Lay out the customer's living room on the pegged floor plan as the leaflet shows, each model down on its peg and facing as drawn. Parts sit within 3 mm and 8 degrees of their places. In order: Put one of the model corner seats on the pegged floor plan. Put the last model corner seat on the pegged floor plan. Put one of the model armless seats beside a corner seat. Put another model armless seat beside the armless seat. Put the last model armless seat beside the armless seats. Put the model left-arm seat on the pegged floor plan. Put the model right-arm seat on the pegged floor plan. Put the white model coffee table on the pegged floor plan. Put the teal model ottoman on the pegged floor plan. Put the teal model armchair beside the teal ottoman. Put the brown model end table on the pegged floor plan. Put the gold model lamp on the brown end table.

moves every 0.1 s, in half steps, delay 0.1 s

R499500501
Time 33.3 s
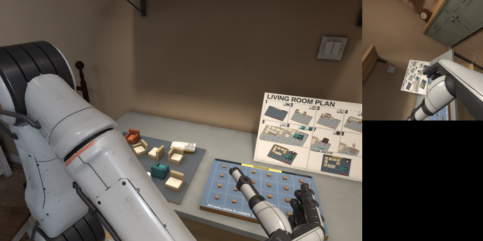C529 R549593343500494600595532501136t521485675i530648677m506649678r482650673l460647646e447532329

R499496501
R499490501e500490500
R500480500e501478499
R500470500e501468499
R500460503e500462500
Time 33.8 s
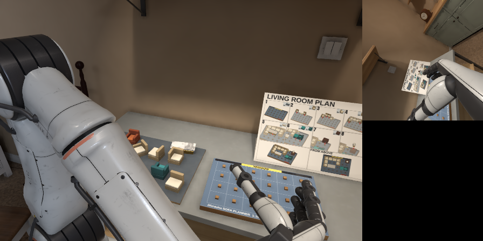C529 R549590343500494600595532501136t521485675i530648677m506649678r482650673l460647646e447530329

R500452503e497458503
R499446501e493458504
R499450501e497458503
R499458501e500458500
R500462500e501460499
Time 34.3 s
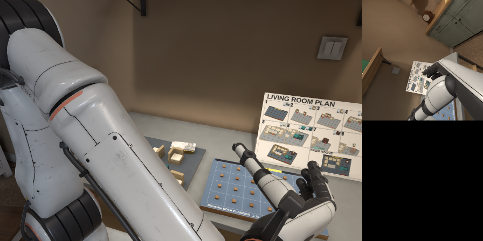C529 R549577343500494600595532501136t521485675i530648677m506649678r482650673l460647646e446519330

R500458500e500460500
R499460501e501460499
R500460503e500460500
R500460503e501460499
R499458501e500460500
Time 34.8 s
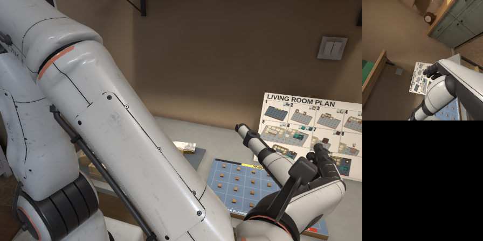C529 R549565343500494600595532501136t521485675i530648677m506649678r482650673l460647646e446508330

R499460501e501460499
R499460501e500460500
R499458501e500460500
R500460500e501460499
R500462500e501460499
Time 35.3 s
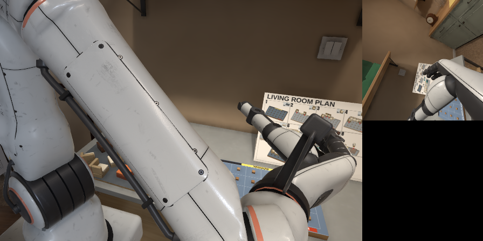C529 R549553343500494600595532501136t521485675i530648677m506649678r482650673l460647646e446494330

R499458501e500458500
R500456503e500458500
R500458503e500458500
R499460501e501460499
R499460501e501458499
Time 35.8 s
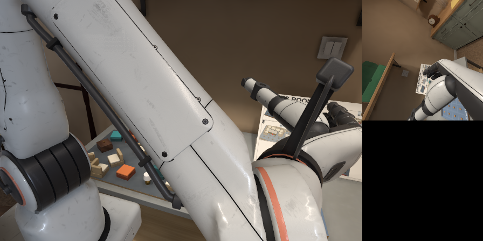C529 R549543343500494600595532501136t521485675i530648677m506649678r482650673l460647646e446485330

R499464501e503458497
R499468501e507458496
R499478501e504470496
R500488503e501486499
R500496503
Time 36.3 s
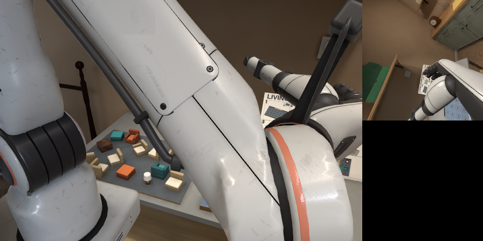C529 R549535343500494600595532501136t521484675i530648677m506649678r482650673l460647646e447474329

hold
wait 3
Ri501500500r500489502l500498501
Ri502500500m502500500r500447494l502472509
Ri503500500m503500500r502412457l508428497
Rr503424428l510412459
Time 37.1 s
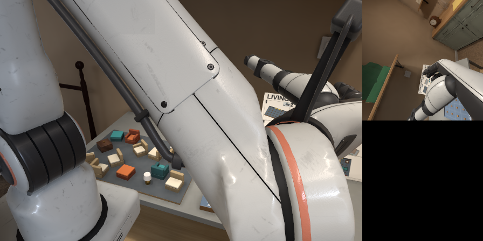C529 R549535343500494600595532501136t521485675i531648677m506649678r482632674l461640649e447474329

Rr502462436l506441434
Ri501500500r501493467l502479446
Rl500500475
Rr501500497l502500496
Rr501500497l501500497
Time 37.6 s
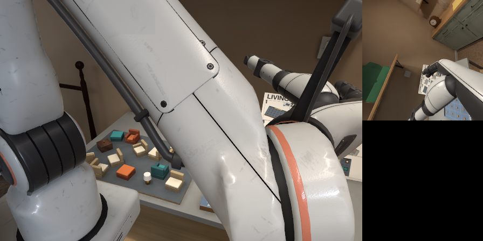C529 R549535343500494600595532501136t521484675i533648677m509649678r485556600l469554589e447474329

R500500503r501500497
R501504507499498499500r500500497
R503506511496498499500r500500497l500501498
R504508516493498499500
R506510520492498497500r500501498
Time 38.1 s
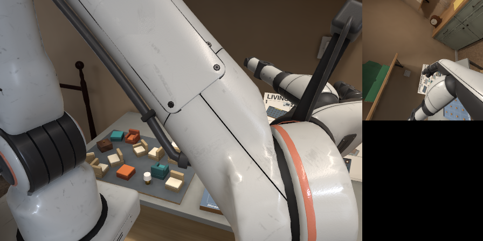C529 R549536345499497600595531502136t521484675i534648677m509649678r486556595l470555585e447474329

R508514526492496497500
R508518528490496496500r500501499
R510520533489496494500
R510522535487494496500
R510524541486494494500
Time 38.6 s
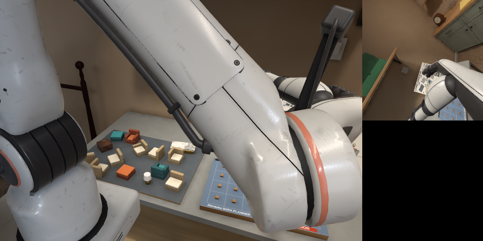C529 R552542352495505600596528504136t521484675i534648677m509649678r486557594l470555585e449474329

R511526545484494493500
R510528547484492493500
R511532551483492491500
R511534554480492491500
R509534558479492490500
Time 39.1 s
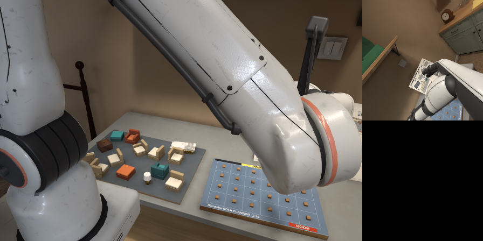C529 R554551365487520597597522508136t521484675i534648677m509649678r486557594l470555585e452475329

R508536559479492487500
R507538564479490487500
R505540565477490489500
R505542568476490487500
R502542568477490486500
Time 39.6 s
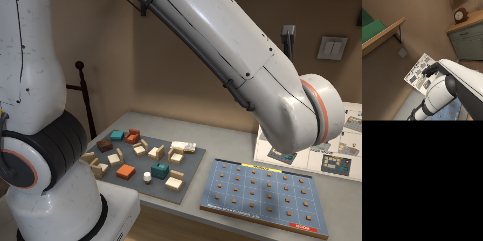C529 R556563382480541589598513516136t521484675i534648677m509649678r486557594l470555585e455475331

R498540569476488484500
R495542572475488483500
R494542573475488483500
R491542573478488483500
R487542572476486481500
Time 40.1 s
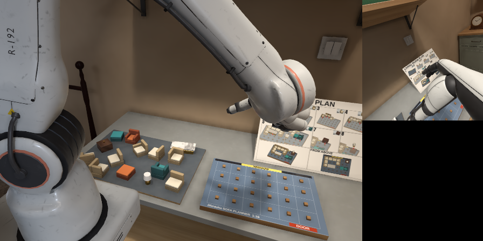C529 R556577402476564573596503528136t521484675i534648677m509649678r486557594l470555585e459476335

R482542573475486480500
R480540573476486481500
R477538571476486481500
R473538569475484480500
R470534566478484480500
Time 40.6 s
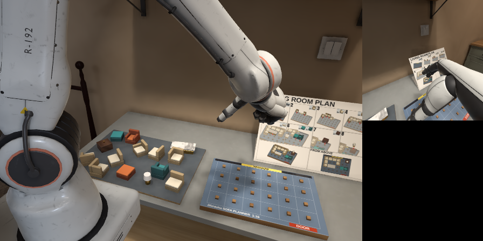C529 R551589419479581555591496541136t521484675i534648677m509649678r486557594l470555585e460476340

R468534565478484480500
R466532562476484479500
R461530561478484477500
R457528556479484479500
R456526552479482481500
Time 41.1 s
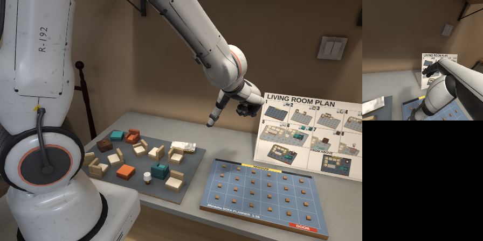C529 R542599435489594532582490557136t521484675i534648677m509649678r486557594l470555585e461477346

R456522549479482481500
R454520545480484480500
R453518541480484480500
R452514539480482480500
R453512538482484481500
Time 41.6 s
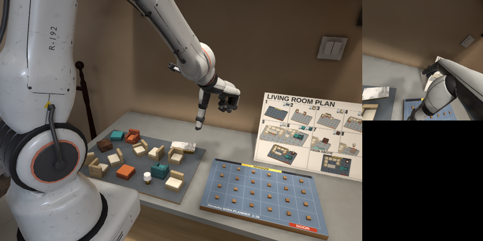C529 R531606447503599512570490571136t521484675i534648677m509649678r486557594l470555585e459478353

R453510532483484483500
R452510528483484483500
R455508525483484483500
R455506522485486484500
R457504519486486486500
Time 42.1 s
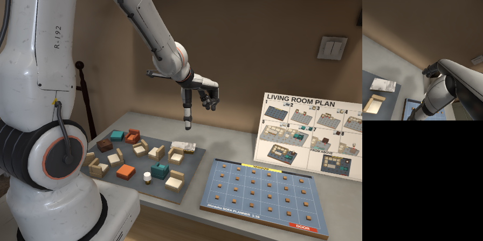C529 R518609455521598496556492582136t521484675i534648677m509649678r486557594l470555585e455479360

R457504517486486486500
R459504512486488486500
R462502510487490487500
R465500510489490489500
R469500508490490490500
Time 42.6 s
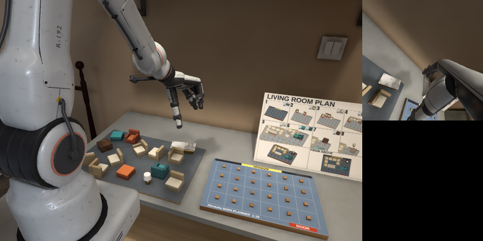C529 R508610458534593487547495588136t521484675i534648677m509649678r486557594l470555585e452480363

R472500505490490490500
R475498505492492491500
R476498504493494493500
R480498503494494494500
R484498501494494494500
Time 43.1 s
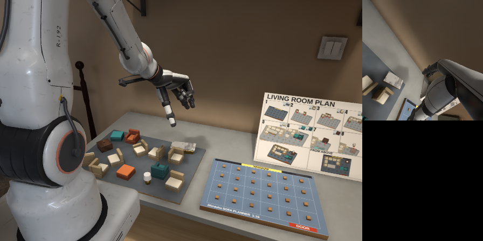C529 R502610460543589483540499592136t521484675i534648677m509649678r486557594l470555585e449480366

R489498500496496496500
R492498500497498497500
R493498499
hold
hold
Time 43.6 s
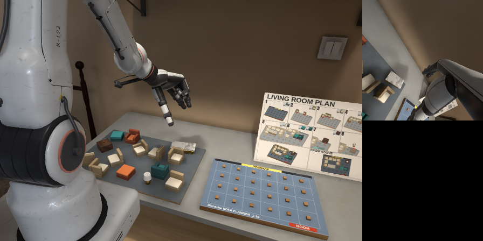C529 R499610460546587481537500593136t521484675i534648677m509649678r486557594l470555585e447480366

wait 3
R501498496
hold
hold
R501500499t500501500i500497501m500499500
R500510500501498499500t500506501i500490501m500493500
R500540500t500511501i500486501m500488500
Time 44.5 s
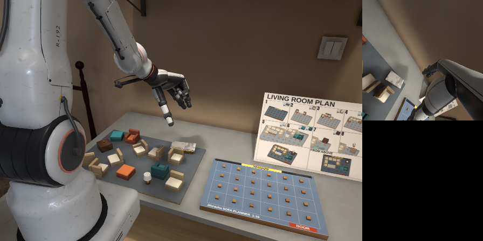C529 R499610460546587481537500593136t521485675i534648677m509649678r486557594l470555585e447480366

R500574497t500515501i500488500m500488500
R500592497t500513500i500490499m500488500
R500594497t500512500i500489500m500488500
R500580497t500513500i500488500m500488500
R500568497t500514500i500487500m500488500
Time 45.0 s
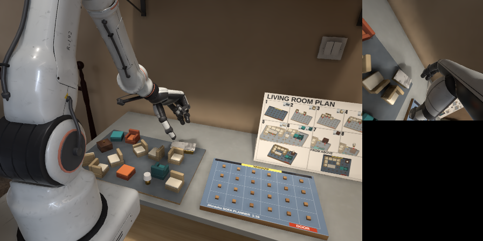C529 R499629460547586481537500593105t522503676i533628678m508631678r486557594l470555585e450487380

R499546499t500512500i500488500m500488500
R499532499t500510500i500488500m500488500
R500514497t500510500i500488500m500488500
R500506497t500510500i500488500m500488500
Rt500509500i500488500m501488500
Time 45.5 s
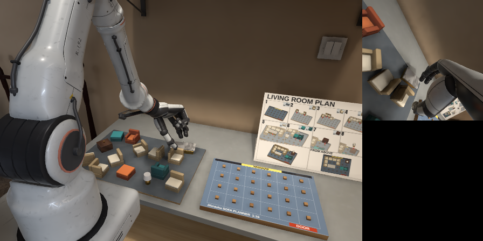C529 R499641460547586482536500593068t522521677i533608678m508612678r486557594l470555585e452494389

Rt500509500i500488500m501488500
Rt500509500i500489500m500488500
Rt500510500i500495500m500489500
Rt500510500i500496500m500495500
Rt500500499
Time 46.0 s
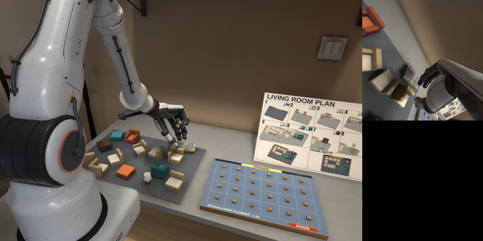C529 R499641460547587482536500593036t522535677i534591678m509593678r486557594l470555585e452494389

Rt500507498i499494499m500495498r500500497l501500498
Rt500502500i500499500m500498500r499500500l501500500
Rt500507499i500497499m500497499r500500499l500500499
Rt501514497i499494498m499494498r500501497l500501497
Rt500500501i500502500m500501500r500500501l500500501
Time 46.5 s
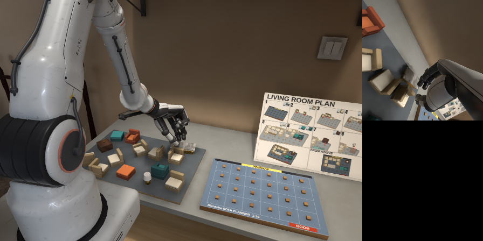C529 R499641460547587482536500593022t522544676i533587677m509588677r486557593l470555584e452494389

Rt500501500i500501500m500499500r499500500l501500500
R500502497t499492503i501506502m500505502r500500503l500500502
R497510494r500500501l500500501
R494518494499500499500
R494526494t500499500
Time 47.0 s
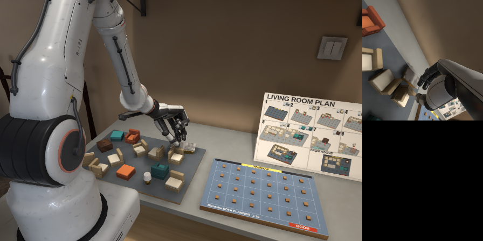C529 R499643460547586482536500593025t521543677i533589678m509589678r486557594l469556584e452495390

R496530496
R499530496
R499526496
R500518497
R501510499
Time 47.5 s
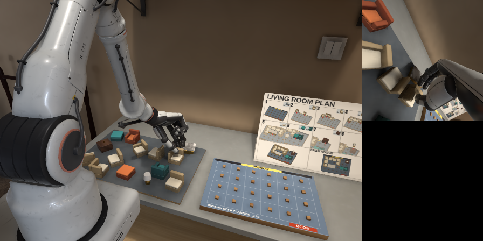C529 R498650459547586481536500593026t521543677i533590678m509590678r486557594l469555585e452499395

R501504499
hold
hold
Rt500502500i500497500m500498500
Rt500505500i500494500m500495500
Rt500505500i500494500
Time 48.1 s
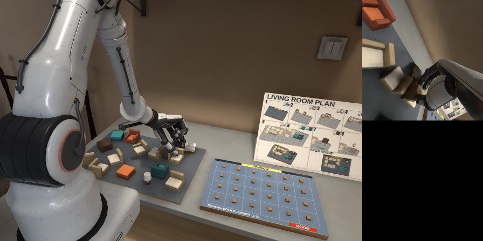C529 R498652459547586481536500593025t521543677i534589678m509590678r486557594l469555585e452501396

Rt500505500i500493500m500495500
Rt500505500i500493500m500495500
Rt500504500i500496499m500495500
Rt500502500i500500499m500495500
Rt500503499i500496499m500499499
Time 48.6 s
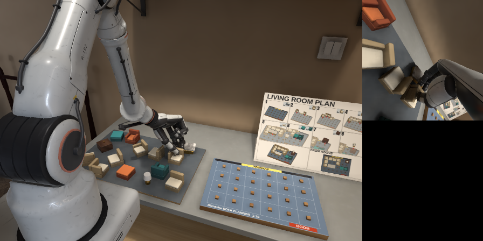C529 R498652459547586481536500593011t521549677i534581679m509582678r486557594l469555585e452500396

Rt501513496i499491498m500495497r500500497l501500498
Rt502523492i497486496m500491495r500500496l501501496
R500498497t503527490i496485495m499488495r500500496
R500484497m499489495r500500496l501501496
R503466497i497485494r500500496l501501497
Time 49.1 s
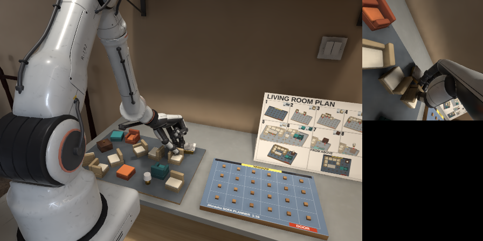C529 R498652459547586481536500593007t521551676i533580679m509580677r486557590l470556581e452500395

R521450493500498500500r500500496l501501497
R545444483r500501496l500501497
R577452475500496500500
R601464468500496500500r500501496l500501497
R615482463500496500500
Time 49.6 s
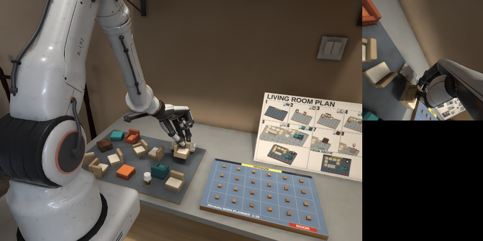C529 R508640457548586483534500594006t521551676i534579678m509579677r486558585l470558576e456493386

R615492463500496500500m500492497r500501496l500501497
R605500467500496500500
R594504470501496499500
R575508477501496499500i497485494m499491495r499502499l500501499
R560510481
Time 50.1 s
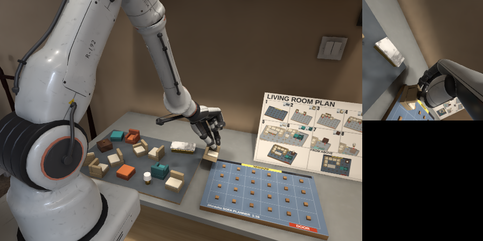C529 R539639447548586484530501595005t520553676i534579678m509578677r486558580l469559573e473494379

R538514488501498499500
R518520490
R506514497
hold
hold
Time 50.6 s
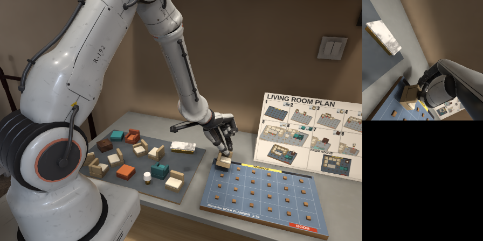C529 R547643445549586485529500596005t520553676i534579678m509578677r486560580l469560572e478497380

hold
hold
Rt505524491m499492496r500501499
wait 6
R499488499501500499500
R497480497504500496500
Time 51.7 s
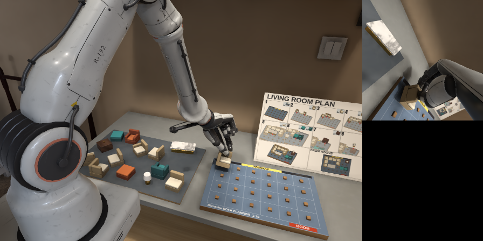C529 R547643445549586485529500596004t521553676i534579679m508578677r486561579l469560572e478496380

R497484494510502490500
R497494494514502486500t506524492i496484494
R496500496517502483500
R494502494517502483500
R497502494516502485500
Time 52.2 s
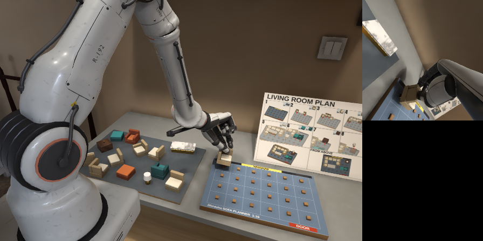C529 R547640445558581495529485594004t521553676i534580679m508578677r486561579l469560572e478497381

R499502496513502487500
R499504496509500492500
R499506496i496482493
R499504496500500497500
hold
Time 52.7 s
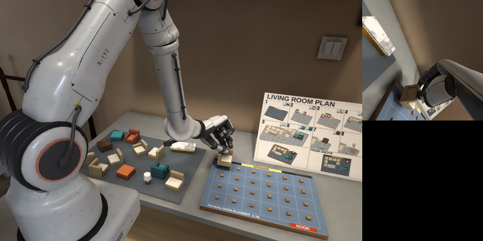C529 R547641445565576501528475593004t521553676i534580679m508578677r486561579l469560572e479501384

R499498499
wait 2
R499500499
R499502499
R499506499
R500506497
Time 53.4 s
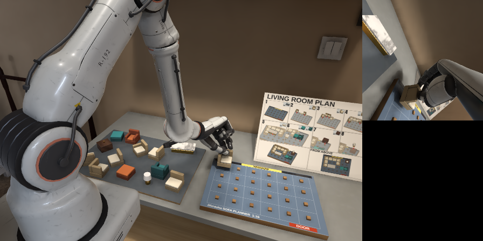C529 R547642445565576501528475593004t521553676i534580679m508578677r486561579l469560572e479501385

R500508497
R500510497499502501500
R499512499
R499510499
R499506499
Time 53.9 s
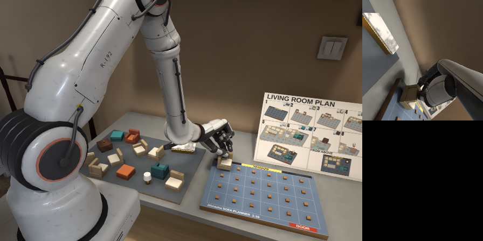C529 R547645445565576500529476593004t521553676i534580679m508579677r486561579l469560572e481503386

R499506499
R499506499
R500504497
hold
hold
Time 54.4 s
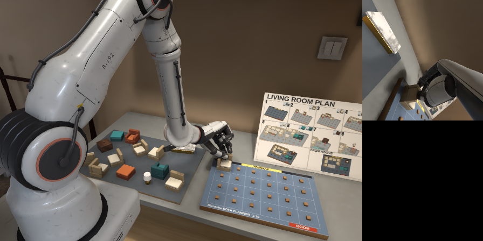C529 R547647445565576500529475592004t521553676i534580679m508579677r486561579l469560572e481505387

hold
hold
R499502499
hold
hold
R499498499
hold
hold
Rt507523491i496481492m500492496
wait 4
Rt504517494i496487495m500495497
Rt501505499i499496499m500498500
Rt500499500i500501500m500501500
Rt500499500i500501500m500502500
Rt500498500i500502500m500503500
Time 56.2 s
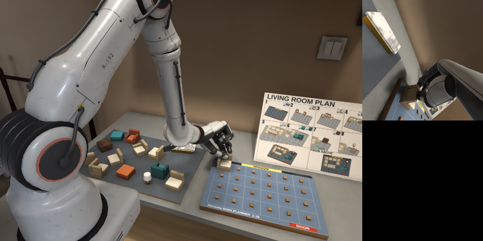C529 R547647445565576500529476592007t521552676i535581679m509579677r486561579l469560572e481505387

Rt501498500i500502500m500503500
Rt501493500i500508499m500506500r500499502l500499502
Rt501490500i499509499m500508500r500499505l500498503
Rt501489500i499506499r500498505l501497508
Rt501492500i499502500m500504501r500498509l501498504
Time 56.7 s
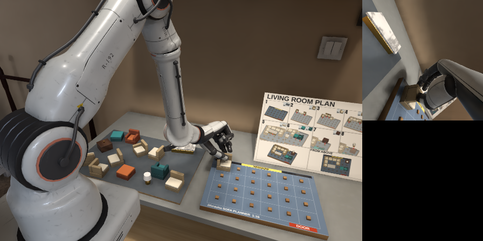C529 R547647445565576500529476593020t521546676i535588678m509585677r486560581l468559574e481505387

R499494499r500499506l501498507
R500480497r500500505l501499505
R496466496501496499500t501499501r500500503l501498504
R482460493500486500500t500503501r500500503l501500502
R466462491499474501500t500505501l501500502
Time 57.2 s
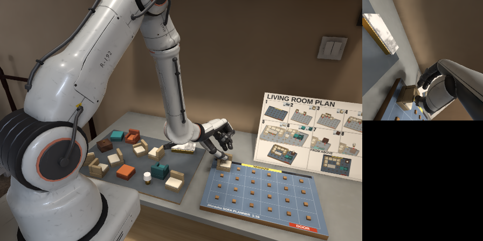C529 R546643444565576501528475593031t522538676i534590678m509590678r486558591l469556583e480502385

R452470488496464501500r500499502
R444480485496458501500
R439486484496454501500
R438490485497452503500
R436492487497452503500
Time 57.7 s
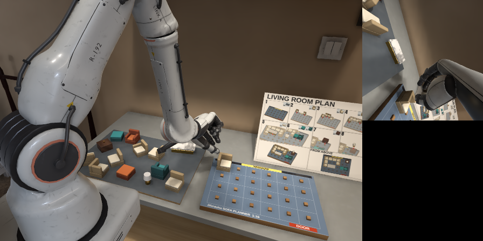C529 R533636443562576519496479598026t522543677i534590678m509590678r486557593l470555585e478493374

R438492485496454501500
R438492485496454501500
R438496485496452501500
R439496487496452501500
R441496488496454501500
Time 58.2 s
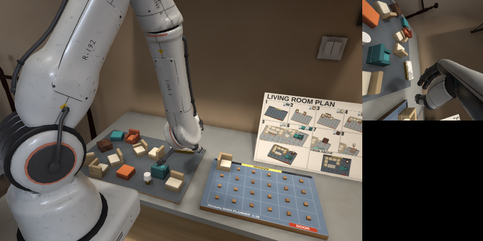C529 R515634440549577541454483587026t522543677i534590678m509590678r486557593l470555585e479489366

R438496488496454501500
R439498490496454501500
R441498488496452501500
R441498488497452500500
R441498488497454500500
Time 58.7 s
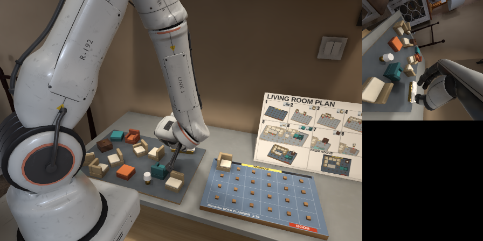C529 R496633437527578556418488556026t522543677i534590678m509589678r486557593l470555585e479488363

R438500491496452499500
R438500491497452497500
R441500491499454499500
R441500491497454500500
R441500494499454499500
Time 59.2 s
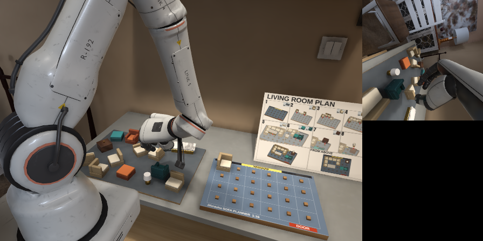C529 R480633435506579561402491520026t522543677i534590678m509590678r486557593l470555585e478489366

R438500494499452499500
R439500492499452499500
R439502492499454499500
R439502492500454497500
R439502492500452497500
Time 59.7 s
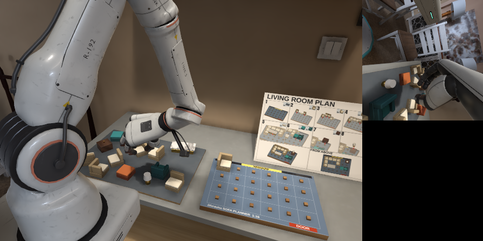C529 R462634433481580558403494477026t522543677i534590678m509589678r486557593l470555585e475490372

R441502494500454497500
R439504495500454500500
R439504495500454500500
R442504495501454499500
R441504494501454499500
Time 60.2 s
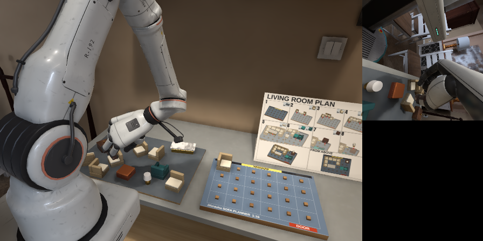C529 R443635431459580543425497434026t522543677i534590678m509589678r486557593l470555585e466493383

R439506495503456500500
R443506497503458500500
R451508495501460499500
R455510497503466500500
R463512497501472501500
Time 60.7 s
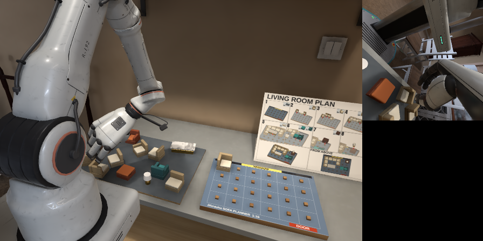C529 R428637429447580527454499411026t522543677i534590678m509589678r486557593l470555585e458496390

R472512497501478501500
R483516497500486500500
R492518497500494500500
R497512500501498501500
hold
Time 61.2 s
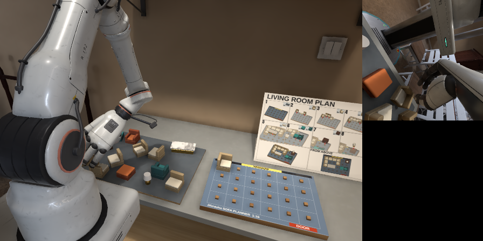C529 R421641428443580517471499404026t522543677i534590678m509589678r486557593l470555585e453500396

hold
R500498497
hold
hold
R501500496
hold
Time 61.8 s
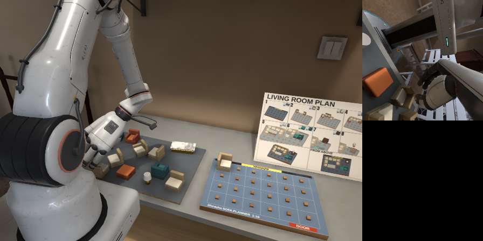C529 R421642428442580517471500404026t522543677i534590678m509589678r486557593l470555585e453501396

hold
hold
R504506501501498501500
R506514503503498503500
R506524503503498503500
R504530504
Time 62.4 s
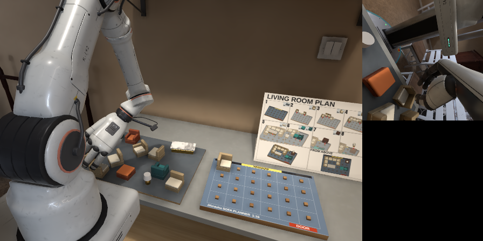C529 R421644429441579517472500404026t522543677i534590678m509589678r486557593l470555585e454502398

R503530503503500500500
R501526499
R501520496
R500514497500500500500
hold
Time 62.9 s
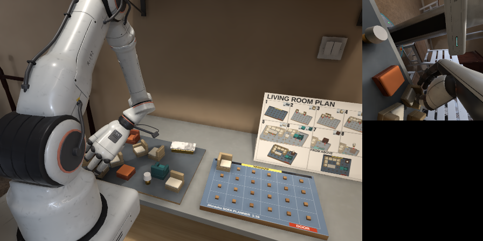C529 R422652429440578518473501404026t522543677i534590678m509589678r486557593l470555585e455508402

hold
hold
hold
Rt499504499i500497500m500497500
Rt499506499i500495500m500495500
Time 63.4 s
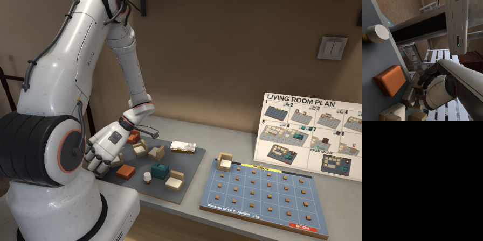C529 R422652429440578518473501404025t522543677i534590678m509589678r486557593l470555585e455508403

Ri500495500m500495500
Rt500504500i500495500m500495500
Rt500503500i500495500m500495500
Rt500503500i500495500m500495500
Rt500504500i500494500m500494500
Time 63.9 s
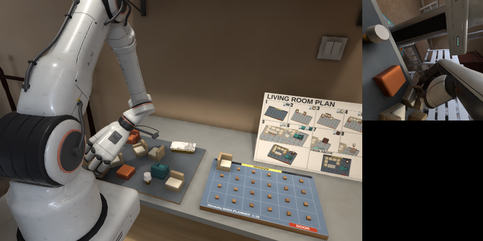C529 R422652429440578518473501404010t521550676i534582678m509581678r486557593l470555585e455508403

Rt501500500i499499500m500499500
Rt501510497i498495498m500496497r500501498l500500498
Rt502520493i498491496m499492495r500500496l500500496
R501496499t503526490i498488495m499488494r500500496l501500496
R503480497r500500496l501501496
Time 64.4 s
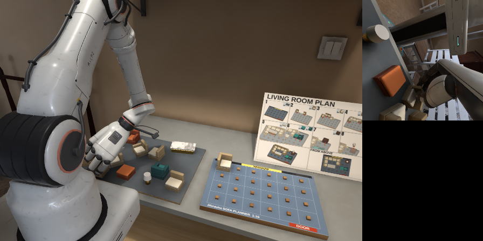C529 R422652430440578518473501404007t521552676i534580678m509580678r486557591l470556582e455508403

R506464497500504500500i497488495m499488494r500500496l501501496
R523452497500514500500i497487495r500500496
R542446495500524500500r500501496l500501497
R562452495501534501500t502523492r499501496l500501497
R574464492500542503500
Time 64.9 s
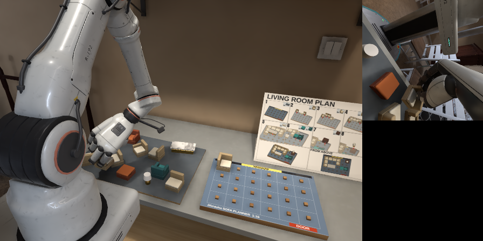C529 R428642430444578526460502408006t522552676i534580678m509580677r486557585l470557577e458501395

R579472492499546501500r499501496l500501497
R578478494500546500500
R576482495500544500500
R578484496500544500500t502524491r500502499l500501498
R578486496500546500500
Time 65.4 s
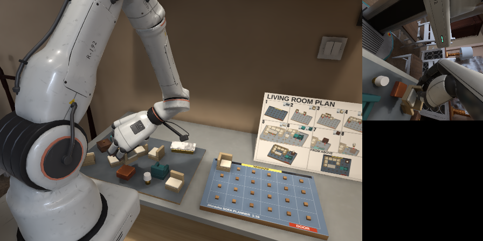C529 R451635430459578547425500434006t521552676i534580678m509580677r486558580l469558573e470494381

R579488495499546499500
R578490496499546499500m499488495r500502499
R579490498500546500500
R578492499501544499500
R579494498500546497500
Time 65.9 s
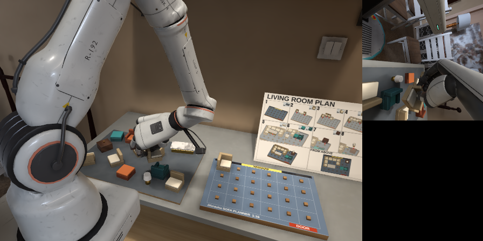C529 R474632430482578560404499472006t521552676i534580678m508580678r486561579l469559572e478491370

R578494499499546499500
R578494499499546499500
R579496501500546497500
R576498501500546497500
R576498501500546497500
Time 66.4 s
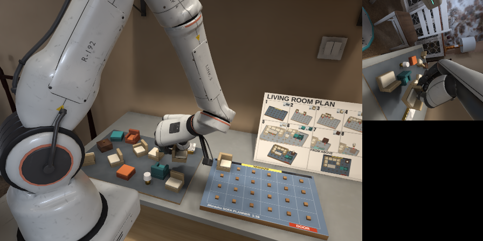C529 R498632430509579561401500515006t521552676i534580678m508580678r486561579l469559572e482489362

R578498502500546497500
R576498503501546499500
R578500505501546499500
R579500503500548497500
R581500505500548497500
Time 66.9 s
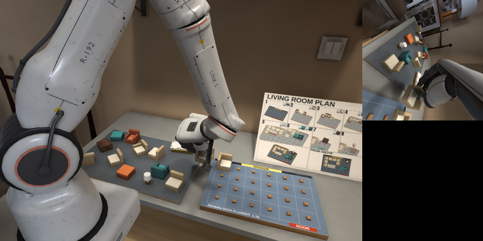C529 R523632431537579549420500560006t521552676i534580678m508580678r486561579l469559572e484489357

R578502505500546497500
R578502505500546497500
R579502506500546497500
R579502506500546497500
R579504509500546497500
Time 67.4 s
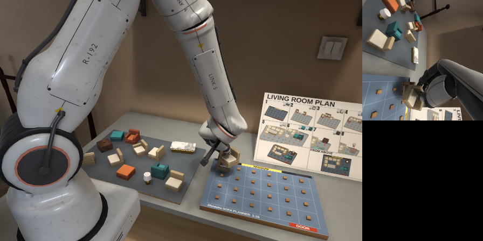C529 R547633431554579529453500588006t521552676i534580678m508580678r486561579l469559572e486491359

R578504508499546496500
R578504508500546494500
R579506509501546496500
R576510509500544497500
R576508509499542496500t501524491
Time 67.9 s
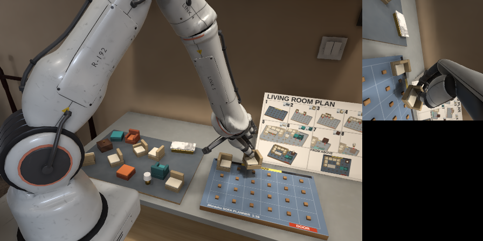C529 R570636432561579503495500600006t521552676i534580678m508580678r486561579l469559572e489496366

R569510508499540496500
R558514508500536494500
R547520507500528494500
R535524507500522497500
R521526504500512497500
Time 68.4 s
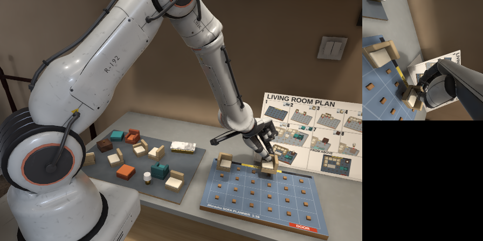C529 R586641432559579483527500596006t521552676i534580678m508580678r486561579l469559572e494504373

R506524503499504496500
R497514503
hold
hold
hold
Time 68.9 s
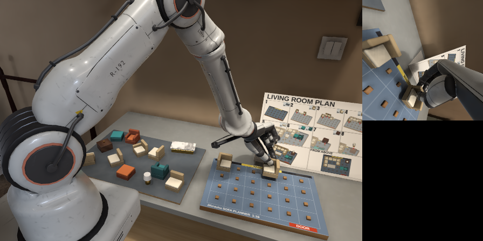C529 R587645432560578482529500596006t521552676i534580678m508580678r486561579l469559572e496507375

hold
hold
hold
R497496500
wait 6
R499498499
R499502499501500499500
R500504500503498497500
R499506499
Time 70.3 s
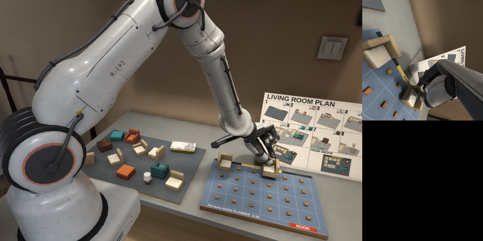C529 R587645433560578482529500596006t521552676i534580678m508580678r486561579l469559572e496507376

R499508499
R499510499
R499508499
R499506499
R499504499
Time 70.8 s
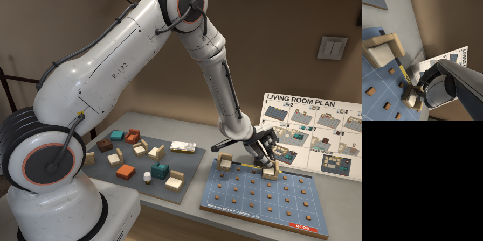C529 R587648433561577483528499596006t521552676i534580678m508580678r486561579l469559572e497509376

R499502499
R499500499
hold
Rt500523492i498488496m500488494
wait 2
Rt500512496i499494498m499494497
Rt500501500i499500500m499500500
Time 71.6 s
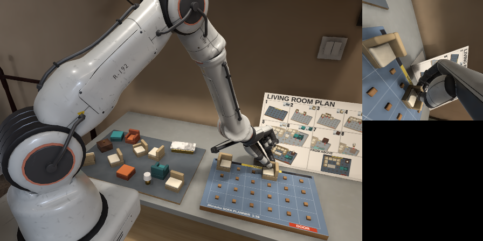C529 R587649433561577483528499596006t521552676i534579678m510580678r486561579l469559572e498510377

Rt500499500i500501500m499501500
Rt500499500i500502500m500502500
R499500499t500499500i500502500m500502500
Rt500498500i500503500m500503500
Rt500492500i500508500m500508500r500498505l501498505
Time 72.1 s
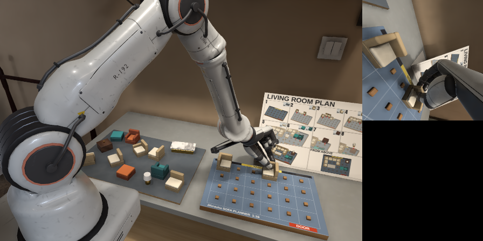C529 R587649433561577483528499596012t521549676i534583678m509583678r486561579l469559572e498510377

Ri500507500l500498504
Rt501496500r500497510l501497508
Rr500499506l501499504
R499488499r500500505
R499470499r500500503l501500502
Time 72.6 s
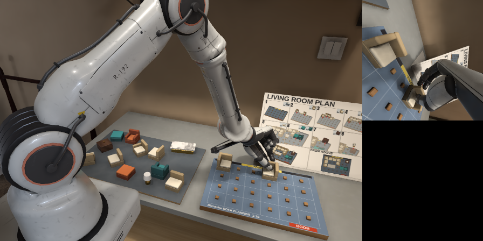C529 R587649433561577483528499596025t521543676i534590678m509590678r486558589l469556580e498510377

R486454497r500500503l500500502
R463444494501502501500l500500502
R435446491501504501500r500499502l500500503
R404456488500506500500
R384472485497506500500r500499502
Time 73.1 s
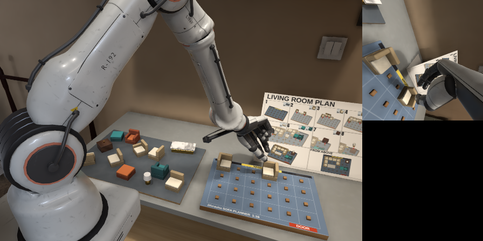C529 R577637432561578483529498596025t521543676i534590678m509590678r486558593l469556583e490500373

R377482483496506501500l501499501
R374490483497508503500
R376496482499508501500
R374500481499506501500
R374502481497506503500
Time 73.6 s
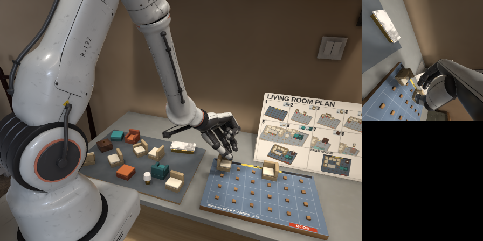C529 R543633428559578480535498594025t521543676i534590678m509590678r486557594l470555584e472489372

R377504483496508501500
R377508483496508501500
R383512484497506503500
R398514485497506503500
R414518487
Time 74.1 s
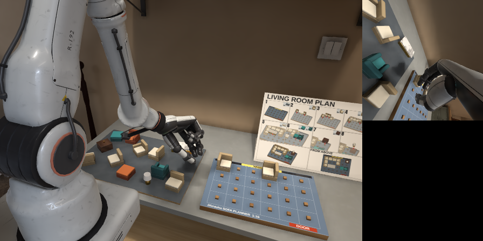C529 R510635423557579477540498592025t521543676i534590678m509590678r486557594l470555584e455485373

R431522490499504501500
R455524491499504501500
R477526494
R493522499
hold
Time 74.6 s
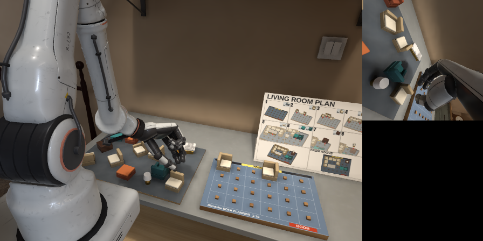C529 R497641421556579474542499591025t521543676i534590678m509590678r486557594l470555584e447487380

R499502499
hold
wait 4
R503500497
hold
hold
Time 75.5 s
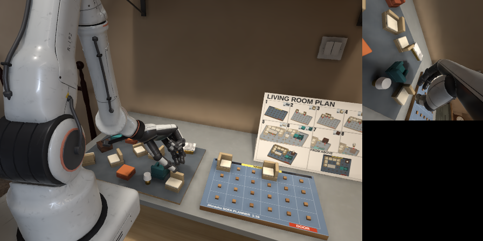C529 R497642421556579474542500591025t521543676i534590678m509590678r486557594l470555584e448488382

hold
R500508500
R500518500
R500526500
R501530499500500503500
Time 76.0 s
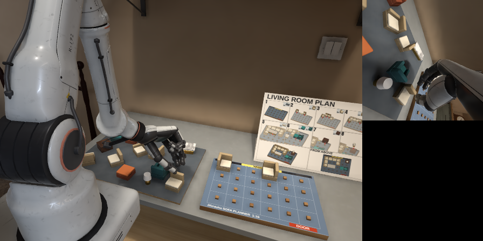C529 R497644421556579474542500591025t521543676i534590678m509590678r486557594l470555584e448490384

R501530499
R501526499
R500520497
R500514497
hold
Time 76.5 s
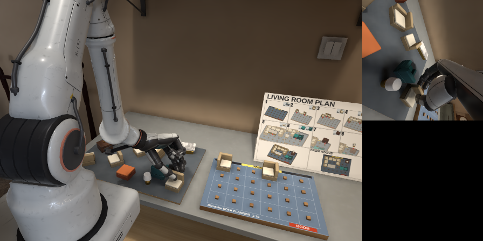C529 R497652421555579474543501590025t521543676i534590678m509590678r486557594l470555584e450496392

hold
hold
hold
Rt500504500i500494500m500495500
hold
Rt500504500i500494500m500495500
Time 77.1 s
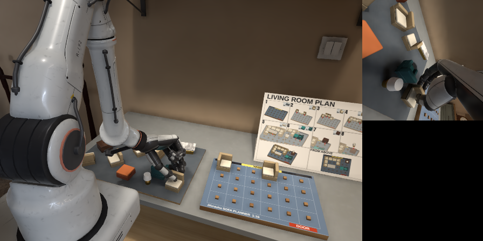C529 R497653421555579474542500591021t522545676i534587678m509588678r486557594l470555584e450496392

Rt500504501i500494500m500494500
Rt500503500i500494500m500495500
Rt500504500i500496500m500494500
Rt500501499i500500499m500494499
Rt500507498i499495498m500497498r500500499
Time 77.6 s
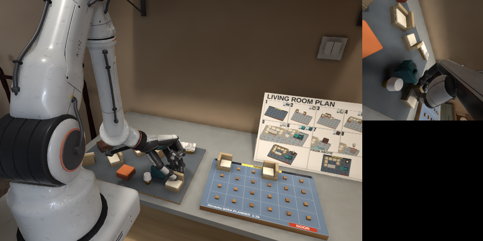C529 R497653421555579474542500591010t522548677i534580679m509580679r486557594l470555584e450496392

Rt501517495i498491497m500494496r500500496l500501497
Rt502527491i497487496m499491495l501500496
R500490500t503528490i497487495m499489494r500500496l501501496
R501472499i497486495r500500496l501501496
R513452502r500500496
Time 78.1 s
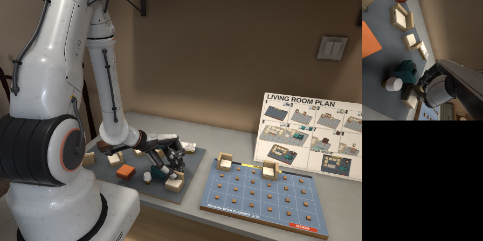C529 R497650421555579474542500591007t521551676i533579678m509579677r486557589l470556580e449494390

R534436506500498500500r499500496l500501497
R565436512500496500500r499501496l500501497
R593448518500494500500
R614460522500494500500r500501496l500501497
R621474524501494499500
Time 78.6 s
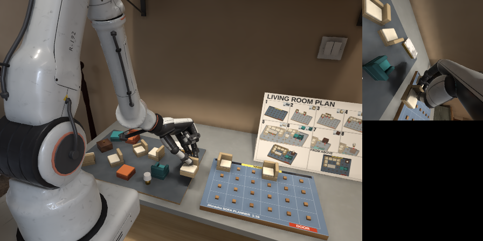C529 R517636426556579476538501592007t521551676i533579678m509579677r486558583l469558575e458485374

R624484524501494499500r500501497l500501497
R626492525501494499500
R624500524501492499500r500502498l500501499
R621506524503492497500
R614512522504494499500
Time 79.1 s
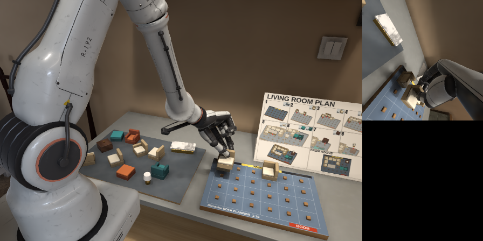C529 R548634432558579478533502594007t521551676i533579678m509579677r486559580l469559572e471489373

R600516522503494500500r499502499
R582522518501494499500
R561530513503496497500
R537534509
R516532504
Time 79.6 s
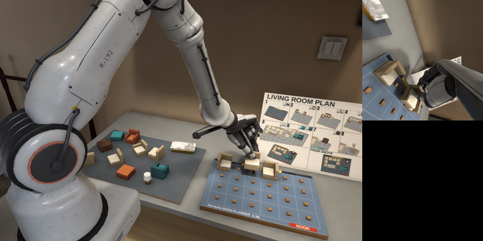C529 R571641437558579481530501595007t521551676i533579678m509579677r485561579l469559572e486499376

R501524501503498500500
hold
hold
R497498500501500499500
hold
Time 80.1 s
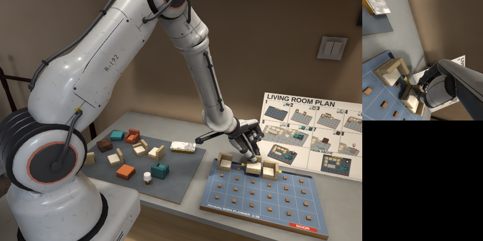C529 R573645437559579482529500596007t521551676i533579678m509579677r485561579l469559572e490503378

hold
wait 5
R496498499
hold
R499496499
hold
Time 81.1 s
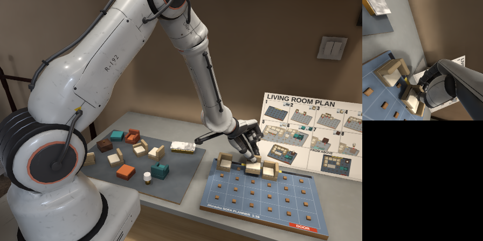C529 R573645437559579482529500596007t521551676i533579678m509579677r485561579l469559572e489503379

hold
R501498499
R503498497500500503500
R506502497503500506500
R509504497504498504500
R506508497
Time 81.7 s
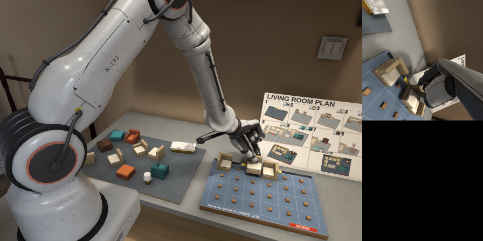C529 R574646437557581484528499596007t521551676i533579678m509579677r485561579l469559572e491504378

R503510497501500501500
R499510499
R499508499
R499506499
R499504499
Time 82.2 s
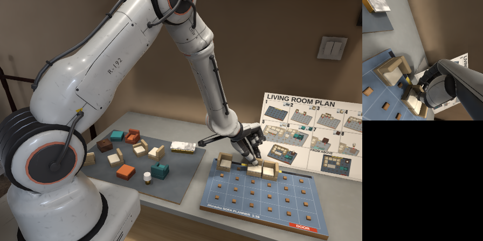C529 R574649437556581484529499596007t521551676i533579678m509579677r485561579l469559572e492506378

hold
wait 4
R499500499t502513496i499493498m500494498
Rt499500500i500499500m500499500
Rt500499500i500501500m500501500
Rt500499500i500502500m500502500
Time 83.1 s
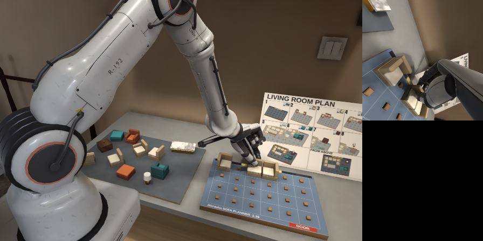C529 R574649437556581484528499596009t521549677i534580679m509580678r485561579l469559572e493506379

Rt500499500i500503500m500503500
Rt500498500i500503500m500503500
Rt501493500i500509500m500507500r500498505l501498503
Rt501492500m500507500l500498504
Rt501492499i500505499r500497510l501497508
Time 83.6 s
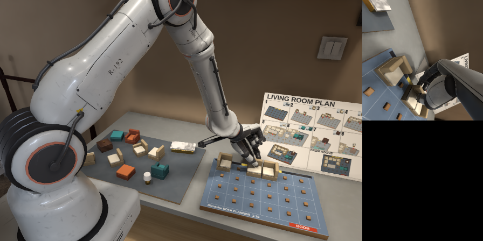C529 R574649437556581484528499596020t521545677i534587679m509586678r486560582l469558574e493506379

Rl500499505
R499488499t501496500r500500505
R499470499t501498500r500500503l501500502
R486452500501502504500t500503501r500500503l501500502
R460446503504508510500t500505500l501500502
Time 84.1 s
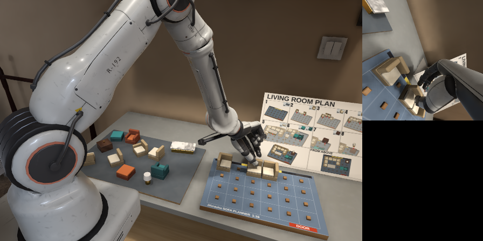C529 R574645437556581484529499596030t522538676i534589678m509590678r486558591l469556581e492505378

R429448508506512517500r500499502l500500502
R401460511508516523500
R385470515510520527500l501499502
R377480515511522528500
R378486513513520527500
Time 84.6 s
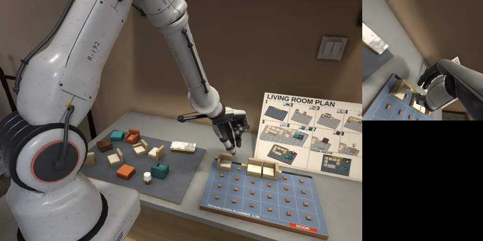C529 R549635440537592485542498591025t522543676i534589678m509590678r486557593l470556584e477492373

R377490512514520528500
R378492510514520528500
R375496510515520527500
R374498509517520528500
R377500509518520527500
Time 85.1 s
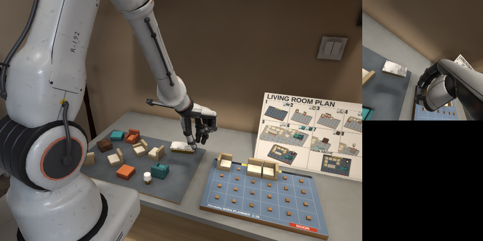C529 R514633444512599494559498581025t522543676i534589678m509590678r486557594l470555584e463484369

R375500510520520526500
R375502510518520524500
R374504509521520524500
R373506510522518523500
R375508510522518523500
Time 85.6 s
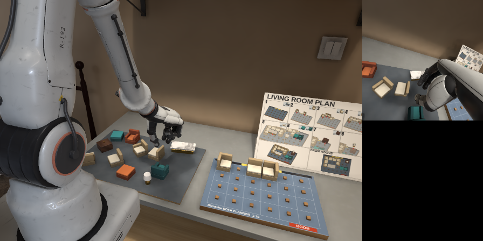C529 R476634448490598515575498567025t522543676i534589678m509590678r486557594l470555584e450481367

R375510510522518523500
R384512508522516520500
R395514508521516519500
R411516506518514516500
R428520504515510513500
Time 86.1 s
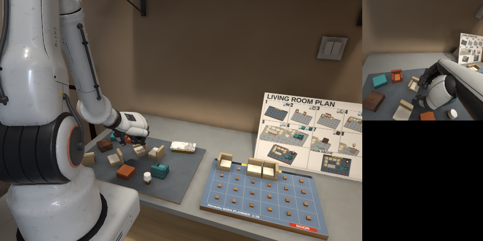C529 R448637451479591535584498554025t522543676i534589678m509590678r486557594l470555584e439483373

R449522502511506509500
R473522501506502506500
R490518499503500503500
R499510499
hold
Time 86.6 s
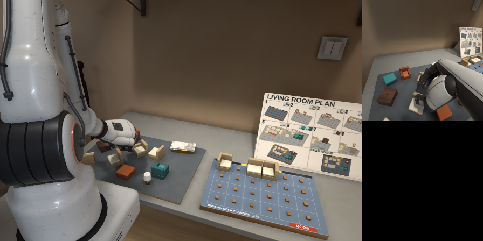C529 R438642452477587543587499550025t522543676i534589678m509590678r486557594l470555584e431488381

hold
hold
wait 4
R503508500
R506516500500500503500
R504524499
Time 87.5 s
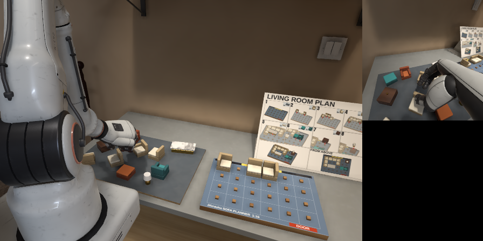C529 R438644452476587543587499550025t522543676i534589678m509590678r486557594l470555584e431490384

R503526500
R501528499
R501524499
R500518497
R500512497
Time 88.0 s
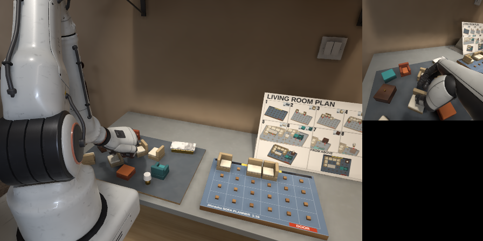C529 R438651453475587543587500550025t522543676i534589678m509590678r486557594l470555584e430496391

R501504499
hold
hold
hold
Rt500503500i500496500m500495500
hold
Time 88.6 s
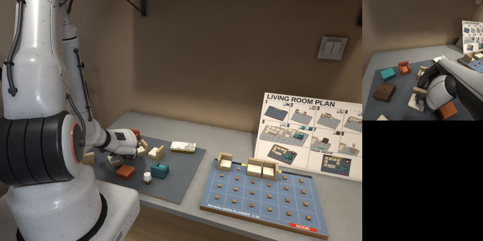C529 R438652453475587543587500550025t522543676i534589678m509590678r486557594l470555584e430497392

R501500499t499503500i500496500m500495500
Rt499503500i500496500m500495500
Ri500496500m500495500
Rt500503500i500496500m500495500
Rt500503500i500496500m500495500
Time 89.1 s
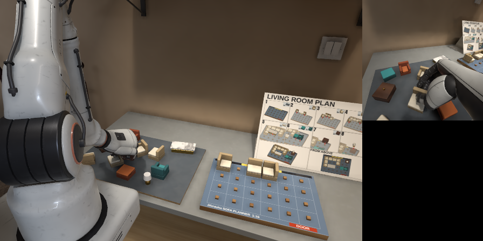C529 R438652453476587543587500550013t521547676i534582678m509581678r486557594l470555584e430497392

Rt500503500i500496500m500500499
Rt500499500i500495500m500501499
Rt501505499i499498499m500496498
Rt501515495i498494497m499491497r500501497l500501497
Rt502525492i497491496m499487496r500500496l501500496
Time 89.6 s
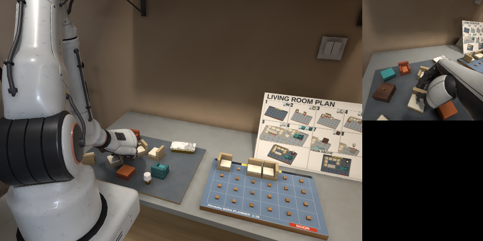C529 R438652453476587543587500550010t521548677i534579678m509579677r486557594l470555584e430497392

R501488499t503526491i498489496m499488495r500500496l501501496
R501472499m499488494r500500496l501501496
R513454502m499487494r500500496
R530438507500496500500t502525491r500501496l500501497
R555434513500490500500r500501496l500501497
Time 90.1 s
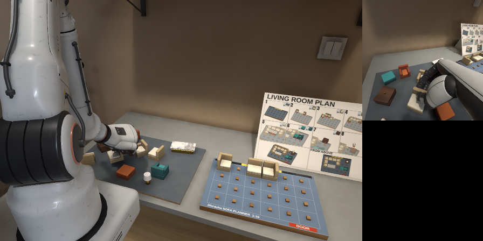C529 R440645453476587543586500550007t522550676i534579678m509578678r486557587l470557578e432492387

R582444520500486500500
R599454526501484501500r500501496l500501497
R600464525501484501500
R599470521500486500500r500501497l500501497
R593478515500488500500
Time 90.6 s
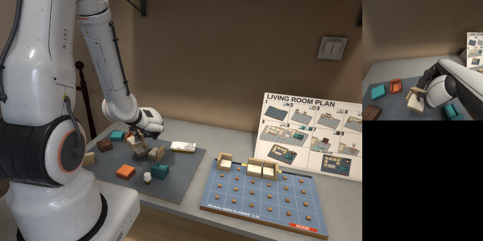C529 R465632460469587538578500563007t522550676i534579678m509578678r486558581l469559574e452483372

R595482516501486499500r499502498
R592486513501486499500
R589488511501486499500
R589490505501486499500
R592494502500486500500
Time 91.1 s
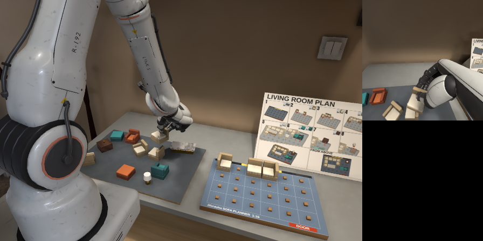C529 R490629463464587534568500573007t522550676i534579678m509578678r486560580l469559572e466486371

R596494498500486500500
R600496494501484499500
R606496485501482499500
R615498477500480500500
R618500468500478500500
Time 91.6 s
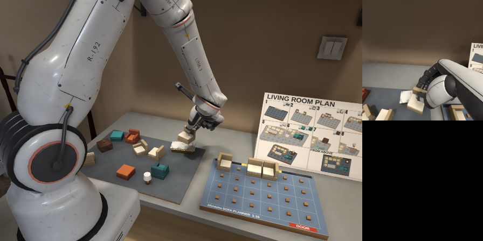C529 R516628462460587528557500582007t522550676i534579678m509578678r486560580l469559572e479492371

R618502460501478499500
R614502453501480499500
R606502449500482497500
R594504450499482499500
R582504453500484500500t501524491m499487493r500502499
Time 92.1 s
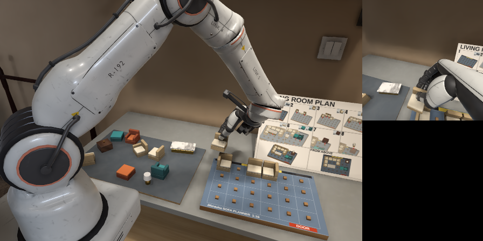C529 R547629450455587519539500592007t522550676i534579678m509578678r486560580l469559572e499505368

R567506460501488499500
R553506468500490497500
R533512479499492499500
R517516489
R504512496
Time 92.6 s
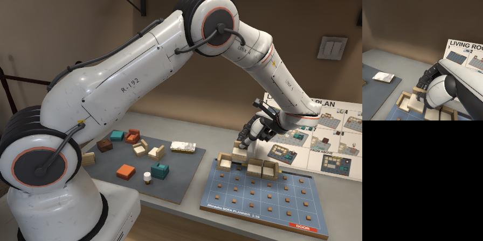C529 R562632441453587514529500596007t522550676i534579678m509578678r486561579l469559572e510517365

hold
hold
hold
hold
R497496500
R494496500500498500500
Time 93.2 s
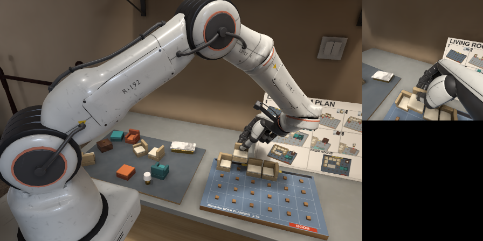C529 R563634440454587514529500596007t522550676i534579678m509578678r486561579l469559572e511518365

R494496500
hold
hold
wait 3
R499500499504502496500
R500508497507502493500
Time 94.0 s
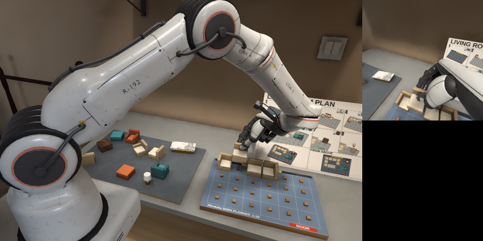C529 R562633441454588514528500596007t522550676i534579678m509578678r486561579l469559572e511518365

R500524497
R499536499
R499538499t500524492i498490496m499486493
R499532499
R497522497
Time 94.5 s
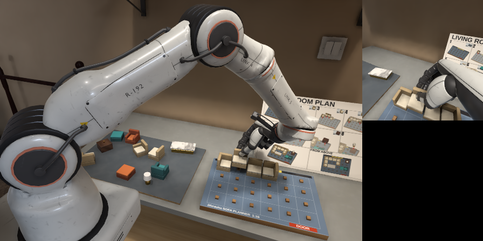C529 R563642441456588516529497596007t522550676i534579678m510578678r486561579l469559572e513522365

R497514497
R499506499
hold
R497498500
hold
hold
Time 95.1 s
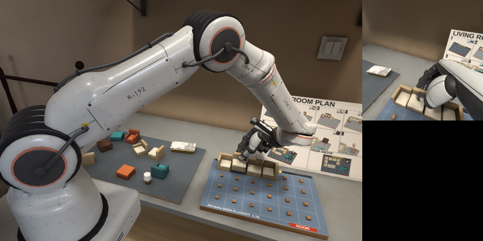C529 R563645441456588517529496596007t521550676i534578677m510578678r486561579l469559572e514524366

hold
R499500499500502497500
R497502497500502494500
R497504497500500497500
R499508499
R499510499
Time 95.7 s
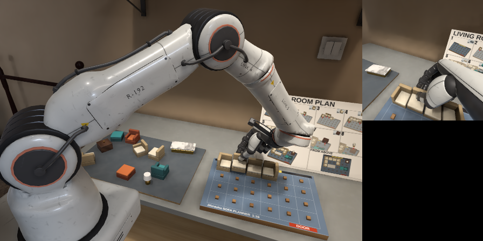C529 R563646441458589517530496595007t521550676i534578677m510578678r486561579l469559572e514524366

R496508499
R496506499
hold
R499500499
Ri498491497m498485492
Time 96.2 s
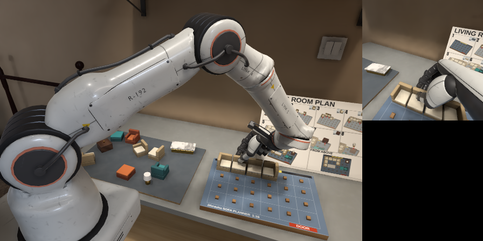C529 R563649441458589517529496595007t521550676i534579677m510578678r486561579l469559572e515526366

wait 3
Rt500512496i499495498m499492496
Rt500501500i500500499m500499500
Rt500499500i500501500m500501500
Rt500499500i500502500m500502500
Rt500498499i500502500m500502499
Rt500498500i500503500m500502500
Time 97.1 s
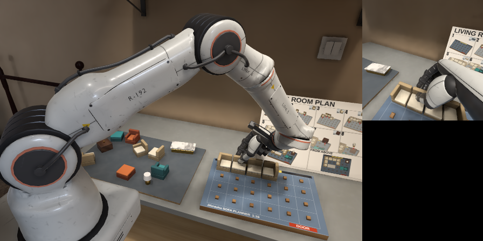C529 R563649441458589517529496595011t522548677i534581678m510580678r486561579l469559572e515526366

Rt500492500i500508500m500510500r500498505l501498504
Rt500493500l500498504
Rm499507500r500497510l501497508
Rt499496500r500499506l501498506
R499490499t499498501r500500505l501500505
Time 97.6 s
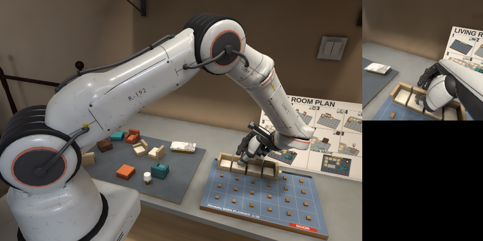C529 R563649441458589517529496595027t522541676i534589678m510590678r486559585l469557577e515526366

R499474499r500500503l500500502
R489458503499496499500t500502500r500500503l500500503
R472448505500488497500t500504500
R450450512499476496500r500499502
R431462518497466494500t500503500l501500501
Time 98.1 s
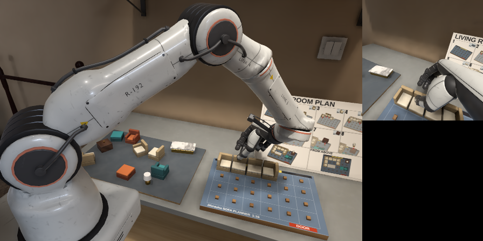C529 R560641441458590515526496597028t521540677i534589678m509590678r486558592l469556583e512520366

R416474523497460494500r500499502
R411482523497456494500
R408486523497456494500
R408488523499458496500
R406492522500458494500
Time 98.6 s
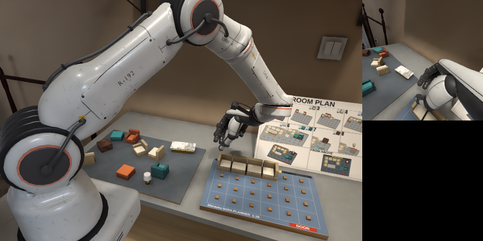C529 R539635446462593498489498599025t521543677i534589678m509590678r486557594l470556584e504513372

R405496520500456494500
R406496522500456494500
R406498522501456496500
R409500522501458496500
R408502521501458496500
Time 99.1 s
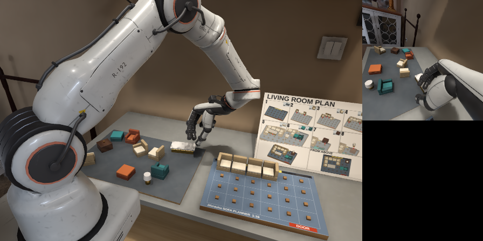C529 R512634452474595483446500584025t521543677i534589678m509590678r486557594l470556584e492510383

R409504519504460496500
R411506518504460496500
R421508516503464497500
R428510515504468499500
R442514512504472499500
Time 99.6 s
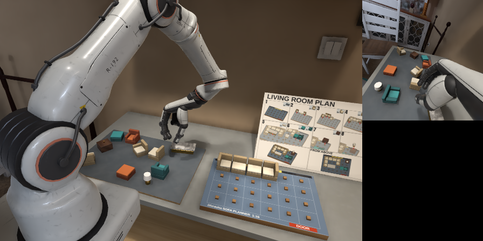C529 R491636457485596478421502561025t521543677i534589678m509590678r486557594l470556584e483509390

R452516508503476500500
R466520505501484501500
R483522503
R494518500500498500500
R499506499
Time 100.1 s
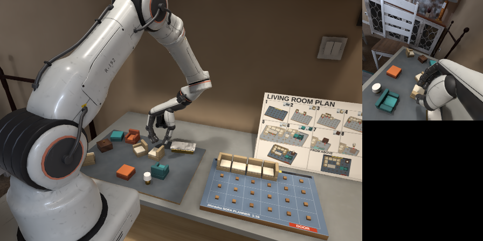C529 R480641459490597477411502545025t521543677i534589678m509590678r486557594l470556584e478512396

R499500499
hold
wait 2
R500500497
R503500497
R503500497
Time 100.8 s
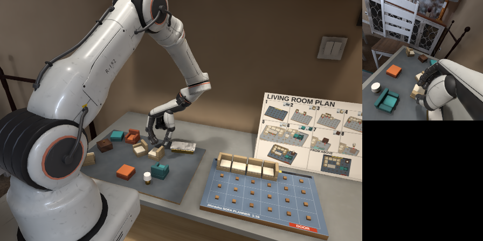C529 R480642459491597477411502545025t521543677i534589678m509590678r486557594l470556584e478513397

hold
hold
R500508500503500503500
R501518501506500503500
R503528500
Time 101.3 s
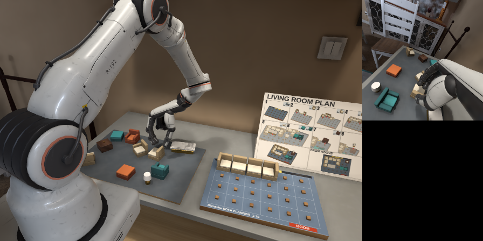C529 R480643459490597478411501545025t521543677i534589678m509590678r486557594l470556584e479513397

R501528499501500501500
R500526497
R499518499
R499508499
hold
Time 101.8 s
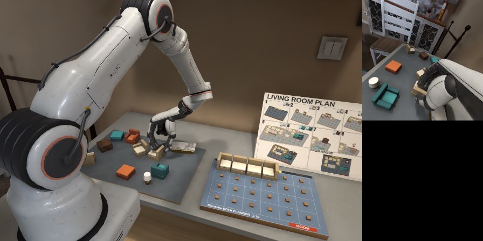C529 R480651460488597479411499545025t521543677i534589678m509590678r486557594l470556584e481518399

hold
Rt500503500i500498500m500497500
Rt500505500i500496500m500495500
Rt500505500m500495500
Rt500505500i500496500m500495500
Rt500504500i500496500m500495500
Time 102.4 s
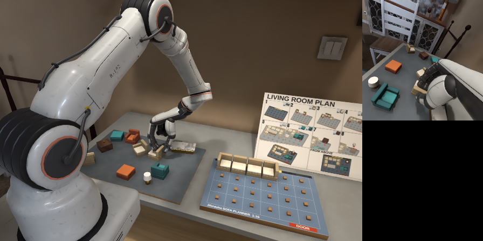C529 R480651460489597479411499545017t521547677i534586678m509586678r486557594l470556584e481518399

Rt500504500i500496500m500495500
Rt500504500i500496500m500499500
Rt500501499i499500500m500499499
Rt501510496i499496498m500495497r500500498l500500499
Rt502519493i498492497m499489495r500500496l500500496
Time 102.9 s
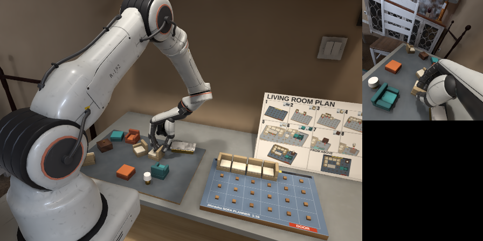C529 R480651460489597480411499545011t522551677i534582678m509583678r486557594l470556584e481518399

R501496499t502526490i498488495m499487494r500500496l501500496
R501480499t502525491r500500496l501501496
R501462499500504500500i498489496r500500496l501501496
R507448493500512500500r500500496
R516444487500522500500r500501496l500501497
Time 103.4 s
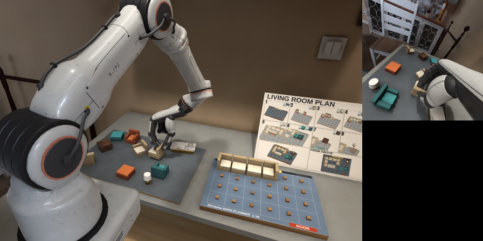C529 R481647460488597480411499546007t522553676i533582677m509581677r486557588l470557579e481516398

R524448485500534500500r500501496l500501497
R527458482499542501500
R528470480500544503500r499501496l500501497
R530474479500544503500
R531478478499544501500
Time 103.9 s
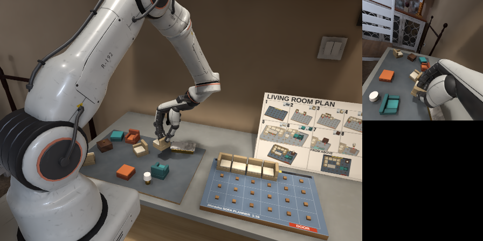C529 R486635456482597484431499572007t522553676i533582677m509581677r486558583l470558575e481503386

R530482479500544500500t502523492r500502498l500501498
R528486478500544500500
R528488478499544499500
R530488479499542499500
R530490479499542499500
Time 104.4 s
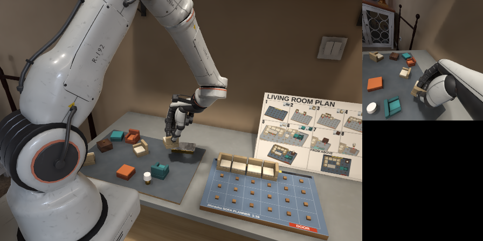C529 R495631451475597493468498595007t522553676i533582677m509581677r486560580l469559572e479494375

R528492478500544500500
R527494479500544500500
R528494478499544499500
R527496479500544497500
R527496479500544497500
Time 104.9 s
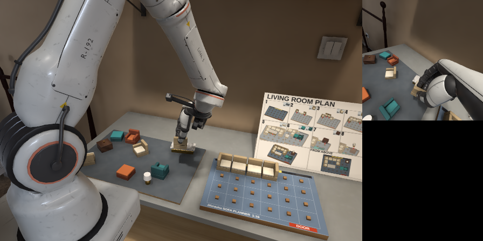C529 R504629446474596505514499599007t522553676i533582677m509581677r486560580l469559572e475487365

R527496479499542499500
R528498480499544499500
R528500480499544499500
R527500479499544499500
R526498480500542497500
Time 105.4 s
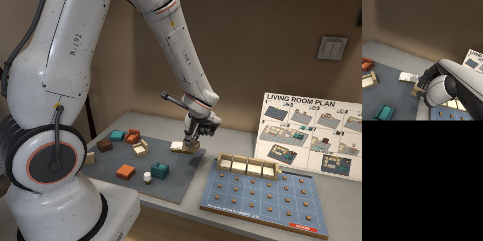C529 R512629440478596515554499584007t522553676i533582677m509581677r486560580l469559572e470483361

R521500482499538499500
R520500486499534499500
R518498487499532499500
R517498489500530497500
R517498489499526496500
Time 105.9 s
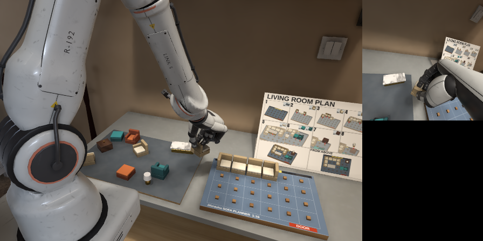C529 R518629437484596521578500563007t522553676i533582677m509581677r486560580l469559572e467482359

R518498490497526497500
R518498490499526499500
R516500490500526497500
R517500489500526497500
R517500489499528499500
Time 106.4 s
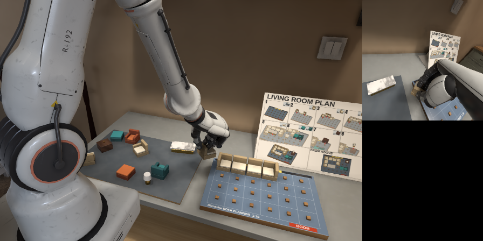C529 R523629434490596524591499541007t522553676i533582677m509581677r486560580l469559572e465481360

R520500489499530499500
R521502487497530497500
R523502486497534497500
R523502486497538497500
R524502485499542499500
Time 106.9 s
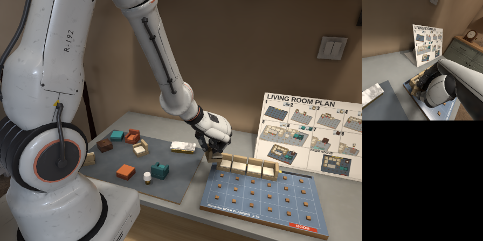C529 R529630430497596526599500512007t522553676i533582677m509581677r486560580l469559572e464482362

R524506485499542499500
R524510485497538497500t501523492i498488496r499501499
R520516489497534497500
R513530493497522497500
R506548497
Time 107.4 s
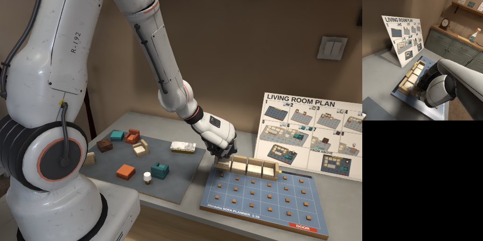C529 R536633426508597525596499473007t521553676i533582678m509581677r485561579l469559572e467486371

R503548500499502499500
R500536500
R499520499
hold
hold
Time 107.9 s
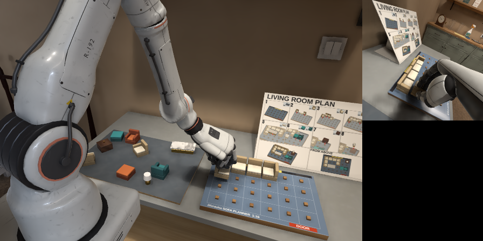C529 R536643426508597524596499471007t521553676i534582678m509581677r485561579l469559572e471491377

hold
R500498500
hold
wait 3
R499500499
R499502501500500497500
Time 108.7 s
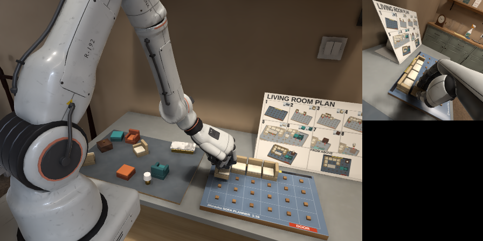C529 R536643426509597524596498471007t521553676i534582678m509581677r485561579l469559572e471491377

R499504504500498497500
R499504507500498497500
R499508504
R499510499
R500512497
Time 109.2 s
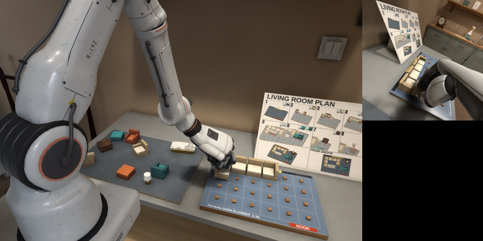C529 R536646427510597524596497472007t521553676i534582678m509581677r485561579l469559572e472493380

R500508497501500499500
R499506499
R499504499
hold
hold
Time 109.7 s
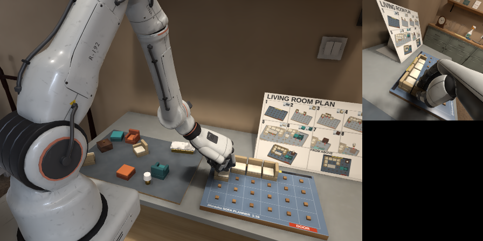C529 R536648427511596524596496472007t521553676i533582678m509581677r485561579l469559572e473495381

hold
R499500499
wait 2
Rt500512496i499494498m500494498
Rt500499500i500499500m500499500
Ri500501500m500501500
Rt500499500i500502500m500502500
Rt500499500i500502500m500502500
Rt500498500i500503500m500503500
Rt500493500i500506500m500506500r500498505l501498505
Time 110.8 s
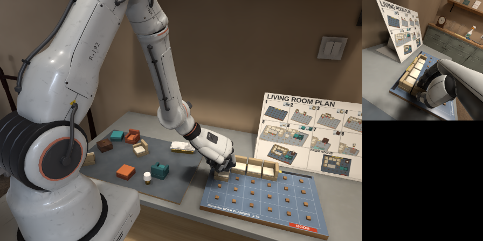C529 R536648427511596524596496472012t521550676i534584678m509584678r485561579l469559572e473495381

Rl500498504
Ri500503500r500498510l501497508
Rr500499507l501499504
R500490497r500500505
R500474497r500500503l500500502
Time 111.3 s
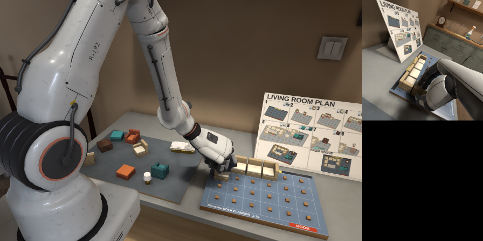C529 R536647427511596524596496472024t521544676i534589678m509589678r486558590l469556579e472494381

R490458504500496500500r500500503l500500502
R472448514503490500500l500500502
R446452528506482500500r500499502l501500502
R422466543507474499500r500499502l501500502
R408478552508468500500l501500502
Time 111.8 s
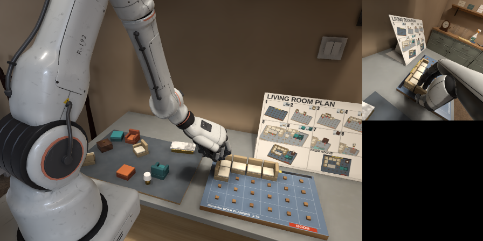C529 R525636433508595529599496485025t521544676i534589678m509589678r486557593l469556583e463486373

R399484557510466501500l500499502
R398490556511466503500
R398496556511466506500
R396500557511464506500l501500500
R398502559511464506500l501500500
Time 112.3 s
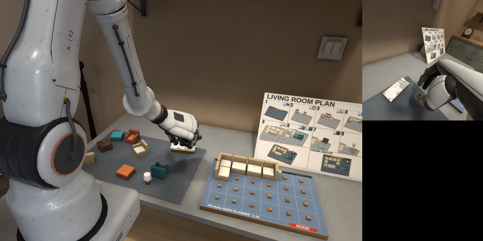C529 R500634448498593537599497512025t521544676i534589678m509589678r486557594l469555584e455484373

R399504557511464506500
R402506557511466509500
R411510552510468507500
R422512546510472507500
R435516539507476507500
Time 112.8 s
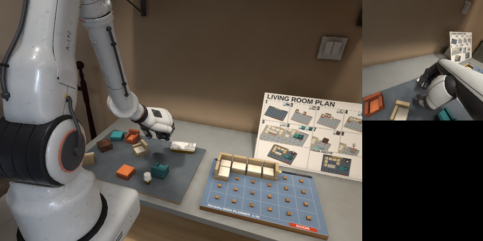C529 R473636463483590541591498542025t521544676i534589678m509589678r486557594l470555584e449486378

R449520531506480506500
R463522520506486506500
R480522508504492504500
R496516501
R500510500
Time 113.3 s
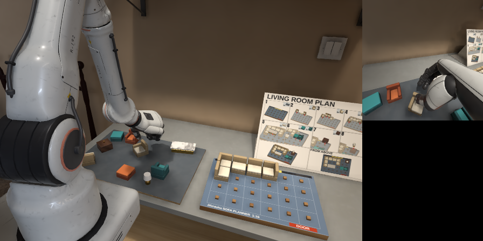C529 R462641469475587542585499553025t521544676i534589678m509589678r486557594l470555584e448491386

hold
hold
hold
R501508499
R503518500
R503526500
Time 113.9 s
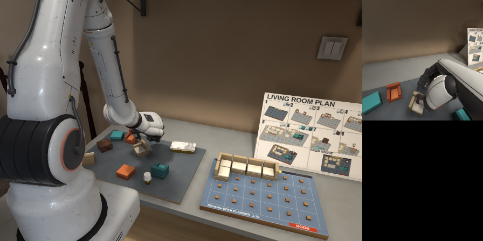C529 R462643469475587542585499553025t521544676i534589678m509589678r486557594l470555584e448493388

R501530499
R500530497
R501524499
R500518497
R500514497
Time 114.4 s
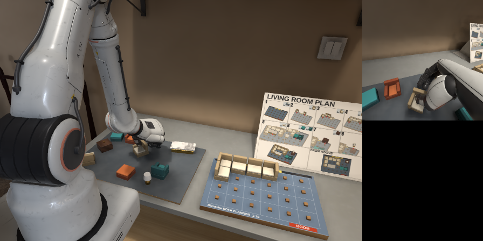C529 R462651470474587542585499553025t521544676i534589678m509589678r486557594l470555584e449498394

hold
hold
hold
Rt499504500i500496500m500495500
hold
Ri500495500m500495500
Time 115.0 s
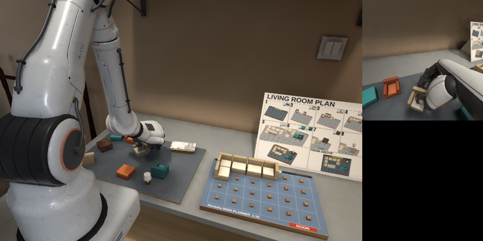C529 R462652470474587542585499553022t522544676i534588678m509587678r486557594l470555584e450500396

Rt499504500i500495500m500495500
Rt499504500i500495500m500495500
Rt499504500i500495500m500495500
Rt499505500i500499500m500499500
Rt499505500
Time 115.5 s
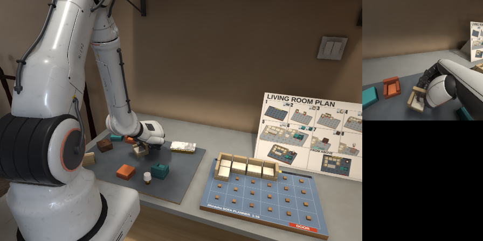C529 R462652470474587542585499553011t522549677i534581678m509581679r486557594l470555584e450500396

Rt499505498i499497499m500496498r500500499
Rt500514495i498491497m499491496r500501496l500501497
Rt501523491i497486495m499486493r500500496l501501496
Rt501525491i498486495m499486494r500500496
R500492497500498500500r500500496l501501496
R501474496r500500496
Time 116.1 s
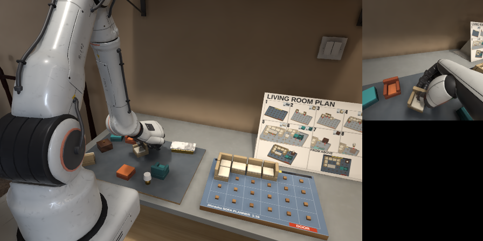C529 R462652470474587542585499553007t522551676i534580678m509580678r486557590l470556581e450500396

R509454494501494501500t501522492i497490496m499489494r500501496l501501497
R520442486501484501500t501517494i498492497m499491495r500501496l500501497
R530444479500474500500t501520493i498491497m499490495r500501496l500501497
R534458475500470500500t501523492i498489496m499489495r500501496l500501497
R536470476501470501500t502525491i497488496m499488495r500501496l500501497
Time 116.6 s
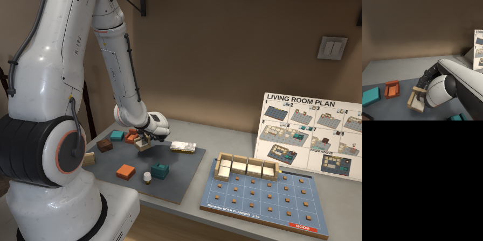C529 R467640466468587537574499567007t522551676i534579678m509579678r486558583l470558575e456490383

R537476475500470503500
R536480473499468501500m499487494r499502498l500501498
R536482473500468500500
R538484473501468501500
R540486472500466503500m499488494r500502499
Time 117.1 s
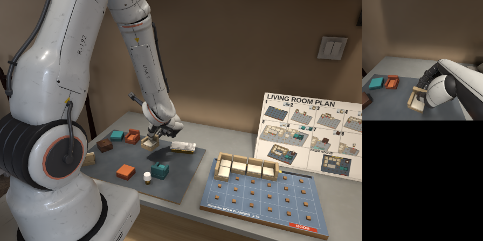C529 R475635460460587527554499584007t522551676i533579678m509579678r486560580l469560572e465488376

R541488471499464501500
R547488468500460500500
R550490465500458500500
R551492464499456501500
R550494462499454501500
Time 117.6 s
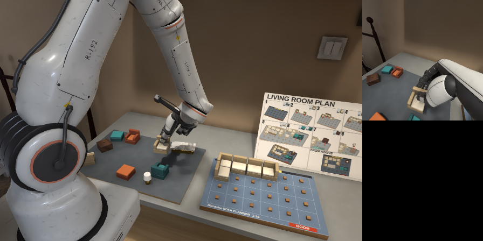C529 R487632451453587511520499598007t522551676i533579678m509579678r486561579l469560572e477491372

R551496461499454501500
R550498462500456500500
R550498462500454500500
R548498464497454500500
R548500464497454500500
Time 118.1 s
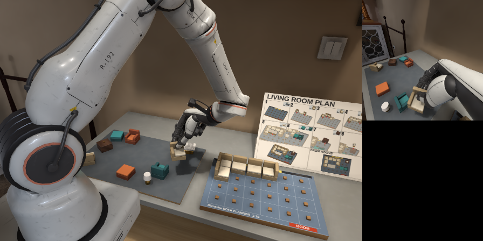C529 R501632440453588490478499597007t522551676i533579678m509579678r486561579l469560572e489499372

R546502464499454499500
R547502462499454499500
R546500464497454500500
R546500464497456500500
R543502464497456500500
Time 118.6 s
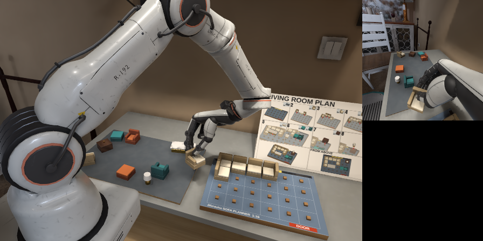C529 R516632428463588469436500577007t522551676i533579678m509579678r486561579l469560572e500513377

R543502464500454500500
R543502464499454499500
R543504464499454499500
R537506466497456500500
R533508471497460500500
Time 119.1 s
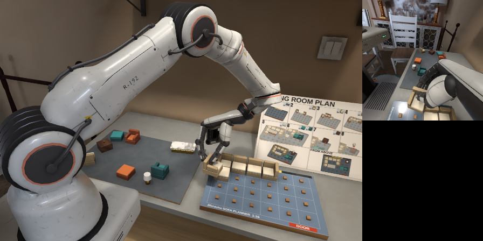C529 R527633418478588458412501548007t522551676i533579678m509579678r486561579l469560572e504522381

R527514476499468499500
R516532485499480499500
R506546492
R499544496
R499530499
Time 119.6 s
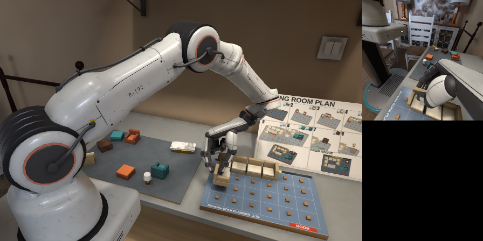C529 R533642414486587453404501530007t522551676i533579678m509579678r486561579l469560572e506531385

R497512500
R497502500
hold
hold
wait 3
R497500500
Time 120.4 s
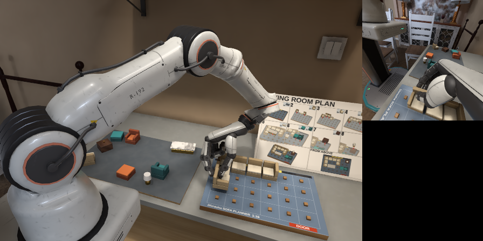C529 R533645414487588453404501529007t522551676i533579678m509579678r486561579l469560572e507533385

R497502503
R496504504501500501500
R497504506503500503500
R497506503
R499510501
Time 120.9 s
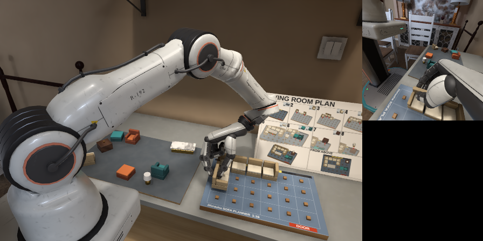C529 R533646415486588454404500529007t522551676i533579678m509579678r486561579l469560572e507535386

R497512500
R497510500
R499506499
R499502499
R499500499
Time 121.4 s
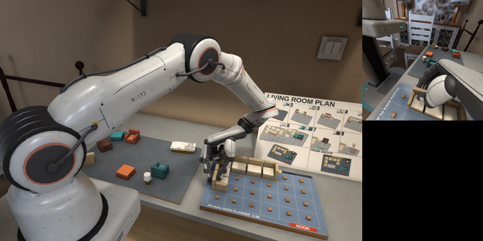C529 R532649415486588454404500529007t522551676i533579678m509579678r486561579l469560572e508537386

R499500499
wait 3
Rt500513496i499494498m499494497
Rt501500500i500499500m500499500
Rt500499500i500501500m500501500
Rt500499500i500502500m500502500
Rt500499500i500502500m500502500
Rt500498500i500503500m500503500
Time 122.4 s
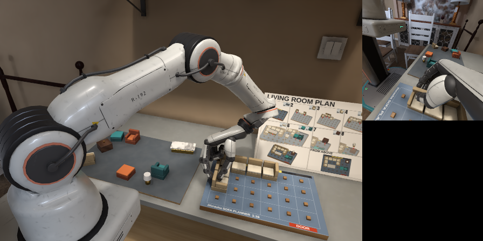C529 R532649415486588454404500529011t522549677i533581678m509581678r486561579l469560572e508537386

Rt499492500i500508500m500508500r500498505l501498504
Rt499491500l500498504
Rt499491500r500497510l501497508
Rt499493500r500499506l500499505
R499490499t499495500r500500505l500500505
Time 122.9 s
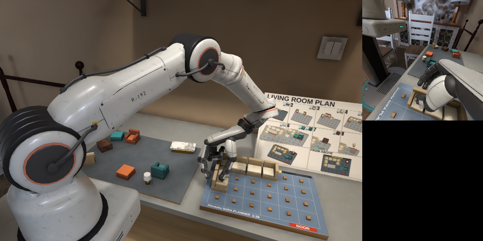C529 R532649415486588454404500529028t522540676i533589678m509589678r486558588l469557579e508537386

R499474499r500500503l500500502
R486458503503502500500t499503501r500500503l501500502
R462450507507508499500t500505501l501500502
R433452512510514496500t500506500r500499502l501500502
R408462520514520494500r500499502l500499502
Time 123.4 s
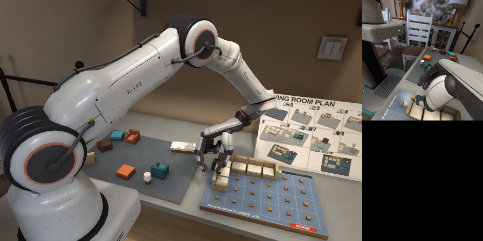C529 R527640417485590458406500533027t521541677i533589678m509589678r486558592l470557583e505528385

R389472525518524493500
R381478525520526492500
R378484524520526492500l501500501
R380488526520526492500
R378490527520526492500
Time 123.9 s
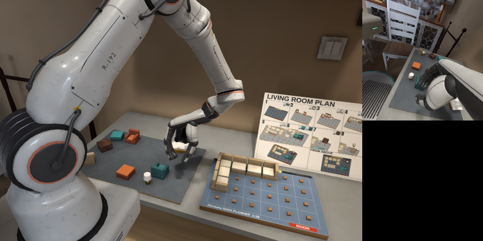C529 R496635425486596476415501553025t521543676i533590678m509590678r486557594l470556585e488502378

R380492526518526490500
R374496526517526489500
R375498527517526489500
R378498527518526487500
R382500526517524486500
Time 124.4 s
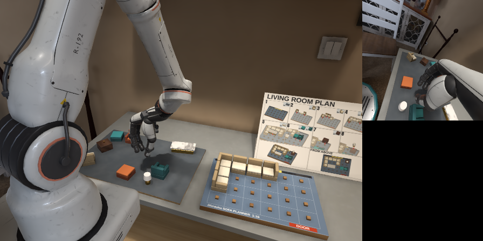C529 R460634434496600495433501574025t521543676i533590678m509590678r486557594l470556585e461484369

R394500520513522487500
R412502516510518490500
R431500515511514492500
R436500515510514493500
R440502514509512494500
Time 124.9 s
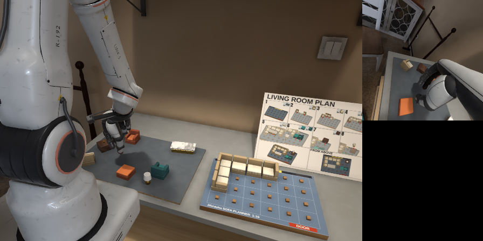C529 R439635439507600503445502584025t521543676i533590678m509590678r486557594l470556585e449480365

R450502512506510494500
R456502512506508494500
R459502510506508494500
R459502510506508494500
R459502510506508494500
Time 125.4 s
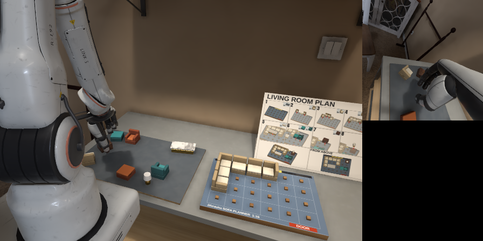C529 R426636443513599505454501589025t521543676i533590678m509590678r486557594l470556585e440480365

R459504510506508494500
R459504510504508493500
R459504510504508493500
R459506510503508494500
R458510508504510493500
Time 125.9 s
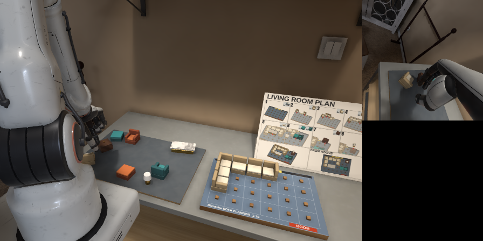C529 R414638446520598507461501592025t521543676i533590678m509590678r486557594l470556585e431482368

R453514510504510493500
R465518507503508494500
R482522504501504496500
R494516500
hold
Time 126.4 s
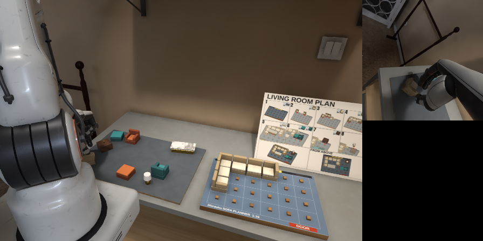C529 R406643448526596508467501594025t521543676i533590678m509590678r486557594l470556585e424485373

R501498499
hold
hold
R501508501503500500500
R501518501504500501500
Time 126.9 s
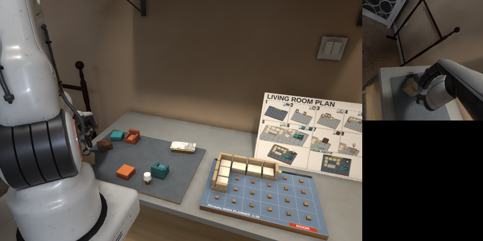C529 R406643448526596508467501594025t521543676i533590678m509590678r486557594l470556585e423486374

R500526500
R500526497
R500522497
R501516499
hold
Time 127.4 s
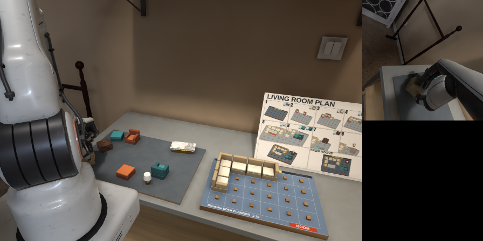C529 R406650448525596510467499594025t521543676i533590678m509590678r486557594l470556585e420490381

hold
hold
hold
Rt500504500i500494500m500494500
hold
Rt500504500i500494499m500494499
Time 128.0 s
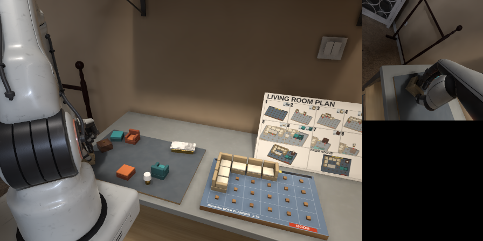C529 R406650448525596510467499594020t521545676i533587678m509587678r486557594l470556585e420490381

Rt500504500i500494499m500494499
Rt500504500i500495500m500494500
Rt500504500
Rt500504499i500499499m500499499
Rt501514495i499495497m499495496r500500497l500500497
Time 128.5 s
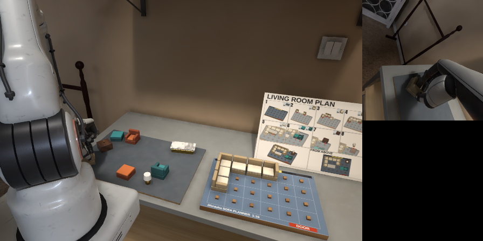C529 R406650448525596510467499594010t521549677i534580678m509580679r486557594l470556585e420490381

Rt502523492i498491496m499491495r500500496
Rt502524491i498489496m499489494r500500496l501500496
R501488499i498488496m499488495r500500496l501501496
R504472499r500500496
R518456499500498500500r500500496l501501497
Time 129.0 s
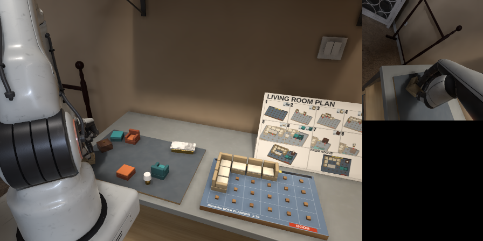C529 R406648448525596510467499594007t521552676i534580678m508580678r486557588l470557579e421489379

R544446502500494500500m500488494r500501496l500501497
R564450505500490500500
R575462505500490500500r499501496l500501497
R579472503500490500500
R579478503500490500500r499501497l500501497
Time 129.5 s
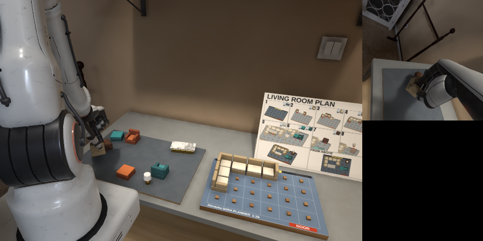C529 R421637449524596512460499592007t521552676i534580678m509580678r486558583l470558575e432482370

R576484503500490500500
R574486501499490499500r500502498l500501498
R574486501499490499500
R578486502500490500500
R576488501500490500500t503523492r499502499
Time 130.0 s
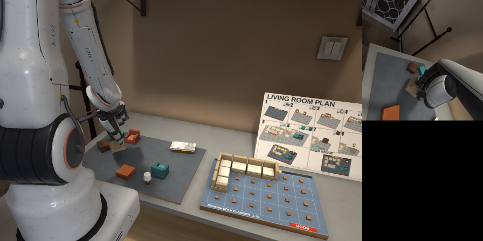C529 R441633450523596514451499587007t521552676i534580678m509580678r486560580l469559572e443480366

R578490499499490499500
R585490501500488497500
R596492498500488497500
R605492495500486500500
R615492491500484500500
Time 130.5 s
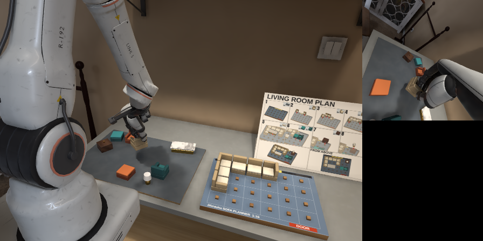C529 R468631451521596518440499580007t522552676i534580678m509580678r485561580l469560572e455481365

R625494487499484499500
R627496484499484499500
R627498481499482499500
R623498477497482497500
R625500473497482497500
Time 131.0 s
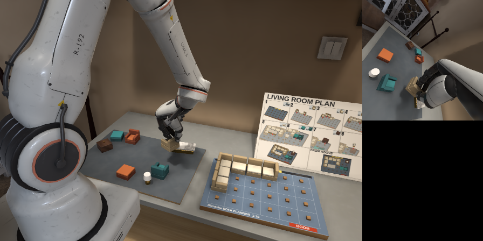C529 R502630446518596521427499569007t522552676i534580678m509580677r485561580l469560572e473487367

R625500470499482499500
R622502467499484499500
R619504464500484497500
R621504460500482497500
R619504456499482499500
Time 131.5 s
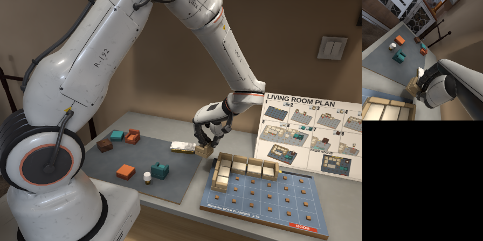C529 R533630438515596524418499557007t522552676i534580678m509580677r485561580l469560572e489496367

R616506453499482496500
R612508451499482496500
R612510449500482497500
R611512447500482497500
R602516450500484497500
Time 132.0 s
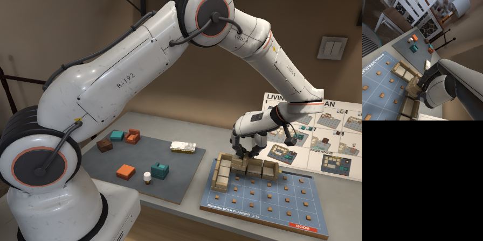C529 R565633423511596526409500541007t522552676i534580678m509580677r485561580l469560572e508513364

R589518457500486497500
R577520464499486496500
R560524472499490496500
R540528483500492497500
R520530494
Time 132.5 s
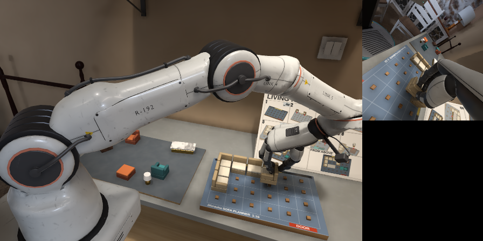C529 R587640411508596526404500529007t522552676i534580678m509580677r485561580l469560572e523541360

R506524503
hold
Ri497487495
hold
hold
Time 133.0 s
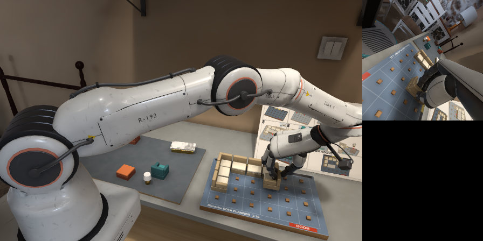C529 R588643411509596526404501529007t522552676i534580678m509580677r485561580l469560572e524544360

hold
hold
R496498501
hold
R496496501
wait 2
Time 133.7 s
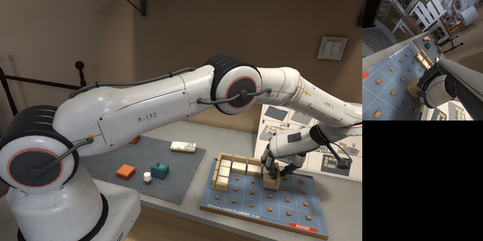C529 R588643412509596527404501529007t522552676i533580678m509580677r485561580l469560572e523544360

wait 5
R497498497
hold
hold
hold
R499498499501498501500
R500500500
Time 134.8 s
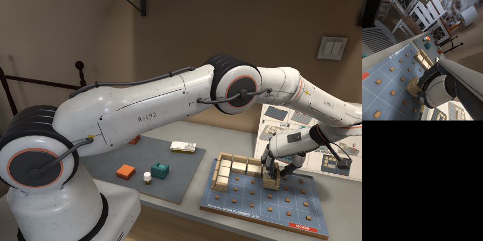C529 R588643412509596527404501528007t522552676i533580678m509580677r485561580l469560572e524544360

R501504501501498504500
R501504501501498504500
R500508500
R497508500501498501500
R497508500
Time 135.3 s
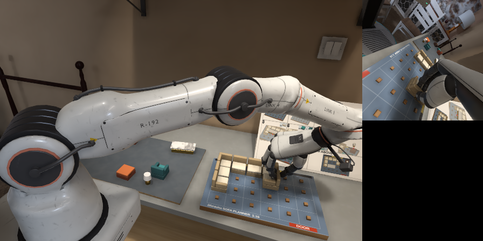C529 R588645412506596528404498527007t522551676i533580678m509580677r485561580l469560572e525551360

R499506499
R499504499
R497502500
hold
R497500497
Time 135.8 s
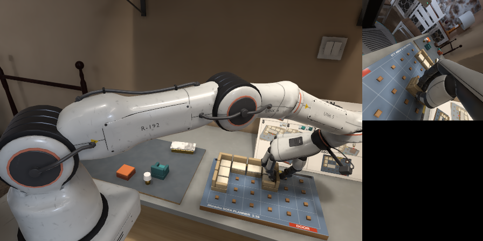C529 R588647413505596528404497526007t522551676i533580678m509580677r485561580l469560572e525553361

R497500497
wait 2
Rt501511497i499494498m499494497
Rt501500500i500499500m500499500
Rt500499500i500501500m500501500
Rt500499500i500502500m500502500
Rt500499500i500502500m500502500
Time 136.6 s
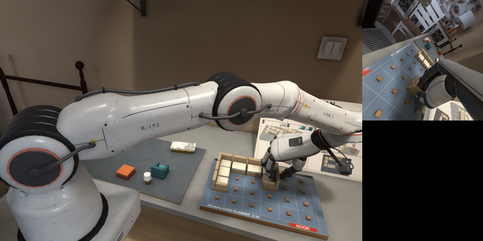C529 R588647413505596528404497526010t522549676i534581678m509580678r485561580l469560572e525553361

Rt500498500i500503500m500503500
Rt500493500i500506500m500507500r500497504l501497503
Rt500494500i500506500m500507500r501496505l500498504
Rt500497500r500497509l501497508
Rr500500506l500500505
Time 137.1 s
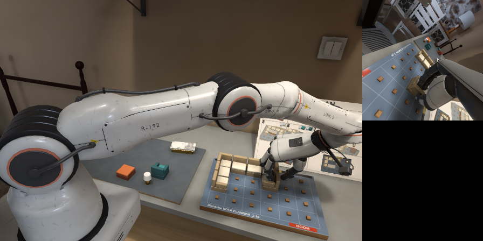C529 R588647412505596528403497526022t521544676i534587678m509588678r486558583l469557575e525553360

R497488500i500501500r500500504l501499503
R497474500r500500503l501500502
R499462499r500499504l501500502
R499458499r500500503l500500502
R499466499r500500503l500500503
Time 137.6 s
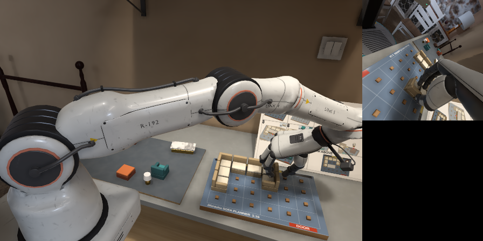C529 R588643413505596528403498526025t521544676i534589678m509589678r486557591l470556581e525550360

R496484499
R496496499
Rl501499501
hold
Rt500498501i500503501m500499500
Rt500486503i499517504m499489492
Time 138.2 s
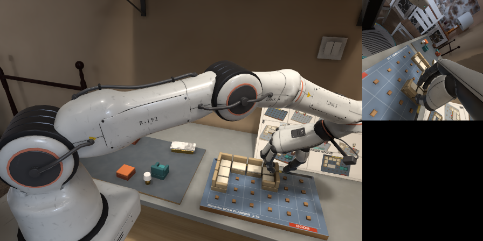C529 R588639413505596528403497526025t521544676i534590678m509589678r486557594l470555585e524547360

Rt500465504i497533504m498474466
Rt500455500i493548499m499475445
Rt500456496i490541495m501484445
Rt500472494i492526494m502498463
Rt500486497i494510497m501500483
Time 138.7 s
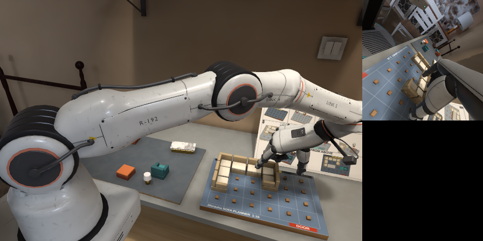C529 R588639413505596528404497526088t521493678i525643678m508561617r486557594l470555585e524547360

Rt500496499m500501493
hold
Rt500503501i500499500
R493490501501502499500t500509501i500495501m500500499
R489480506501506499500t500514501i500490501
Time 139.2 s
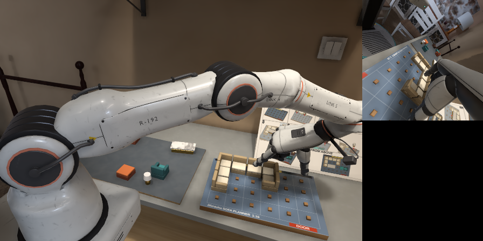C529 R588639413505596528404497526096t521486676i521645677m509562606r486557594l470555585e524547360

R476476515501512499500t500513500i500490500
R459482527504518499500t500511500i500492499
R447488532506524497500t500512500i500492499
R439490538509528497500t500514500i500489500
R432490542510530496500t500512500i500488500
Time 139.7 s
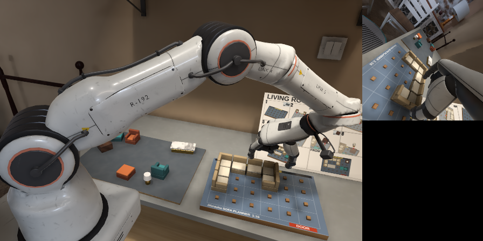C529 R579635419512595530409498542067t521507677i521629678m509562605r486557594l470555585e518529360

R426492548509534494500t500511500i500488500
R420492553509536494500t500509500i500488500
R413494557509538494500t500501500i500497500
R409494562510540493500t501509499i501490499m500500497r500500497l500501498
R408496563510542490500t500501500i500497500m501500500r500500501l501500500
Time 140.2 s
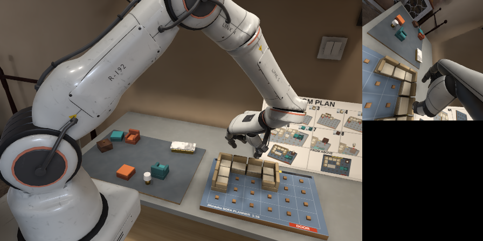C529 R559634434528591530429499570047t521520677i521614678m509562605r486557594l470555585e503505362

R409496562507540490500t500504500i500494500m501500500r500500499
R415498556506536492500t499499500i499501500m500500502r500500502l500500501
R429498548506530492500
R442500538506526492500t500499500i500502500
R449500536504524493500
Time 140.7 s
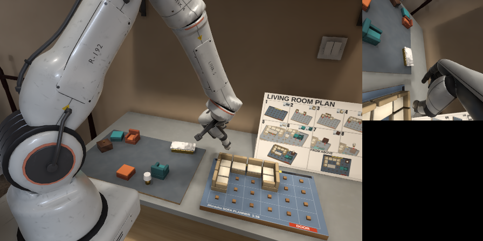C529 R539633448545587522456500590041t521523676i521609678m509562605r486557594l470556584e484492367

R453500535503522494500
R456500532503518494500
R459502529504518493500
R460502531504518493500
R459502529503518494500
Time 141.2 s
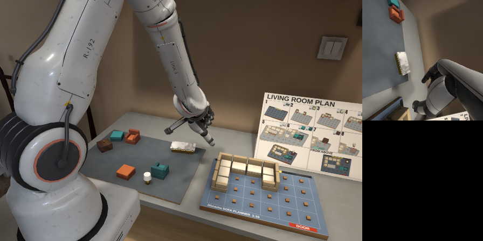C529 R527634457552584514476499597042t521523676i521610678m509562606r486557594l469556584e473490373

R462502529501518493500
R462502529500518494500
R462504529500518494500
R462504529501518493500
R460506531500518492500
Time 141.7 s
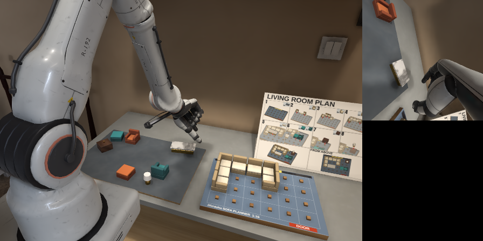C529 R516636465558581503495499600042t521523676i521610678m509562606r486557594l469556584e463492382

R459508532500520492500
R456512532500522492500
R459516532499520493500
R460522531499520493500
R472524520500514494500
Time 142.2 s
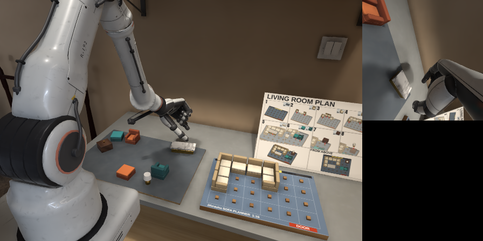C529 R505640473562578491514500599042t521523676i521610678m509562606r486557594l469556584e453498394

R487524507
R499514501
R500506500500500500500
hold
hold
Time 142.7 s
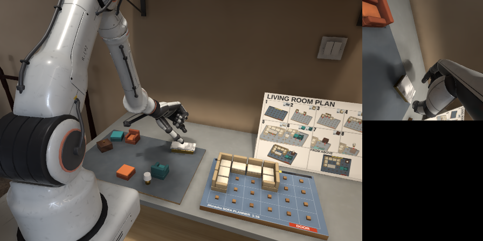C529 R503644474563577489517500598042t521523676i521610678m509562606r486557594l469556584e452502397

hold
hold
R501500499
R503500497
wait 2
R501498499
hold
R501502499
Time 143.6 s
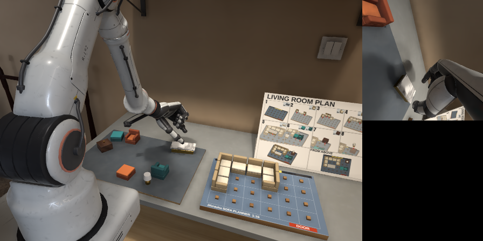C529 R503644474563577489517500599042t521523676i521610678m509562606r486557594l469556584e452502397

R500512497
R500524497
R500536497
R501542499
R501538499503498500500
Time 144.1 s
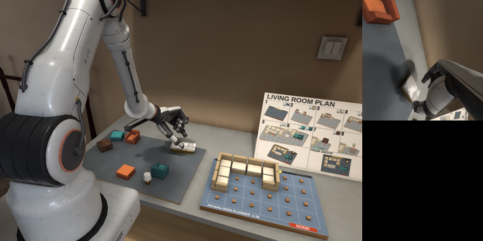C529 R503652474563577489517501598042t521523676i521610678m509562606r486557594l469556584e453507402

R500532497
R500522497
R500514500
R501506499500500500500
R500500497
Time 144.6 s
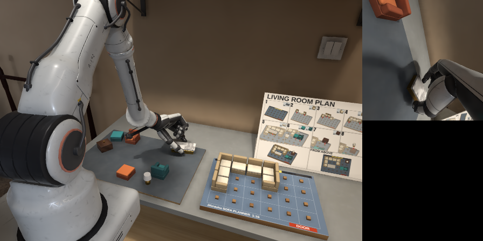C529 R504658474563577489517500599042t521523676i521610678m509562606r486557594l469556584e454512405

hold
hold
Rt500506500i500496500
Rt500511500i500490500
Rt500506500i500493500
Rt500505500m500500499r500500499l501500499
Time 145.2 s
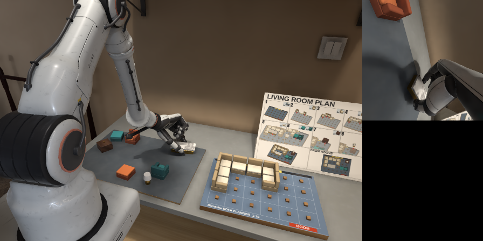C529 R503658474563577490517500599032t521529677i522604678m509562606r486557594l469556584e454511405

Rt501510498i501491498m500500496r500500496l501500497
Rt502518497i502484497m500499495l501501496
R501490499t502518496i502483496m500500495r500500496
R501474499t501519496i502481496m500500495r500500496l501501496
R504454493m500500496r500500496
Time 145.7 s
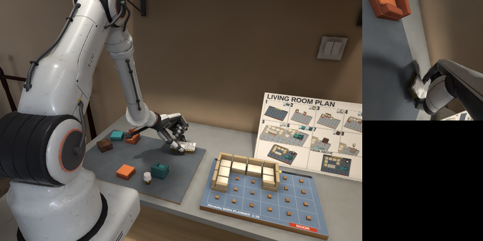C529 R504656474563577490517500599028t522532676i522602678m509561600r486557590l470557581e454511405

R514434477500502500500m500500496r500501496l500501497
R531426458m500500496r500501496l500501497
R553432434500504500500
R567446414t501519496m500500496r500501496l500501497
R577460402499506501500m500501496r499501496l500501497
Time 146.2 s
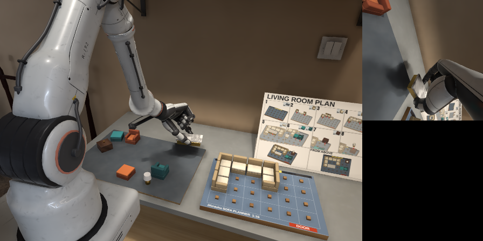C529 R512640464563577489518499598028t522532676i522602678m509562594r486558584l470558576e456498392

R579474397497508500500
R579486397499506499500m500502498r499502498l500501498
R580494396499506499500
R581502395499506499500
R579508397499506499500m500500499r500502499
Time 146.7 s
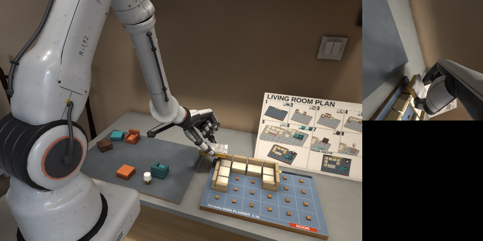C529 R536635433562577486523500597029t522532676i522602678m509564590r486560580l469560572e469489374

R577512399499508499500
R573518406
R564526414500506500500
R551534430
R537540449499504499500
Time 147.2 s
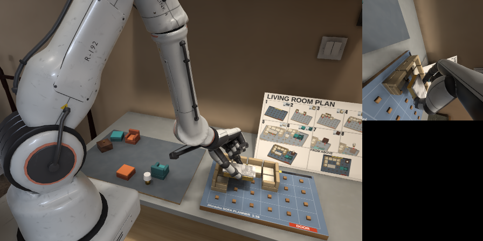C529 R555642409561577483527499596029t522532676i522602678m509564589r486561579l469560572e483492366

R523542469
R509536486
R501526496
hold
R497502500
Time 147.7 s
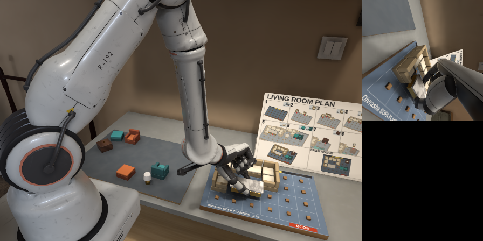C529 R558650405561577482528500596029t522532676i522602678m509564589r486561579l469560572e491498368

R497498500
hold
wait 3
R497498500
hold
hold
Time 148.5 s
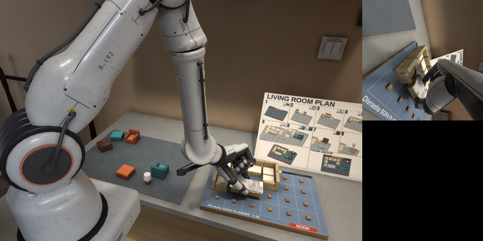C529 R558650405561577482528500596029t522532676i522602678m509564589r486561579l469560572e491498368

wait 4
R497500500
R497502500
R496504501
R496504504
R496508504
R496510501
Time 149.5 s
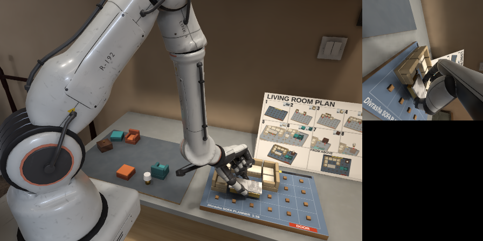C529 R557652406561577482528500596029t522532676i522602678m509564589r486561579l469560572e492500370

R499510499500500503500
R499508499
R499506499500500500500
R499504499
hold
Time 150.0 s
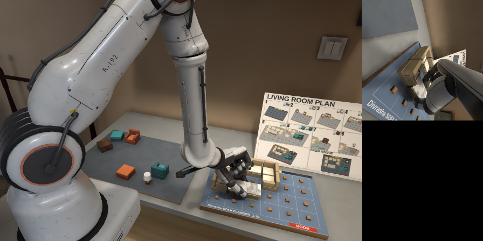C529 R557654406561577482528501596029t522533676i522602678m509564589r486561579l469560572e493501371

R499500499
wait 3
Rt500510498i501490498
Rt501500500i500499500
Rt500499500i500501500
Rt500498500i500501500
Rt500498500i500502500
Rt500497500i500502500
Rt500493500i500507500m500499506r500498505l501498504
Ri500506500m500499508l500498504
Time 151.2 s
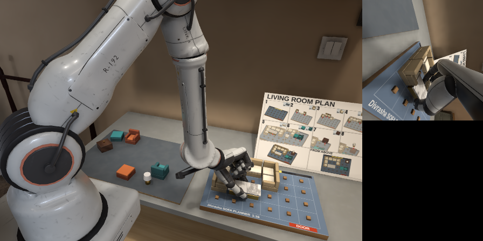C529 R557655406561577482528501596035t521529676i521606678m509564589r486561579l469560572e493502371

Ri500503500m500499508r500497510l501497508
Rm500500509r500499506l500499505
R497488500m500500508r500500505l500500504
R497472500m500500507r500500503l500500502
R486456508r500500503l501500502
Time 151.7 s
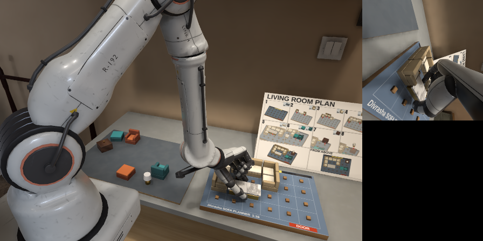C529 R557653406561577482528500596041t522523676i521610678m509562603r486558590l469557580e493501370

R463448522500498503500l501500502
R439448541501496504500r500499502l501500502
R419456555503496506500r500499502l500499502
R406466564501496507500
R399474569501494507500
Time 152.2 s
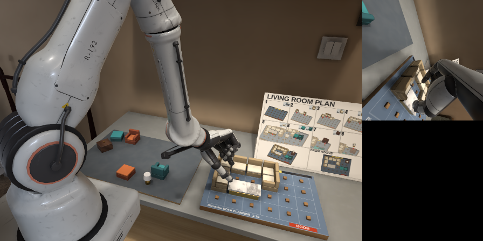C529 R542641416559579484526500597041t521523676i521610678m509562605r486557593l469556584e478490369

R399480569501494507500l501500501
R398484570503494509500
R399488569503494509500
R398492570501494510500
R399492571500494508500
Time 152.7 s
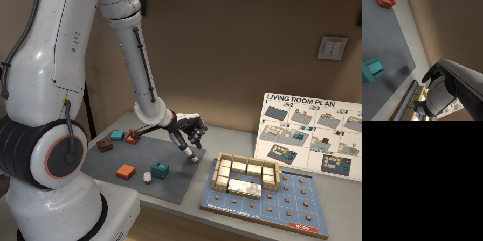C529 R514637435554583488521500598041t521523676i521610678m509562605r486557594l470556585e461486373

R398494573503494509500
R398496570503494509500
R398498570503492509500
R398498570503492509500
R399500571501494510500
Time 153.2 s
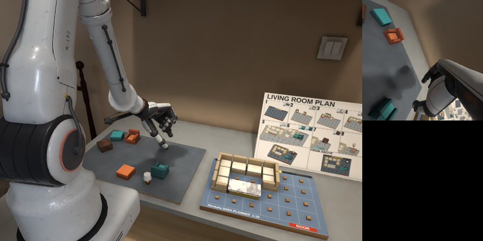C529 R485636455549587492515500599041t521523676i521610678m509562605r486557594l470556585e448486378

R402500569501494510500
R399500571503494509500
R398502570503494509500
R400502570503494509500
R402502569503494509500
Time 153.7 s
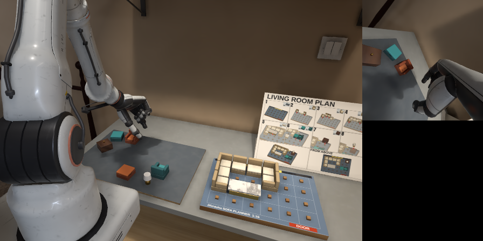C529 R456637474544590495510501599041t521523676i521610678m509562605r486557594l470556585e437491386

R402502569503494509500
R410504563503494509500
R420506556503494509500
R432508548503494509500
R447510538503496506500
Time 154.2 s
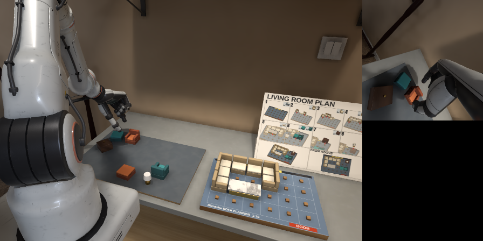C529 R429640493537593497505501600041t521523676i521610678m509562605r486557594l470556585e425501395

R464512527
R483516514503498503500
R494514503
R500508500
hold
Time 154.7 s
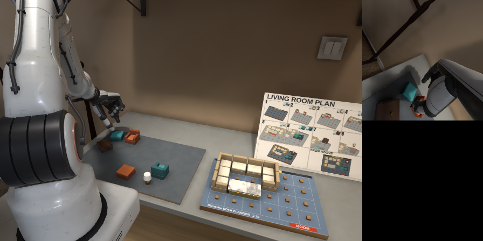C529 R423643497536593498504500600041t521523676i521610678m509562605r486557594l470556585e423505398

hold
hold
hold
hold
R504498496
hold
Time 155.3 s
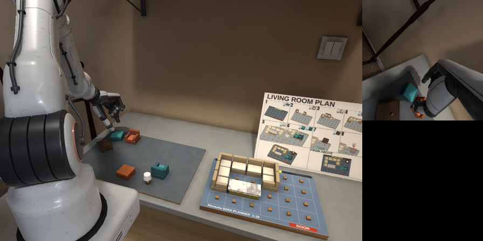C529 R423644497536593499504500600041t521523676i521610678m509562605r486557594l470556585e423505399

hold
hold
R501504499t500502500
R501514499t500506500i500495500m500500499r500500499l500500499
R501524499500498500500t500502500i500499500m500500501r499500500l500499500
R501530499t500504500i500496500m500499500r500500499
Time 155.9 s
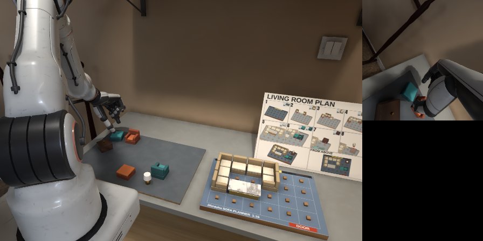C529 R424646498536593499504500600037t521526676i521608678m509562605r486557594l470556584e423507400

R503534497501498501500t500498500i500501500m500500501r500500501
R500532497
R500528497
R501522499
R501516499
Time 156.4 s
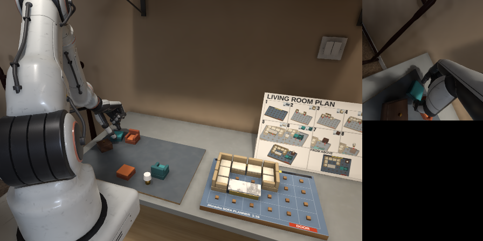C529 R424654498535594499502500600038t521525676i521608678m509562606r486557594l470555585e422511403

R501510499
R500504497500500500500
hold
hold
hold
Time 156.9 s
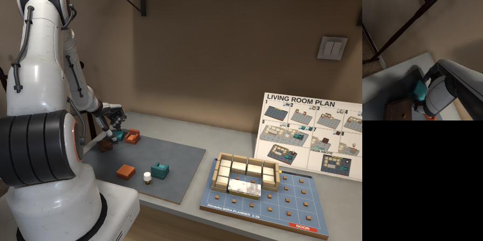C529 R424657497535594499502500600038t521525676i521608678m509562606r486557594l470555585e422513405

R501498499t500505500i500495500
Ri500490500
Rt500505500
Rt500504500i500496500
Rt500503500r500500499
Rt501510498i501491498m500500496r500501496l501501497
Rt501517496i502483496m500499495r500500496l501501496
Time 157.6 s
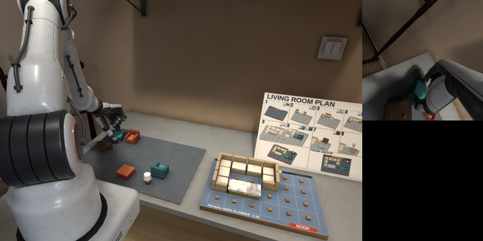C529 R424657498535594499502500600031t521530677i521601678m509562606r486557594l470555585e422513405

Rt501519496i502481496r500500496
R501488499t501519496i502481496m500500495r500500496l501501496
R501472499i502481496m500500495r500500496
R504452496r500500496l501501497
R511432492m500500496r500501496l500501497
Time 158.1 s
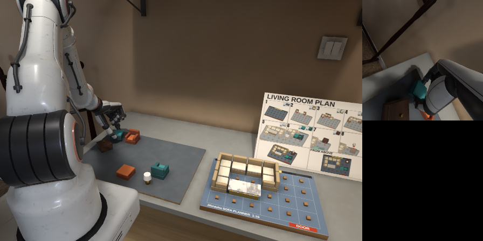C529 R424654497535594499502500600028t521531676i521600678m509562597r486557587l470557579e422511404

R534432478500502500500m500500496r500501496l500501497
R570444457500504500500
R595464440499506501500m500501496r499501496l500501497
R604476437
R605482436499506499500
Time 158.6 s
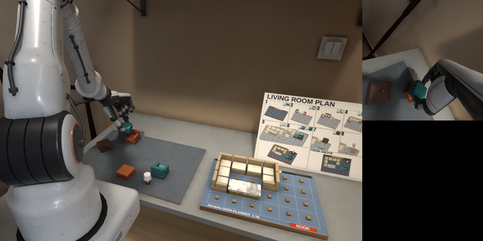C529 R440639488535594499505499600028t521531676i521600678m509562592r486558582l470558574e430498393

R605486433499506499500m500502498r500502498l500501499
R605488433499506499500
R607492434499506499500
R608494433499506499500
R608494433499506499500
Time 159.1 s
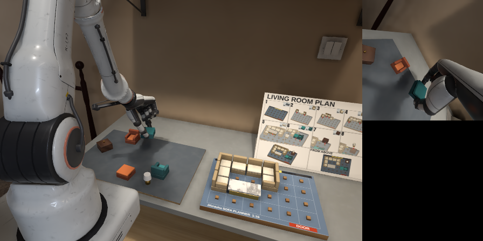C529 R472636469535594497509499600029t521531676i521600678m509564589r486560580l469560573e446488381

R605494433499506499500
R607496432499506499500
R604498434500506500500
R604498437
R607498434499506499500
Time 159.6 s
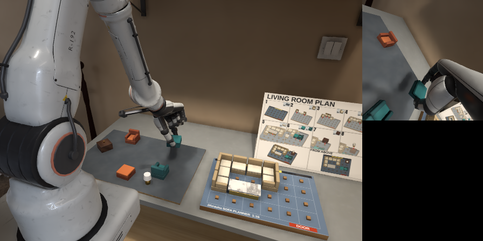C529 R500636451534594496514499599029t521531676i521600678m509564589r486560580l469560573e458485373

R605498433
R605500433500506497500
R607500434500506497500
R604500437499504499500
R604500437499504499500
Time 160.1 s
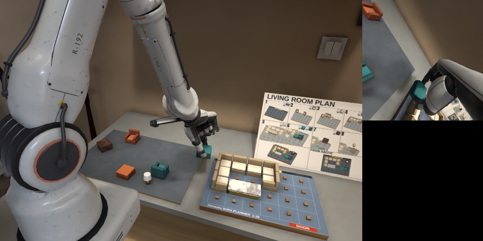C529 R527636435534594495518499598029t521531676i521600678m509564589r486560580l469560573e468485367

R607500434500506497500
R605498436500506497500
R605498436499506499500
R605498436499506499500
R602500436
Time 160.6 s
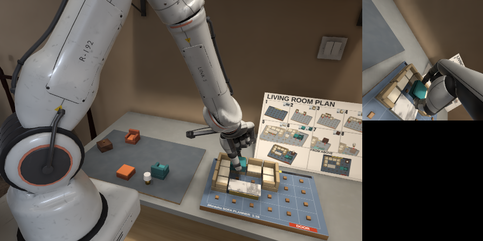C529 R558637416534594493523499597029t521531676i521600678m509564589r486560580l469560573e484489359

R605500436500504497500
R601502437500506497500
R601504440500506497500
R591508444499506499500
R580514450
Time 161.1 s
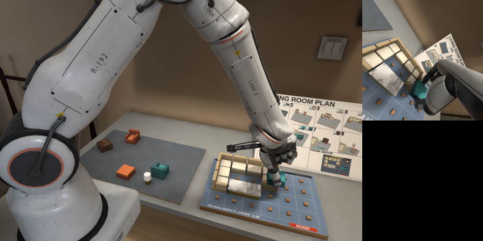C529 R586639399534594491527499596029t521531676i521600678m509564589r486560580l469560573e498497352

R554526466500502497500
R523542486
R503546500
R497536503
R496520501
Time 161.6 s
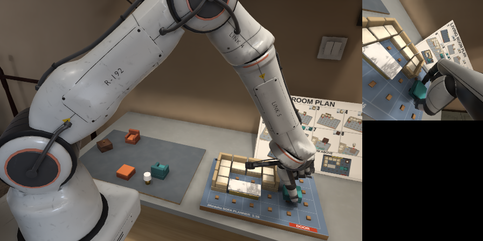C529 R594649395534594491528499596029t521531676i521600678m509564589r486560580l469560573e507506351

R497506500
hold
hold
R496498501
hold
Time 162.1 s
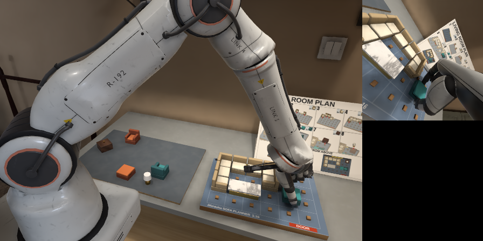C529 R594650395535593491528499596029t521531676i521600678m509564589r486560580l469560573e507506351

R497498500
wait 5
R494498500
hold
hold
hold
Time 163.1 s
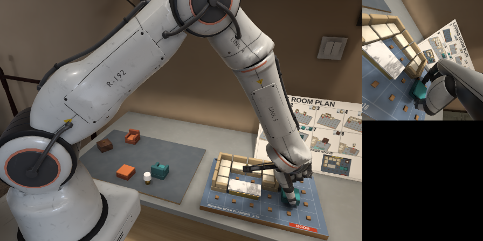C529 R593650395535593491528499596029t521531676i521600678m509564589r486560580l469560573e507506351

R496498501
R493498501
R492500500500500503500
R492502500
R494506500
R494510500
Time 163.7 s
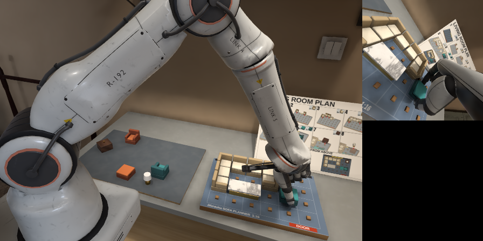C529 R592651395533594491528499596029t521531676i521600678m509564589r486560580l469560573e507506352

R497510500
R499508499
R499510499
R499512499
hold
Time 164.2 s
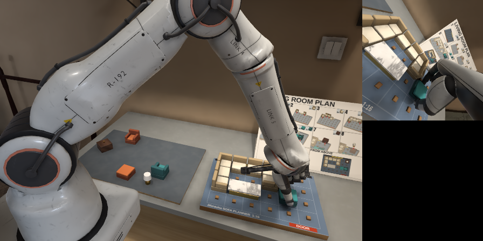C529 R592652395534594491528499596029t521531676i521600678m509564589r486560580l469560573e508507352

hold
hold
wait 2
R499504499
R499496499
R500492500
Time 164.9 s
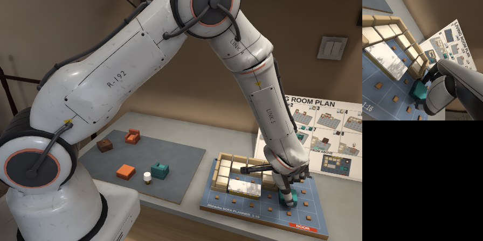C529 R592652395534594491528499596029t521531676i521600678m509564589r486560580l469560573e507507352

R500486500
R499486499
hold
R497496500
hold
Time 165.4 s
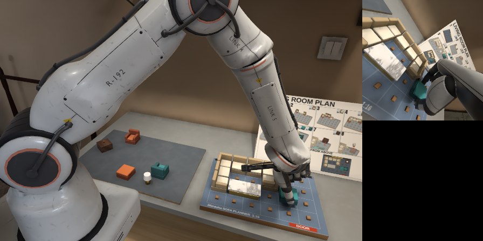C529 R592650395533594491528499596029t521531676i521600678m509564589r486560580l469560573e507506351

hold
R499498499
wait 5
R499500499501498499500
R500502500
R501504499503500500500
R501504499503500500500
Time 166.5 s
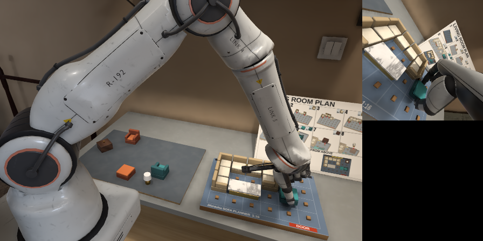C529 R592651395534594491527499596029t521531676i521600678m509564589r486560580l469560573e507506351

R500506497
R499508499
R497508500
R497506500
R497504500
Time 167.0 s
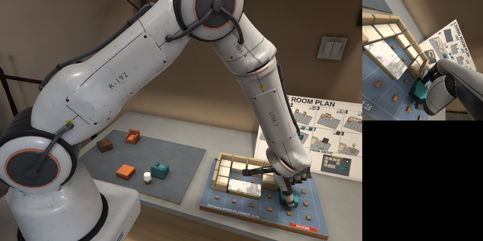C529 R593653395534594493527498596029t521531676i521600678m509564589r486560580l469560573e509508351

R497504500
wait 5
R499500499t501510498i501490498
Rt501500500i500499500
Rt500499500i500501500
Rt500498500i500501500
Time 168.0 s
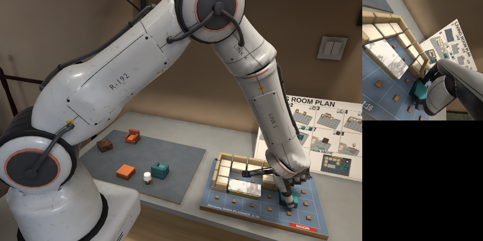C529 R592654395534594492527498596032t520530676i521601678m509564589r486560580l469560573e509509351

Rt500498500i500502500
Rt500497500i500502500
Rt500496500i500504500
Rt500498500
Rm500498506r500500504l501497503
Rt501500500i501501500m500497510r500498505l500498504
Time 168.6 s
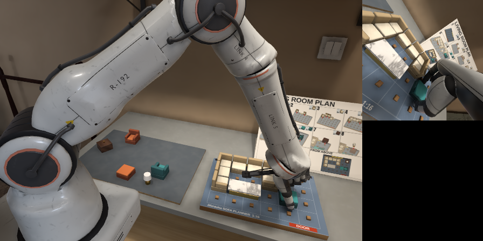C529 R593654395534594493527498596038t520526676i521606678m509564589r486560580l469560573e509509351

R497488500i501501500m500497511r500496506l501497508
R497472500m500500509r500498507l500499505
R494452500500502500500t500499501i500501500m500501506r500500506
R489434503500504500500m500501504r500500506l501500502
R479440510500508497500r500500503l501500502
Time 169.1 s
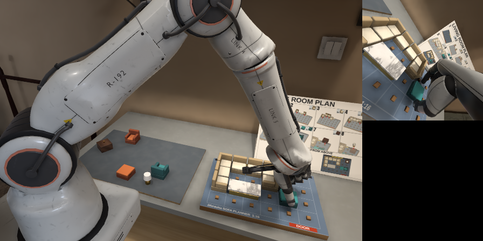C529 R592649395534594493528498596038t521526676i522607678m509562603r486557589l469556580e506505351

R467466512499514496500m500500501r500500503l501500502
R459488515497518497500l500500503
R456492515497518497500
R457490514497516497500
R457492514497516497500l501499501
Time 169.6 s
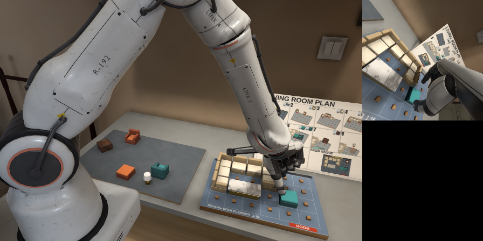C529 R583640399535593487542497591039t521525677i522608678m509562605r486557593l469556584e494495354

R460494514497516497500m500500501
R460496514497518497500
R460494514497518497500
R459496512499516499500
R459496515499518499500
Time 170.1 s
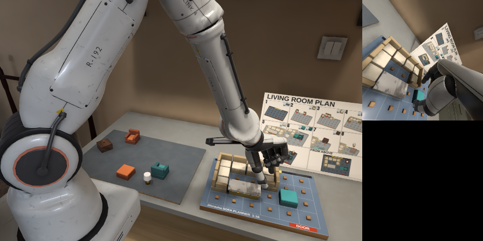C529 R573639402535592480555497584039t521525677i522608678m509562606r486557593l470555585e488492358

R455496517499520499500
R450498518499520499500
R449496517499522499500
R445496518500524500500
R436498521500528503500
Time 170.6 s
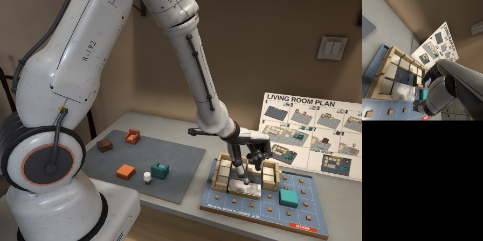C529 R560638406531591474569497572039t521525677i522608678m509562606r486557593l470555585e480489364

R432496525500530503500
R421498528504534504500
R409498530508540506500
R406498530513542507500
R408498529515540510500
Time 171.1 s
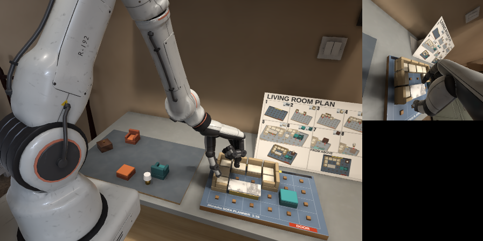C529 R539638413520594471588496548039t521525677i522608678m509562606r486557593l470555585e469487371

R414500526518538510500
R415500525523538509500
R418502522525536506500
R421502522528534506500
R422502521530534504500
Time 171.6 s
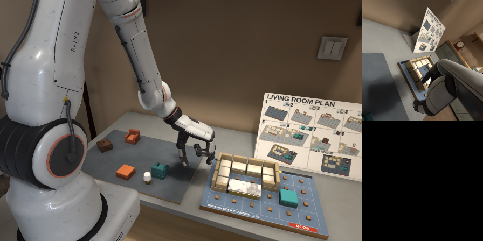C529 R514638421505599486599497513039t521525677i522608678m509562606r486557593l470555585e458485374

R426502519530532502500
R428504518531530500500
R428506518531530500500
R438506516528528497500
R445506515527524496500
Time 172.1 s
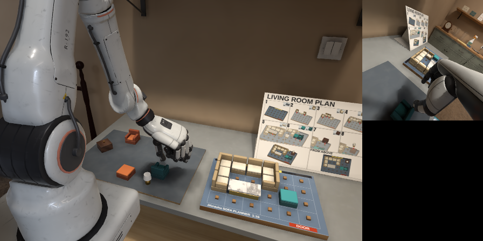C529 R492639428506599516598498479039t521525677i522608678m509562606r486557593l470555585e447485376

R453508512523520497500
R462510510517516497500
R473512507511510497500
R484516504507506499500
R494512503
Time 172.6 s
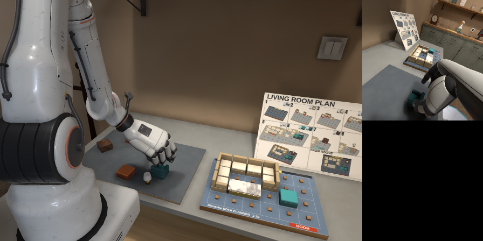C529 R481642431514594531593498464039t521525677i522608678m509562606r486557593l470555585e440488382

R499506501501502501500
R500500500501500501500
R500500497
hold
hold
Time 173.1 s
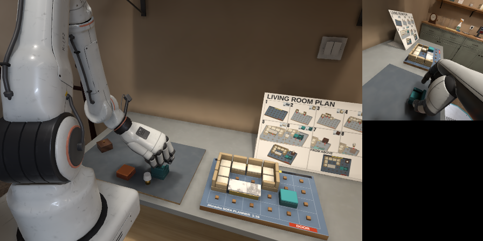C529 R481643431514594531593499463039t521525677i522608678m509562606r486557593l470555585e440489383

hold
hold
hold
R504500499
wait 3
R500508497t501498500i500502500
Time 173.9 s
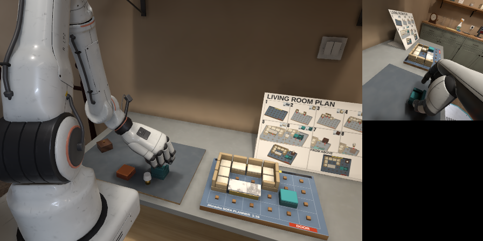C529 R481644431513594532593499463039t521525677i522608678m509562606r486557593l470555585e440489383

R501520499
R501530499499502501500t500498500i500502500
R501536499
R501534499
R501530499
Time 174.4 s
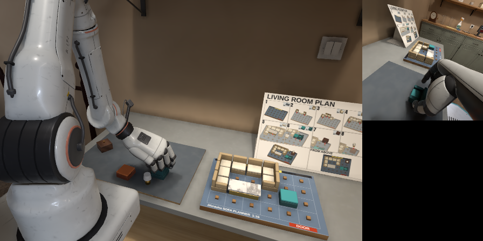C529 R481651431513594530593499462041t521523677i522610678m509562606r486557593l470555585e440495391

R500522497
R500516497
R500506497500500503500
hold
R501498499500500500500
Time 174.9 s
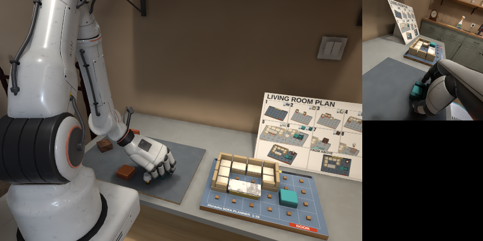C529 R481656432513594531593500462042t521523677i522610678m509562606r486557593l470555585e441498394

hold
hold
Rt500505500i500498500
Rt500507500i500492500
Ri500489500
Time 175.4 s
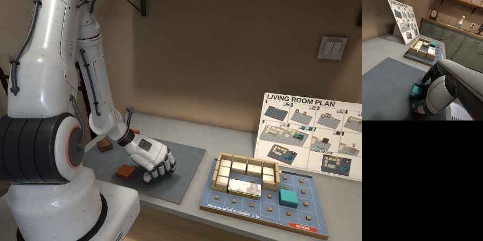C529 R481656432513594531593500462037t521527677i522607678m509562606r486557593l470555585e441498394

Rt500506499i500495500
Rt500500499i500496500
Rt500505499i500496499m500500499
Rt501512498i501488498m500500496r500500497l500501497
Rt502520496i502482496m500499495r500500496l501500496
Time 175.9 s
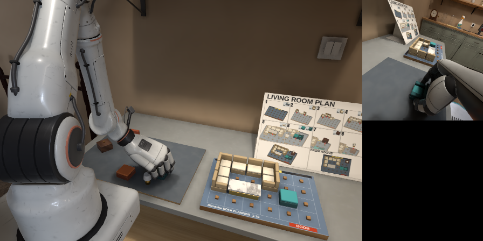C529 R481656432513594530593500462030t521530676i522601678m509562604r486557593l470555584e441498394

R500496497t502521496i502481496m500500495r500500496l501501496
R501482499i502481496m500500495r500500496l501501496
R504464499500498500500m500500495r500500496l501501496
R523446500500492500500m500500496r500500496
R545438500501486501500m500500496r499501496l500501497
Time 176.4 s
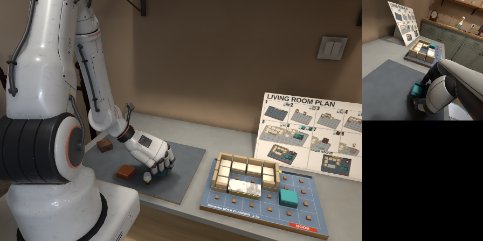C529 R483649432512594531594499465029t521531676i521601678m509562596r487557586l471557578e442492388

R578440502501476501500m500500496r499501496l500501497
R600448502501466499500
R606460502501464499500m500501496r500501497l500501497
R602470501501468499500
R595478499503472497500
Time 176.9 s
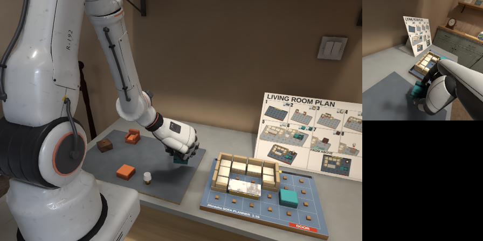C529 R508637433501594533600501493029t521531676i521600678m509563590r486558581l469559573e457484371

R583484496503474497500m500501498r499502498l500501499
R574488495501476499500
R571490495501478499500
R564492493503480497500
R557494492503482497500
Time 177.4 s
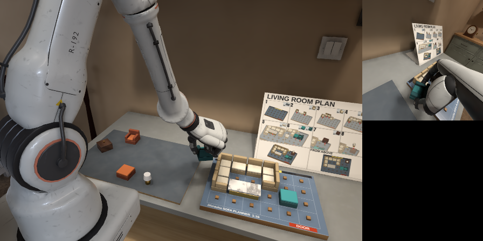C529 R528634432494594533599500517030t521531676i521601678m509564589r485560580l469560572e468484364

R551496492503484500500
R550494493503484500500
R550496490501484499500
R550496488501484499500
R550496488501482499500
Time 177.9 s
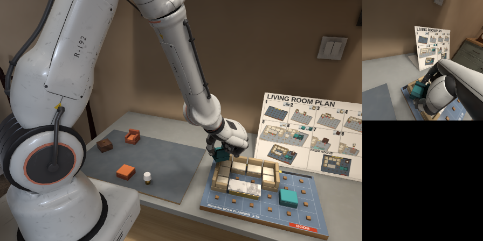C529 R540633430490594532595500531030t521531676i521601678m509564588r485560580l469560572e475486362

R547498488501484499500
R545498486501484499500
R548496483500482500500
R551496481500482500500
R555498476501480499500
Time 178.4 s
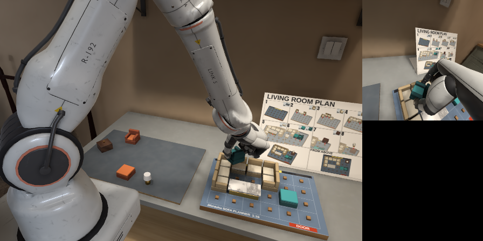C529 R554633426485594530588499547030t521531676i521601678m509564588r485560580l469560572e484489359

R555500476501480499500
R560500472500478500500
R575500462501470499500
R594502450501464499500
R598506440501462499500
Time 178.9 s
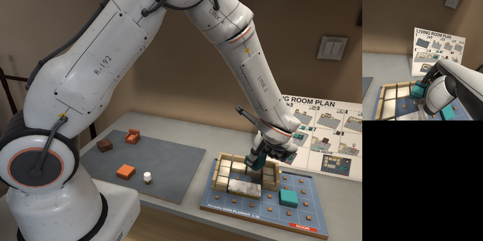C529 R572633418478594526574499567030t521531676i521600678m509564588r485560580l469560572e497497354

R594510436501462499500
R588512436501464499500
R580512438501468499500
R570514445501470499500
R561516451501474499500
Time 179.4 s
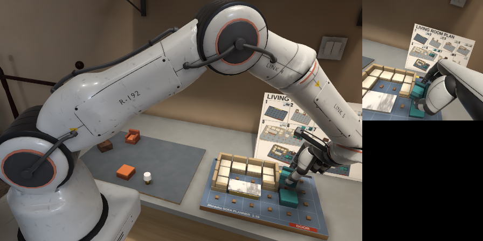C529 R596637401471594517547498588030t521531676i521600678m509564588r485560580l469560572e517519346

R554520455501478499500
R544526462500482497500
R534534472500484497500
R520534483
R507530493500498500500
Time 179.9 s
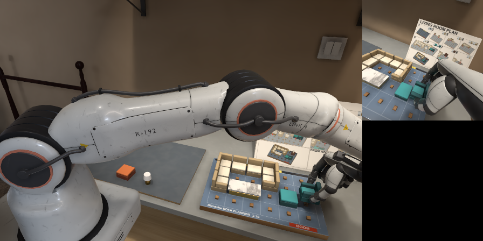C529 R609645390469594511529498596030t521531676i521601678m509564588r485560580l469560572e528546341

R500516500
R499504501t501519496i503480495r500501499
hold
hold
hold
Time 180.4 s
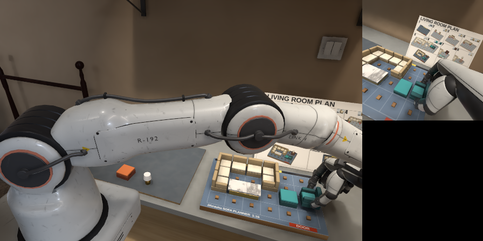C529 R609648390468594511529498596030t521531676i522600678m509564588r486560579l469560572e529553341

hold
R497496500
R496496501
hold
hold
hold
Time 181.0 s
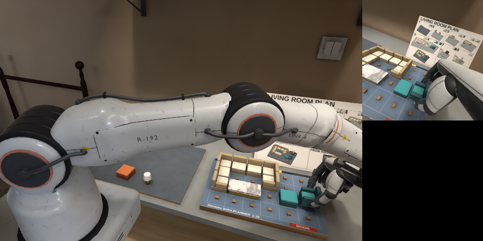C529 R609648390469594511529498596030t521531676i522600678m509564588r486561579l469560572e529552341

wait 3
R496498499501500499500
R493500499
R490502499501500496500
R490504499503500494500
R493506499
R496510499
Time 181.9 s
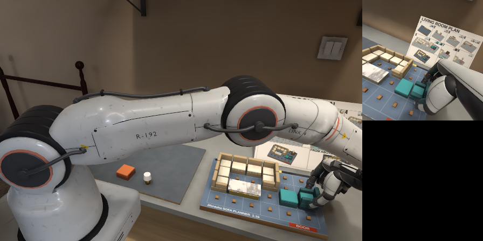C529 R608649390471595513529496596030t521531676i522600678m509564588r486561579l469560572e528548341

R497508500
R497508500
R497506500
R497504500
hold
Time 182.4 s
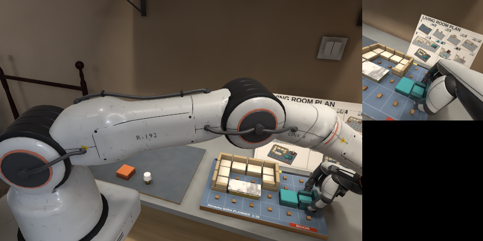C529 R608652390471595513529496596030t521531676i522600678m509564588r486561579l469560572e528550341

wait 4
Rt501510498i501490498
Rt500501500i500499500
Rt500499500i500501500
Rt500498500i500501500
R499500499t500498500i500501500
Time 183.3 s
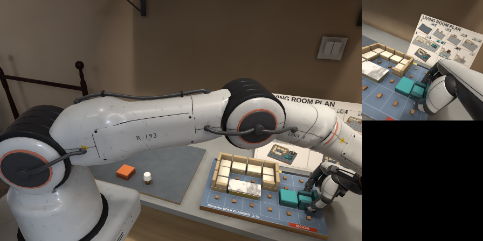C529 R608652390471595513529496596032t521530676i522603678m509564588r486561579l469560572e529550341

Rt500497500i500502500
Rt500494500i500507500m500499506r500500504l501497503
Ri500508500m500499508r500498505l500498504
Ri500505500m499501510r500497510l501497508
Rm499500509l500500505
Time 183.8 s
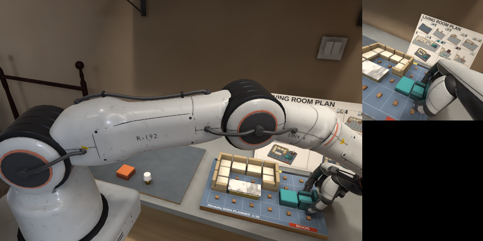C529 R608653390471595513529496596040t521524676i522609678m509563593r486560582l469557575e529550341

R496488501m500499508r500500505l501499503
R494470503m500498506r500500503l501500502
R480456508499498496500r500500503l501500502
R452450519497494491500r500500503l500500502
R428454532496490490500r500500503l500500503
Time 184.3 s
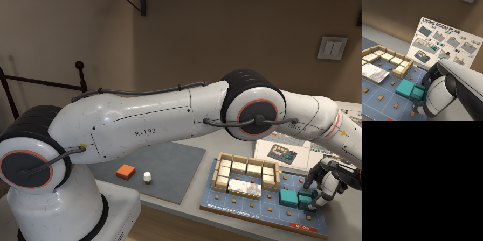C529 R605646391473596512528495596042t521523676i522610678m509561605r486558592l470556582e525537342

R412462539496486487500
R402470543494484486500
R391476546494484486500l501499501
R381478550496484484500
R378482553497484483500
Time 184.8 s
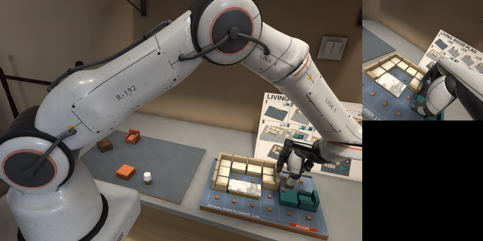C529 R583638401484599506516496599042t521523676i522610678m509561605r486558594l469556584e513513348

R374484554497482483500
R375488553497482486500
R375490553499482484500
R375492553500482483500
R374494554500482483500
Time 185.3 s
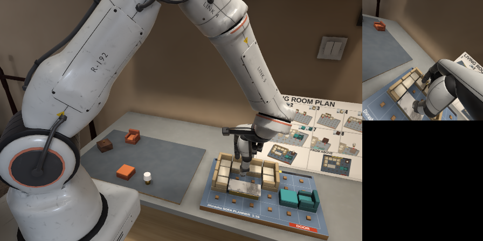C529 R547635417503600502498498600042t521523676i522610678m509561605r486557594l470555585e488491356

R377496551502484484500
R377496551502484484500
R377498551503482483500
R377498551503482483500
R378500550504484484500
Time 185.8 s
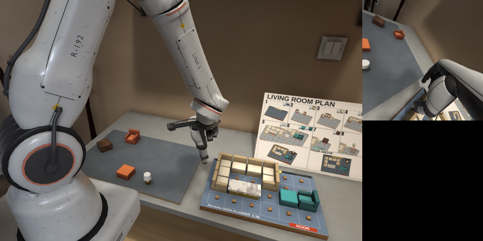C529 R514634432520598504483500598042t521523676i522610678m509561605r486557594l470555585e469483361

R382500549506484486500
R388502546506484486500
R395502544506484486500
R398504544506484486500
R398504544507484487500
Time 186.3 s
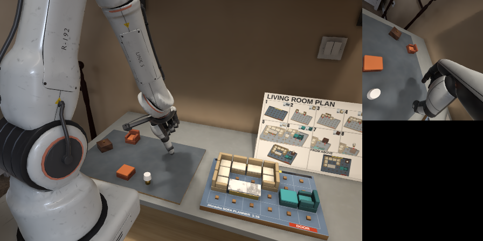C529 R486634443532594509470501596042t521523676i522610678m509561605r486557594l470555585e457481364

R398504544509484486500
R395504547509484486500
R388504549509484486500
R384506550510482485500
R381508550510482485500
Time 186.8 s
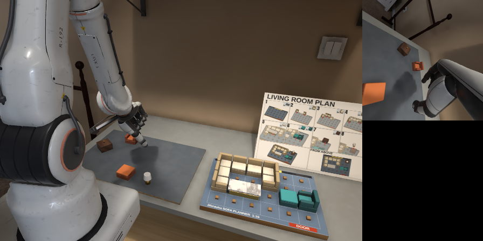C529 R454636458544587521456501590042t521523676i522610678m509561605r486557594l470555585e441484375

R384508550511482486500
R385508549511482486500
R398512542510484487500
R411514538510486490500
R429514531509488494500
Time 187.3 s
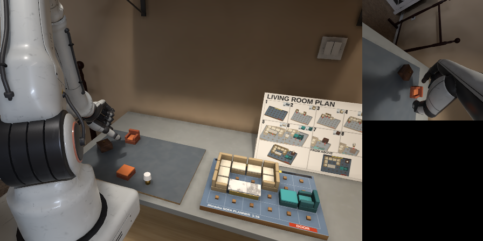C529 R424639471553578535443502582042t521523676i522610678m509561605r486557594l470555585e424492384

R446516525507490496500
R469520514506494497500
R487520507
R499512501501498501500
R500502500
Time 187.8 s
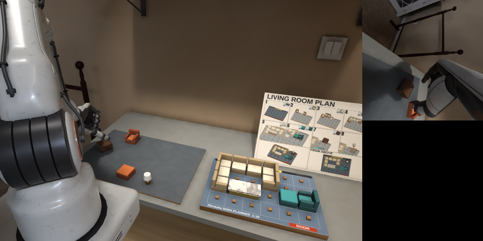C529 R413644476554574541439501579042t521523676i522610678m509561605r486557594l470555585e418498390

hold
hold
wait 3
R503498497
R504500496
hold
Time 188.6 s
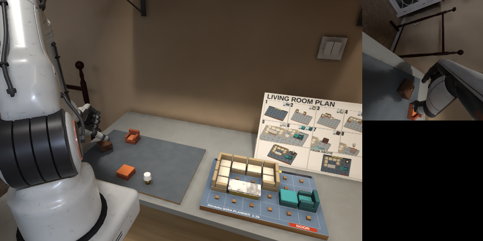C529 R413644476553574541438501579042t521523676i522610678m509561605r486557594l470555585e418498390

R501498499
hold
hold
R501504499
R501514499
R500528497501498499500
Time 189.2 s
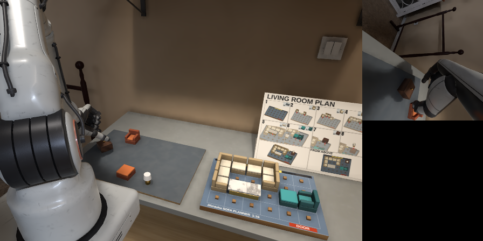C529 R413645476553574541438501579042t521523676i522610678m509561605r486557594l470555585e418498390

R500538497
R500540497503498500500
R501536499
R501528499
R501518499500500500500
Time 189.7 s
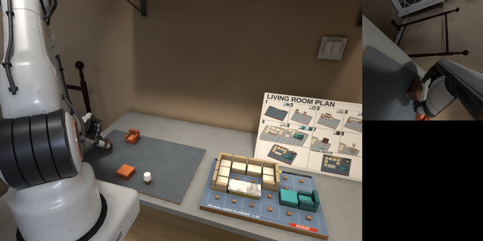C529 R413656476553573543438500578042t521523676i522610678m509561605r486557594l470555585e415507398

R500510497
R500502497
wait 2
R501498499t500501500
Rt500507500i500494500
Rt500512500i500488500
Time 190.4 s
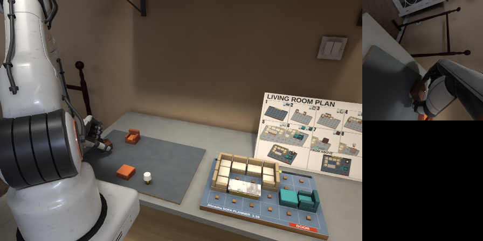C529 R413657476553573542438500578040t521524676i522609678m509561605r486557594l470555585e414508398

Rt500506500i500493500
Rt500505499i500495499m500500499r500500499l500500499
Rt501511498i501490498m500500496r500500496l500501497
Rt501519496i502483496m500500495l501501496
R501486499i502483496m500500495r500500496l501501496
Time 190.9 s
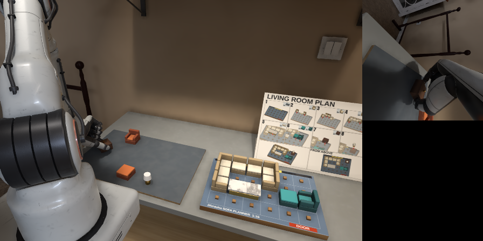C529 R413657476553573542438500578029t522532676i522602678m509561602r486557591l470556582e414508398

R503470497t501519496i502481496m500500495r500500496l501501496
R514450494500502500500m500500496r500500496
R533438490500506500500m500500496r500501496l501501497
R560434483500510500500m500500496r500501496l500501497
R586442474500512500500m500500496r500501496l500501497
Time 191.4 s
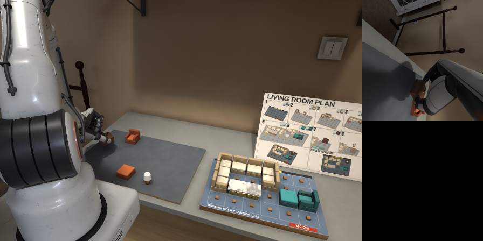C529 R418646475554573541440500580028t521532676i522602677m509562596r486558586l470557577e418500393

R606450468500514500500m500500496r500501496l500501497
R615460468500518500500m500501497r499501496l500501497
R618470468499518499500
R619476467500518497500m500502498r499502498
R620480466500518497500
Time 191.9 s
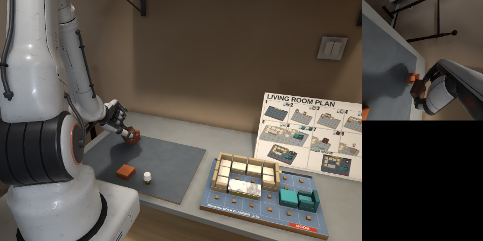C529 R447635466559574533451500587029t521532676i522602677m509563591r486559581l469559573e433489382

R622482464500518497500
R620486466500518497500
R619490464500518500500
R620490466500518500500
R620492466500520497500
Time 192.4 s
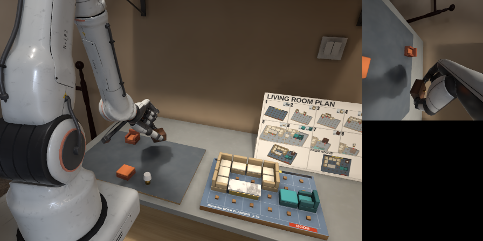C529 R480631457563574524465499594029t521532676i522602677m509564589r485560580l469559573e447485376

R622494467500520497500
R620494466500518497500
R620496466500518497500
R619498467499518499500
R619500467499516499500
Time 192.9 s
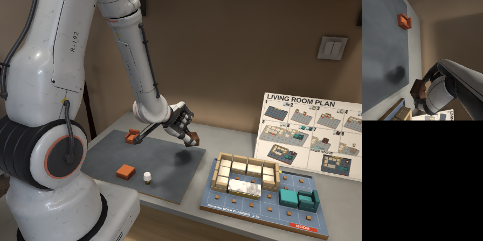C529 R514631447566574513481500598029t521532676i522602677m509564589r485560580l469559573e461485372

R622500467501518499500
R619500467501518499500
R618502466500516497500
R619504467500516497500
R618506468500518497500
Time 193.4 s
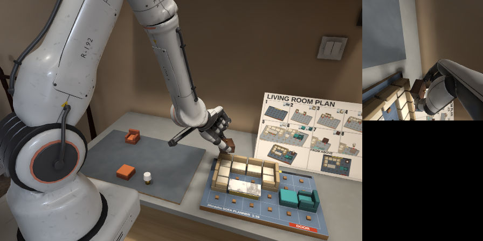C529 R547631438568573503496500600029t521532676i522602677m509564589r485560580l469559573e475489369

R618506468499518499500
R619508467500518500500
R619510467501516499500
R615512468500516497500
R616514470500518497500
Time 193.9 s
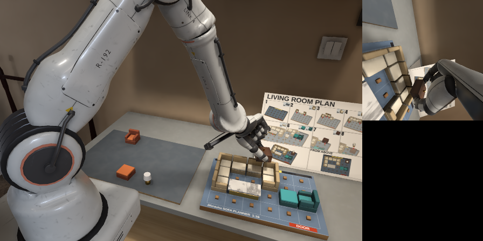C529 R584635427567574491513500599029t521532676i522602677m509564589r485560580l469559573e492499368

R613518470500516497500
R602524473501514496500
R591528475503514497500
R567532482501510499500
R547536488500506497500
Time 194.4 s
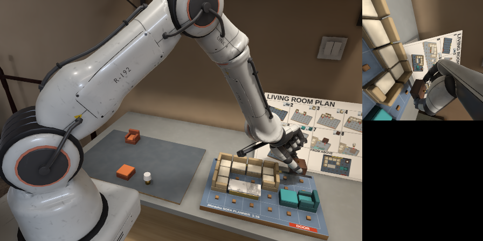C529 R609641420565574482526500597029t521532676i522602677m509564589r485560580l469559573e503510367

R525538495500504497500
R508532500
R499520501
hold
hold
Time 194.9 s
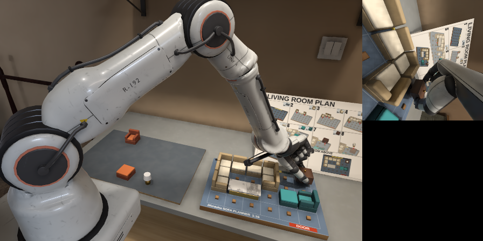C529 R614650419565573481529500596029t521532676i522602677m509564589r485560580l469559573e510519369

hold
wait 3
R494496500
hold
hold
hold
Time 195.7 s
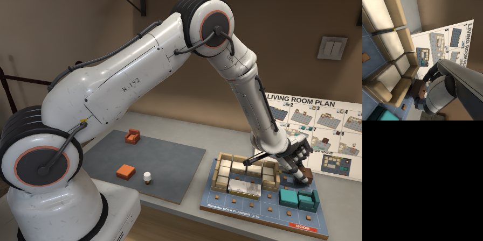C529 R614650419565573481528500596029t521532676i522602677m509564589r485560580l469559573e509518369

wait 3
R499498499
R499502499
R497504497
R499504496
R499506496
R497508497
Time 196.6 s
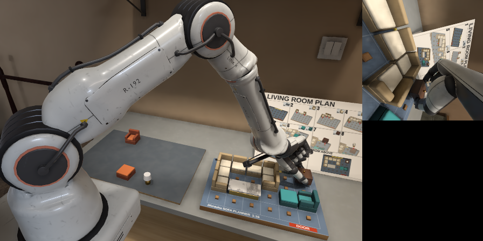C529 R614651419565573481529500596029t521532676i522602677m509564589r485560580l469559573e510520369

R497508500
R497506500
R497504500
R499502499500500500500
hold
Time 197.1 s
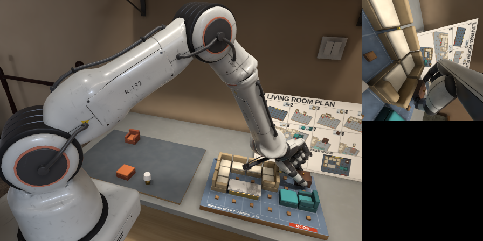C529 R614654419565573481528500596029t521532676i522602677m509564589r485560580l469559573e511521369

Rt503519496r500501499
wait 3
R499500499t501510499i501491499
Rt500499500i500499500
Ri500501500
Rt500498500i500501500
Rt500498500i500502500
Rt500498500i500502500
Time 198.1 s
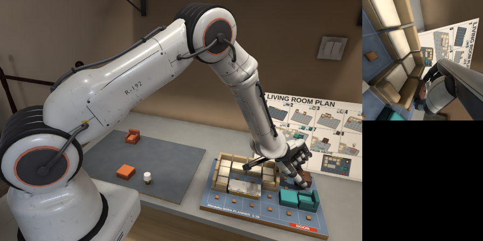C529 R614654419565573481529500596033t521529676i521604678m509564589r486561580l469559572e511522369

Rt500494500i500506500m500499506r500497504l500498504
Rm500499508r500495505
Rt501495500m500499508r500498509l501497508
Rm500500508r500499505
R497486500m500499508r500500504l501500505
R494470500r500500503l501500502
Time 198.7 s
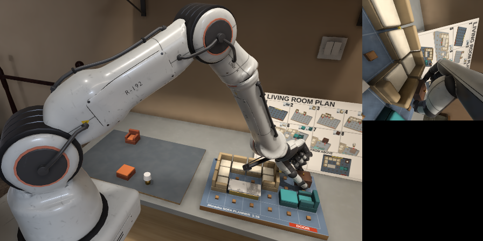C529 R614654419565573481529500596041t521523676i521610678m509562599r486557588l469556580e511522369

R482454498500492500500r500500503l500500503
R456448495499482501500m500500501r500500503
R429450494499472501500m500500501r500500503l500500502
R407458494500462503500
R394470492500456503500
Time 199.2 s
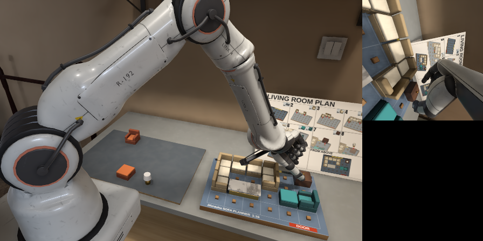C529 R605643419568573489516501599041t522523676i521610678m509562605r486557592l469556584e505510365

R388478492500454503500r500500501
R388484495500454506500
R387488493499454507500
R388492492499454504500
R387494493499454504500
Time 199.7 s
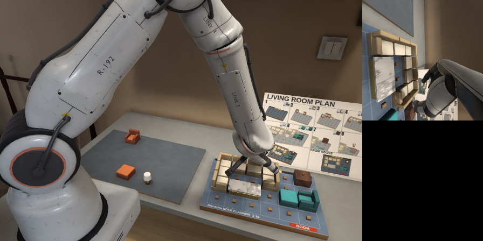C529 R576637418566573517474502597041t522523676i521610678m509562605r486557594l469556584e497498356

R387496493500454506500
R390498496499454507500
R390500496497452506500
R390500496499452504500
R391502495499454504500
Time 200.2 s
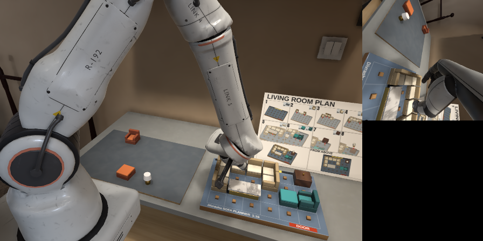C529 R542636418550575544432502573041t522523676i521610678m509562605r486557594l469556584e491492352

R390502496499454504500
R391502498497452503500
R393504499497452503500
R393504499497454503500
R393504499499454504500
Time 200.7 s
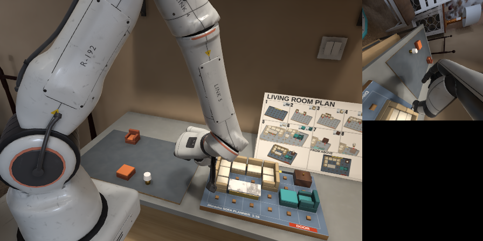C529 R512637418527576559408503538041t522523676i521610678m509562605r486557594l469556584e487490355

R395504499499452504500
R397506498497454503500
R404508499497458503500
R414508501497462503500
R428510501499466501500
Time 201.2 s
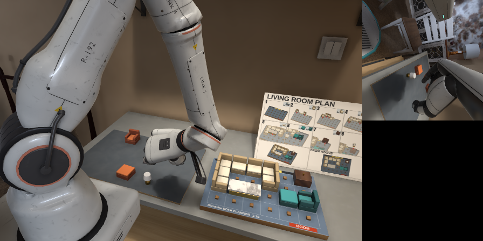C529 R483638418501578563400503498041t522523676i521610678m509562605r486557594l469556584e482489362

R439514501499472501500
R458516500500480503500
R476518498500488503500
R490516499
R496510499500498500500
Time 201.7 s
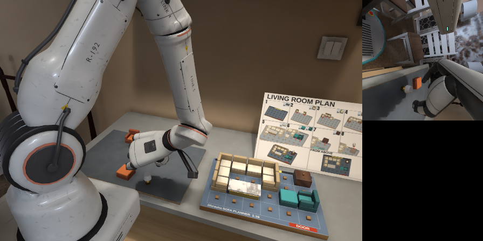C529 R470643418488578561402502479041t522523676i521610678m509562605r486557594l469556584e483492368

hold
hold
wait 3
R501500499
hold
R500500500
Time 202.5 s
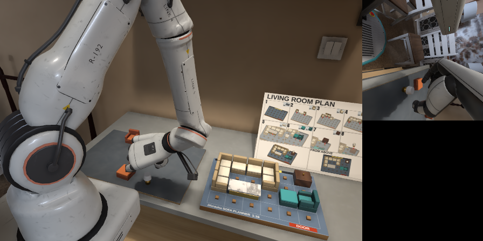C529 R470644418488578561402502478041t522523676i521610678m509562605r486557594l469556584e483493368

hold
hold
R501508499501500501500t500503500i500498500
R503518500503500503500t500509500i500492500
R503526503t500512500i500489500
R501532501501500501500t500505500i500493500
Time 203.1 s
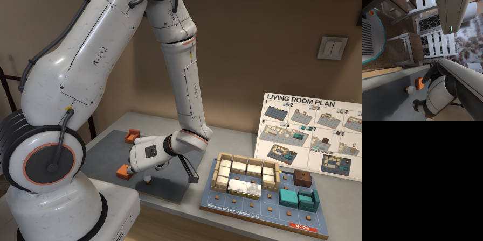C529 R471648419487577562402501478031t522530676i522604678m509562605r486557594l469556584e487496371

R500530500t500504500i500496500m500500499r500500499l501500499
R500526497t500499500i500499500m500501500r500501500l501500500
R499520499501500499500t500503500i500496500r500501500
R499514499t500501500i500498500m500500501
R499506499t500509498i501490498m500500497r500500497l500500498
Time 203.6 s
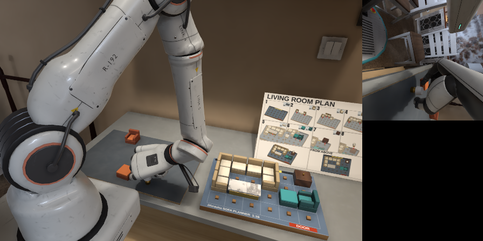C529 R471654419487576563402501478026t522534676i522599678m509562605r486558594l470556584e491501374

Rt500499500i499500500m500500501r500499500l500499500
Rt500506499i500494499m500500499r500500499l500500499
Rt499497501i499503501m500500502r500500502l500500502
Rt500501500i500498500m499500500r500501500l501500500
Rt499498501i499501501m500500501r500500501l500500501
Rt500505501i500494501
Rt500510501i500490501
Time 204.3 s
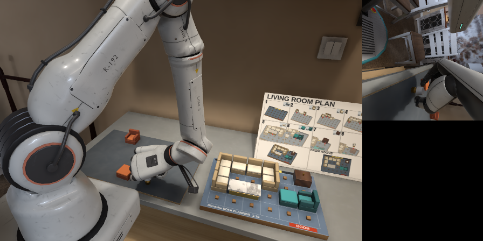C529 R471655419487577563402501478020t521537676i522596678m509562605r486557593l470556584e492502374

Rt500502500i500497499
Rt501507499i501492498m500500499r500500498l501500499
Rt500503499i501494499m499500500r499500500l501500500
Rt500508499i501490499m500500498r500500498l501500498
Rt501511497i502487497m500500495r500500496l500500496
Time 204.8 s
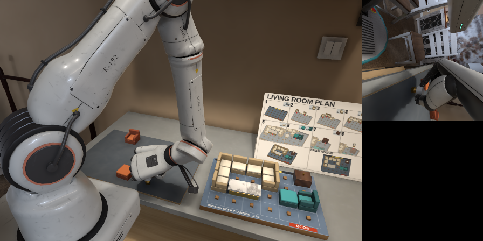C529 R471655419487577563402501478011t521543677i522588678m509562605r486557593l470556584e492502374

Rt501513497l501500496
R500496500i502487496m500500495r500500496l501501496
R501482499t501513497m500500496r500500496l501501496
R504464499500502500500m500500496r500501496
R520446497500508500500m500500496r500501496l500501497
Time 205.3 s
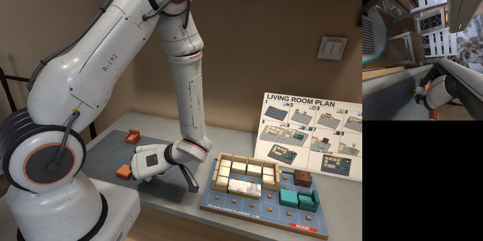C529 R471653419487577563402501478010t521543677i523586678m509562598r486557587l470557579e491501373

R541438499500514500500m500500496r500501496l500501497
R572440499500522500500m500500496r499501496l500501497
R595450499501530501500m500500496l500501497
R610460498501536501500m500501496r499502498
R615472499500538500500
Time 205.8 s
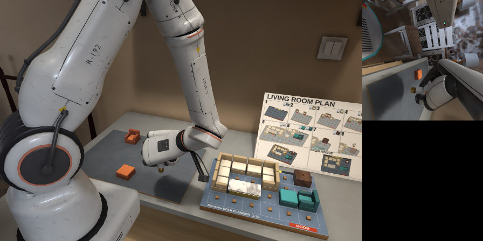C529 R486638419498577564400501495010t521543677i523586678m509562592r486558582l470558574e486491361

R617480499500540500500
R620484500500540500500m500501499r500502498l500501499
R617488500500538497500
R622490501500540497500
R619494501500540497500
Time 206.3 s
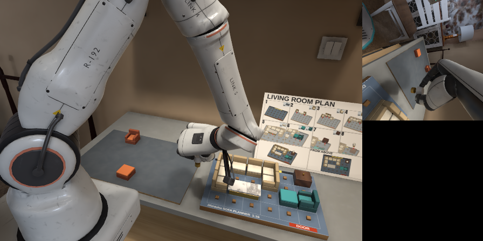C529 R523632418522577560406500534011t521543677i523586678m509564589r486561579l469560572e492493352

R617496500500538497500
R619498501500538497500
R622500501500540497500
R622502501500540497500
R619502501500540497500
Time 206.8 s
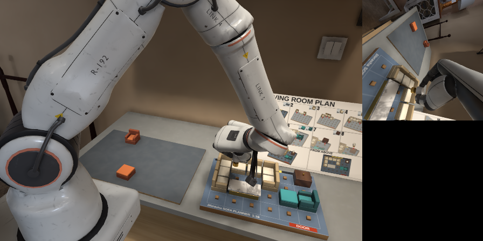C529 R557632418541577548424500565011t521543677i523586678m509564589r486561579l469560572e499498351

R617502502500540497500
R620502502501540496500
R617504502501538496500
R615504502500538497500
R603506502500536497500
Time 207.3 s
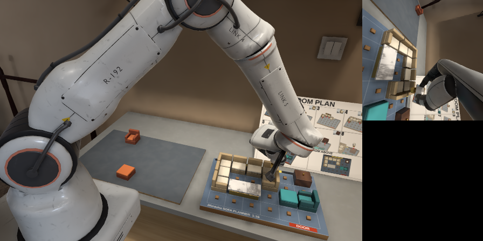C529 R588633418554577533449500586011t521543677i523586678m509564589r486561579l469560572e506505352

R588508504499532496500
R572510502499526496500
R558510502501520496500
R534516500501512496500
R514520500500506497500t502513497
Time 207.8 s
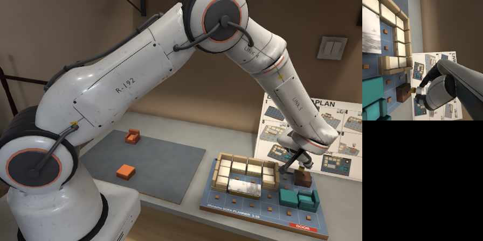C529 R612636418561577517474500597011t521543677i523586678m509564589r486561579l469560572e512514355

R503512500
R499502501500502497500
R497498500
hold
hold
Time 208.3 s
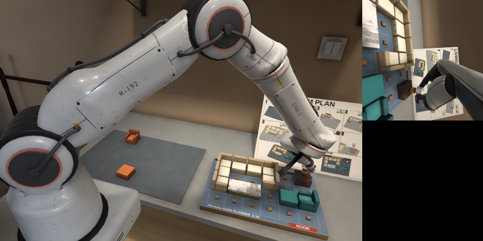C529 R614639418563577515477500597011t522543677i523586678m509564589r486561579l469560572e513516355

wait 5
R497494500
hold
hold
hold
R496500499
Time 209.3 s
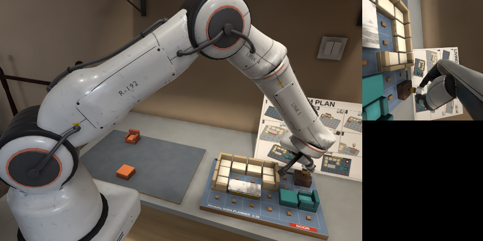C529 R614639418563577515477500597011t522543677i523586678m509564589r486561579l469560572e513516355

R496502499
R496506499500500497500
R497508500
R497510500
R499508499
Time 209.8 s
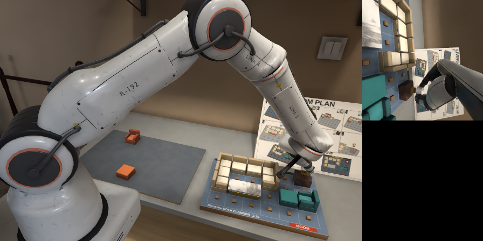C529 R613641418563576515477501597011t522543677i523586678m509564589r486561579l469560572e513517356

R497506497
R499502499
R497502500
hold
hold
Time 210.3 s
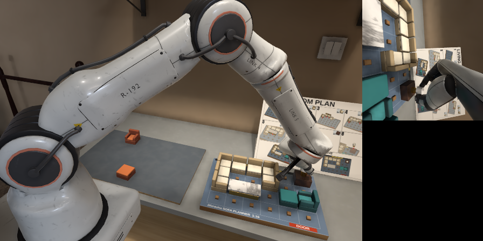C529 R614643418564576515477501597011t522543677i523586678m509564589r486561579l469560572e514518356

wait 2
Rt501506498i500493498
Rt500501500i500499500
Rt500499500i500501500
Rt500499500i500502500
Rt500498500i500502500
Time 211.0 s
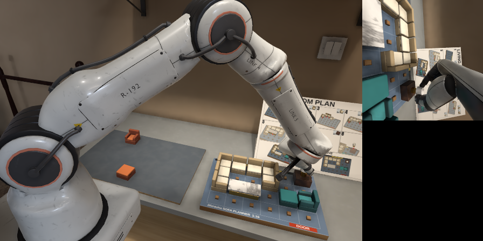C529 R613643418564576515477501597013t522541677i522587679m509564589r486561579l469560572e514518356

Rt500497500i500503500
Rt500493500i499509500m500499506r500498505l501498504
Rt500495500l500498504
Ri499506499m500498511r500498510l501497508
Rt500500499m499500506r500498507l500499505
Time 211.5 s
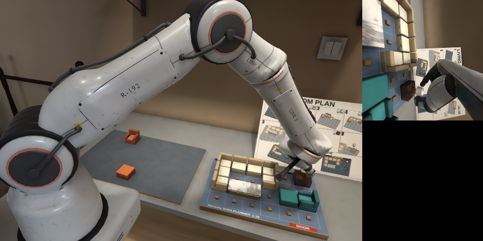C529 R613643418563576515477501597023t521535677i522596679m509563593r486559583l469558575e514518356

Rm499502506r500500505l501500505
Rm500500503r500500503l501500502
R499490499i500499500m500500503r500500503l501500502
R499474499m500500503l500500502
R499456499m500500503r500499502l500500502
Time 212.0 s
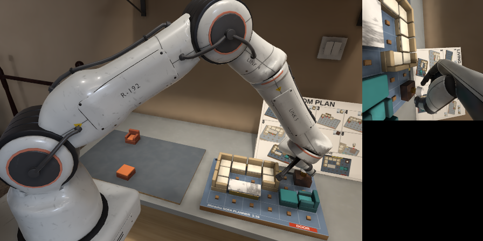C529 R614642418563576515477501597023t521535676i521598678m509562602r486558591l470557582e514518356

R497440497r500499502l500499502
R494426497m500499502
R492412497l501499501
R483408491
R470412484
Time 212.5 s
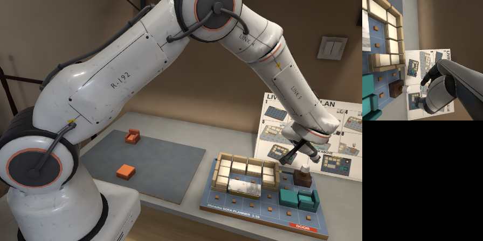C529 R613625418564575515477500597023t521535676i522598678m509562605r486557594l469556584e507507354

R456430478
R442460473
R438484471
R445496473
R456500478
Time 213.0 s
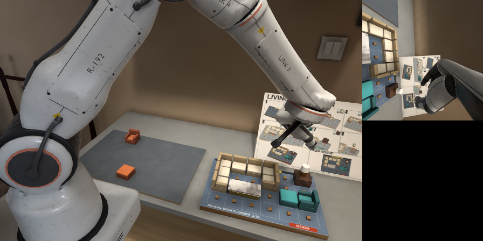C529 R601610412564575515477500597023t521535676i522598678m509561605r486557594l470555584e494493349

R466500486
R476498490
hold
hold
hold
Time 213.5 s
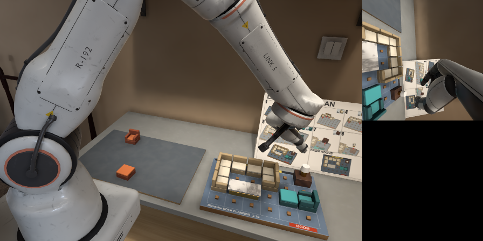C529 R593610408564576515477500597023t521535676i522598678m509561605r486557594l470555584e489490347

R497498500
hold
hold
hold
hold
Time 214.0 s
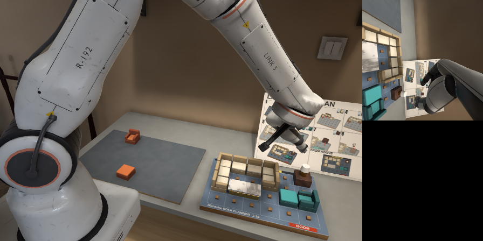C529 R593610408564576515477501597023t521535676i522598678m509561605r486557594l470555584e489490347

hold
hold
hold
hold
hold
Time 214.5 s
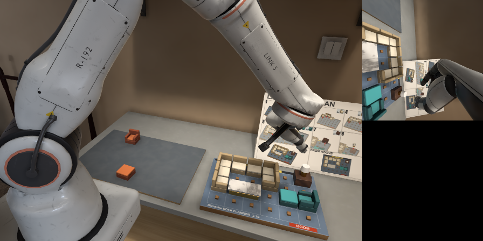C529 R593610408564576515477501597023t521535676i522598678m509561605r486557594l470555584e489490347

done
